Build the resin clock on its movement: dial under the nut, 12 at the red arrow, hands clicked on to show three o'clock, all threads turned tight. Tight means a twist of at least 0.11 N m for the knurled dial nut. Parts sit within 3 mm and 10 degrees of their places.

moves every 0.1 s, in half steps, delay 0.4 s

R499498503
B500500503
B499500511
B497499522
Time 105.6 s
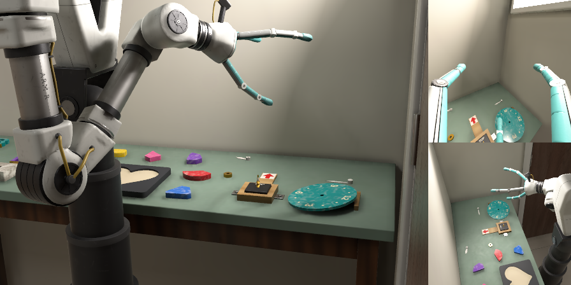C517 R533553574579533552539538416175t500404700i583548700m417548700e425589492

B495499533
B494499543
B494498552
B493498560
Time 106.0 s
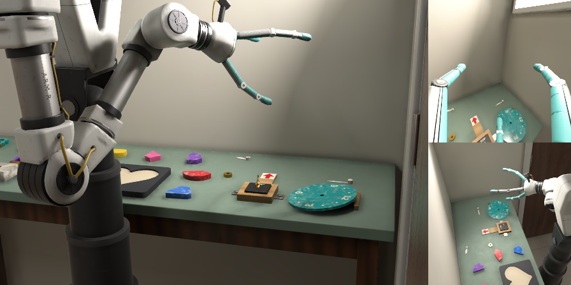C517 R532553576578533554541538417175t500404700i583548700m417548700e425589492

B491498567
B490498573
B490497576
B490497579
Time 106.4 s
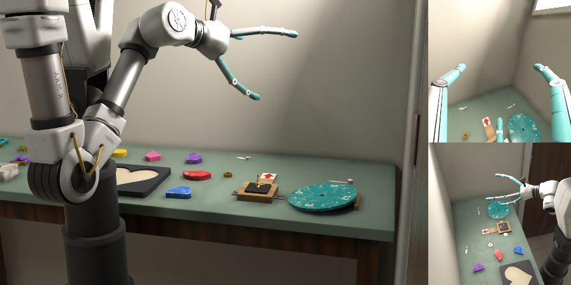C517 R524553590569533564552538424175t500404700i583548700m417548700e430589492

B490497580
B490497579
B491497576
B491498572
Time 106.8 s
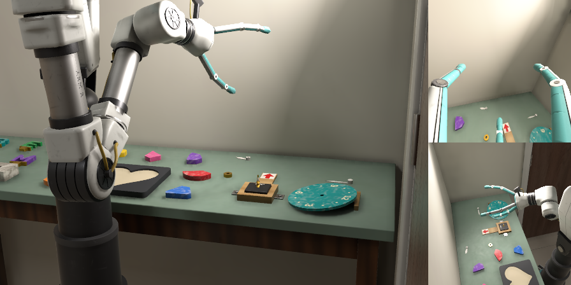C517 R508553610554533578568538437175t500404700i583548700m417548700e438589493

B492498567
B492498560
B493498552
B494499543
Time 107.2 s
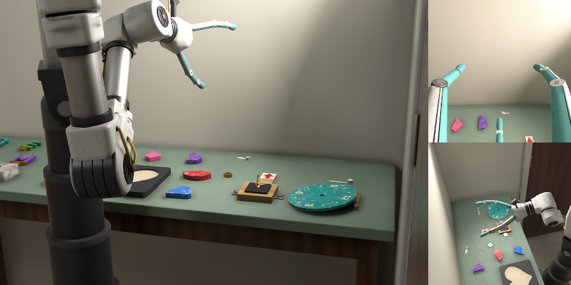C517 R487553627534533588580538455175t500404700i583548700m417548700e446589497

B496499533
B498500523
B499500512
hold
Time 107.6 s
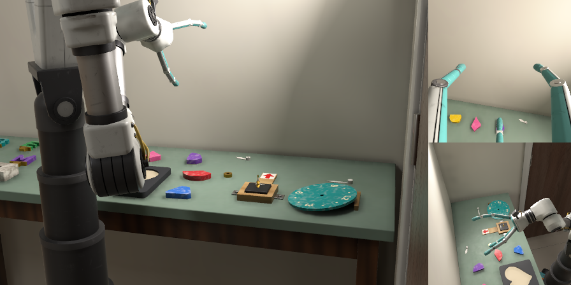C517 R469553636518533593587538469175t500404700i583548700m417548700e451589501

hold
hold
hold
hold
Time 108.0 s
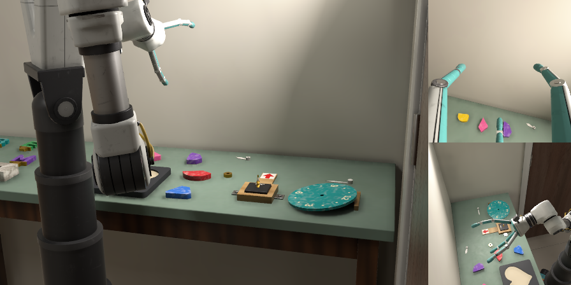C517 R463553638513533594589538474175t500404700i583548700m417548700e454589503

R498500501
R510504501494502501500
R523508500486502504500
R540514501478504506500
R554520500473506509500
R567526499467508511500e553486561
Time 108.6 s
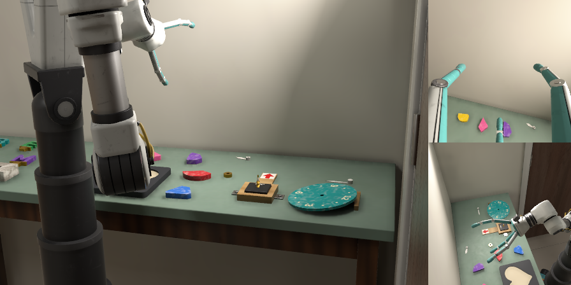C517 R463553638513533594589538474175t500404700i583548700m417548700e454589503

R577528496461510512500e560480569
R586534493458512511500e562476572
R592538490456514512500e558474570
R596544482456516512500e555474560
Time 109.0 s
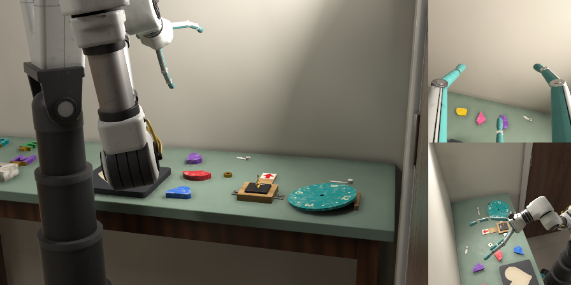C517 R470557638514543589587538469175t500404700i583548700m417548700e458588508

R602546476456518512500e553472550
R604552468458520511500e551474535
R606554460462522511500e547478521
R606558451466524509500e543484505
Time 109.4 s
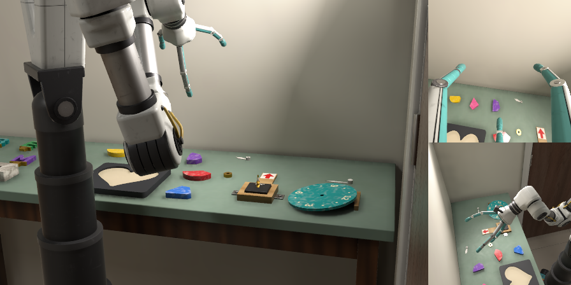C517 R484564636515563576582535454175t500404700i583548700m417548700e468585520

R603560443469524507500e537488492
R598560434473524505500e533492478
R592562428477524504500e526496466
R586562421480524502500e520500455
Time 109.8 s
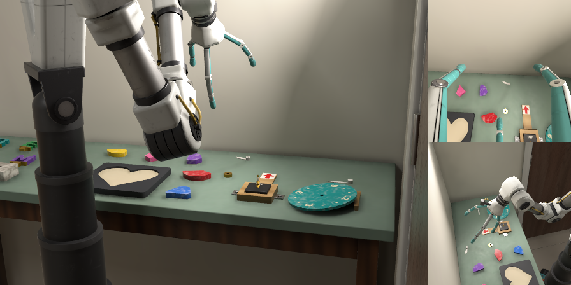C517 R503574629517581556573528438175t500404700i583548700m417548700e477580527

R581562414482524501500e515504447
R576562408487524501500e510506438
R574560405488522500500e506508431
R568560399490522499500e500508426
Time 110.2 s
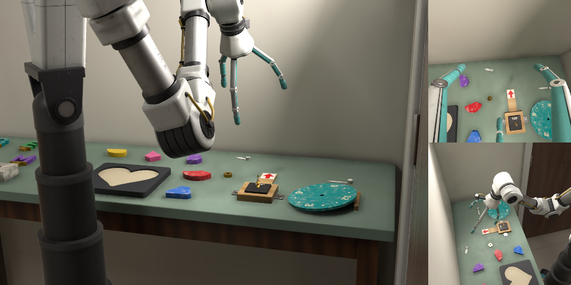C517 R521586617520590539562519424175t500404700i583548700m417548700e482579524

R561558396493522500500e493508422
R555556393495522499500e488508418
R550554393495520499500e484506419
R544548399496518498500e483504424
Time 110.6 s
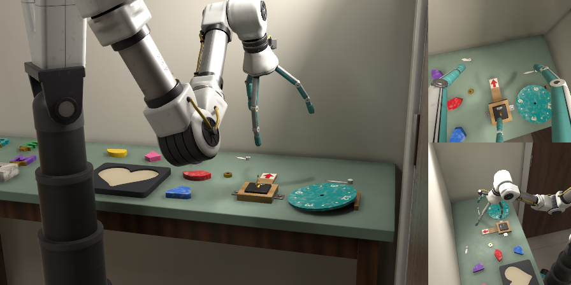C517 R535597601523593528551513415175t500404700i583548700m417548700e484580514

R537542410496516498500e483502433
R528534423496514498500
R520528437497510499500
R514520454499508498500
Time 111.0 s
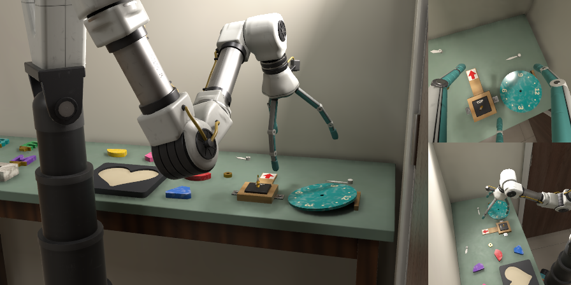C517 R546607582526594521540509409175t500404700i583548700m417548700e482581500

R509514469
R504506484499504498500
hold
R499498498
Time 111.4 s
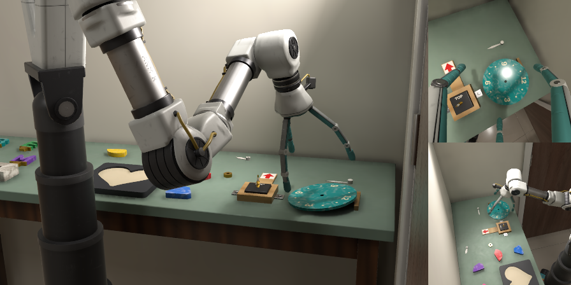C517 R552614567528594517532508405175t500404700i583548700m417548700e479582490

hold
hold
hold
hold
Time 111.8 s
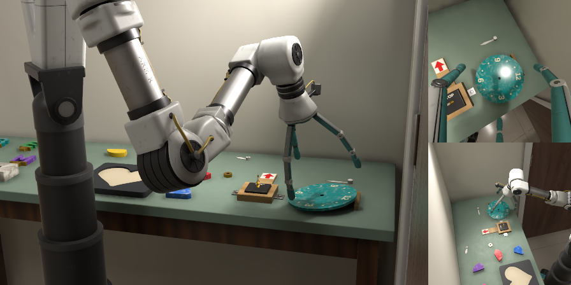C517 R554616563529594516529507405175t500404700i583548700m417548700e478582487

R495496503
hold
hold
R497496502
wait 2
R501506506495498503500
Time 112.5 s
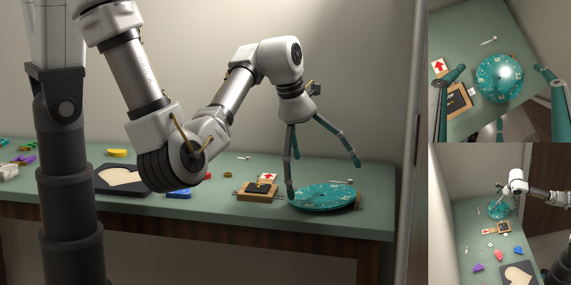C517 R554616563529594516529507405175t500404700i583548700m417548700e478582487

R508514509488496507500
R513524513482494513500
R516530516479492515500
R517534518475490517500
R517538518475490517500
R517544513480492514500e543480537
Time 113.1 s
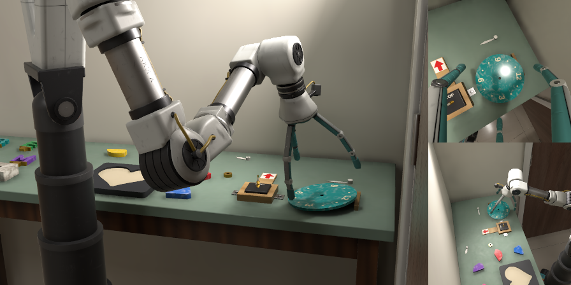C517 R554617564528595514530505405175t500404700i583548700m417548700e480582489

R512548509486494508500
R508542502
R504532500
R500518500500500500500
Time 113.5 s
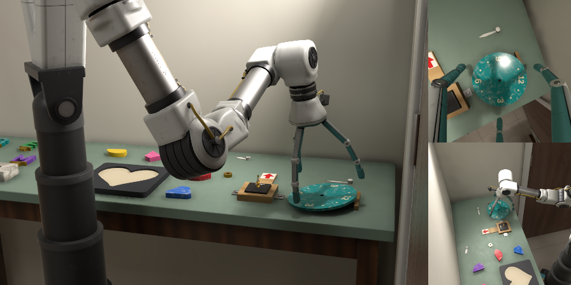C517 R557624566518598501535495406175t500404700i583548700m417548700e488579498

hold
hold
hold
Rt500503500i498499500m502499500
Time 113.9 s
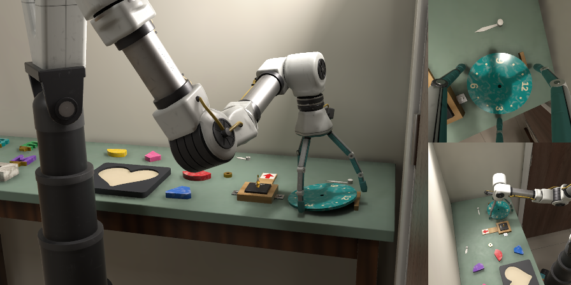C517 R559631566514599496538491408175t500404700i583548700m417548700e491577501

Rt500505500i496498500m504498500
Rt500505500i496498500m504498500
Rt500506500i496498500m504498500
Rt500506500i496498500m504498500
Rt500506501i496498500m504498500
Rt500506501i497498500m503498500
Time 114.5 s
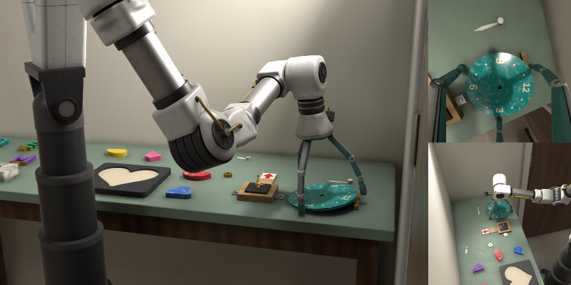C517 R559633566514599496538491408172t500407699i580546700m420546700e491577501

Rt500506501i497498500m503498500
Rt500505500i497498500m503498500
Rt500501500i497498500m499500500
Rt500506501i492496502m508495502
Rt500518503i478487504m524486504
Rt500530503i464479503m539478503
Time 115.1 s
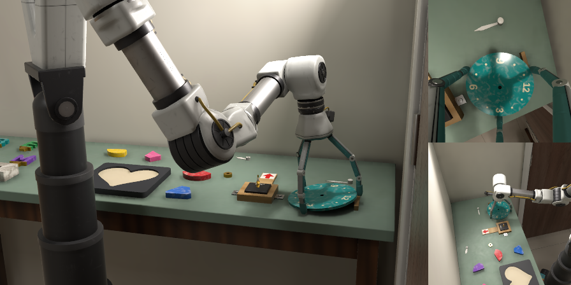C517 R559633566514599496538491408156t500416699i573542700m426543699e491577501

Rt500532503i461477503m541477503
Rm540476503
Rm539475503
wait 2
R498488501
R498476501501498502500
R500458500501490506500
R500446500501480513500
R497440499501468518500
R492440502502458520500m539474503
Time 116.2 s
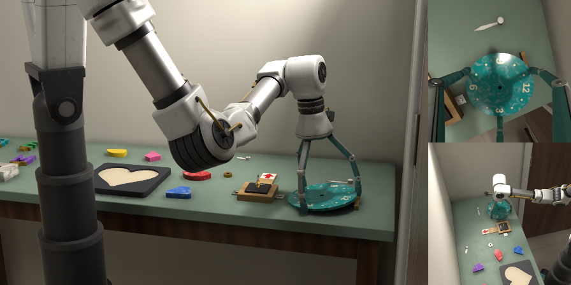C517 R559632566513599496538491408152t500419700i571541700m428543700e491577501

R479454508503446517500e536476486
R466468513502436511500e538472466
R454484516500426504500e548462441
R446490518501420502500e560446429
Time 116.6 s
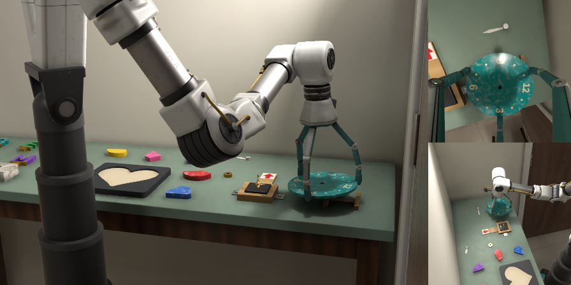C517 R559624566506600498550495413152t500419700i571541700m428543700e495575501

R440496517501416502500e557446436
R438498516499414503500e541458455
R436500517499414503500e526472473
R437498519501414502500
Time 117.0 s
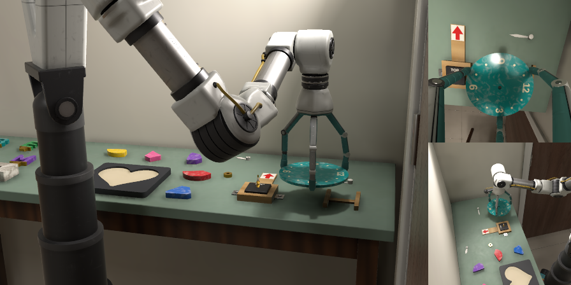C517 R553619569501600500579499439152t500419700i571541700m428542700e501570497

R441496519500416500500
R443496518500418500500
R447496517500424500500
R450496518501430502500
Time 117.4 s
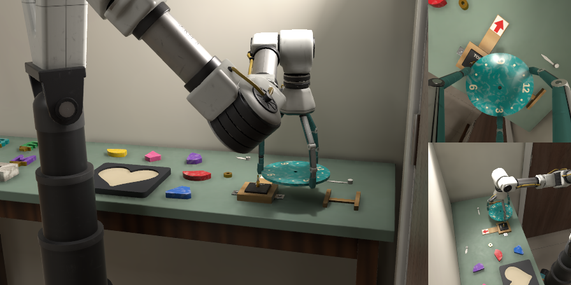C517 R543619571500600500599500486152t500419700i571541700m428542700e509563488

R452500517501438502500
R453502514501446502500
R454504513500456500500
R457506514500466500500
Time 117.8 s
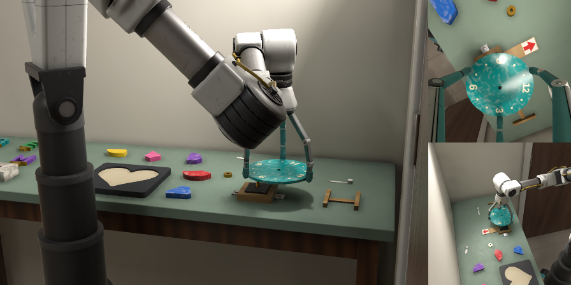C517 R533619574501600500594499534152t500419700i571541700m428542700e511561487

R465506512500476500500
R471504510500484500500
R482502506500490500500
hold
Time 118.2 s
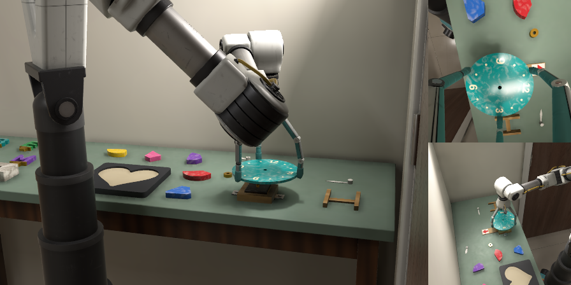C517 R526620577500600500579500562152t500419700i571541700m428542700e512560487

R496498500
hold
Ri462478502m539473502
hold
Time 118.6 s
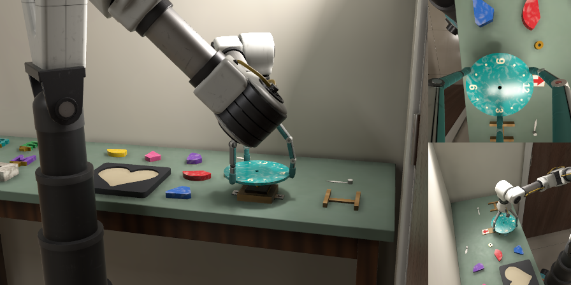C517 R521621578500600500572500569152t500419700i571541700m428542700e512560488

hold
R500498500
R502498499499500498500
R504502500
R503506501
R500510500
R497512499
R497512499t499531503i463477502m540474502
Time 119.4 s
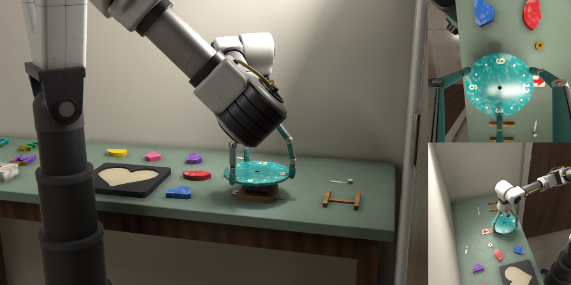C517 R522621578500600500572500569152t500419700i570542700m428542700e512560488

R498510501
R497510502
R497512502
R496512500
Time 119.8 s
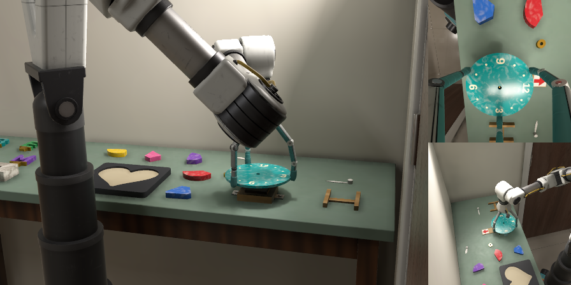C517 R522623578500600500572500569152t500419700i570542700m428542700e511561488

R497512499
R497512499
R498512501
R498510501
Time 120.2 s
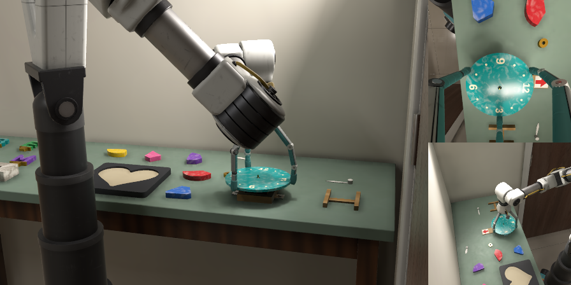C517 R522625578500600500572500569152t500419700i570542700m428542700e511561488

R498506501
R496504500
R496504500
hold
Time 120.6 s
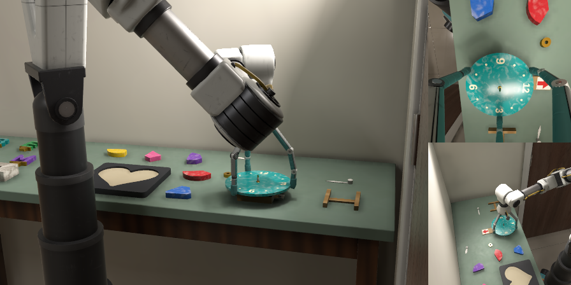C517 R522628578500600500572500569152t500419700i570542700m428542700e510562488

Rt499531503i464476502
R498498501
Rt499532503
Rt499532503
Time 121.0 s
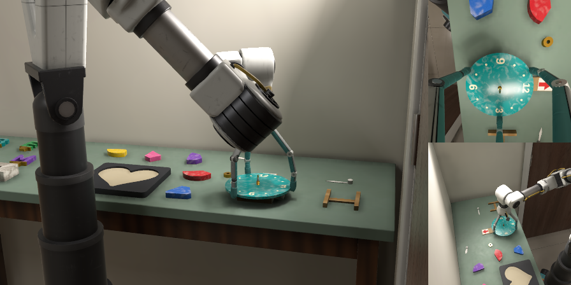C517 R522630578500600500572500569152t500419700i570542700m428542700e510562488

Rt499530503i465478503m537476503
Rt499514502i483490503m518488503
R498498501500498500500t500499500i501500500m499500500
Ri501500500
Rt500499500i501500500m499501500
R498494501t500499500i501501500m499501500
R498488501t500497500i502501500m498501500
R499478503t500490500i507504500m493503500
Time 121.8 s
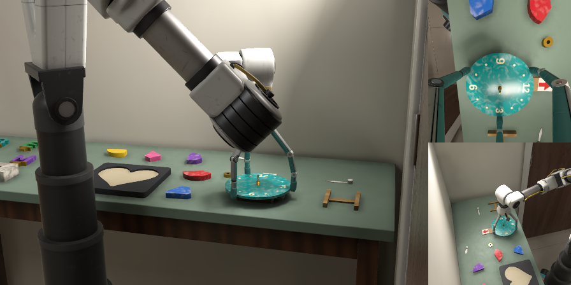C517 R522630578500600500572500570155t500417699i572542700m426543700e510562488

R498468501t500492500i506503500m495503500
R498462501t500496500m498501500
R497462499e515486498
R498470501
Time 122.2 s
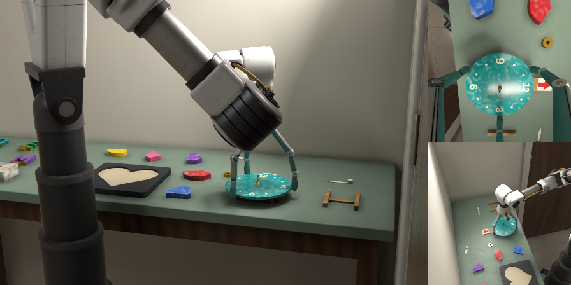C517 R522629578500600500571500570161t500414699i575544700m424544700e510562488

R498480501
R498490501
hold
hold
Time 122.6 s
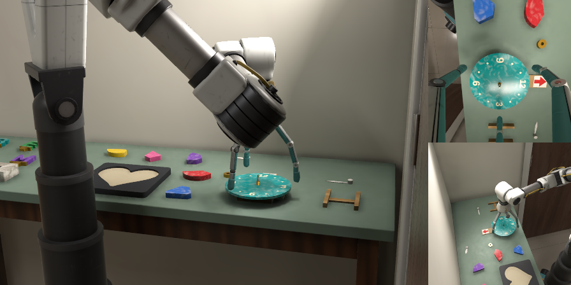C517 R522623578500600500571500570172t500407699i580546700m420546700e511561488

R497496502t500501500
R496486505500488500500t500507500i496497500m505497500
R493478509502472499500t500512500i491494500m510494500
R489476513501450497500t500512500i491495500m510494500
R485480518501432497500t500512500i491495499m509494499
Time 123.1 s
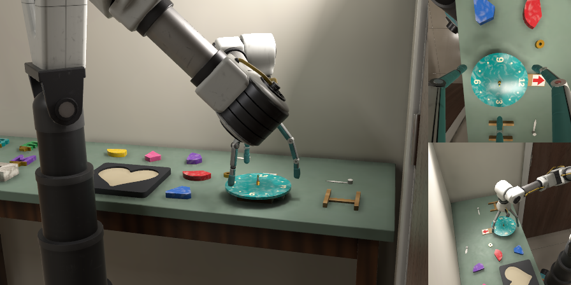C517 R522621578500600500571500570172t500407699i580546700m421546700e512560488

R481484523501412497500t500512500i491495499m509494499
R480484528502398496500t500512500i491495500m510494500
R478484529502388496500t500512500i489494500m511494500
R478486529503384493500t500512500i489494500m512494500
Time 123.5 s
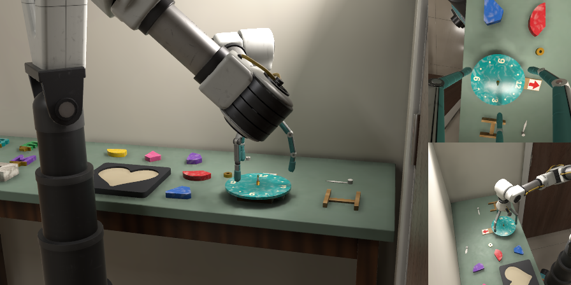C517 R522618580501600501557499582147t500421699i570540700m431540700e514558489

R478488529503380493500t500512500i490494500m511494500
R476492530504380491500t500512500i489494500m511494500
R477496532503378489500t500512500i489494500m511494500
R476502530503378486500t500511500i490494500m511494500
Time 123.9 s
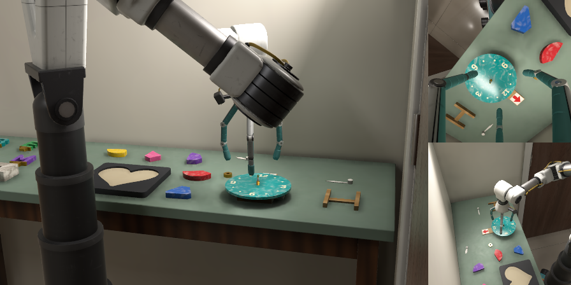C517 R519616584502600503500497600116t500437699i557533699m445532699e519553491

R476504530504380484500t500505500i491494500m504497500
R476506530504380484500t500504500i496497500m504498500e522464510
R476506530503380482500t500501500i499500500m501499500
R476508530501380478500t500509499i491495499m511494499
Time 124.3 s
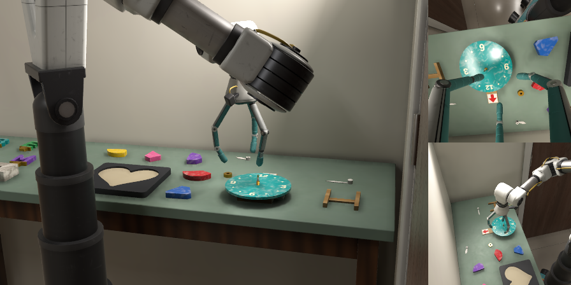C517 R515615590505600507433498575084t500453699i543525699m459524699e523547494

R476508530500380477500t500501500i498499500m501499500
R476510530499380475500
R476510530498382473500
R476514530497382472500
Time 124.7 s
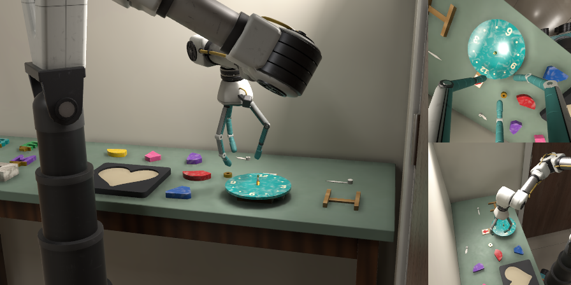C517 R512616595507599513401506512072t500458699i538522699m464521699e527542497

R476516530497384472500t500499500
R478518529496388470500
R480516526496398470500
R481514523495410473500
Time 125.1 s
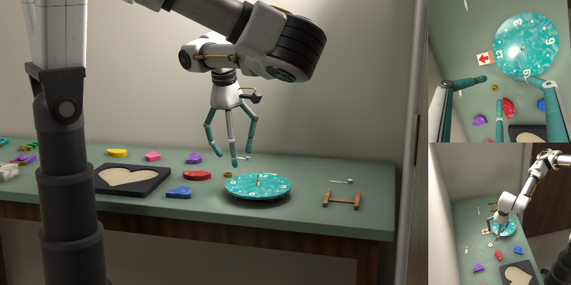C517 R508618601511598519419520445069t500459699i535520699m465520699e530536502

R484512519496424477500
R484510516498438480500
R488506512498454485500
R491504508498468489500
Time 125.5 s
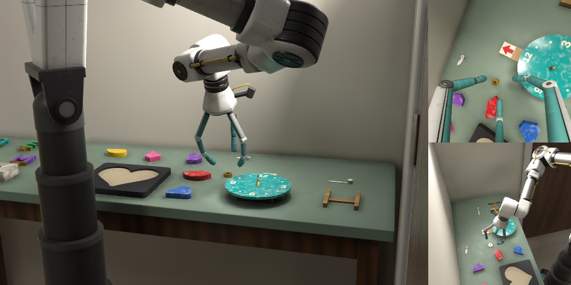C517 R505622606514596525474528408069t500459699i535520699m465520699e532531508

hold
hold
hold
R498498501
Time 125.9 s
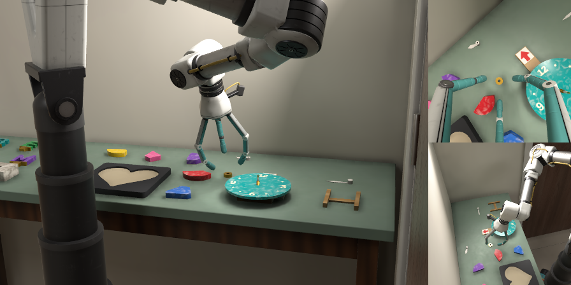C517 R503623609515595528511527404069t500459699i535520699m465520699e534528512

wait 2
R500502504494500501500t500505500i495497500m505497500
R502508508487500505500t500511500i490494500m509495500
R505512513478500511500t500512500i490494500m510494500
R508514516473500514500t500512500i490494500m510494500
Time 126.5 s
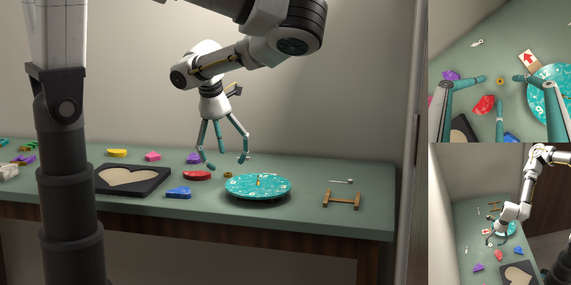C517 R503624610515595529516526405069t500459699i535520699m465520699e534527513

R507516519470500516500t500507498i491495498m509495498
R506518518470500516500t500501500i499500500m501500500
R505522516473500514500t500502500i497499500m502499500
R503528512481500511500t500512497i486492496m514492496
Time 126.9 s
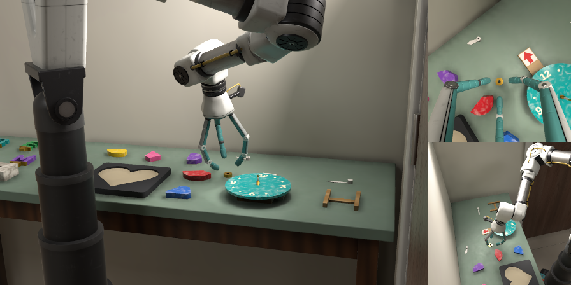C517 R504626610511597521515519403047t500470699i526515699m474515699e534525517

R501530506488500507500t500501501i500500501m500500501
R499528503t500497501
hold
R498508501i503501500m498501500
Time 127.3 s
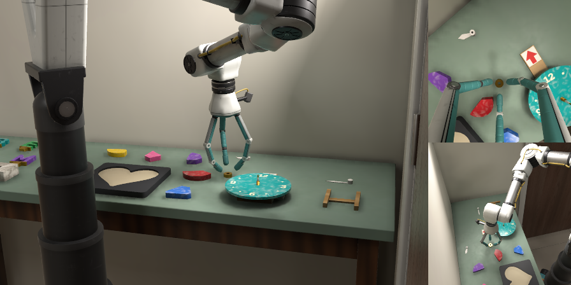C517 R505630612502600504514504401035t500476699i520512699m479512699e532522529

hold
hold
R497498499
hold
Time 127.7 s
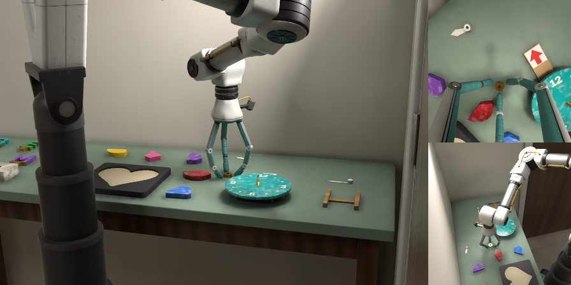C517 R505634613500600500514500401036t500476699i521512700m479512700e530524532

hold
R498500501
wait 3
Rt500504500i496498500m503498500
hold
Rt500504500m503498500
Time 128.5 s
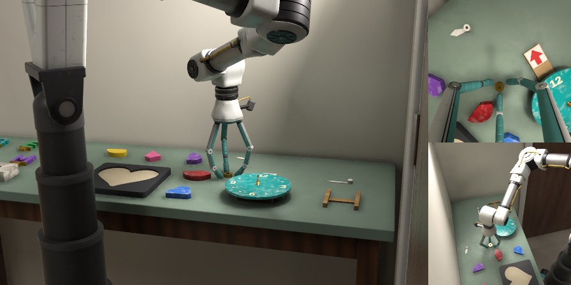C517 R505634613500600500514500401035t500476699i521512699m479512699e530524532

Rt500504500i497498500m503498500
Rt500504500i497498500m503498500
Rt500504500i497498500m503498500
Rt500504500i497498500m503498500
Rt500504500i497498500m503498500
Rt500499500i497498500m504498500
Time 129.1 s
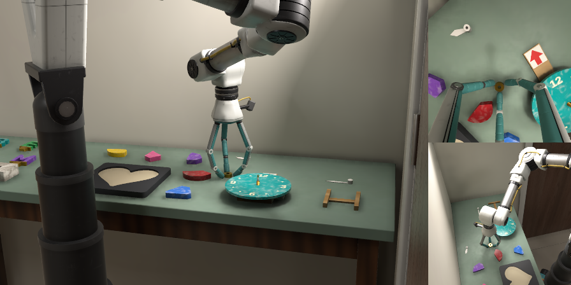C517 R505634613500600500514500401026t500481699i517510699m483510699e530524533

Rt500503499i496498499m504498499
Rt500508497i490494496m510494496
Rt500514495i484491494m515491494
R497494499t500513495i483491493m516491493
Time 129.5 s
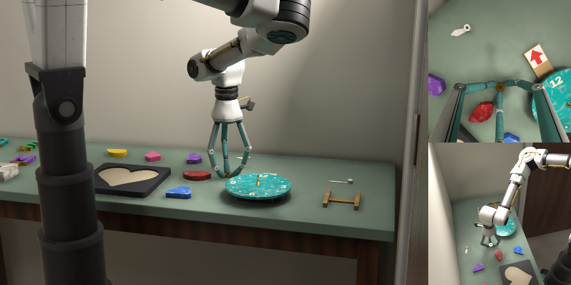C517 R505634613500600500514500401020t500485700i514508699m485509699e530524533

R497484499m516491494
R501470497i484490493
R503454493t500511497i484489493
R507442484500498500500m516492494
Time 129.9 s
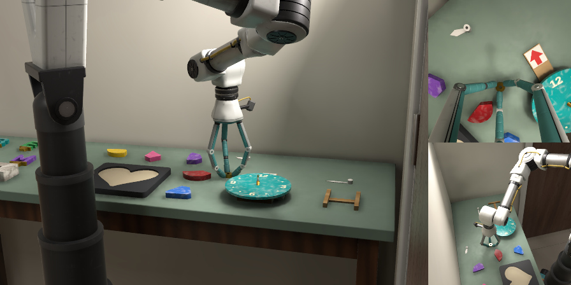C517 R505634613500600500514500401017t500487698i513508699m486507699e530524533

R510430473
R522432454497496499500
R532446429497496499500e529450431
R543466412498494501500
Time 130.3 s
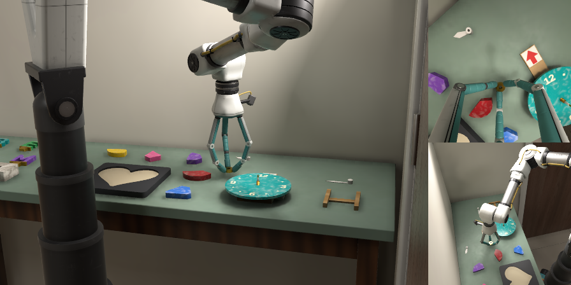C517 R505629612500600500514500401016t500487698i513508699m487507699e531522531

R548482401500494500500
R546492405500494500500
R542498414498494501500
R534502428
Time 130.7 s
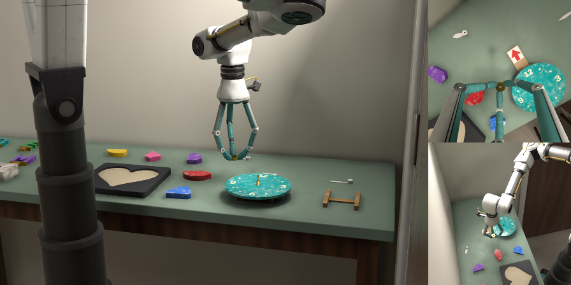C517 R510619603500600500516500401016t500487699i513508699m487507699e536514523

R528504441498496501500
R522506454
R514506466499498498500
R507504480
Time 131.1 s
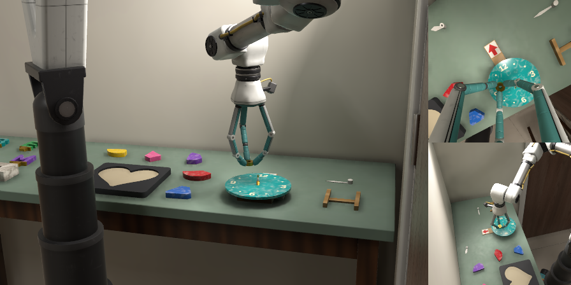C517 R518618587500600500520500402016t500487699i513508699m487507699e539510506

R501502490
R499500498
hold
Rm516493494
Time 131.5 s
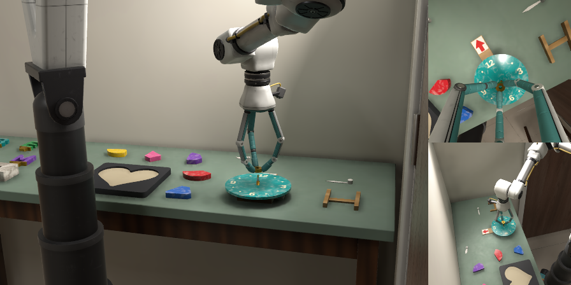C517 R522619579500600500521500402016t500487699i513508699m487507699e539509498

hold
hold
hold
hold
hold
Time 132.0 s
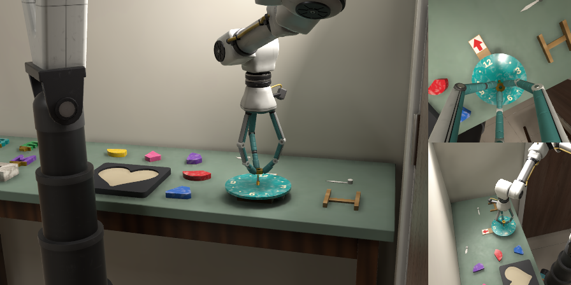C517 R523619578500600500521500402016t500487699i514508699m487508699e539509497

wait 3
R497498502
R495502503
R495506503
R497510502
R498512501
R498512501
R498512501502500499500
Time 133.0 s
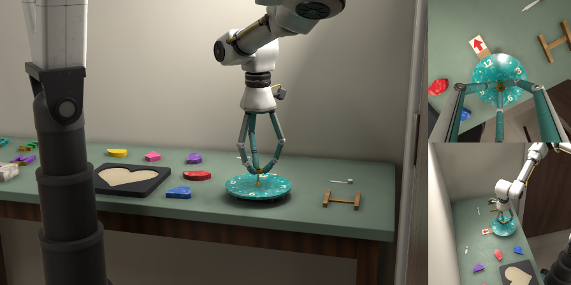C517 R522620578500600500521499402016t500487699i514508699m487508699e539509497

R497512502
R498512501i482490493
R498510501
R497508499
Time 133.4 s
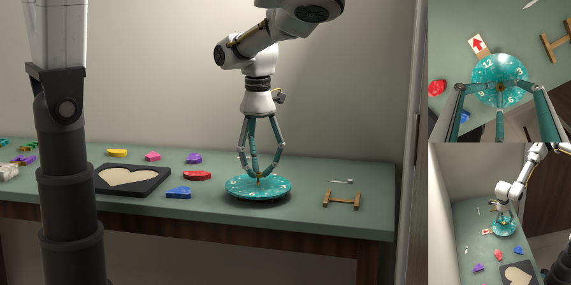C517 R522622578500600499521499402016t500487699i514508699m487508699e539511497

R496508500
R496508500
R498506501
R498504501
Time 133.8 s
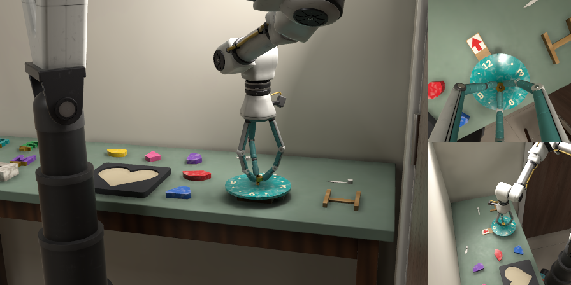C517 R522624579500600500521500402016t500487699i513508699m487508699e539512498

R498504501
hold
hold
hold
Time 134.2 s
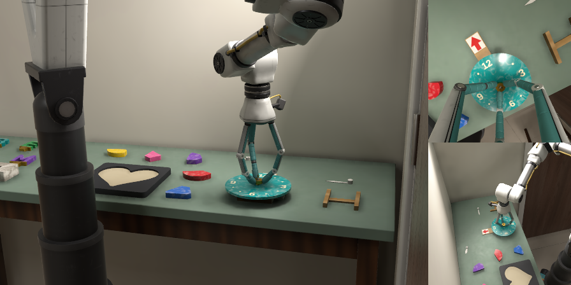C517 R522626579500600500521500402016t500487699i513508699m487508699e538513498

R500500500500544500500
R500500500500590500500
R500500500500626500500
R502500499500636500500e490532480
R502500499500638500500t500510497i481494493m514488494
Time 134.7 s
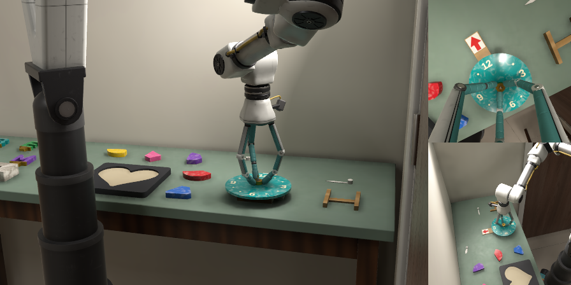C517 R522626579500600500520500402016t500487699i513508699m487508699e538513498

R502500499500638500500
R501498497500638500500i480495493m514487494
R499498498500638500500
R499500498500638500500
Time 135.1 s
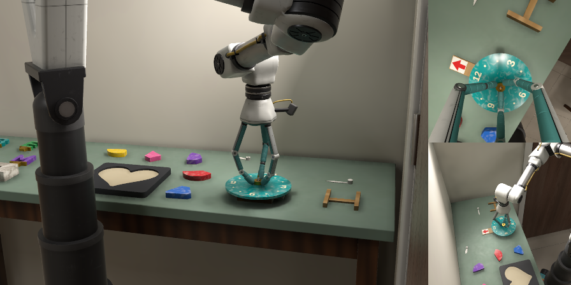C517 R523626578500600500452500412016t500487699i514505699m488510699e537518495

R499500498500638500500e485532483
R499500498500638500500
R498498497500638500500
R496500498500638500500
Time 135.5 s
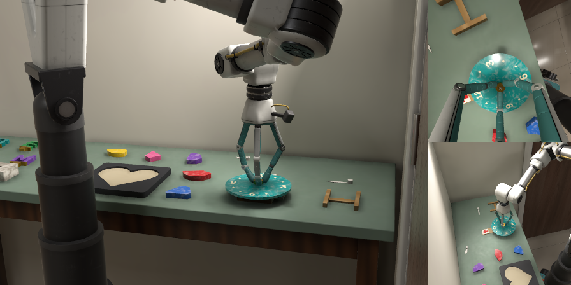C517 R523626578500600500403500476016t500487699i513507699m487509699e535524492

R496500498500638500500
R496500498499636498500
R496500498498638501500t501510497i481494493m515487493e482534490
R496500500498638501500
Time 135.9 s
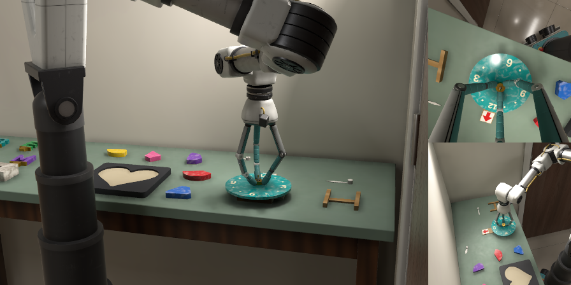C517 R523626577500600500416499554016t500487699i513507699m486509699e532530489

R496498500500638500500
R496500500499638498500
R496500500499638498500i483490493m517493494
R496500500500638500500e473538493
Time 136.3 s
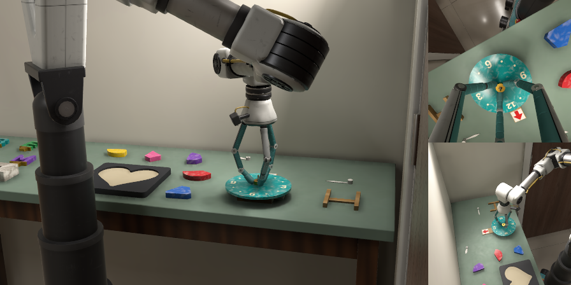C517 R522627577500600500482500598016t500487699i513508699m486508699e528537487

R496498500500638500500i484489493m518493494
R497498502500638500500
R497500502500638500500
R497500502500638500500e466544502
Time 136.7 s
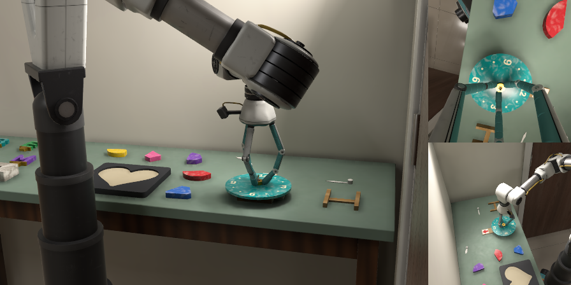C517 R522627578500600500560500580016t500487699i512510699m486506699e524544487

R496500505500638500500
R498500504500638500500
R498498504500630500500e460542507
R498498504499592498500
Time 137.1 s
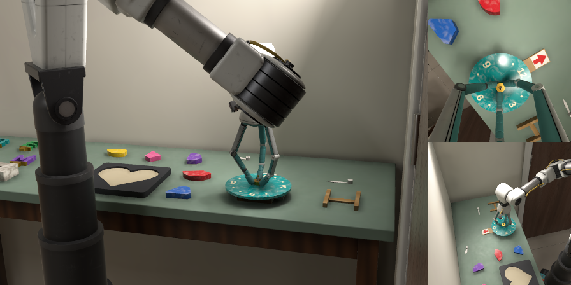C517 R522627578500600500599500510016t500487699i513508699m487507699e519552486

R498500501499548498500
hold
hold
hold
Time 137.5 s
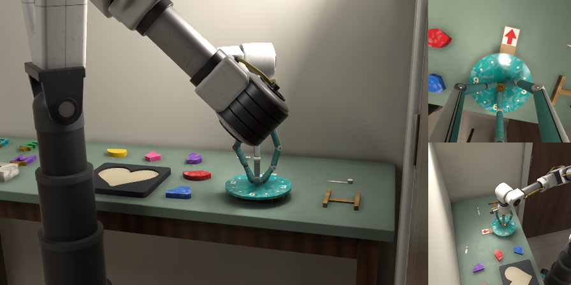C517 R522627578500600501577501436016t500487699i513508699m487507699e512560487

R497498502500496500500t500508498i486493495m512494496
R497498502500484500500t500503499i495498498m504498498
R498498501500446500500t500499500i501500500m499500500
R498498501500406500500t500499500i501500500m499501500
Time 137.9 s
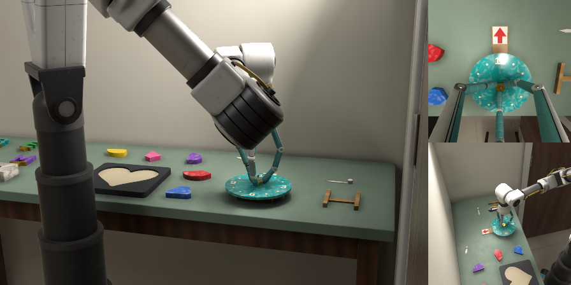C517 R522627578500600500568500427016t500487699i513508699m487507699e510561488

R498496501500378500500t500498500i502500500m499501500e542454491
R498498501500366500500t500497500i502500500m499502500
R498498501500362500500t500496500i503501500m498503500
R497498499500360500500i502501500
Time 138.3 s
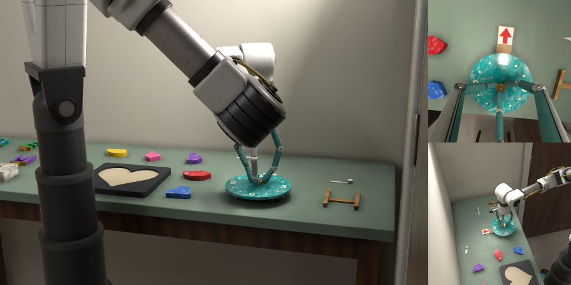C517 R522627578500600500580500440019t500486699i514510699m485507699e511560488

R497496499500362500500t500497500m499501500e537450496
R497496499500362500500t500497500
R498496501500362500500
R497498499498362501500i501500500
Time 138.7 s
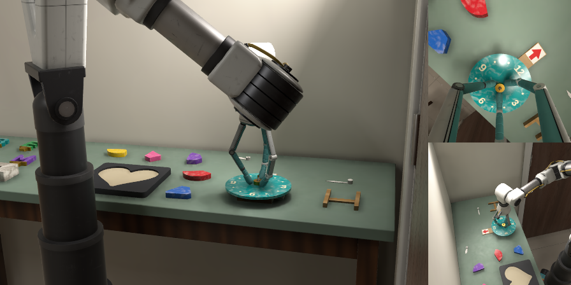C517 R522627578500600500599500515026t500482699i517510699m483510699e518553487

R498498501500360500500
R498498501500360500500m499500500
R500498500500360500500e525454503
R498496501500362500500
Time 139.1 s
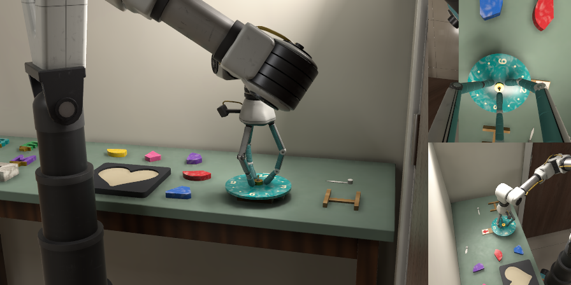C517 R522627578500600500556500583029t500479699i518511699m482510699e524545487

R498496501500362500500
R497498499500362500500
R497498499500362500500
R497498499500362500500
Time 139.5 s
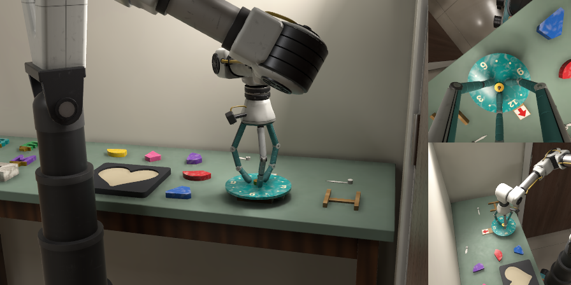C517 R522627578500600500476500597030t500479699i518511699m481510699e528539488

R498498501499360498500e519458512
R498496501500360500500
R498496501500360500500
R497498499500362500500
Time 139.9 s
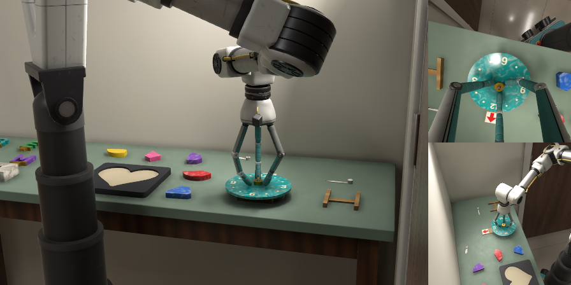C517 R522627578500600500413500549030t500479699i518511699m481510699e531532490

R497498499500362500500
R497498499500362500500
R498496501500362500500e514458515
R500496500500368500500
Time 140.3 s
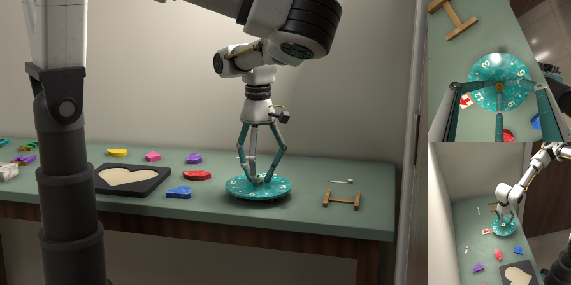C517 R522626578500600500405500468030t500479699i518511699m481510699e535525492

R500498500500406500500
R498498501
hold
hold
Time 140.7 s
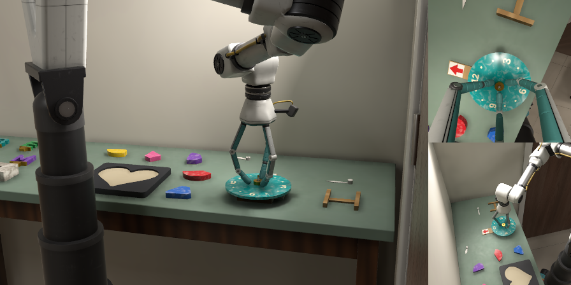C517 R522626578500600500459500409030t500479699i518511699m481510699e537519495

hold
Rt500502500i499499500m502500500
R498498501502502499500t500504500i497498500m504498500
R497498499502504499500
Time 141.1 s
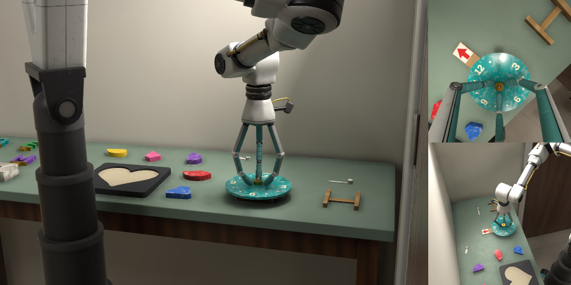C517 R522626578500600500489500401030t500479699i518511699m481510699e538515496

R496498500499512498500t500504500i497498500m503498500
R496498500499546498500t500504500i497498500m503498500
R497498502500586500500t500499500i497498500m503498500
R497498499500614500500i501501500m499500500
R497498499500626500500t500505499i494498498m505496498
R498498501498628501500t500511497i489494496m511493496e489530486
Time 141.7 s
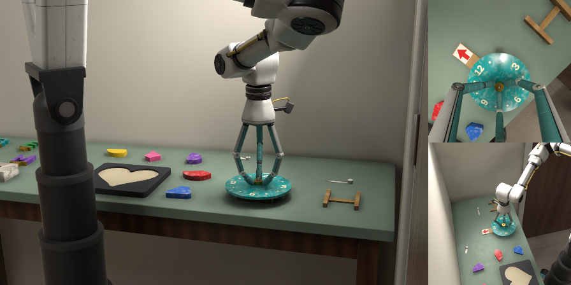C517 R523626578500600500486500401022t500483699i515509699m485509699e538516496

R498498501498630501500t500515495i483491493m517490493
R497498499497630499500t500509497i489494496m511494496
R497498499499630498500i489494496
R497498499499630498500
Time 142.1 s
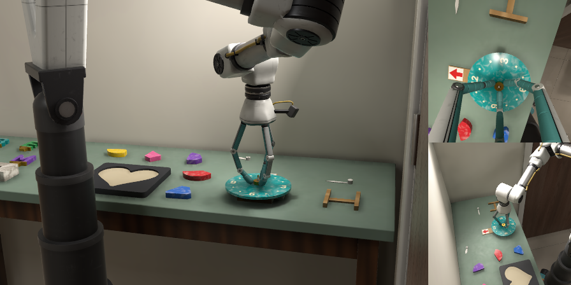C517 R522626578500600500434500425020t500483699i514508699m486508699e536521494

R497498499500630500500t500509497i488493496e486530485
R497498499500630500500
R497498499500630500500i489494496
R497498499500630500500
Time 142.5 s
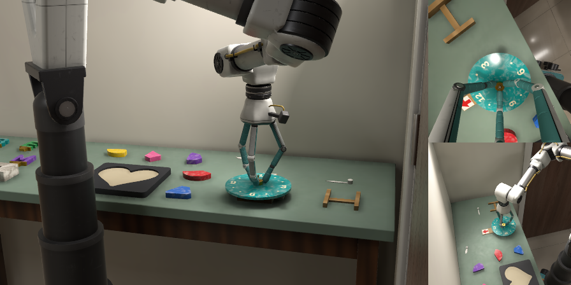C517 R522626578500600499400500492017t500485699i513508699m488508699e534526492

R497498499500630500500
R498498501497630499500e482532490
R498498501497630499500t500508498i488495496m510492496
R497498502500630500500
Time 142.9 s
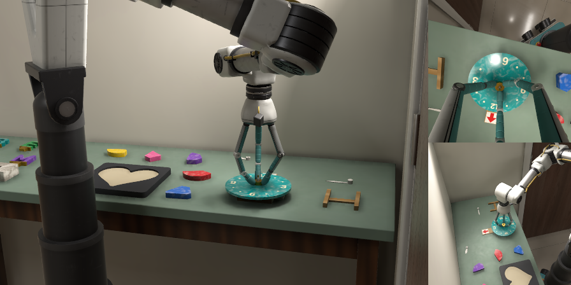C517 R522626578499600500423500564017t500485699i513507699m488508699e531532490

R496498500500630500500i486495496m511492496
R497498499500630500500t500509497i487494495e479534489
R498498501500630500500t500509497i487494495
R498498501499630498500t500508498i488494496m511493496
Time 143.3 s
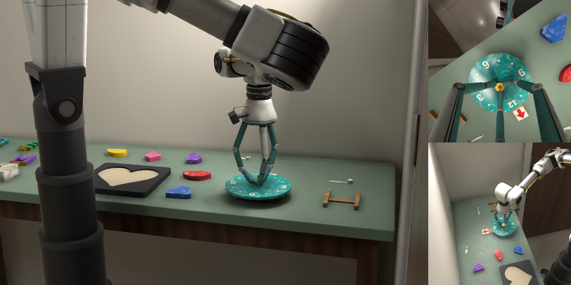C517 R523626578499600500490500600017t500485699i514507699m488509699e528538488

R498498501499630498500
R498498501499630498500e472536496
R498498501500630500500
R498498501500630500500
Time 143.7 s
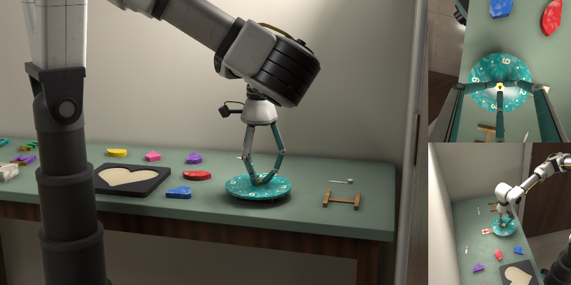C517 R522626578499600500563500578017t500485699i513508699m488508699e524544487

R498498501500628500500
R498498501499628498500e466540502
R497498499499622498500
R497498499499588498500t500509497m510495496
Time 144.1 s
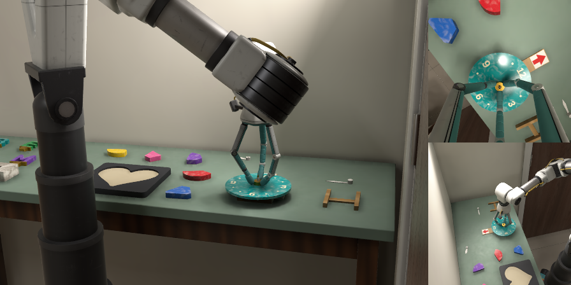C517 R522626578499600500599500512017t500485699i513508699m488508699e519551486

hold
R498500501500516500500
hold
hold
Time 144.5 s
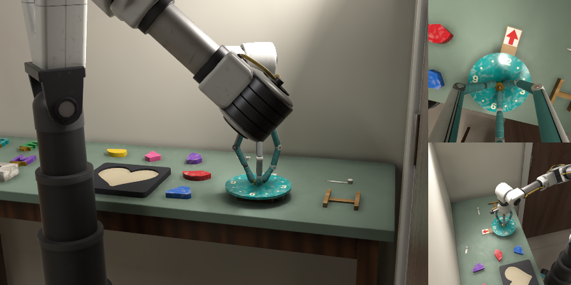C517 R522626578500600501580500440017t500484699i513508699m487508699e513559487

R497498499500496500500t500507498i490496497m509495497
R497496499500486500500t500502499i497499499m503498499
R498496501500450500500t500499500i501500500m499500500
R498498501500412500500t500499500i501501500m499501500
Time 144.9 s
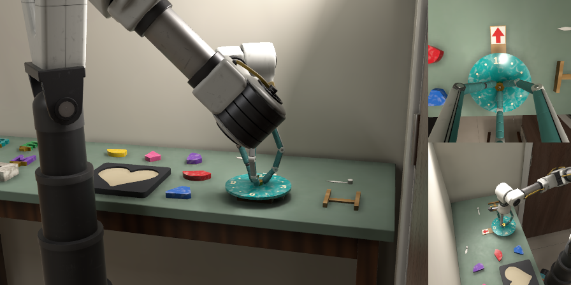C517 R522626578500600501566501425017t500485699i513508699m487508699e511561487

R498498501500384500500t500498500i501500500m498502500e540456493
R497498499500374500500t500497500i502501500m499502500
R498498501500372500500t500497500i503501500m498502500
R498498501500370500500
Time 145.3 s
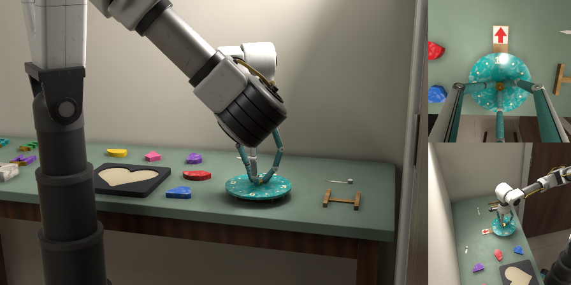C517 R522626578500600501573501432019t500484699i514508699m487508699e512560487

R497496502500370500500t500499500m498501500e531456498
R497498502501370502500t500499500i501501500
R497498499501370502500
R497498499500370500500m499500500
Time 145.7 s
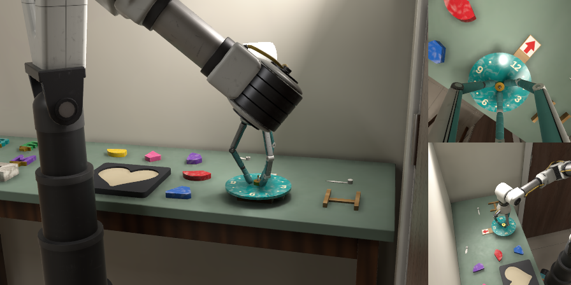C517 R522626578500600500600500496025t500481699i516510699m484510699e518553486

R497498499500372500500e527458502
R497496502500372500500
R498498501500370500500
R498498501500370500500
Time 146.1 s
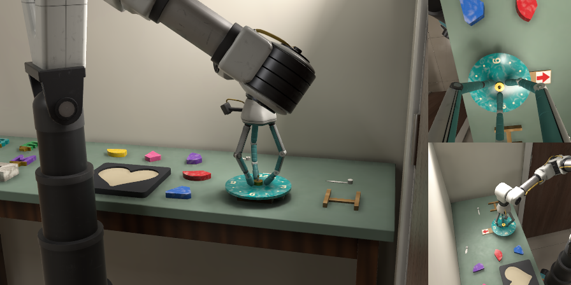C517 R522626578499600500574501568029t500479699i518511699m483511699e523546487

R497498499500370500500
R497498502500370500500e520460507
R497498502500370500500
R498498501500370500500
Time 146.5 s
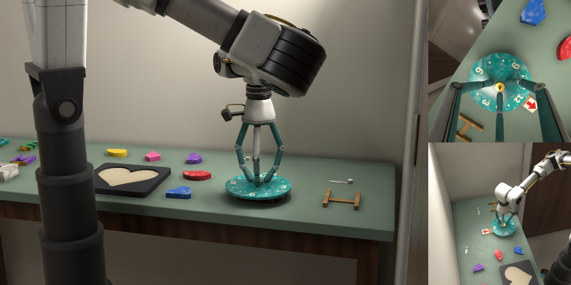C517 R522626578499600500506500600029t500479699i518511699m482511699e528539488

R498498501500372500500
R497498499500372500500
R496498500500370500500
R498496501500370500500e515462510
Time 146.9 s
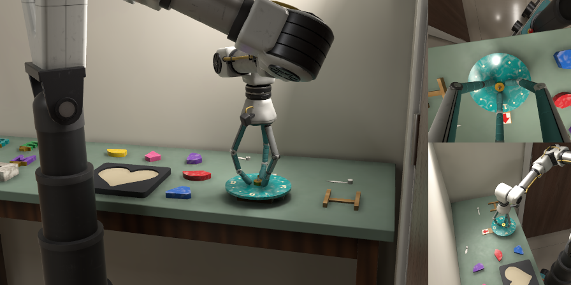C517 R522626578500600500434500575029t500479699i518511699m482511699e531533490

R498496501500370500500
R498498501500370500500
R496498500500370500500
R497498499500372500500
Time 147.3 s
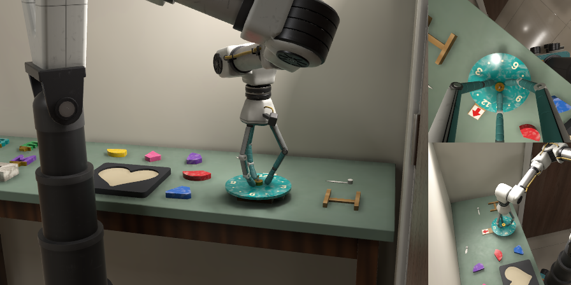C517 R522627578500600499400500508029t500479699i518511699m482511699e534527491

R497498499500372500500e512462512
R498498501500378500500
R498496501500412500500
hold
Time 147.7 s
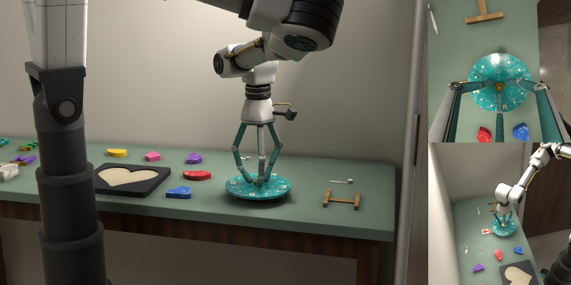C517 R522626578500600500423500436029t500479699i518511699m482511699e536521494

hold
hold
hold
Rt500502500i498499500m501499500
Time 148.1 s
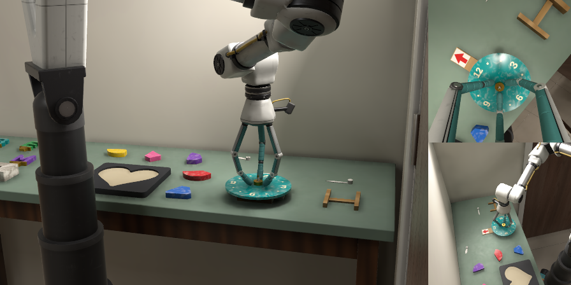C517 R523626578500600500482500402029t500479699i518511699m482511699e538515496

R498498501500502500500t500504500i496498500m503498500
R498498501500504500500t500504500i496498500
R498498501500512500500t500504500i496497500m503498500
R497498502500546500500t500504500i496497500m503498500
R497498502500586500500t500499500i500499500m503498500
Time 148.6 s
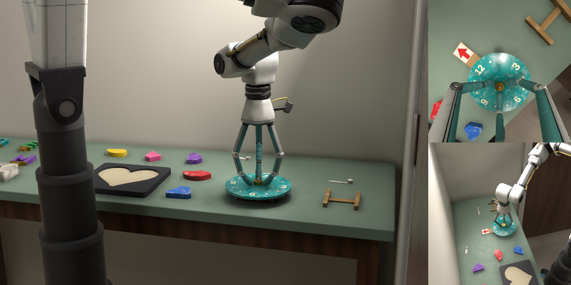C517 R522626578500600500489500401027t500480699i517510699m482510699e538515496

R496500500500614500500m499500500
R497500499500626500500t500505498i492497497m505496498
R497498499499630498500t500510497i487494496m510493496
R500498500499630498500t500513496i484492494m514491494e489530486
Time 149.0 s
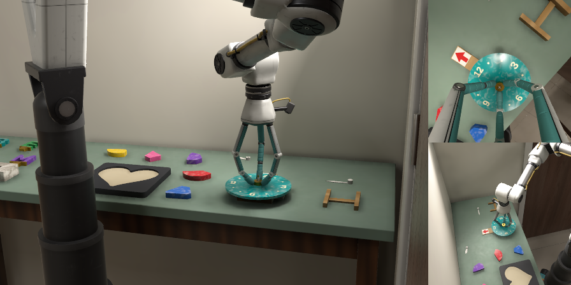C517 R522626578500600500474500404020t500484700i514508700m486509699e538516496

R498498501499630498500t500510498i488493496m511493496
R498498501500630500500m512493496
R498498501500630500500i489492496
R497498499500630500500t500509497
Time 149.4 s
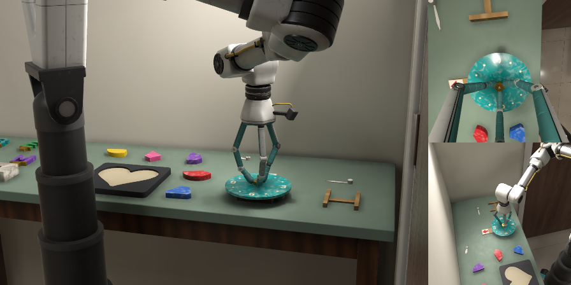C517 R522626578500600500415500447018t500484699i512507699m486508699e536522493

R497498499499630498500e486530488
R497498499499630498500
R497498499500628500500
R498498501500628500500
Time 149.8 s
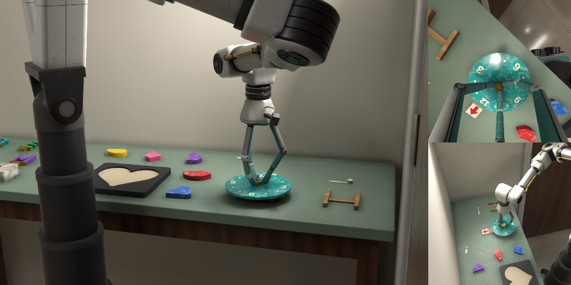C517 R522626578500600500402500521017t500485699i513507699m487509699e533528491

R497498499500630500500
R497498499500630500500e482534490
R497498499500630500500i487492495
R498498501500630500500
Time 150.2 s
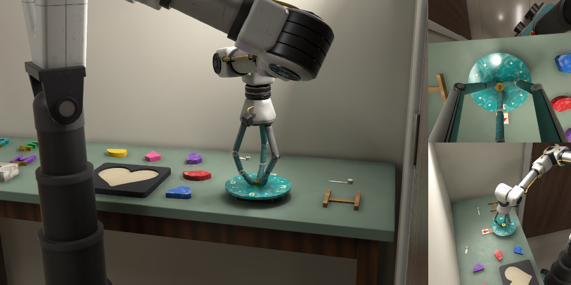C517 R522626578500600500444500583017t500485699i513507699m487509699e531533490

R498498501499630498500
R497498502499630498500
R497498502499630498500e475534494
R497498499500630500500i486493495m510494496
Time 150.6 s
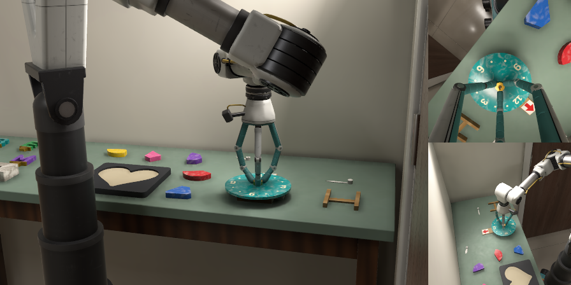C517 R522626578499600500518500598017t500485699i514507700m488509699e527540488

R497498499500628500500
R497498499500628500500
R498498501499630498500e468540498
R498498501499630498500
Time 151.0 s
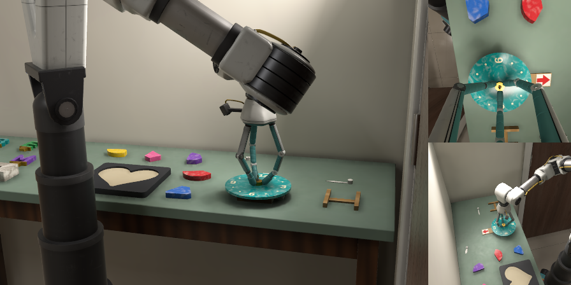C517 R522627578500600500582500557017t500485699i514507700m488508699e523547487

R498498501499630498500
R498498501499622498500
R498498501500586500500e475526501
R498498501500546500500
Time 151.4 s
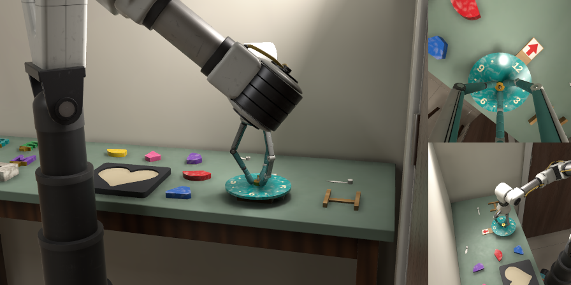C517 R522627578499600500599501484017t500485699i513507700m488509699e518553487

hold
hold
hold
hold
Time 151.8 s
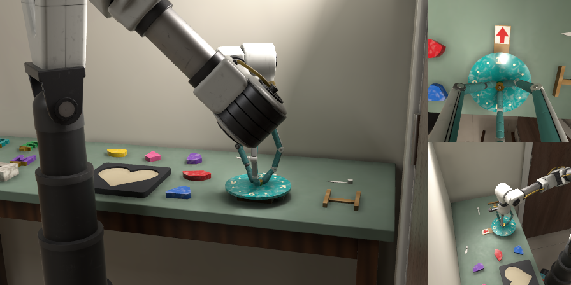C517 R522627578499600500570501428017t500485699i513507700m488509699e511560488

R498496501499496498500t500504499i493497498m505496499
R497496499499486498500t500499500i500499500m501500500
R498496501500448500500i501500500m499501500
R498498501500406500500t500499500i501501500
R498498501500376500500t500498500i502501500m498501500e540454490
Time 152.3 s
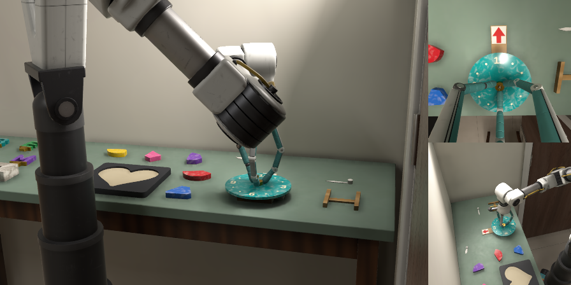C517 R522627578499600500567500426017t500485699i513507700m487509699e511561488

R497498499500364500500t500497500i503501500m498501500
R497498499501362502500t500497500i503501500m497502500
R496498500501360502500i503502500m498501500
R497498499500360500500t500499500e534452498
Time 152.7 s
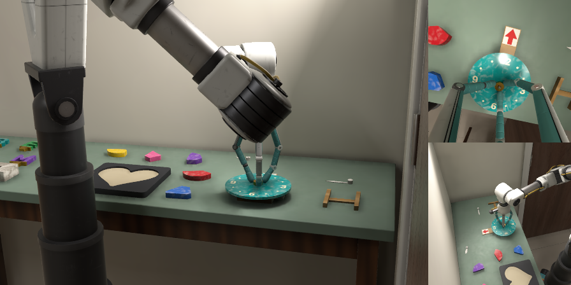C517 R522626578500600500589500454021t500483699i515508700m486509699e513558487

R497498502500360500500m499500500
R498498501500362500500t500499500
R498498501498362501500m499500500
R497498499500360500500m499500500
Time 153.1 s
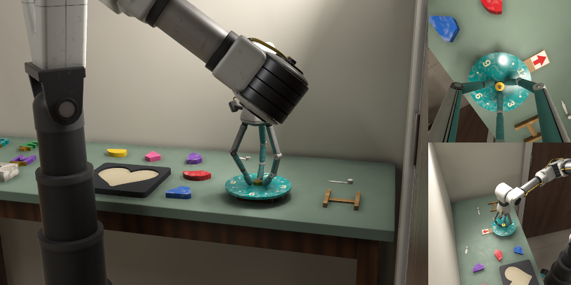C517 R522627578500600500594500534028t500480699i518510700m483511699e520550487

R497498502500360500500e526456505
R498498501500360500500
R498496501500362500500
R497498499498362501500
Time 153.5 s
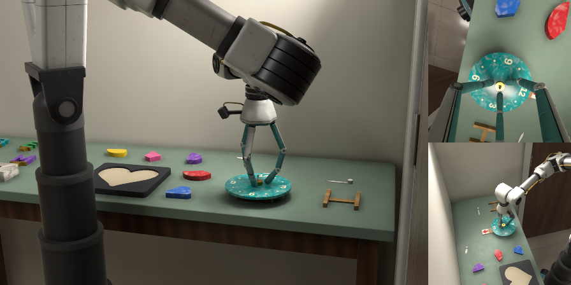C517 R522627578500600500539500592030t500479700i519511700m482511699e525543487

R497498499498360501500
R498498501500360500500e520458509
R498498501500360500500
R497496502500362500500
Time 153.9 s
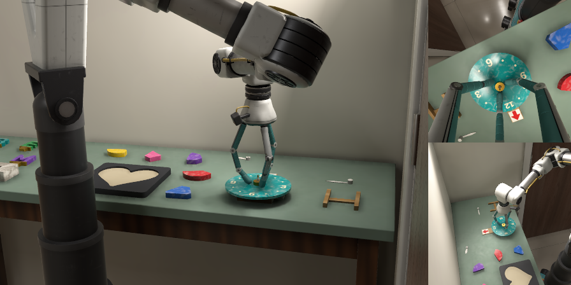C517 R522627578500600500458500591030t500478700i519511700m482511699e529536489

R496498500500362500500
R496498500500360500500
R497498499500360500500
R498498501500360500500e515458514
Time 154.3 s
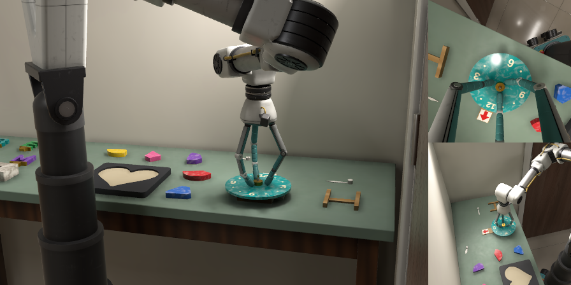C517 R523627578500600500405500530030t500478700i519511700m482511699e533529491

R498498501500362500500
R498498501500362500500
R497498499500368500500
R497498499500406500500
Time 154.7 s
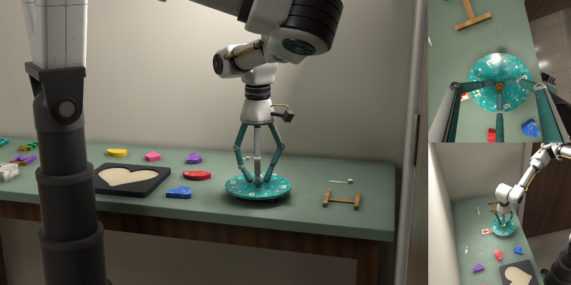C517 R522627578500600500414500450030t500478700i519511700m482511699e535523493

R497498499500450500500
hold
hold
hold
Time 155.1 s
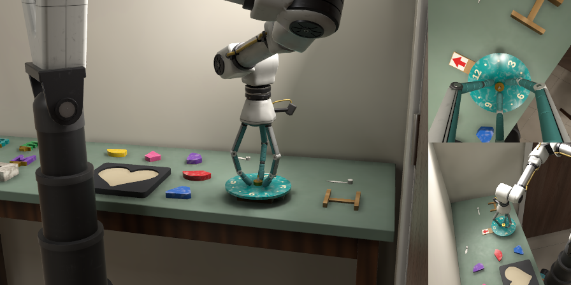C517 R523627578500600500476500403030t500478700i519511700m482511699e537517496

hold
R497496502500502500500t500505500i494497499m504497500
hold
R497498502500504500500t500505500m504497500
R498498501500512500500t500505500i496498500m504498500
R498498501500546500500t500500499i500500501m504498500
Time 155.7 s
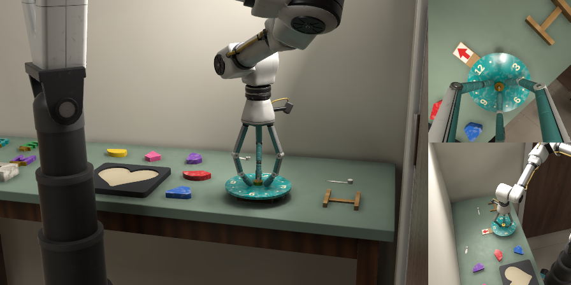C517 R522627578500600500489500401030t500478700i519511700m482511699e538515496

R497498499500586500500t500503499i498499499m503498499
R497498499500614500500t500508497i491495496m509494496
R497500499500626500500t500513496i484492493m514490493e490530483
R498498501500630500500m513490494
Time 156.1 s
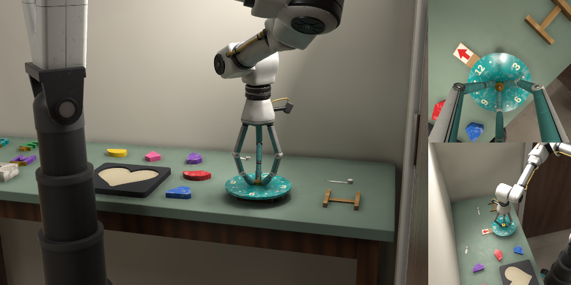C517 R522627578500600500486500401020t500484700i514508699m486508700e538515496

R498498501497630499500i485495495
R498498501498630501500i485495495
R498498501500630500500m513489494
R497498499500630500500
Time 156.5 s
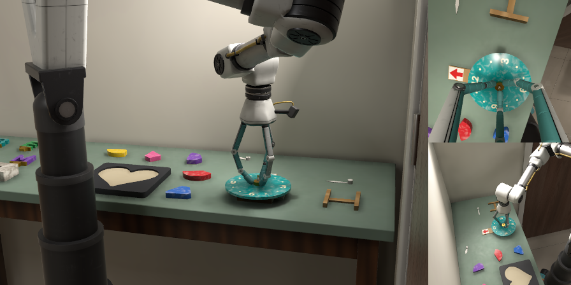C517 R522627578500600500434500425017t500485699i514506699m488508699e536520494

R496498500500630500500
R498498501500630500500e486530488
R498498501500630500500
R498498501500630500500
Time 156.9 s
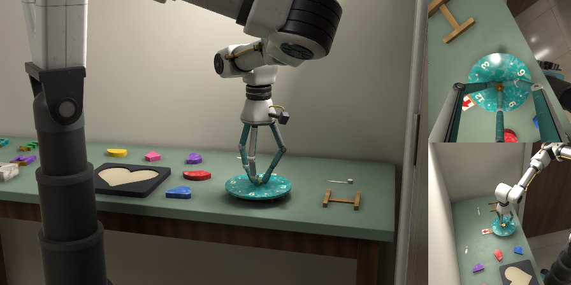C517 R522627578499600500400499492017t500486699i513507699m487508699e534526492

R498498501500630500500i484495495m514489494
R498498501500630500500
R498498501498628501500e481532492
R498498501498628501500
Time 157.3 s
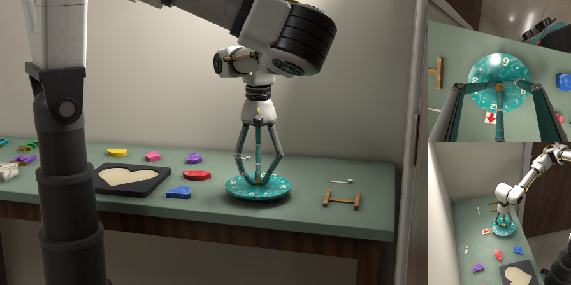C517 R522627578499600500423499564017t500486699i513507699m487508699e531532489

R498498501499630498500
R498498501499630498500
R498498501500630500500t500512496i482493493m516488493e476536491
R498498501500630500500
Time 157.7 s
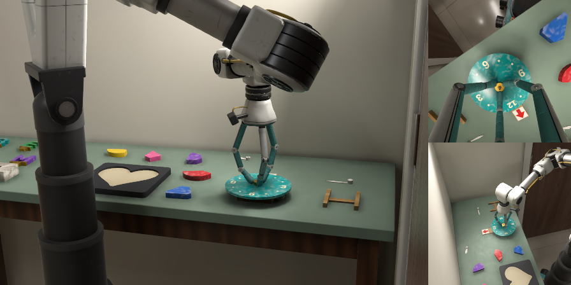C517 R522627578499600501490499599017t500486699i513507699m487508699e528538488

R498498501500630500500i482494493
R498498501499630498500
R497498499500630500500e472538496
R497498499500630500500
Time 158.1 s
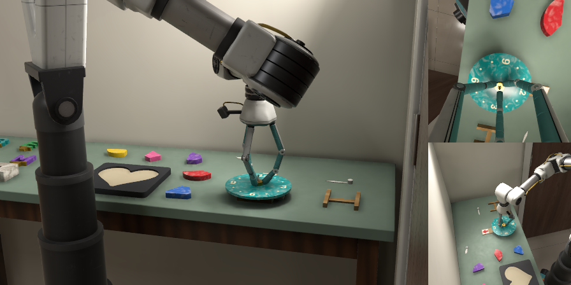C517 R522627578500600500562500578016t500486699i513507699m487508699e524545487

R497498499500630500500
R497498499499628498500
R497498499499622498500e464538503
R497498499499586498500
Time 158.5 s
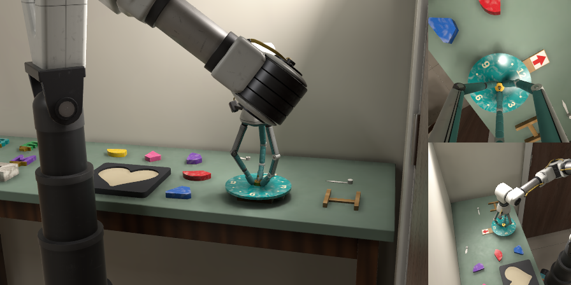C517 R522627578500600500599500512016t500486699i512507699m487508699e519552487

R497498499500546500500
hold
hold
hold
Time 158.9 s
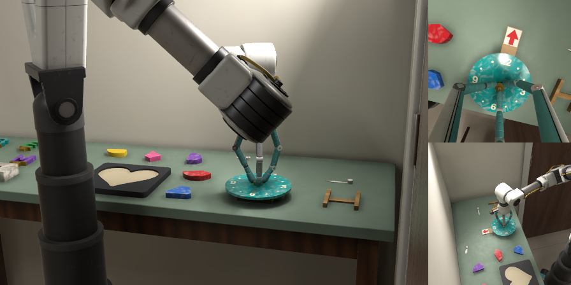C517 R522627578500600500580500441016t500486699i512507699m487508699e513559487

R497496499500496500500t500509498i487495496m513491495
R497496499500486500500t500503499i495498498m504497498
R496496500499448498500t500499500i501500500m499500500
R496496500499410498500i501501500m499501500
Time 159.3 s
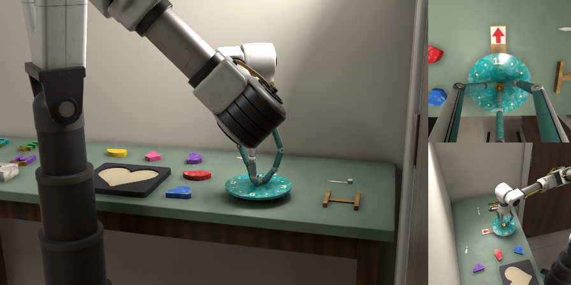C517 R522627578500600500567500426016t500486699i512507699m487508699e511561487

R497498499500382500500t500499500i501501500m499501500
R498498501500372500500t500498500i501501500m498501500e542450491
R498498501500368500500t500497500i503501500m497502500
R498496501500368500500m498501500
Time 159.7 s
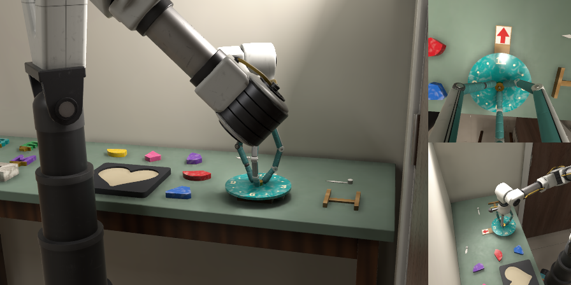C517 R522627578500600500578500438020t500484699i514508699m485508699e512560487

R498496501500368500500m498501500
R497498502500368500500t500499500i501500500
R498498501500368500500t500498500i501501500
R497498499500368500500e529456501
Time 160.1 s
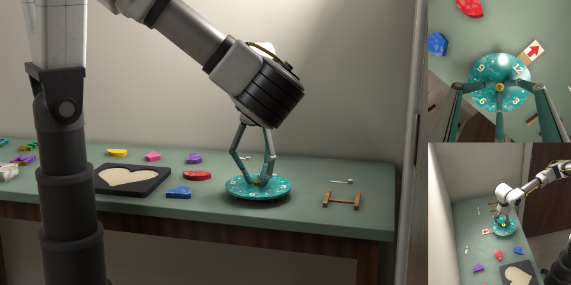C517 R522627578501600500600499509025t500481699i516510699m483510699e518552487

R498498501500368500500
R498498501500368500500i501500500
R498498501498368501500
R498498501500366500500
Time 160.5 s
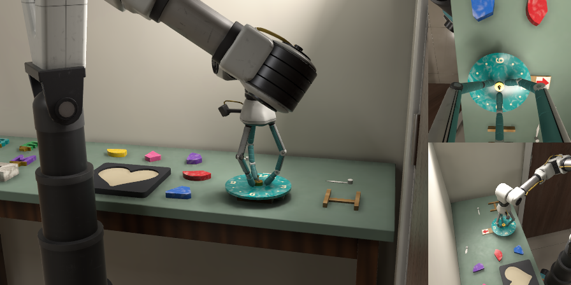C517 R522627578500600500564499577029t500479699i518510699m482510699e523546487

R498498501500366500500e523456507
R497498499500368500500
R497496499500368500500
R496498500500368500500
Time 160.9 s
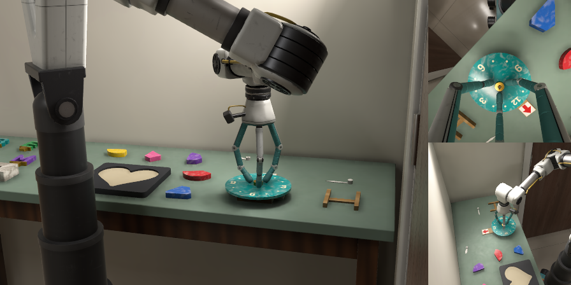C517 R523627578500600500491500600030t500479699i519511699m482510699e528539488

R497498502500368500500
R497498502500368500500
R498498501499368498500
R498498501500368500500e516460511
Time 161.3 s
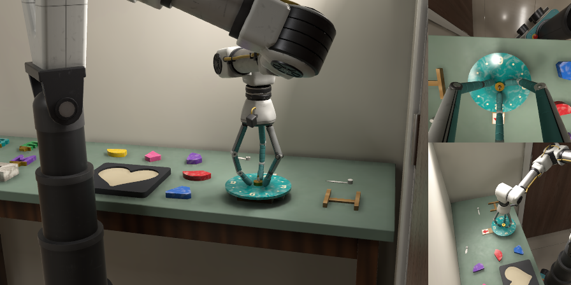C517 R522627578500600500423500563030t500479699i519511699m482510699e531532489

R498496501500368500500
R498496501500374500500
R497498499500410500500
R497498499
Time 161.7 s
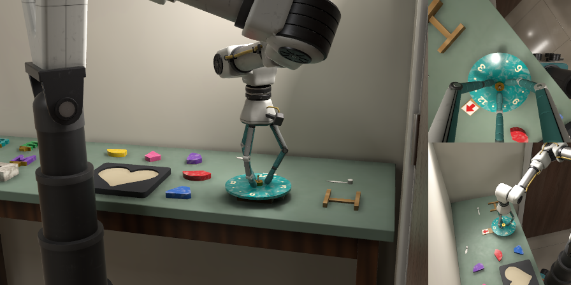C517 R522627578500600500401500490030t500479699i519511699m482510699e534527492

hold
hold
hold
Rt500502500i498499500m502499500
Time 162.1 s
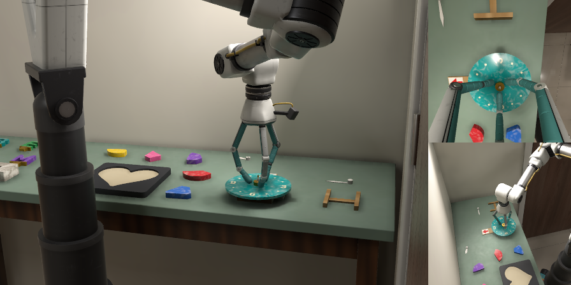C517 R522627578500600500428500431030t500479699i519511699m482510699e536521494

R498498501500502500500t500504500i496498500m504498500
R498498501500504500500m504498500
R498498501500512500500t500504500i496498500m504498500
R497498499499548498500t500504500i496498500m504498500
R496498500499588498500i500500501m504498500
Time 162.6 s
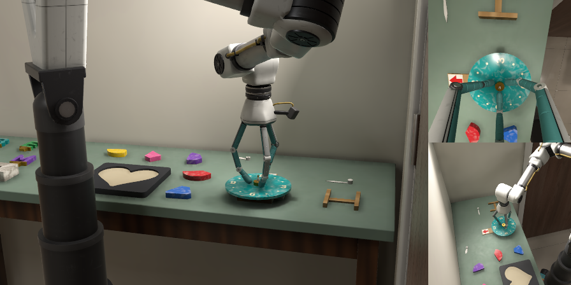C517 R522627578500600500430500429027t500480699i518510699m483510699e536520494

R496498500499618498500t500501500i498499499m502498499e489528486
R498498501500630500500t500506498i489495496m508494496
R498498501500634500500t500512496i483491493m513490494
R498498501500634500500i485492495
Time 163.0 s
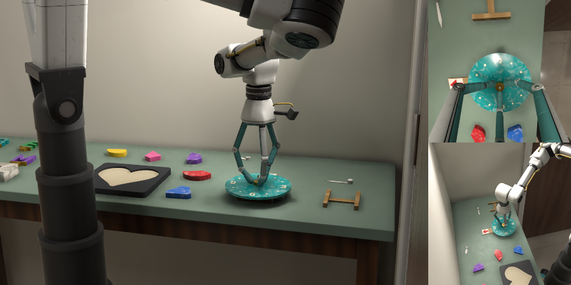C517 R522627578500600500419500441020t500484699i515508700m486509700e536521494

R498498501499634498500i487492495
R498498501499634498500e485532486
R498498501500634500500m512490495
R497498499500634500500
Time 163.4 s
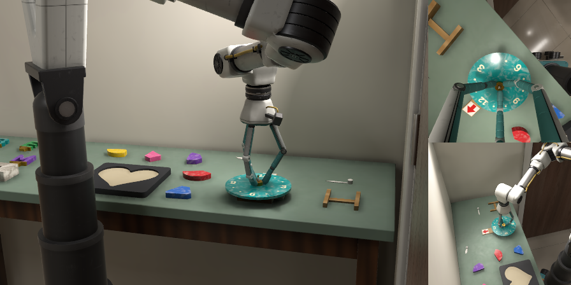C517 R522627578499600500401499513017t500485699i513508699m488508699e534526492

R497498499500634500500
R497498499500634500500
R498498501500634500500e482532490
R497498499500632500500
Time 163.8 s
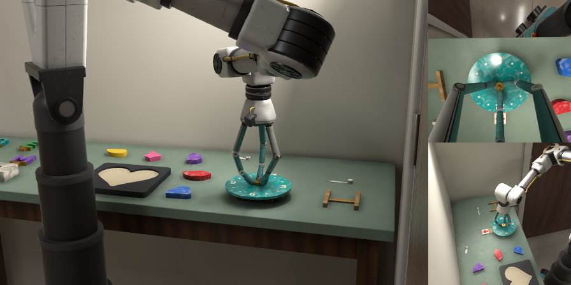C517 R522627578500600500440500580017t500485699i513508699m488508699e531533490

R496498500500632500500
R496498500500634500500i488491495m511489495
R496498500500634500500
R497498502498634501500e474538495
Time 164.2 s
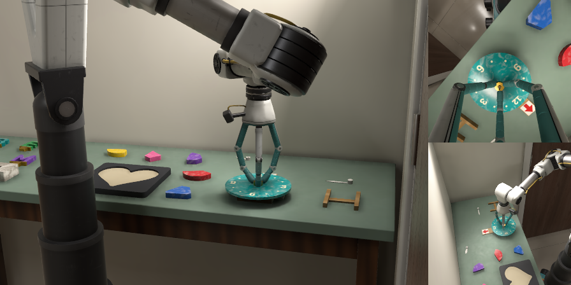C517 R522627578499600500516500599017t500485699i513508699m488508699e527539488

R498498501498634501500t500511496
R498498501499634498500t500512496i487490495m512488495
R498498501499634498500t500511496i488491495m511489495
R497498502499634498500e465540500
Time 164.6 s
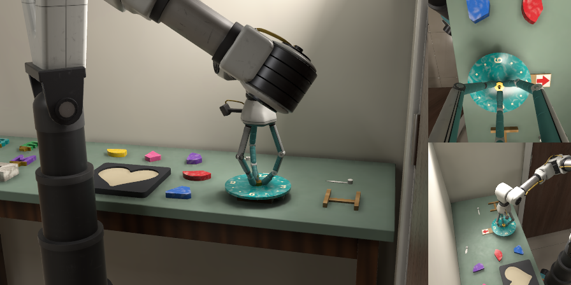C517 R522627578499600501581500558017t500485699i513508699m488508699e523546487

R497500502500634500500
R497500502500626500500t500513495i486490494m513488494
R497500499500588500500t500512496i488491495m511489495
R497498499499546498500t500513496i486490494m513488494
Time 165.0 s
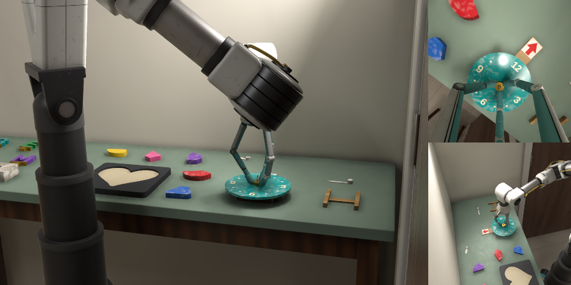C517 R522627578500600500598501482017t500485699i513507699m488507699e518553487

R498498501499516498500t500515495i484488493m514487493
Rt500513496i486490494m512488494
Rt500511496i489491495m510489495
hold
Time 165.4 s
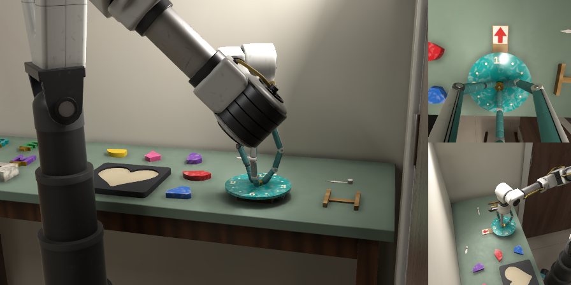C517 R522627578499600501567501426016t500485698i513507699m488507699e512560487

R497498502500498500500t500506498i494495498m505495498
R497498502500494500500t500501500i499500500m501500500
R497498502500468500500t500499500i501501500m499501500
R497498502500428500500t500498500i501500500e530470491
R498498501500392500500t500498500i502500500m498501500
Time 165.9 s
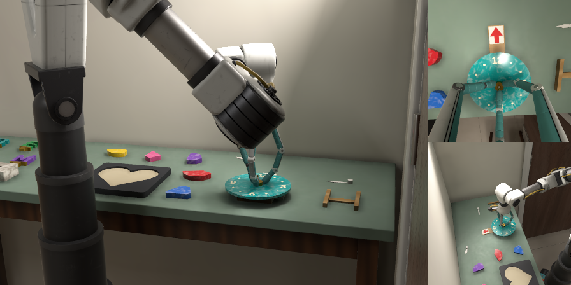C517 R522627578500600500564500423017t500484698i513507699m488507699e511561488

R497496499500372500500t500497500i502500500m498501500
R499496498500366500500t500499500i502501500
R497496499500364500500t500499500i503501500m497502500e535452493
R498498501500390500500i502501500
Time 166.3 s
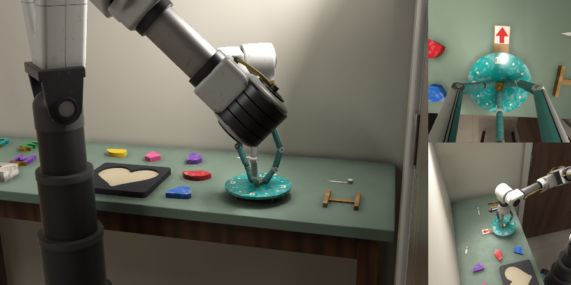C517 R522627578500600500576500436021t500483699i514509699m486508699e513559487

R498498501501432502500t500499501i502501500
hold
Rt500499500
Rt500499500
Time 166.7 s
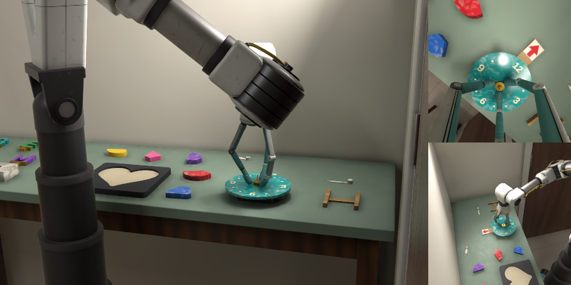C517 R522627578500600500600500508025t500480699i517509699m484509699e519552487

hold
Rt500502500i498499500m502499500
Rt500505500i496498500m504498500
R497498499499502498500i496498500m504498500
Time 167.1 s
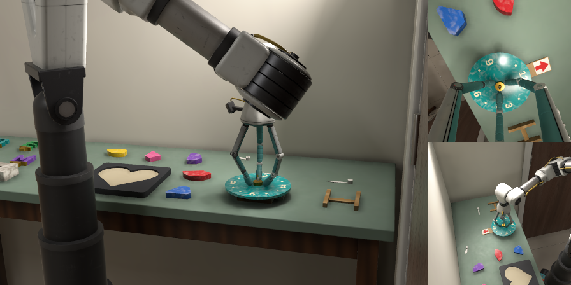C517 R522627578499600500593500537029t500479699i519510699m482510699e521549487

R497498499499504498500t500505500i496498500m504498500
R497498502500512500500t500505500i496498500m504498500
R497498502500544500500t500500499i499500500m504498500
R498498501500580500500t500502499i498499499m501499499
R498500501500606500500t500508497i490495496m508495496e476530498
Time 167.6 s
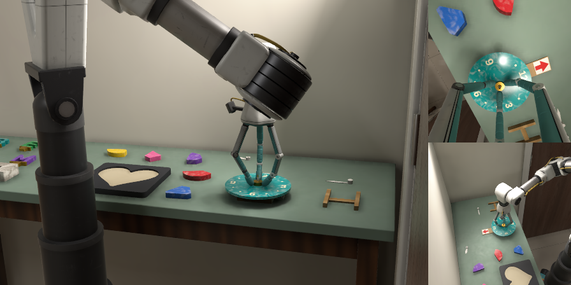C517 R522627578499600500593500536022t500483699i515509699m485509699e521549487

R498498501500616500500t500514496i484491494m514491494
R498498501500618500500i484492494
R498498501499620498500
R498498501497620499500i484492494m514490494e465540504
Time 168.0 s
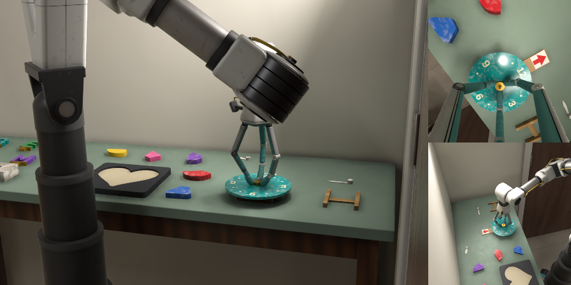C517 R522627578499600500599501515020t500483699i515508700m487508700e520551487

R498498501497614499500t500513496i483493494m514489494
R500498500500580500500t500511497i483495495m512488495
R498498501500542500500i483497495m511488495
Rt500512496i482497494m512486494
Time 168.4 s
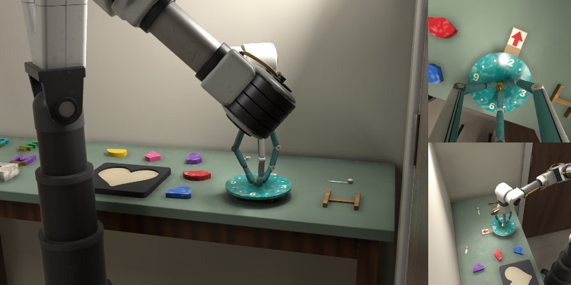C517 R522627578499600501585501448017t500485699i514506699m489508699e514557487

Rt500514495i480496493m514485493
Rt500515494i477495492m516483492
Rt500516494m517482491
R497498499499498498500t500508497i488497496m509491496
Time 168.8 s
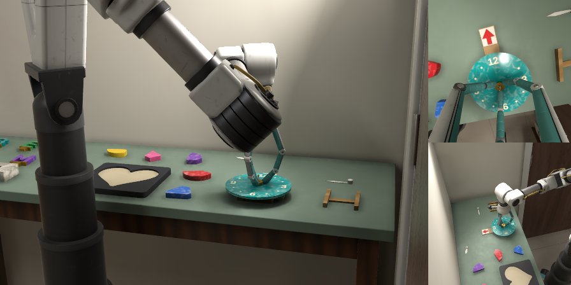C517 R522627578499600500548501412017t500486699i515505699m489509699e509563488

R497498499499494498500t500500501i501500500m501500500
R497498499499476498500t500499500m499501500
R498498501499448498500t500499500i501501500m498501500
R498498501500422500500t500498500i501501500m498501500e530468491
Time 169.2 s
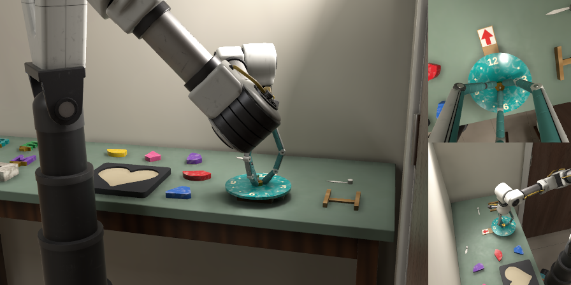C517 R522627578499600500547501412016t500486699i514505699m489509699e509563488

R498498501500408500500t500498500i502501500m498501500
R497496499500404500500t500497500i502502500m498501500
R497498499500404500500i502501500
R497498499500420500500i501502500m498500500
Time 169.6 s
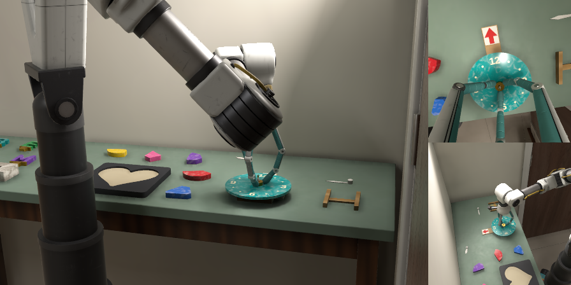C517 R522627578500600500558500419020t500484699i516506699m487510699e510562488

R498500501501452502500t500499500i500502500m498500500
hold
R498500501500494500500i500501500m499500500
hold
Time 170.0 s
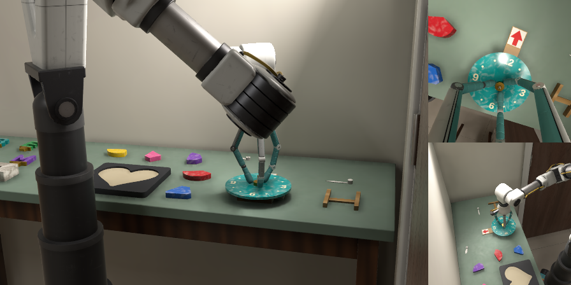C517 R522627578500600500592499462026t500480699i518508699m485511699e516556487

hold
Ri501501500m499500500
hold
Rt500502500i498500500m501499500
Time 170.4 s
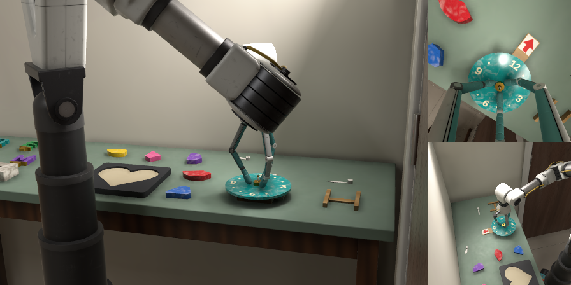C517 R522627578500600500598500483028t500480699i518509699m483511699e517554487

Rt500504500i496499500m503498500
hold
Rt500504500i497498500m503498500
Rt500504500i497498500m503498500
Rt500500501m503498500
Rt500501500i500499500m499500500
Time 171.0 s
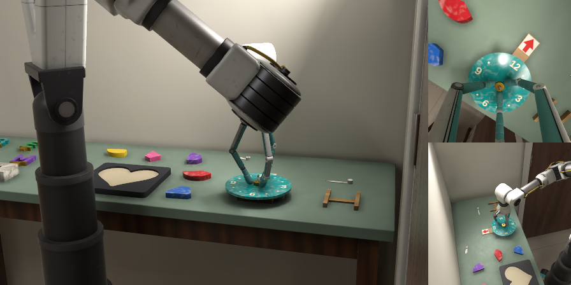C517 R523627578500600500599500483023t500482699i515509699m484509699e517554487

Rt500509497i490494496m510494496
Rt500518493i479488491m521488491
Rt500524490i471484486m528484486
R497500499500504500500t500522491i472485487m528484487
R497500499500516500500t500521492e500498496
R497498499500532500500
R498498501500544500500m526483487
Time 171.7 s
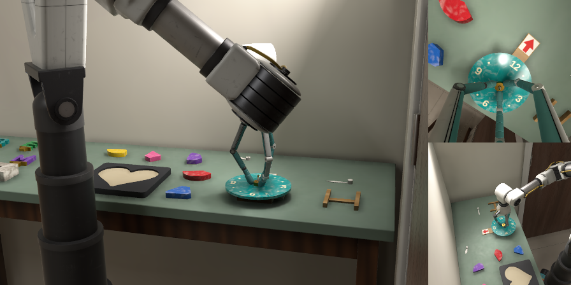C517 R522627578500600500599500483017t500485699i513507699m487507699e517554487

R498498501500548500500
R498498501500548500500i470489487m525481487
R500498500500548500500i469491487m524480487
R500498500500550500500i468493488m522478488
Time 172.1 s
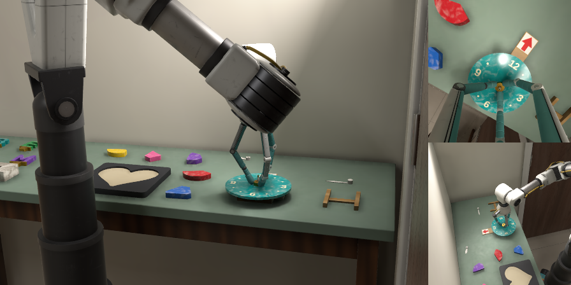C517 R522627578500600500597500475016t500486698i513506698m489508698e517554487

R500498500500548500500i467495487m521477488
R500498500499540498500i466497487m520475488
R500498500499528498500i465498487m519474488
R498498501499520498500m517473488e499502498
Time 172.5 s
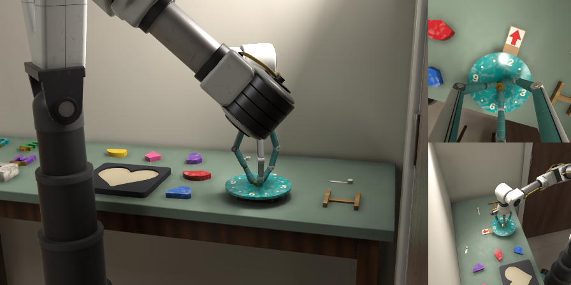C517 R522627578500600500586500449016t500486698i515503698m491510698e514557487

R498498501500496500500
Ri468493487m516472488
hold
Ri470490487m517472488
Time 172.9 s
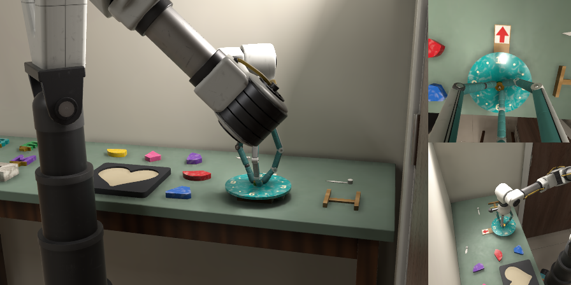C517 R522627578500600500571500430015t500485698i514505698m492511698e512560487

hold
R498498501500500500500t500514495i480494493m514486493
Rt500503499i495499499m503496499
R497490502t500499500i501500500m499500500
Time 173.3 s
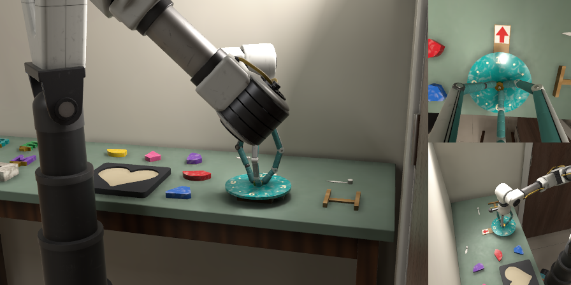C517 R522627578500600500572500431015t500485698i512508698m491510698e513559487

R497474502500500500500t500499500i501501500m498500500
R497456507500496500500t500499500
R494448522502484499500
R493452544503468498500i502501500m496500500
R492468577506446494500t500499501i503501501m495500501
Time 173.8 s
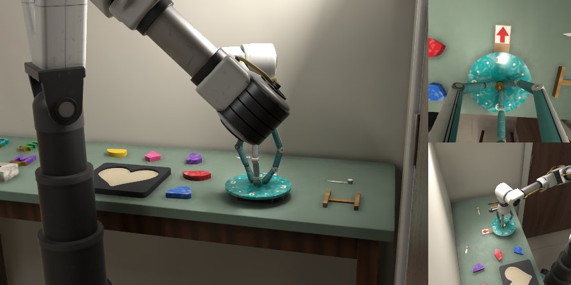C517 R522627578500600500573500432019t500483699i514508699m490511699e513559487

R490486604508428493500t500498501
R486500620512416488500m497500501
R485506628514412485500i501500500
R485510628515410479500
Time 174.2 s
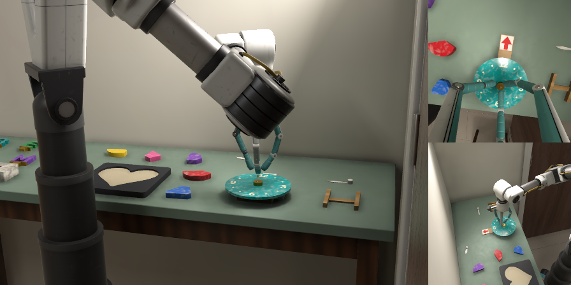C517 R522619582500600502580501441021t500483698i514509699m487510698e515557490

R487512627516410476500e510478571
R486514625516412472500e508478568
R486516618516416472500e505480562
R486516606513424471500e501484556
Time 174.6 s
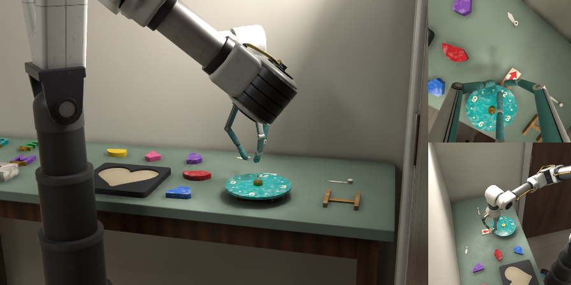C517 R521619603505599509599497486025t500481699i516510699m484510699e518555504

R490514592511434472500
R491512578509446476500
R492510561508458481500
R494508545505470485500
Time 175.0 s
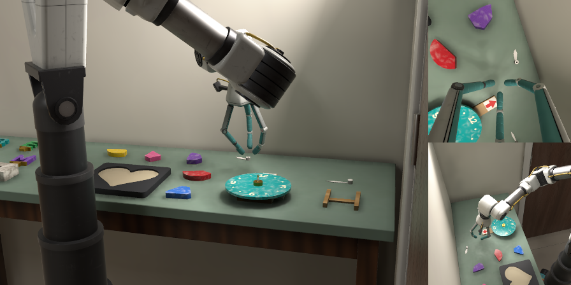C517 R519622625512597522591481536025t500481699i517510699m484510699e519552517

R495504531503480489500
hold
hold
hold
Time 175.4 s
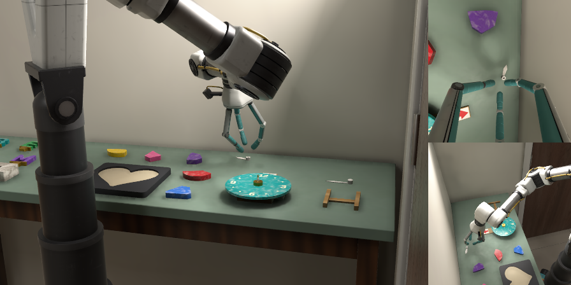C517 R518624639516594531572467561025t500481699i517510699m484510699e518550526

hold
hold
R500502504495500503500
R502504508490500506500
R503506512483500510500
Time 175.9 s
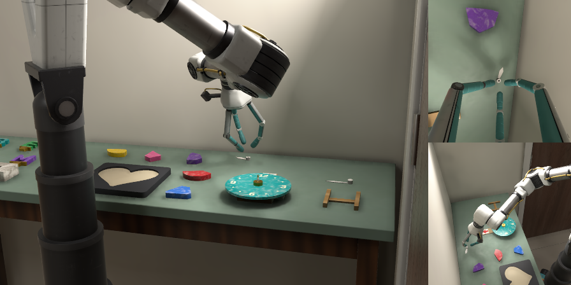C517 R518624642518593533567464565025t500481699i517510699m484510699e518549528

R504510514477500512500
R506510518473500514500
R507512519470500516500
R507512519470500516500
R506512518472500515500
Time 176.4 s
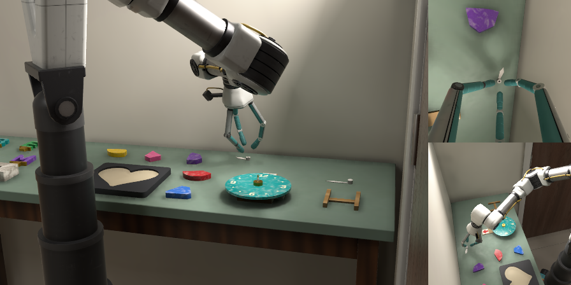C517 R519625643515595528568469566025t500481699i517510699m484510699e517548532

R504520514478500511500
R502526508485500509500
R500528504491500505500
R498524501
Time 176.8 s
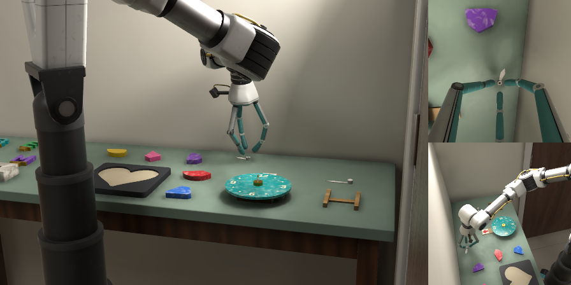C517 R520628645506599512570487570025t500481699i517510699m484510699e514543545

R498514501
hold
hold
hold
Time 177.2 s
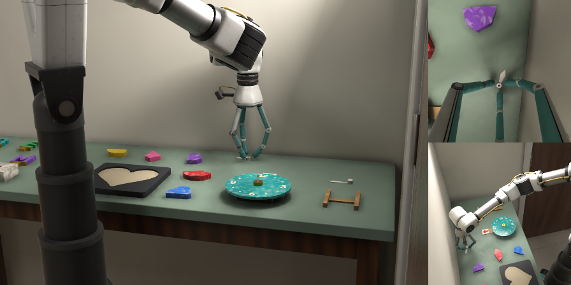C517 R520633646500600501570500571025t500481699i517510699m484510699e508541556

Rt500505500i496498500m504498500
hold
Rt500505500i496498500
Rt500505500i496498500m503498500
Rt500505500i496498500m503498500
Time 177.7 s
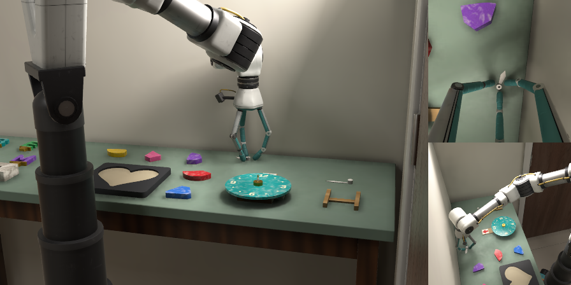C517 R520634646500600500570500571025t500481699i516510699m484510699e507541556

Rt500505500i496498500m503498500
Rt500505500i496497500m503498500
Rt500501500i499499500m501499500
Rt500505498i494496497m506496497
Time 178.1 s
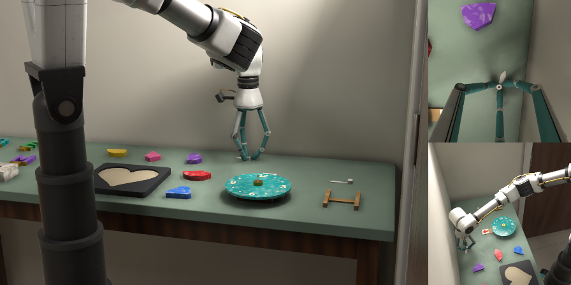C517 R520634646500600500570500571013t500488699i511507699m488507699e507541556

Rt500509496i488493495m512493495
Rt500512495i485491493m515491493
hold
R497496499
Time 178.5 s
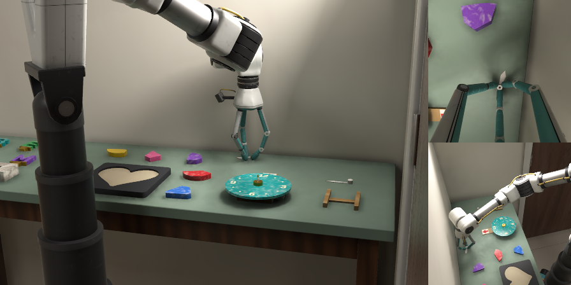C517 R520634646500600500570500571010t500490700i510506700m489507700e507541556

R498486497e511490498
R498474489500492500500
R498462478500482500500
R499458459500470500500
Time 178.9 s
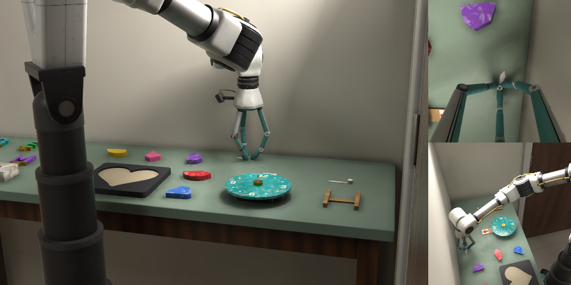C517 R520634646500600501570500571007t500491698i509505699m490506699e507541556

R498454443500458500500
R501450427500446500500
R501448416498432501500i485493494m514490494
R500450411498418501500e561466415
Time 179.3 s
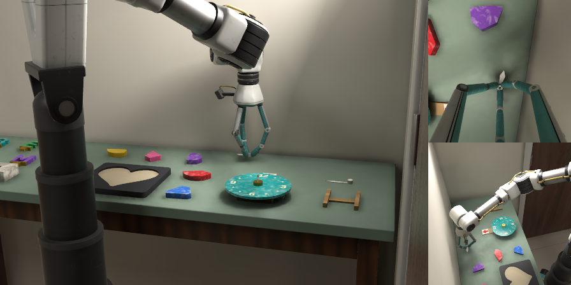C517 R520630643500600501566500575007t500491698i509505699m491507699e510540554

R500462414498406501500e553462422
R500476423497396499500e543464432
R499488433497392499500e533468443
R498496438498390501500e529470448
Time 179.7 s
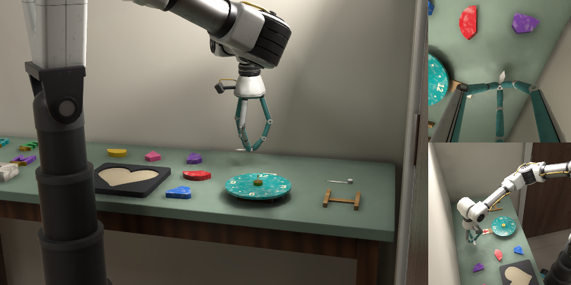C517 R521622631500600501537499593007t500491698i508506699m490506699e520538541

R499498440498390501500e527470447
R499498440498388501500e525470448
R500496442500388500500e522468452
R500498442500390500500e520470451
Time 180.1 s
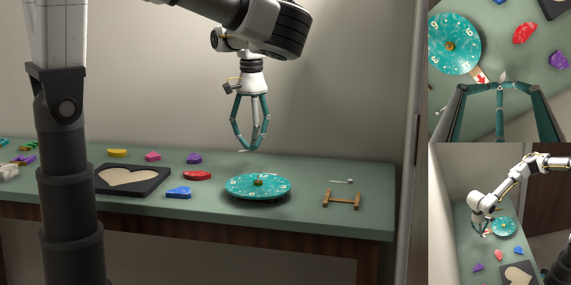C517 R521618617500600500477500597007t500492698i508506699m490506699e529531528

R500498442498390501500e519468449
R499498440498390501500e517468450
R499498440498388501500e515468451
R499498440500390500500e514466450
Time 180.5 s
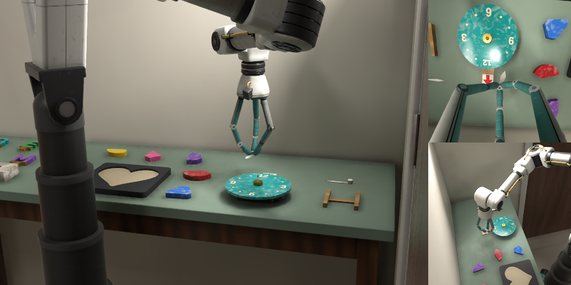C517 R522618607500600500422500562007t500492698i508506699m490506699e533526519

R500498442500390500500
R499496444500394500500
R499498447500402500500
R497500453500412500500
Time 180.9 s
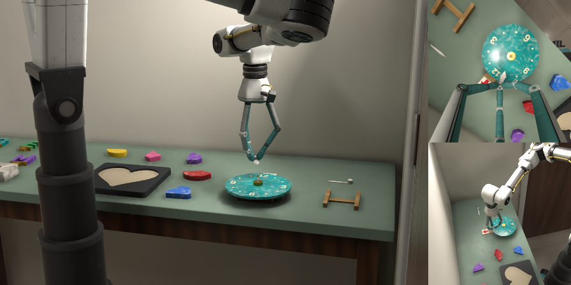C517 R522618596500600500400500501007t500492698i508506699m490506699e536521511

R498502457500422500500
R499502463500434500500t500509497i485491494m515491494
R498506466500446500500
R498506473500458500500
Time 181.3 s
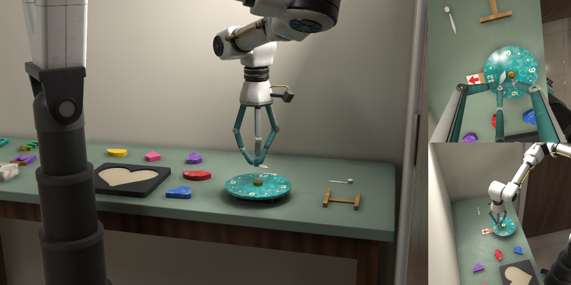C517 R522618587500600500418500443007t500492698i508506699m490506699e538516503

R498504480500468500500
R497502488499480498500
hold
hold
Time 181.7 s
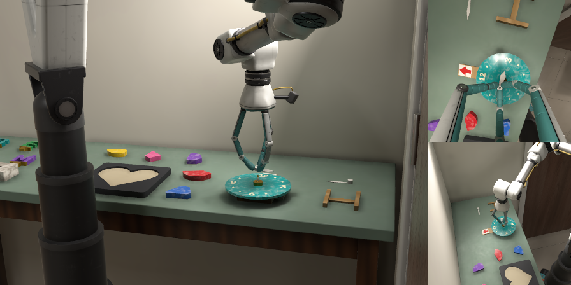C517 R522619580500600500445500416007t500491698i508506699m490506699e538513497

hold
hold
R498498501500500500500
hold
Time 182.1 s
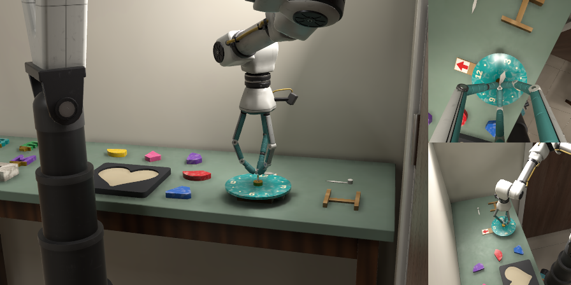C517 R522620578500600500456500410007t500491698i508506699m490506699e538512495

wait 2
R498498501498504501500
R502498503493512504500
R503500505491514505500
R500504504m516491493
R498510504
R496512500
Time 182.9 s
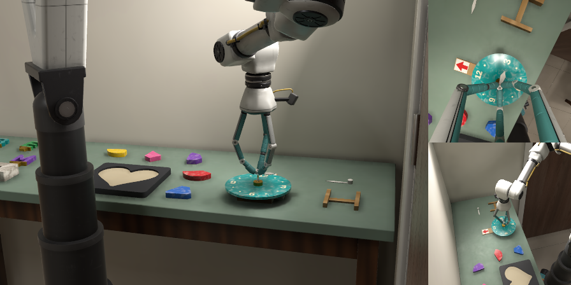C517 R523620578500600499455499411007t500491698i508506699m490506699e538512495

R497508499e500500500
R498506501e500498500
R498504501
R498504501
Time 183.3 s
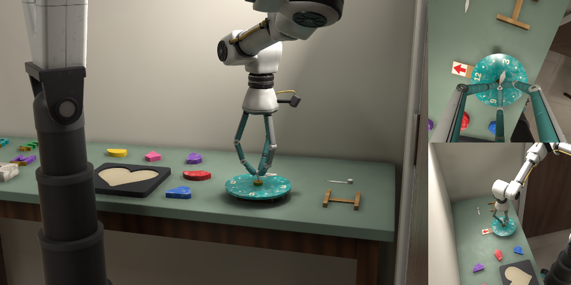C517 R523621578498600496450495414007t500491698i508505699m490506699e538513498

R497506499
R497508499
R497508499
R497496499
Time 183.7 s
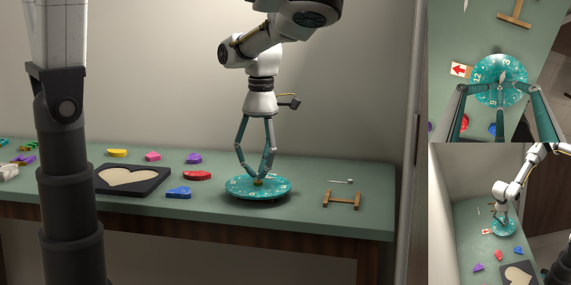C517 R523622578498600496450495414007t500491698i508505699m490507699e538513498

R497496499
hold
Ri484493493m514490494
hold
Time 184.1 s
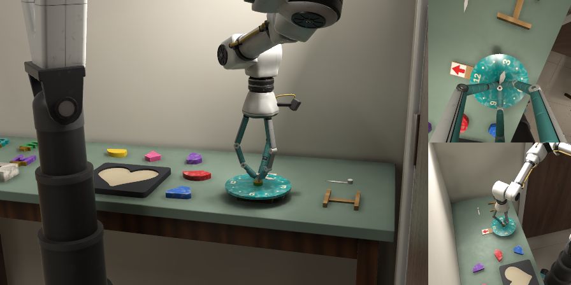C517 R523623578498600496450496414007t500491698i508505699m491507698e538513499

hold
R497494499
R497490499
Ri486491493m516491493
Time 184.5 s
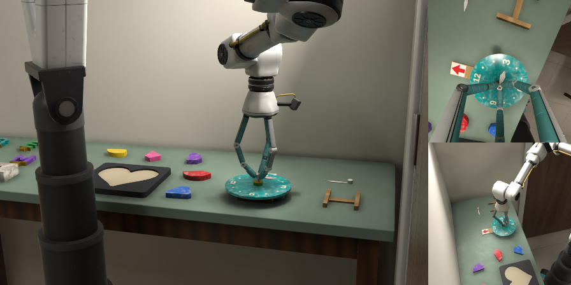C517 R523623578498600496450495414007t500491699i508505699m490506699e538513498

R497492502
hold
hold
hold
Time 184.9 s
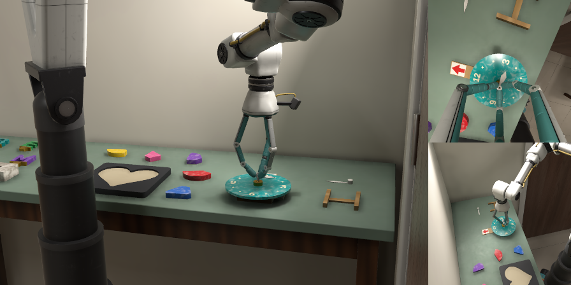C517 R523622578498600496450495414007t500491699i507506699m490506699e538513498

R498498501
R498498501501494502500
R499500503501488506500
hold
R498502501
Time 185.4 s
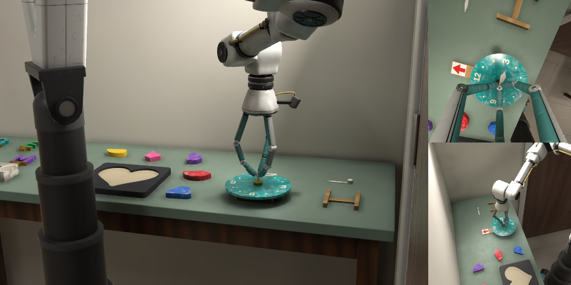C517 R523621578498600496450495414007t500491699i508505698m490506699e538512498

R498504501
R497504499
R497506499
R498506501
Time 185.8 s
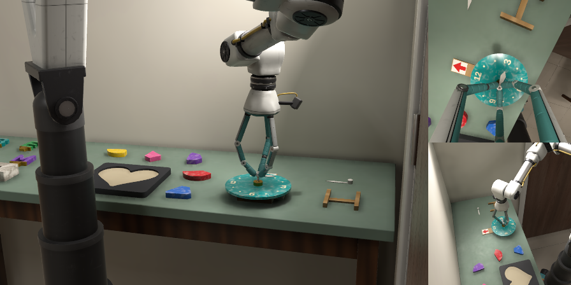C517 R523622578495600496454495411007t500491699i508505698m490506699e538512498

R498508501
R498498501
hold
hold
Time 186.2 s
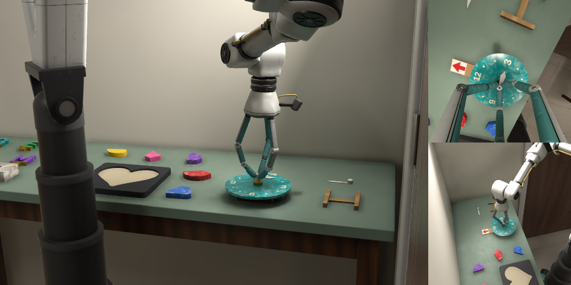C517 R523623578495600496455495411007t500491699i507505698m490506699e538513498

hold
Rt499509497i486492494m516491493
hold
hold
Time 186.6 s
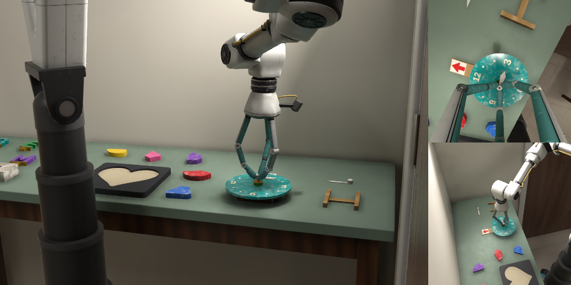C517 R523623578495600496455494411007t500491699i508505698m490506699e538513498

R496494500
R496490500
R496488500
hold
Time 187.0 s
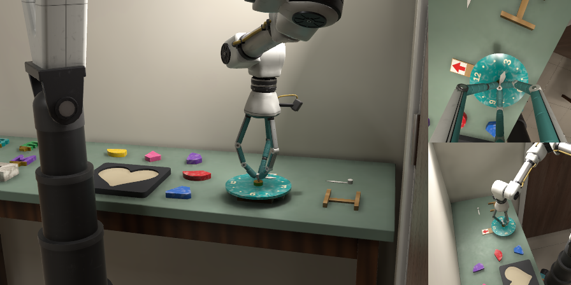C517 R523623578495600496455494411007t500491699i508505698m490506699e538513498

R498496501
R498498501
Rt499509497i487492495m516490493
hold
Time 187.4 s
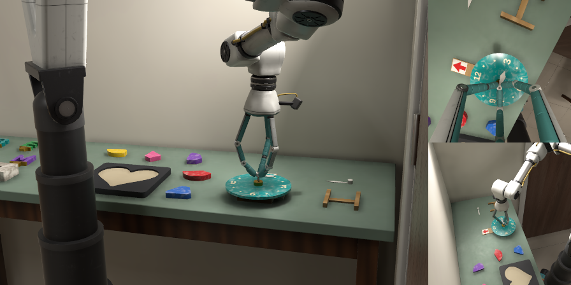C517 R523622578495600496455495411007t500491699i508505698m490506699e538512498

hold
hold
R497498499504504500500
R498498497506508499500
R498500497
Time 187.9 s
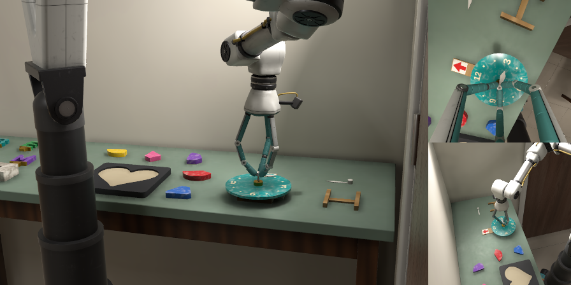C517 R523621578495600496455495411007t500491699i508505699m491506699e538512498

R497502499
R498504501
R498504501
R497504499
R497504499
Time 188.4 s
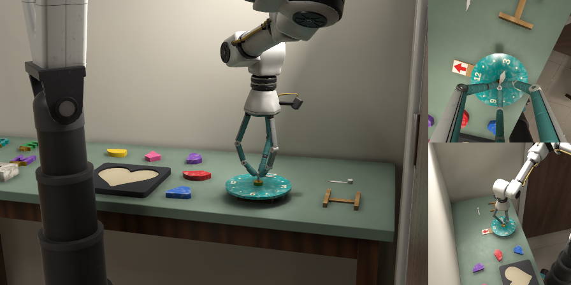C517 R523622578495600499452497412007t500491699i508505699m491506699e538513495

R498506501
R497508502
R498498501
hold
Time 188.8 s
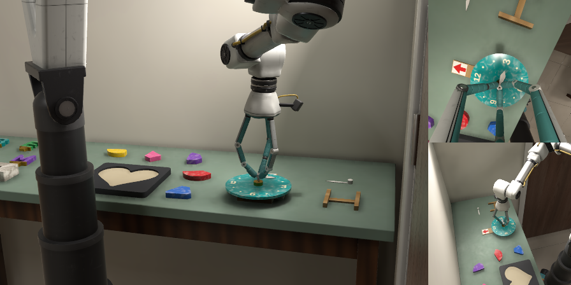C517 R523622578495600499452497413007t500491699i508505699m491506699e538513495

R498490501
hold
hold
hold
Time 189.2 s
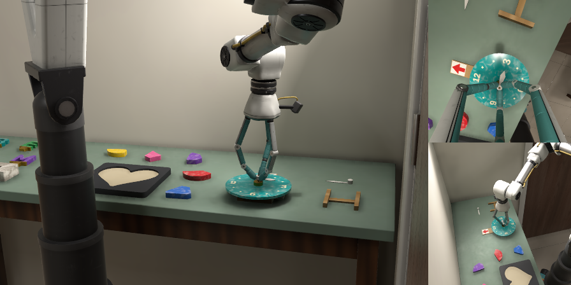C517 R523624578495600499452497413007t500491699i508505699m491506698e538514496

R497494499
R497490499
R498490501t499509497i487493494m516489492
hold
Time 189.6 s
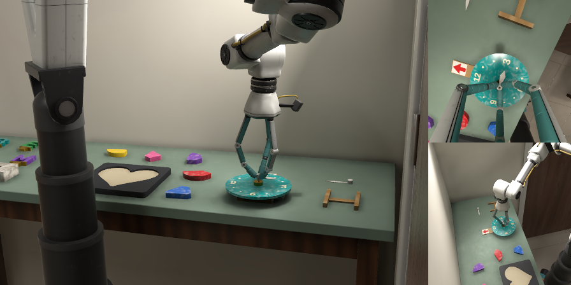C517 R523623578495600499452497413007t500491699i508505699m491506698e538513496

hold
Rt499510497m515490493
hold
hold
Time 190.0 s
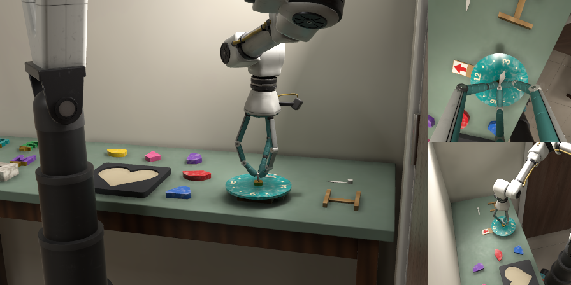C517 R523622578495600499452497413007t500490699i508505699m491506698e538513495

R496498500502502499500
R493498500501504495500
R493498500503504493500
R493500500501502495500
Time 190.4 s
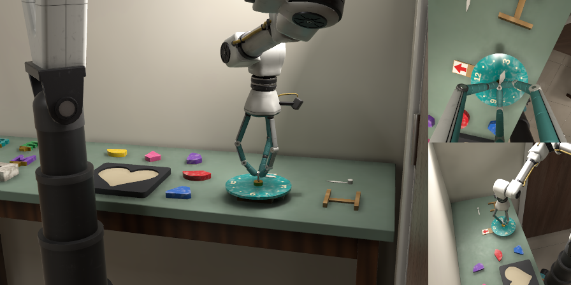C517 R523622578495600499452497413007t500490699i508505698m491505698e538513495

R496502500
hold
R498504501
hold
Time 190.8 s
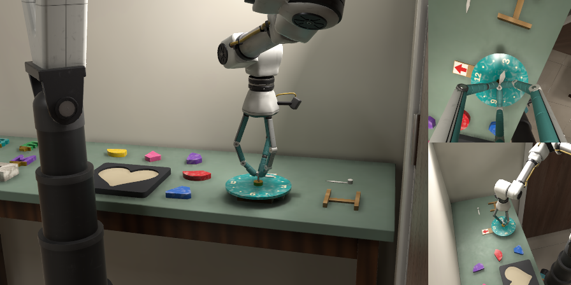C517 R523621578498600501450499413007t500490699i508505698m491505698e538513495

R498504501
R498506501
R498508501
R498506501
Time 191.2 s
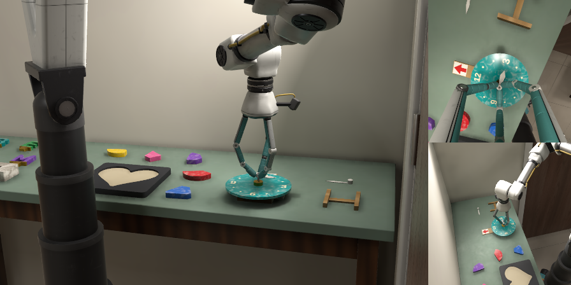C517 R523622578498600501450500414007t500490699i508505698m491505698e538514495

R498504501
R497502499
R496502500
hold
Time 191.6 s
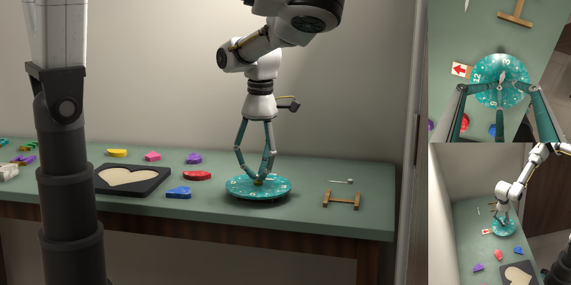C517 R523624578498600501450500414007t500490699i508505698m491505698e538514495

hold
hold
R498498501t500505498i493497498m507495497
R498498501500498500500t500501500i500500501m500500501
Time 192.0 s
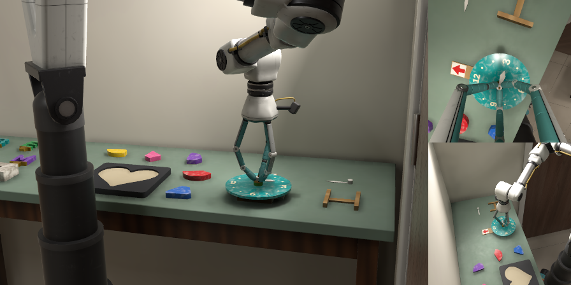C517 R523624578499600501450500414007t500490699i508505698m491505698e538515495

Rt500499500i501501500m499500500
R498498501500500500500t500498500i501501500m499501500
R496494500499502498500t500498500i502501499m499501499
R496490500t500497500i502501500m498501500
R494490501t500497500i503502500m497501500
R496494500501500497500t500496500i503502500m498501500
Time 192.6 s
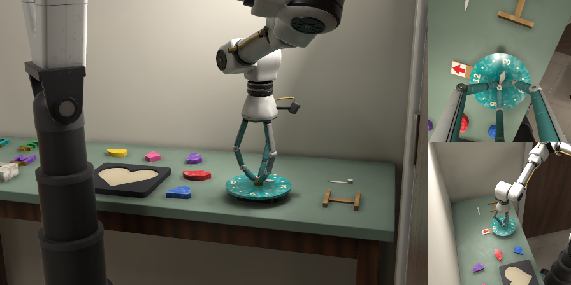C517 R523624578498600501450500413010t500489699i510506699m489506699e538515495

Rm499501500
Ri502501501m499501501
hold
hold
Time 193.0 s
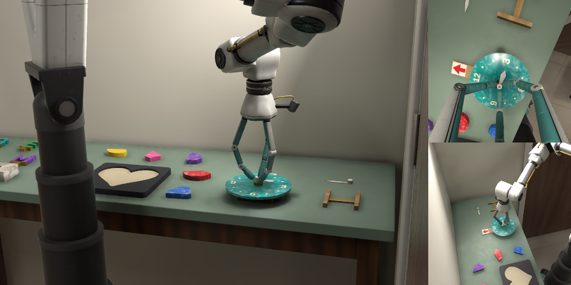C517 R522623578499600500450500414017t500485699i512507699m487508699e538515495

Rt500504500i496498500m504497500
R498496501498498501500i496497500
Rt500504500i496497500m504497500
R497496502499500498500t500504500i496497500m504498500
R497498502t500503499i496498498m504498498
Rt500514494i481489491m519489491
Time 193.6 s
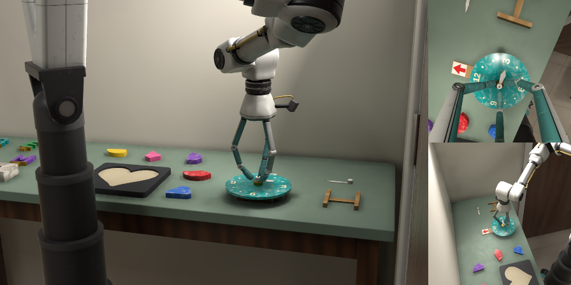C517 R522623578500600501450501414019t500484699i514508700m486508700e538515495

R498498501500500500500t500525488i468482482m532482482
Rt500517493i477487489m523487489
R498500501t500516494i477487489m523487489
Rt500516493i476486488m524486488
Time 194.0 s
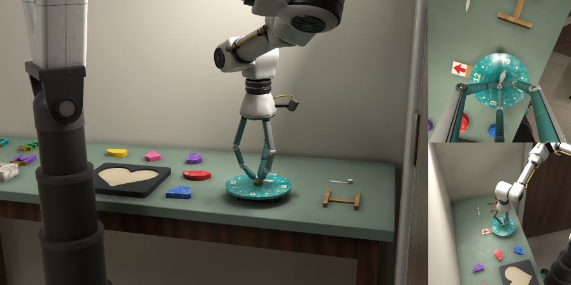C517 R522623578500600500450500413009t500489699i510505700m490505699e538515495

Rt500518493i475486487m526486487
Rt500519492i473485486m527485486
R497500499500494500500i472484485m528484485
R497502499500484500500t500521491i471483484m529484484
R496502500500480500500t500522490i470483483m531483483
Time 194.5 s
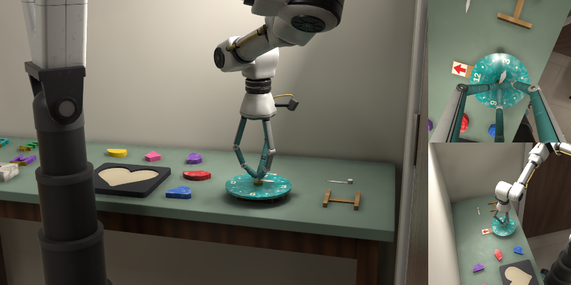C517 R522623578500600500450500413000t500494697i506503697m494503697e538514495

Ri469482482m532482482
R496502500500492500500t500524489i467481481m533482481
Rt500525488i466481480m534481480
Rt500526488i465480479m535480479
Rt500527487i464479478m536480478
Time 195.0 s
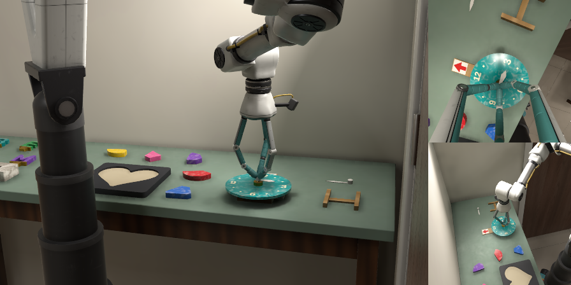C517 R522623578500600500456500410000t500494697i506503697m494503697e538514496

Ri463479477m538479477
Rt500529486i462478476m539478476
Rt500530485i461478475m540478475
R498506501i460477474m541477474
R497512499
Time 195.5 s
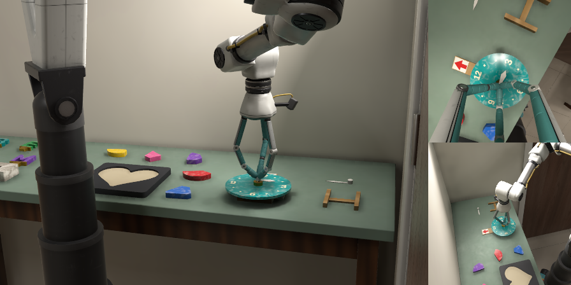C517 R522623578500600500459500409000t500494697i506503697m494503697e538514496

R497518499
R497524499
R497530499
R497532499
R497532499
hold
R497522499
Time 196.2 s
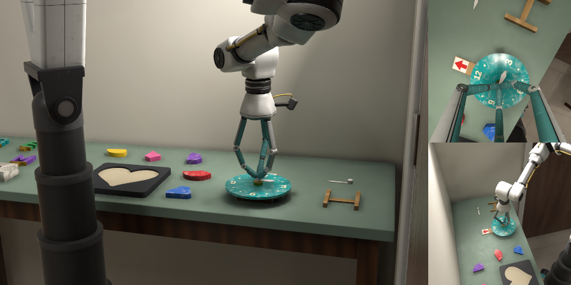C517 R522623578500600500459500409000t500494696i506504697m493503697e538514496

R497514499
R497508499
R496506500
R496504500
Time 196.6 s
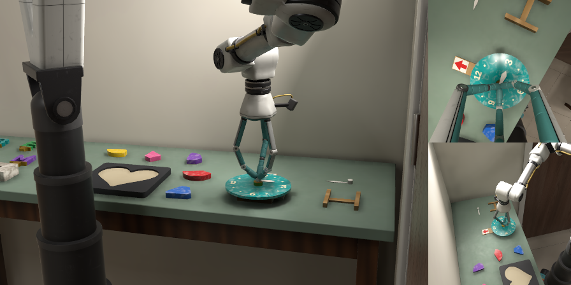C517 R523623578500600501459501409001t500495696i506504697m493503697e538514496

hold
hold
R498498501
hold
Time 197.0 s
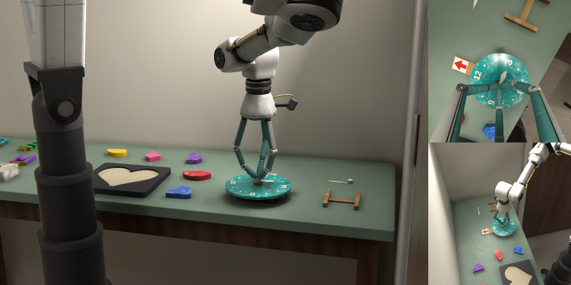C517 R522623578500600500459500409001t500494696i506504697m493503697e538514496

hold
hold
hold
R498498501500500500500
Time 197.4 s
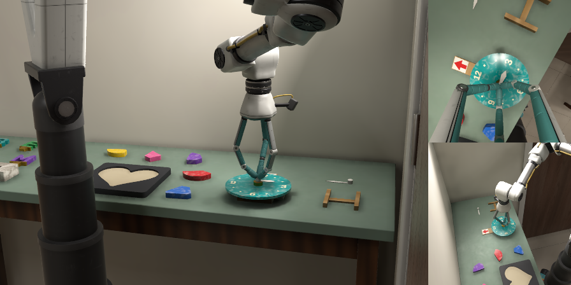C517 R522623578500600500459500409000t500494696i506504697m493503697e538514496

hold
hold
R496500500i461477475m540478475
Rt500519492i473484485m528485485
R497484499t500500499i495497497m506498497
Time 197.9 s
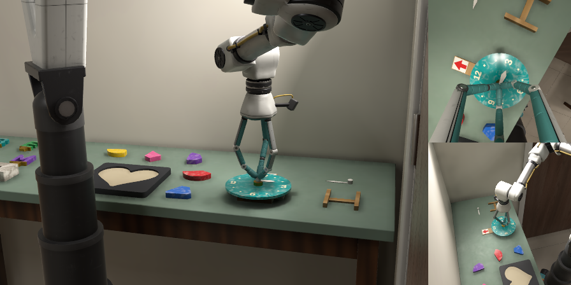C517 R523623578499600500459500409000t500494696i506504697m493503697e538514496

R501466502502506499500t500488503i510505502m491506502
R513462506501528497500t500485503i512507502m489508502
R527470507502556496500t500487503m488508503
R542484512502582496500t500496501i504503501m496503501
R552494513505598497500t500501500
R557498517507610496500
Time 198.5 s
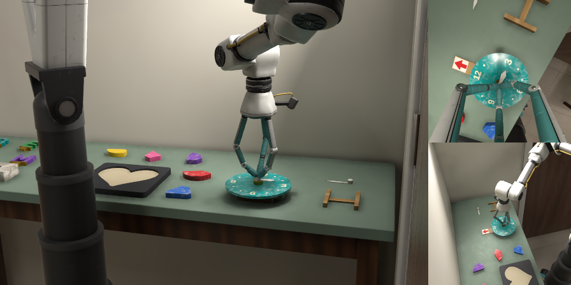C517 R523621578500600500459500409001t500492697i506503696m494503696e538513495

R559500516507616496500t500501500e495520491
R561500517510620497500e494520494
R563502516511620496500
R561504517516620495500
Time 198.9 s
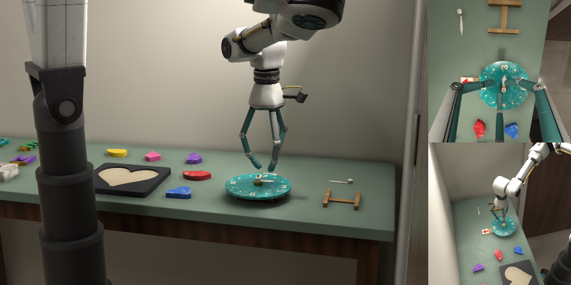C517 R529618580502600501425502434027t500480700i517510699m483510699e538514493

R560506515518620494500
R560506515520618495500
R560506515523618496500
R560508515527618498500e487536489
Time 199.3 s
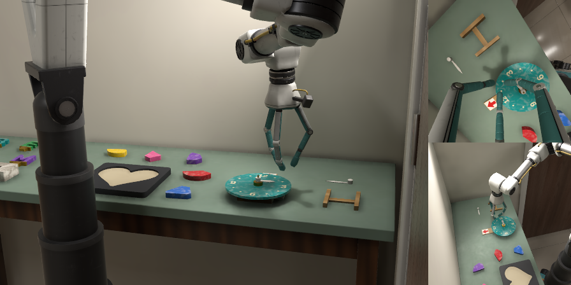C517 R541618583506600504400506498026t500481700i517510699m483510699e537517493

R560510515528618500500
R560510515531618500500
R559510516532616502500
R558510515534614503500
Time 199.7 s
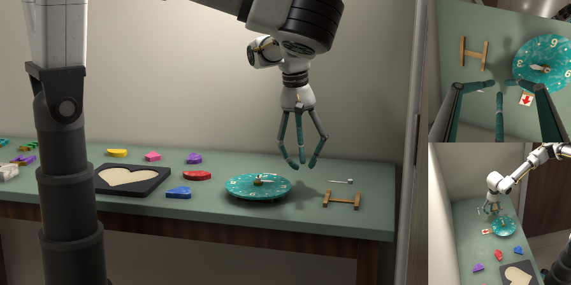C517 R552619586513599509423504564026t500481700i517510699m483510699e535524491

R556510516535608505500
R552510513534598506500e479538501
R547508512531588505500e482532501
R538506510528574504500
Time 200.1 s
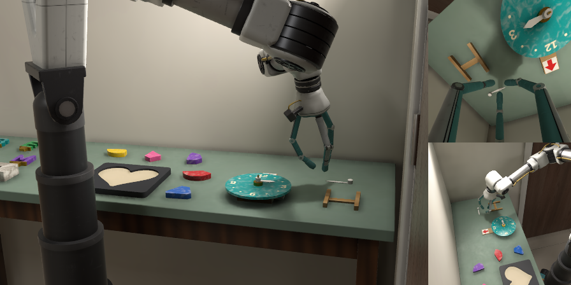C517 R563621589520597514483489598026t500481700i517510699m483510699e532531491

R528506509524560504500
R520504507518544503500
R514502503513530502500
R508500502507516500500
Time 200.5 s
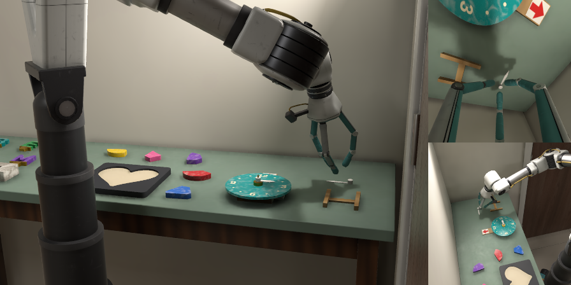C517 R574623591527594519542471586026t500481700i517510699m483510699e528538491

hold
hold
hold
hold
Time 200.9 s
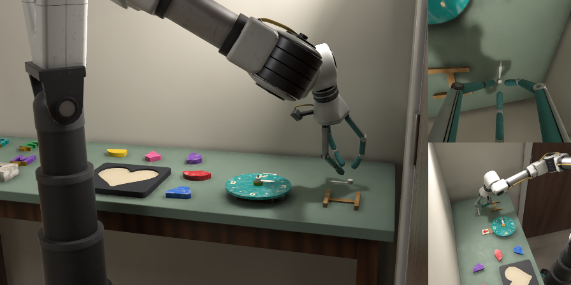C517 R578624593531593521566463566026t500481700i517510699m483510699e526542492

R499500503496500505500
R503502505492502510500
R508504509489502516500
R512508512485500521500
R514510512482500525500
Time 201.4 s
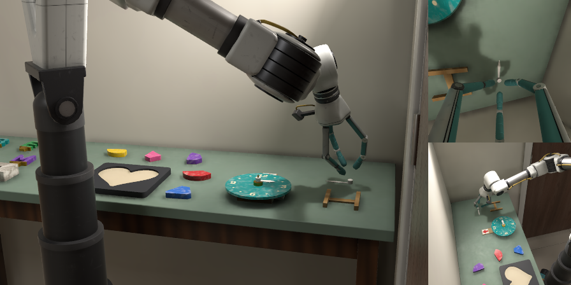C517 R579625593531593521568463563026t500481700i517510699m483510699e526543492

R513512513480500528500
R513510513481502527500
R513510513483502526500
R508518509486500520500
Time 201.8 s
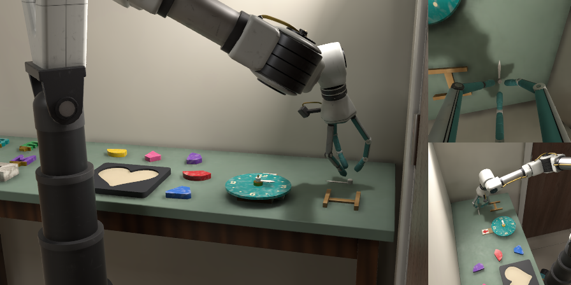C517 R580626593522597514571474565026t500481700i517510699m483510699e527541499

R505524509490500515500
R502528503493500509500
R501522502
R497514499
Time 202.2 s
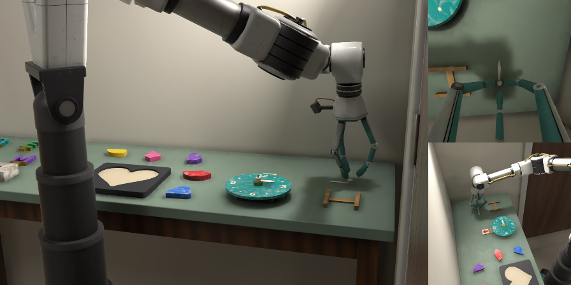C517 R582629595506600504574493566026t500481700i517510699m483510699e528538515

hold
hold
Rt500503500i498499500m502498500
Rt500505500i496498500m504497500
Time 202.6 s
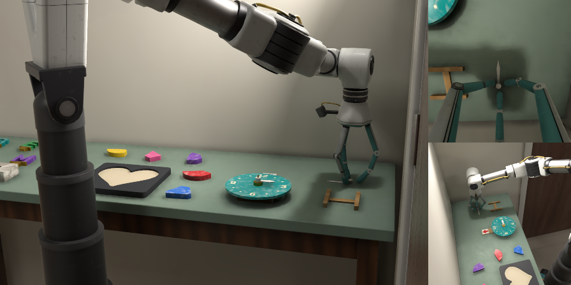C517 R583634595500600500575500567026t500481700i517510699m483510699e526537525

hold
Rt500505500i496498500m504498500
Rt500505500i496497500m504498500
Rt500505500m504498500
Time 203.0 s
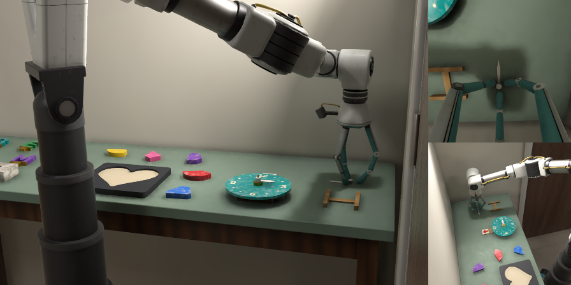C517 R583634595500600500575500567024t500482700i516509699m484509699e526537526

Rt500505500i496497500m504498500
Rt500501500i501500500m504498500
Rt500504498i495497498m505497498
Rt500509496i489493495m510494495
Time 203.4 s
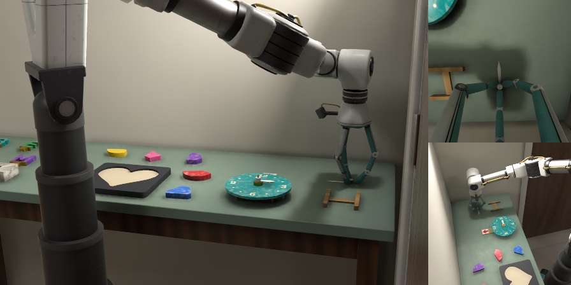C517 R583634595500600500575500567012t500488700i511507699m489506699e526537526

R496498500t500513495i483491493m515491493
R496490500
R493478500500502500500t500511496m514492494
R482466497500506500500i485490494
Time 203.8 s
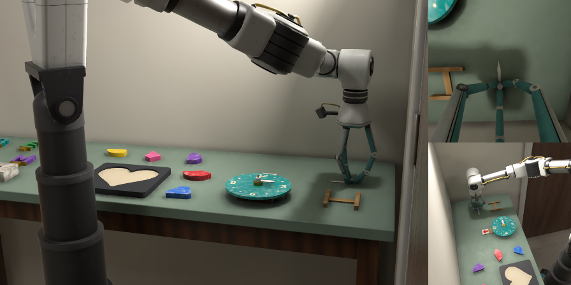C517 R583634595500600500575500567009t500489699i511506699m491505699e526537526

R469458491500512500500e516490456
R451454485500516500500
R436448482500522500500
R419446478500532500500
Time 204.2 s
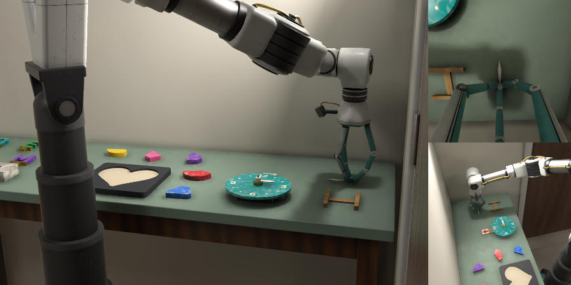C517 R582633595500600500575500566008t500491699i510506699m491505699e526537525

R406446475500544500500
R391458470498566501500
R382472466498586501500e485530432
R377484466499600503500
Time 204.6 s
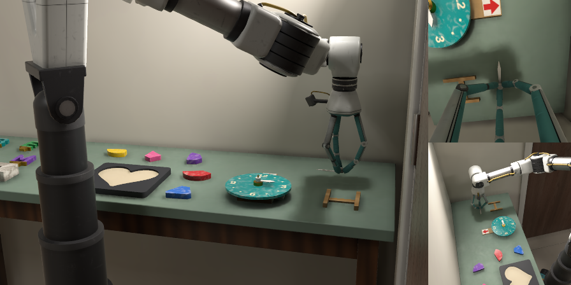C517 R574625593501600500582499558008t500491699i510506699m491505699e529536515

R378492468501606502500
R387496470501602502500
R395498472498596501500
R407498474498584501500
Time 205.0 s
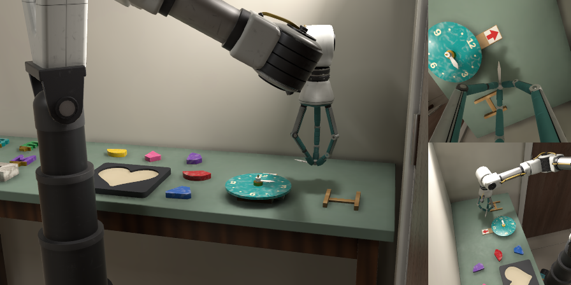C517 R556618588501600500598499521008t500491699i510506699m491505699e528540502

R418500479498574501500m515493494e470536474
R430502481500560500500
R442506485500548500500
R456506489498534501500
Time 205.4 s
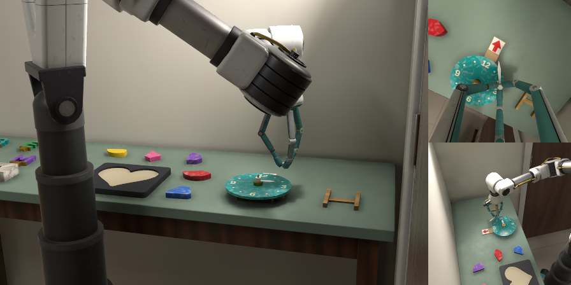C517 R537618582500600500593500463008t500491699i510506699m491505699e522549493

R468506493498522501500
R482502497498512501500t500510497i484491493
R490500499
hold
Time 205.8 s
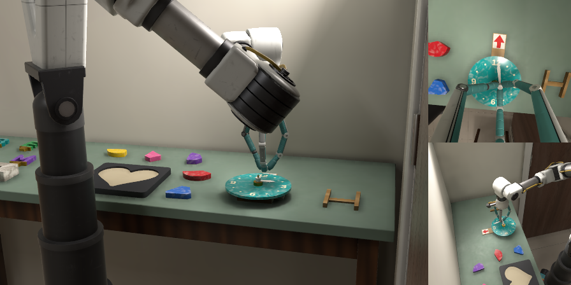C517 R525619579500600500574500433008t500491698i510506699m492506699e517555489

hold
hold
hold
hold
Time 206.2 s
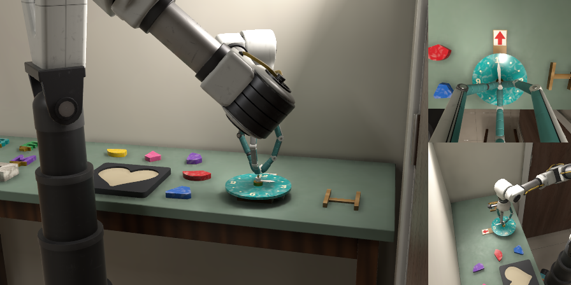C517 R522619578500600499569500428008t500491699i510506699m492506699e515557488

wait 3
R497498499502504499500
R497500499502512496500
R497502499502516496500
R496504500
R496506500
hold
R497504499
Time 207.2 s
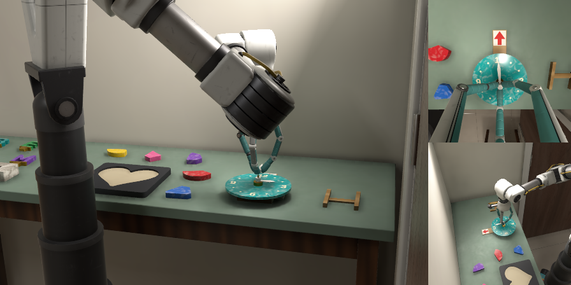C517 R522619578500600500567500426008t500491699i510506699m492506699e515557488

R498502501
R498504501
R498504501i483492493
R498504501
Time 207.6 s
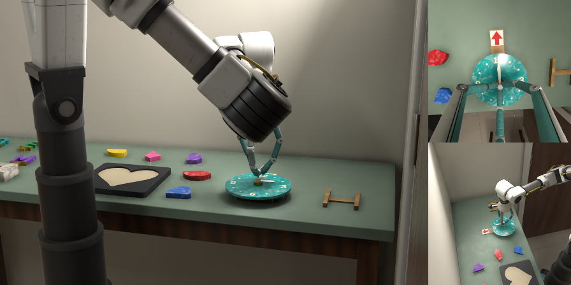C517 R522621578501600501564500423008t500491699i510506699m492506699e513558487

R498504501
hold
hold
hold
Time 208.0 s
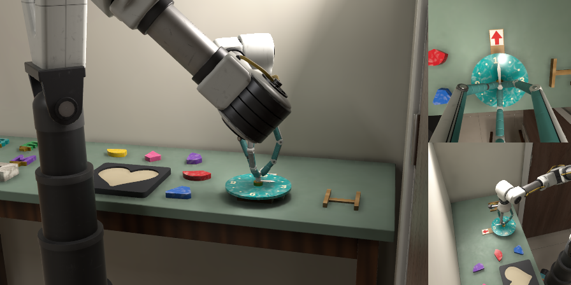C517 R522622578501600500563500423008t500491699i510506699m492506699e513558487

Rt500505498i492495497m508496497
Rt500499500i500500501m500500501
Ri501501500m499501500
R498498501t500499500i501501500m499501500
R500492500t500498500i502501499m499501499
R500488500501500502500t500497500i502501500m498501500
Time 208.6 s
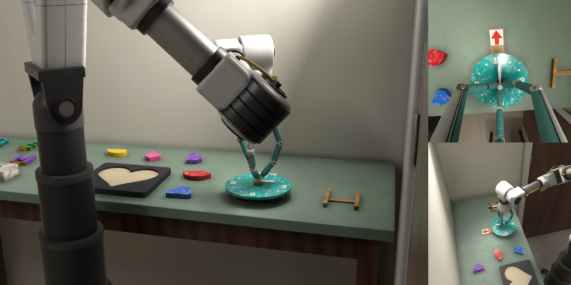C517 R522622578501600501564500423008t500491699i509506699m491505699e513559487

R500488500t500496500i503502500m497502500
Ri502501500
R497496499t500498500m498501500
Rt500498500i501500500
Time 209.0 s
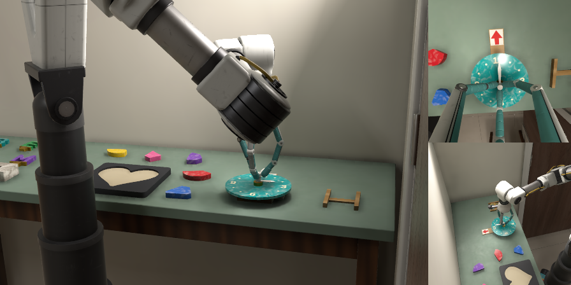C517 R522622578501600500564500423012t500488699i511508699m489506699e513559487

Rm499500500
hold
Rt500504500i497498500m503498500
R498498501498498501500
Ri497498500m504498500
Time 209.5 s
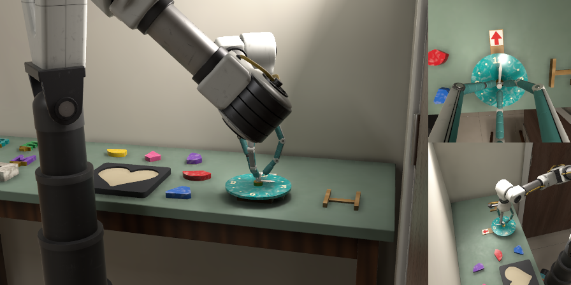C517 R523621578500600501564501423020t500483699i514509699m486508699e513558487

R498498501498500501500t500504500i497498500m504498500
Ri497498500
Rt500504500i497498500
Rt500506498i492495497m509495497
Rt500520491i475485487m526485487
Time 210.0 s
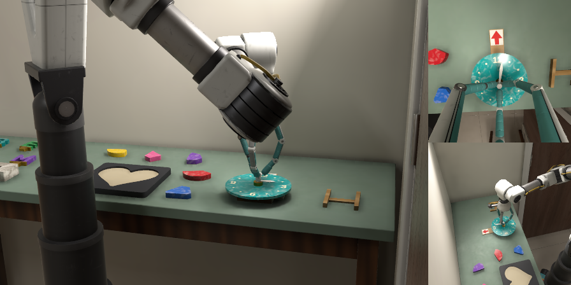C517 R523621578500600500564500423013t500487699i511507699m489506699e514558487

Rt500525488i470482483m531481482
Rt500515493i480489490m521487489
Rt500515494i478487489m522487488
Rt500516493i477487488m524486487
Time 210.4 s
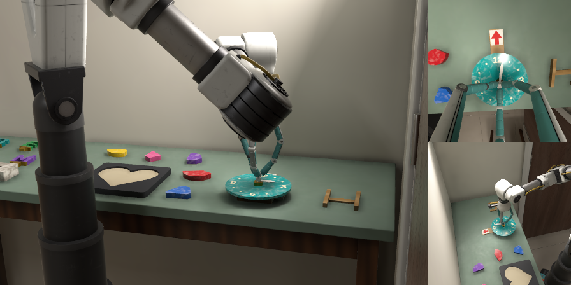C517 R523621578500600500564500423007t500490699i508505699m492505699e514558487

R497500502499498498500t500518493i476486488m525485487
R497500502500484500500t500519492i475485486m526484485
R496502500500470500500t500520492i473485486m527484485
R497502499500472500500t500521491i472484485m529483484
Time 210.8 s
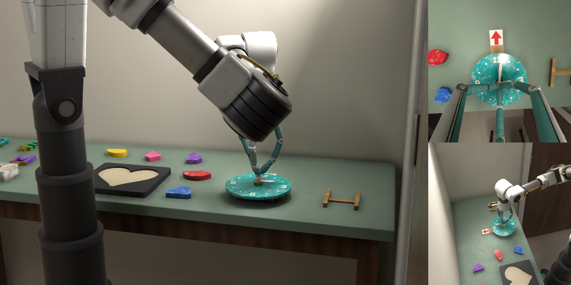C517 R523620578500600500564500423001t500493697i506503697m494504698e514558487

Ri471483484m530482483
Rt500523490i470483483m531482482
Rt500524489i469482482m532481481
Ri467481481m533480480
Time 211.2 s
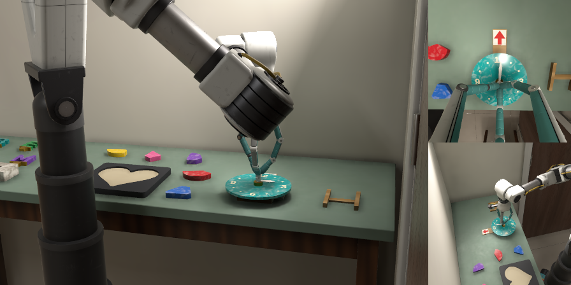C517 R523620578500600500571500430001t500493697i506504697m494504698e514557487

Rt500526488i466481480m534480479
Rt500527487i465480479m536479478
Ri464479478m537478477
R497504502t500528486i463479477m538478476
R497508502t500529486i462478476m539477475
R496514500t500530485i461477475m540476474e501498495
R496520500
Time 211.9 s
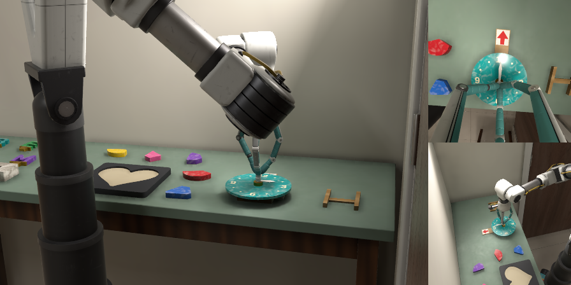C517 R523620578500600500574500433001t500493697i506503697m495504698e515557487

R497524499
R498528501
R498532501
hold
R497526499
R497518499
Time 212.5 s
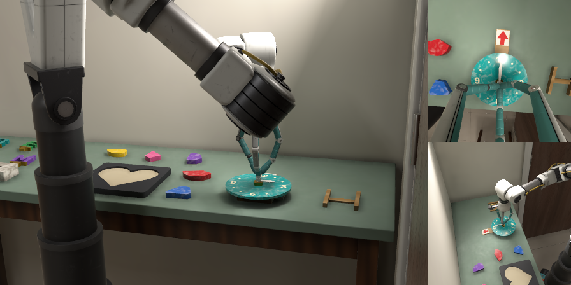C517 R523621578501600500574500433001t500494696i506504697m494504698e515556487

R497510499
R496506500
R496504500
hold
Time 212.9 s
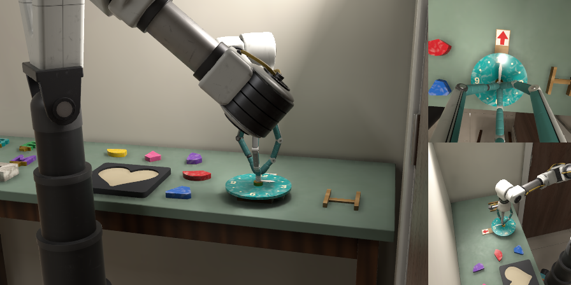C517 R523621578501600501574500433001t500493696i506504697m494504697e515556487

hold
R498498501
hold
hold
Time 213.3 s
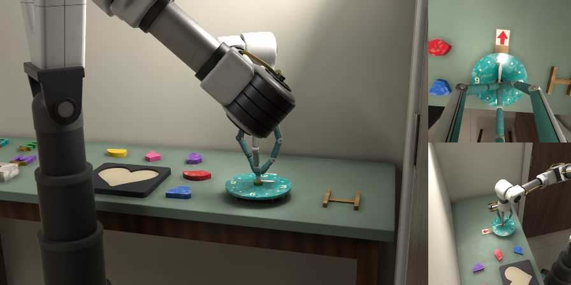C517 R523621578500600500574500433001t500493696i506503697m494504698e515556487

hold
R496500500m540477474
Rt500520490i471484483m529483482
R496484500t500494500i499500497m501499497
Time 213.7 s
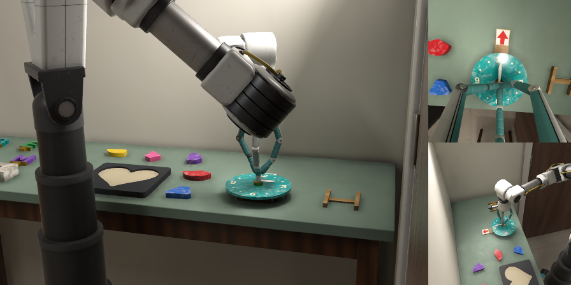C517 R523621578500600500574500433001t500493696i506503697m494503698e515556487

R496462500502500499500t500470503i525514502m475514502
R497434502504500495500t500465504i531519503m469519503
R497418499508500490500m472517503
R495416499512500486500t500492500i511507500m489507500
R492422495518500483500i502501500m498501500
R492434495518500483500e502484461
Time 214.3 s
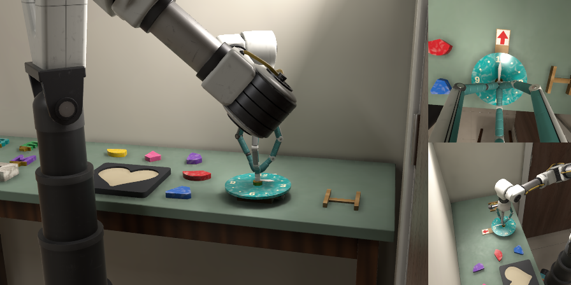C517 R523619578500600500574500433012t500484697i509505696m491505696e516556487

R493446497516500484500e503486466
R495460499512500488500
R496472500508500490500
hold
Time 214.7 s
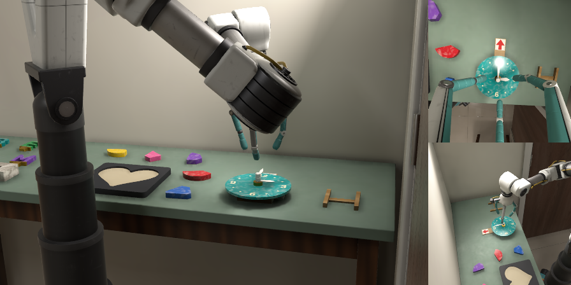C517 R523605578508599507574499433071t500458700i536521699m464521700e517553484

hold
R498496501
hold
hold
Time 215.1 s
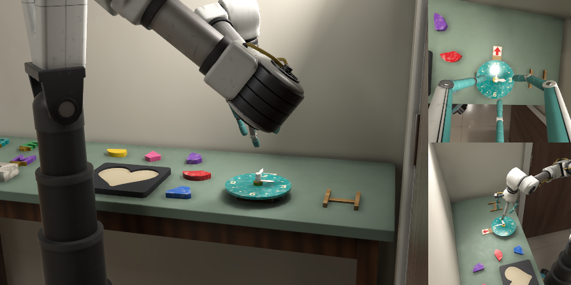C517 R523597578515598515574499433070t500458699i536521700m464521700e517552480

R496498500
hold
hold
hold
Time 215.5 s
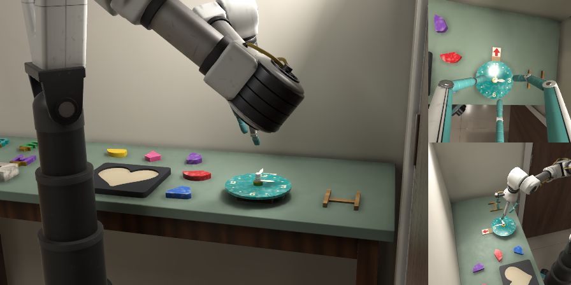C517 R523596578517597516574498433070t500458699i536521700m464521700e517552479

hold
hold
hold
hold
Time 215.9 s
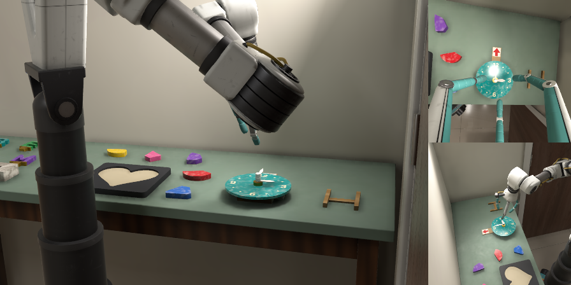C517 R523596578517597516574498433070t500458699i536521700m464521700e517552479

done
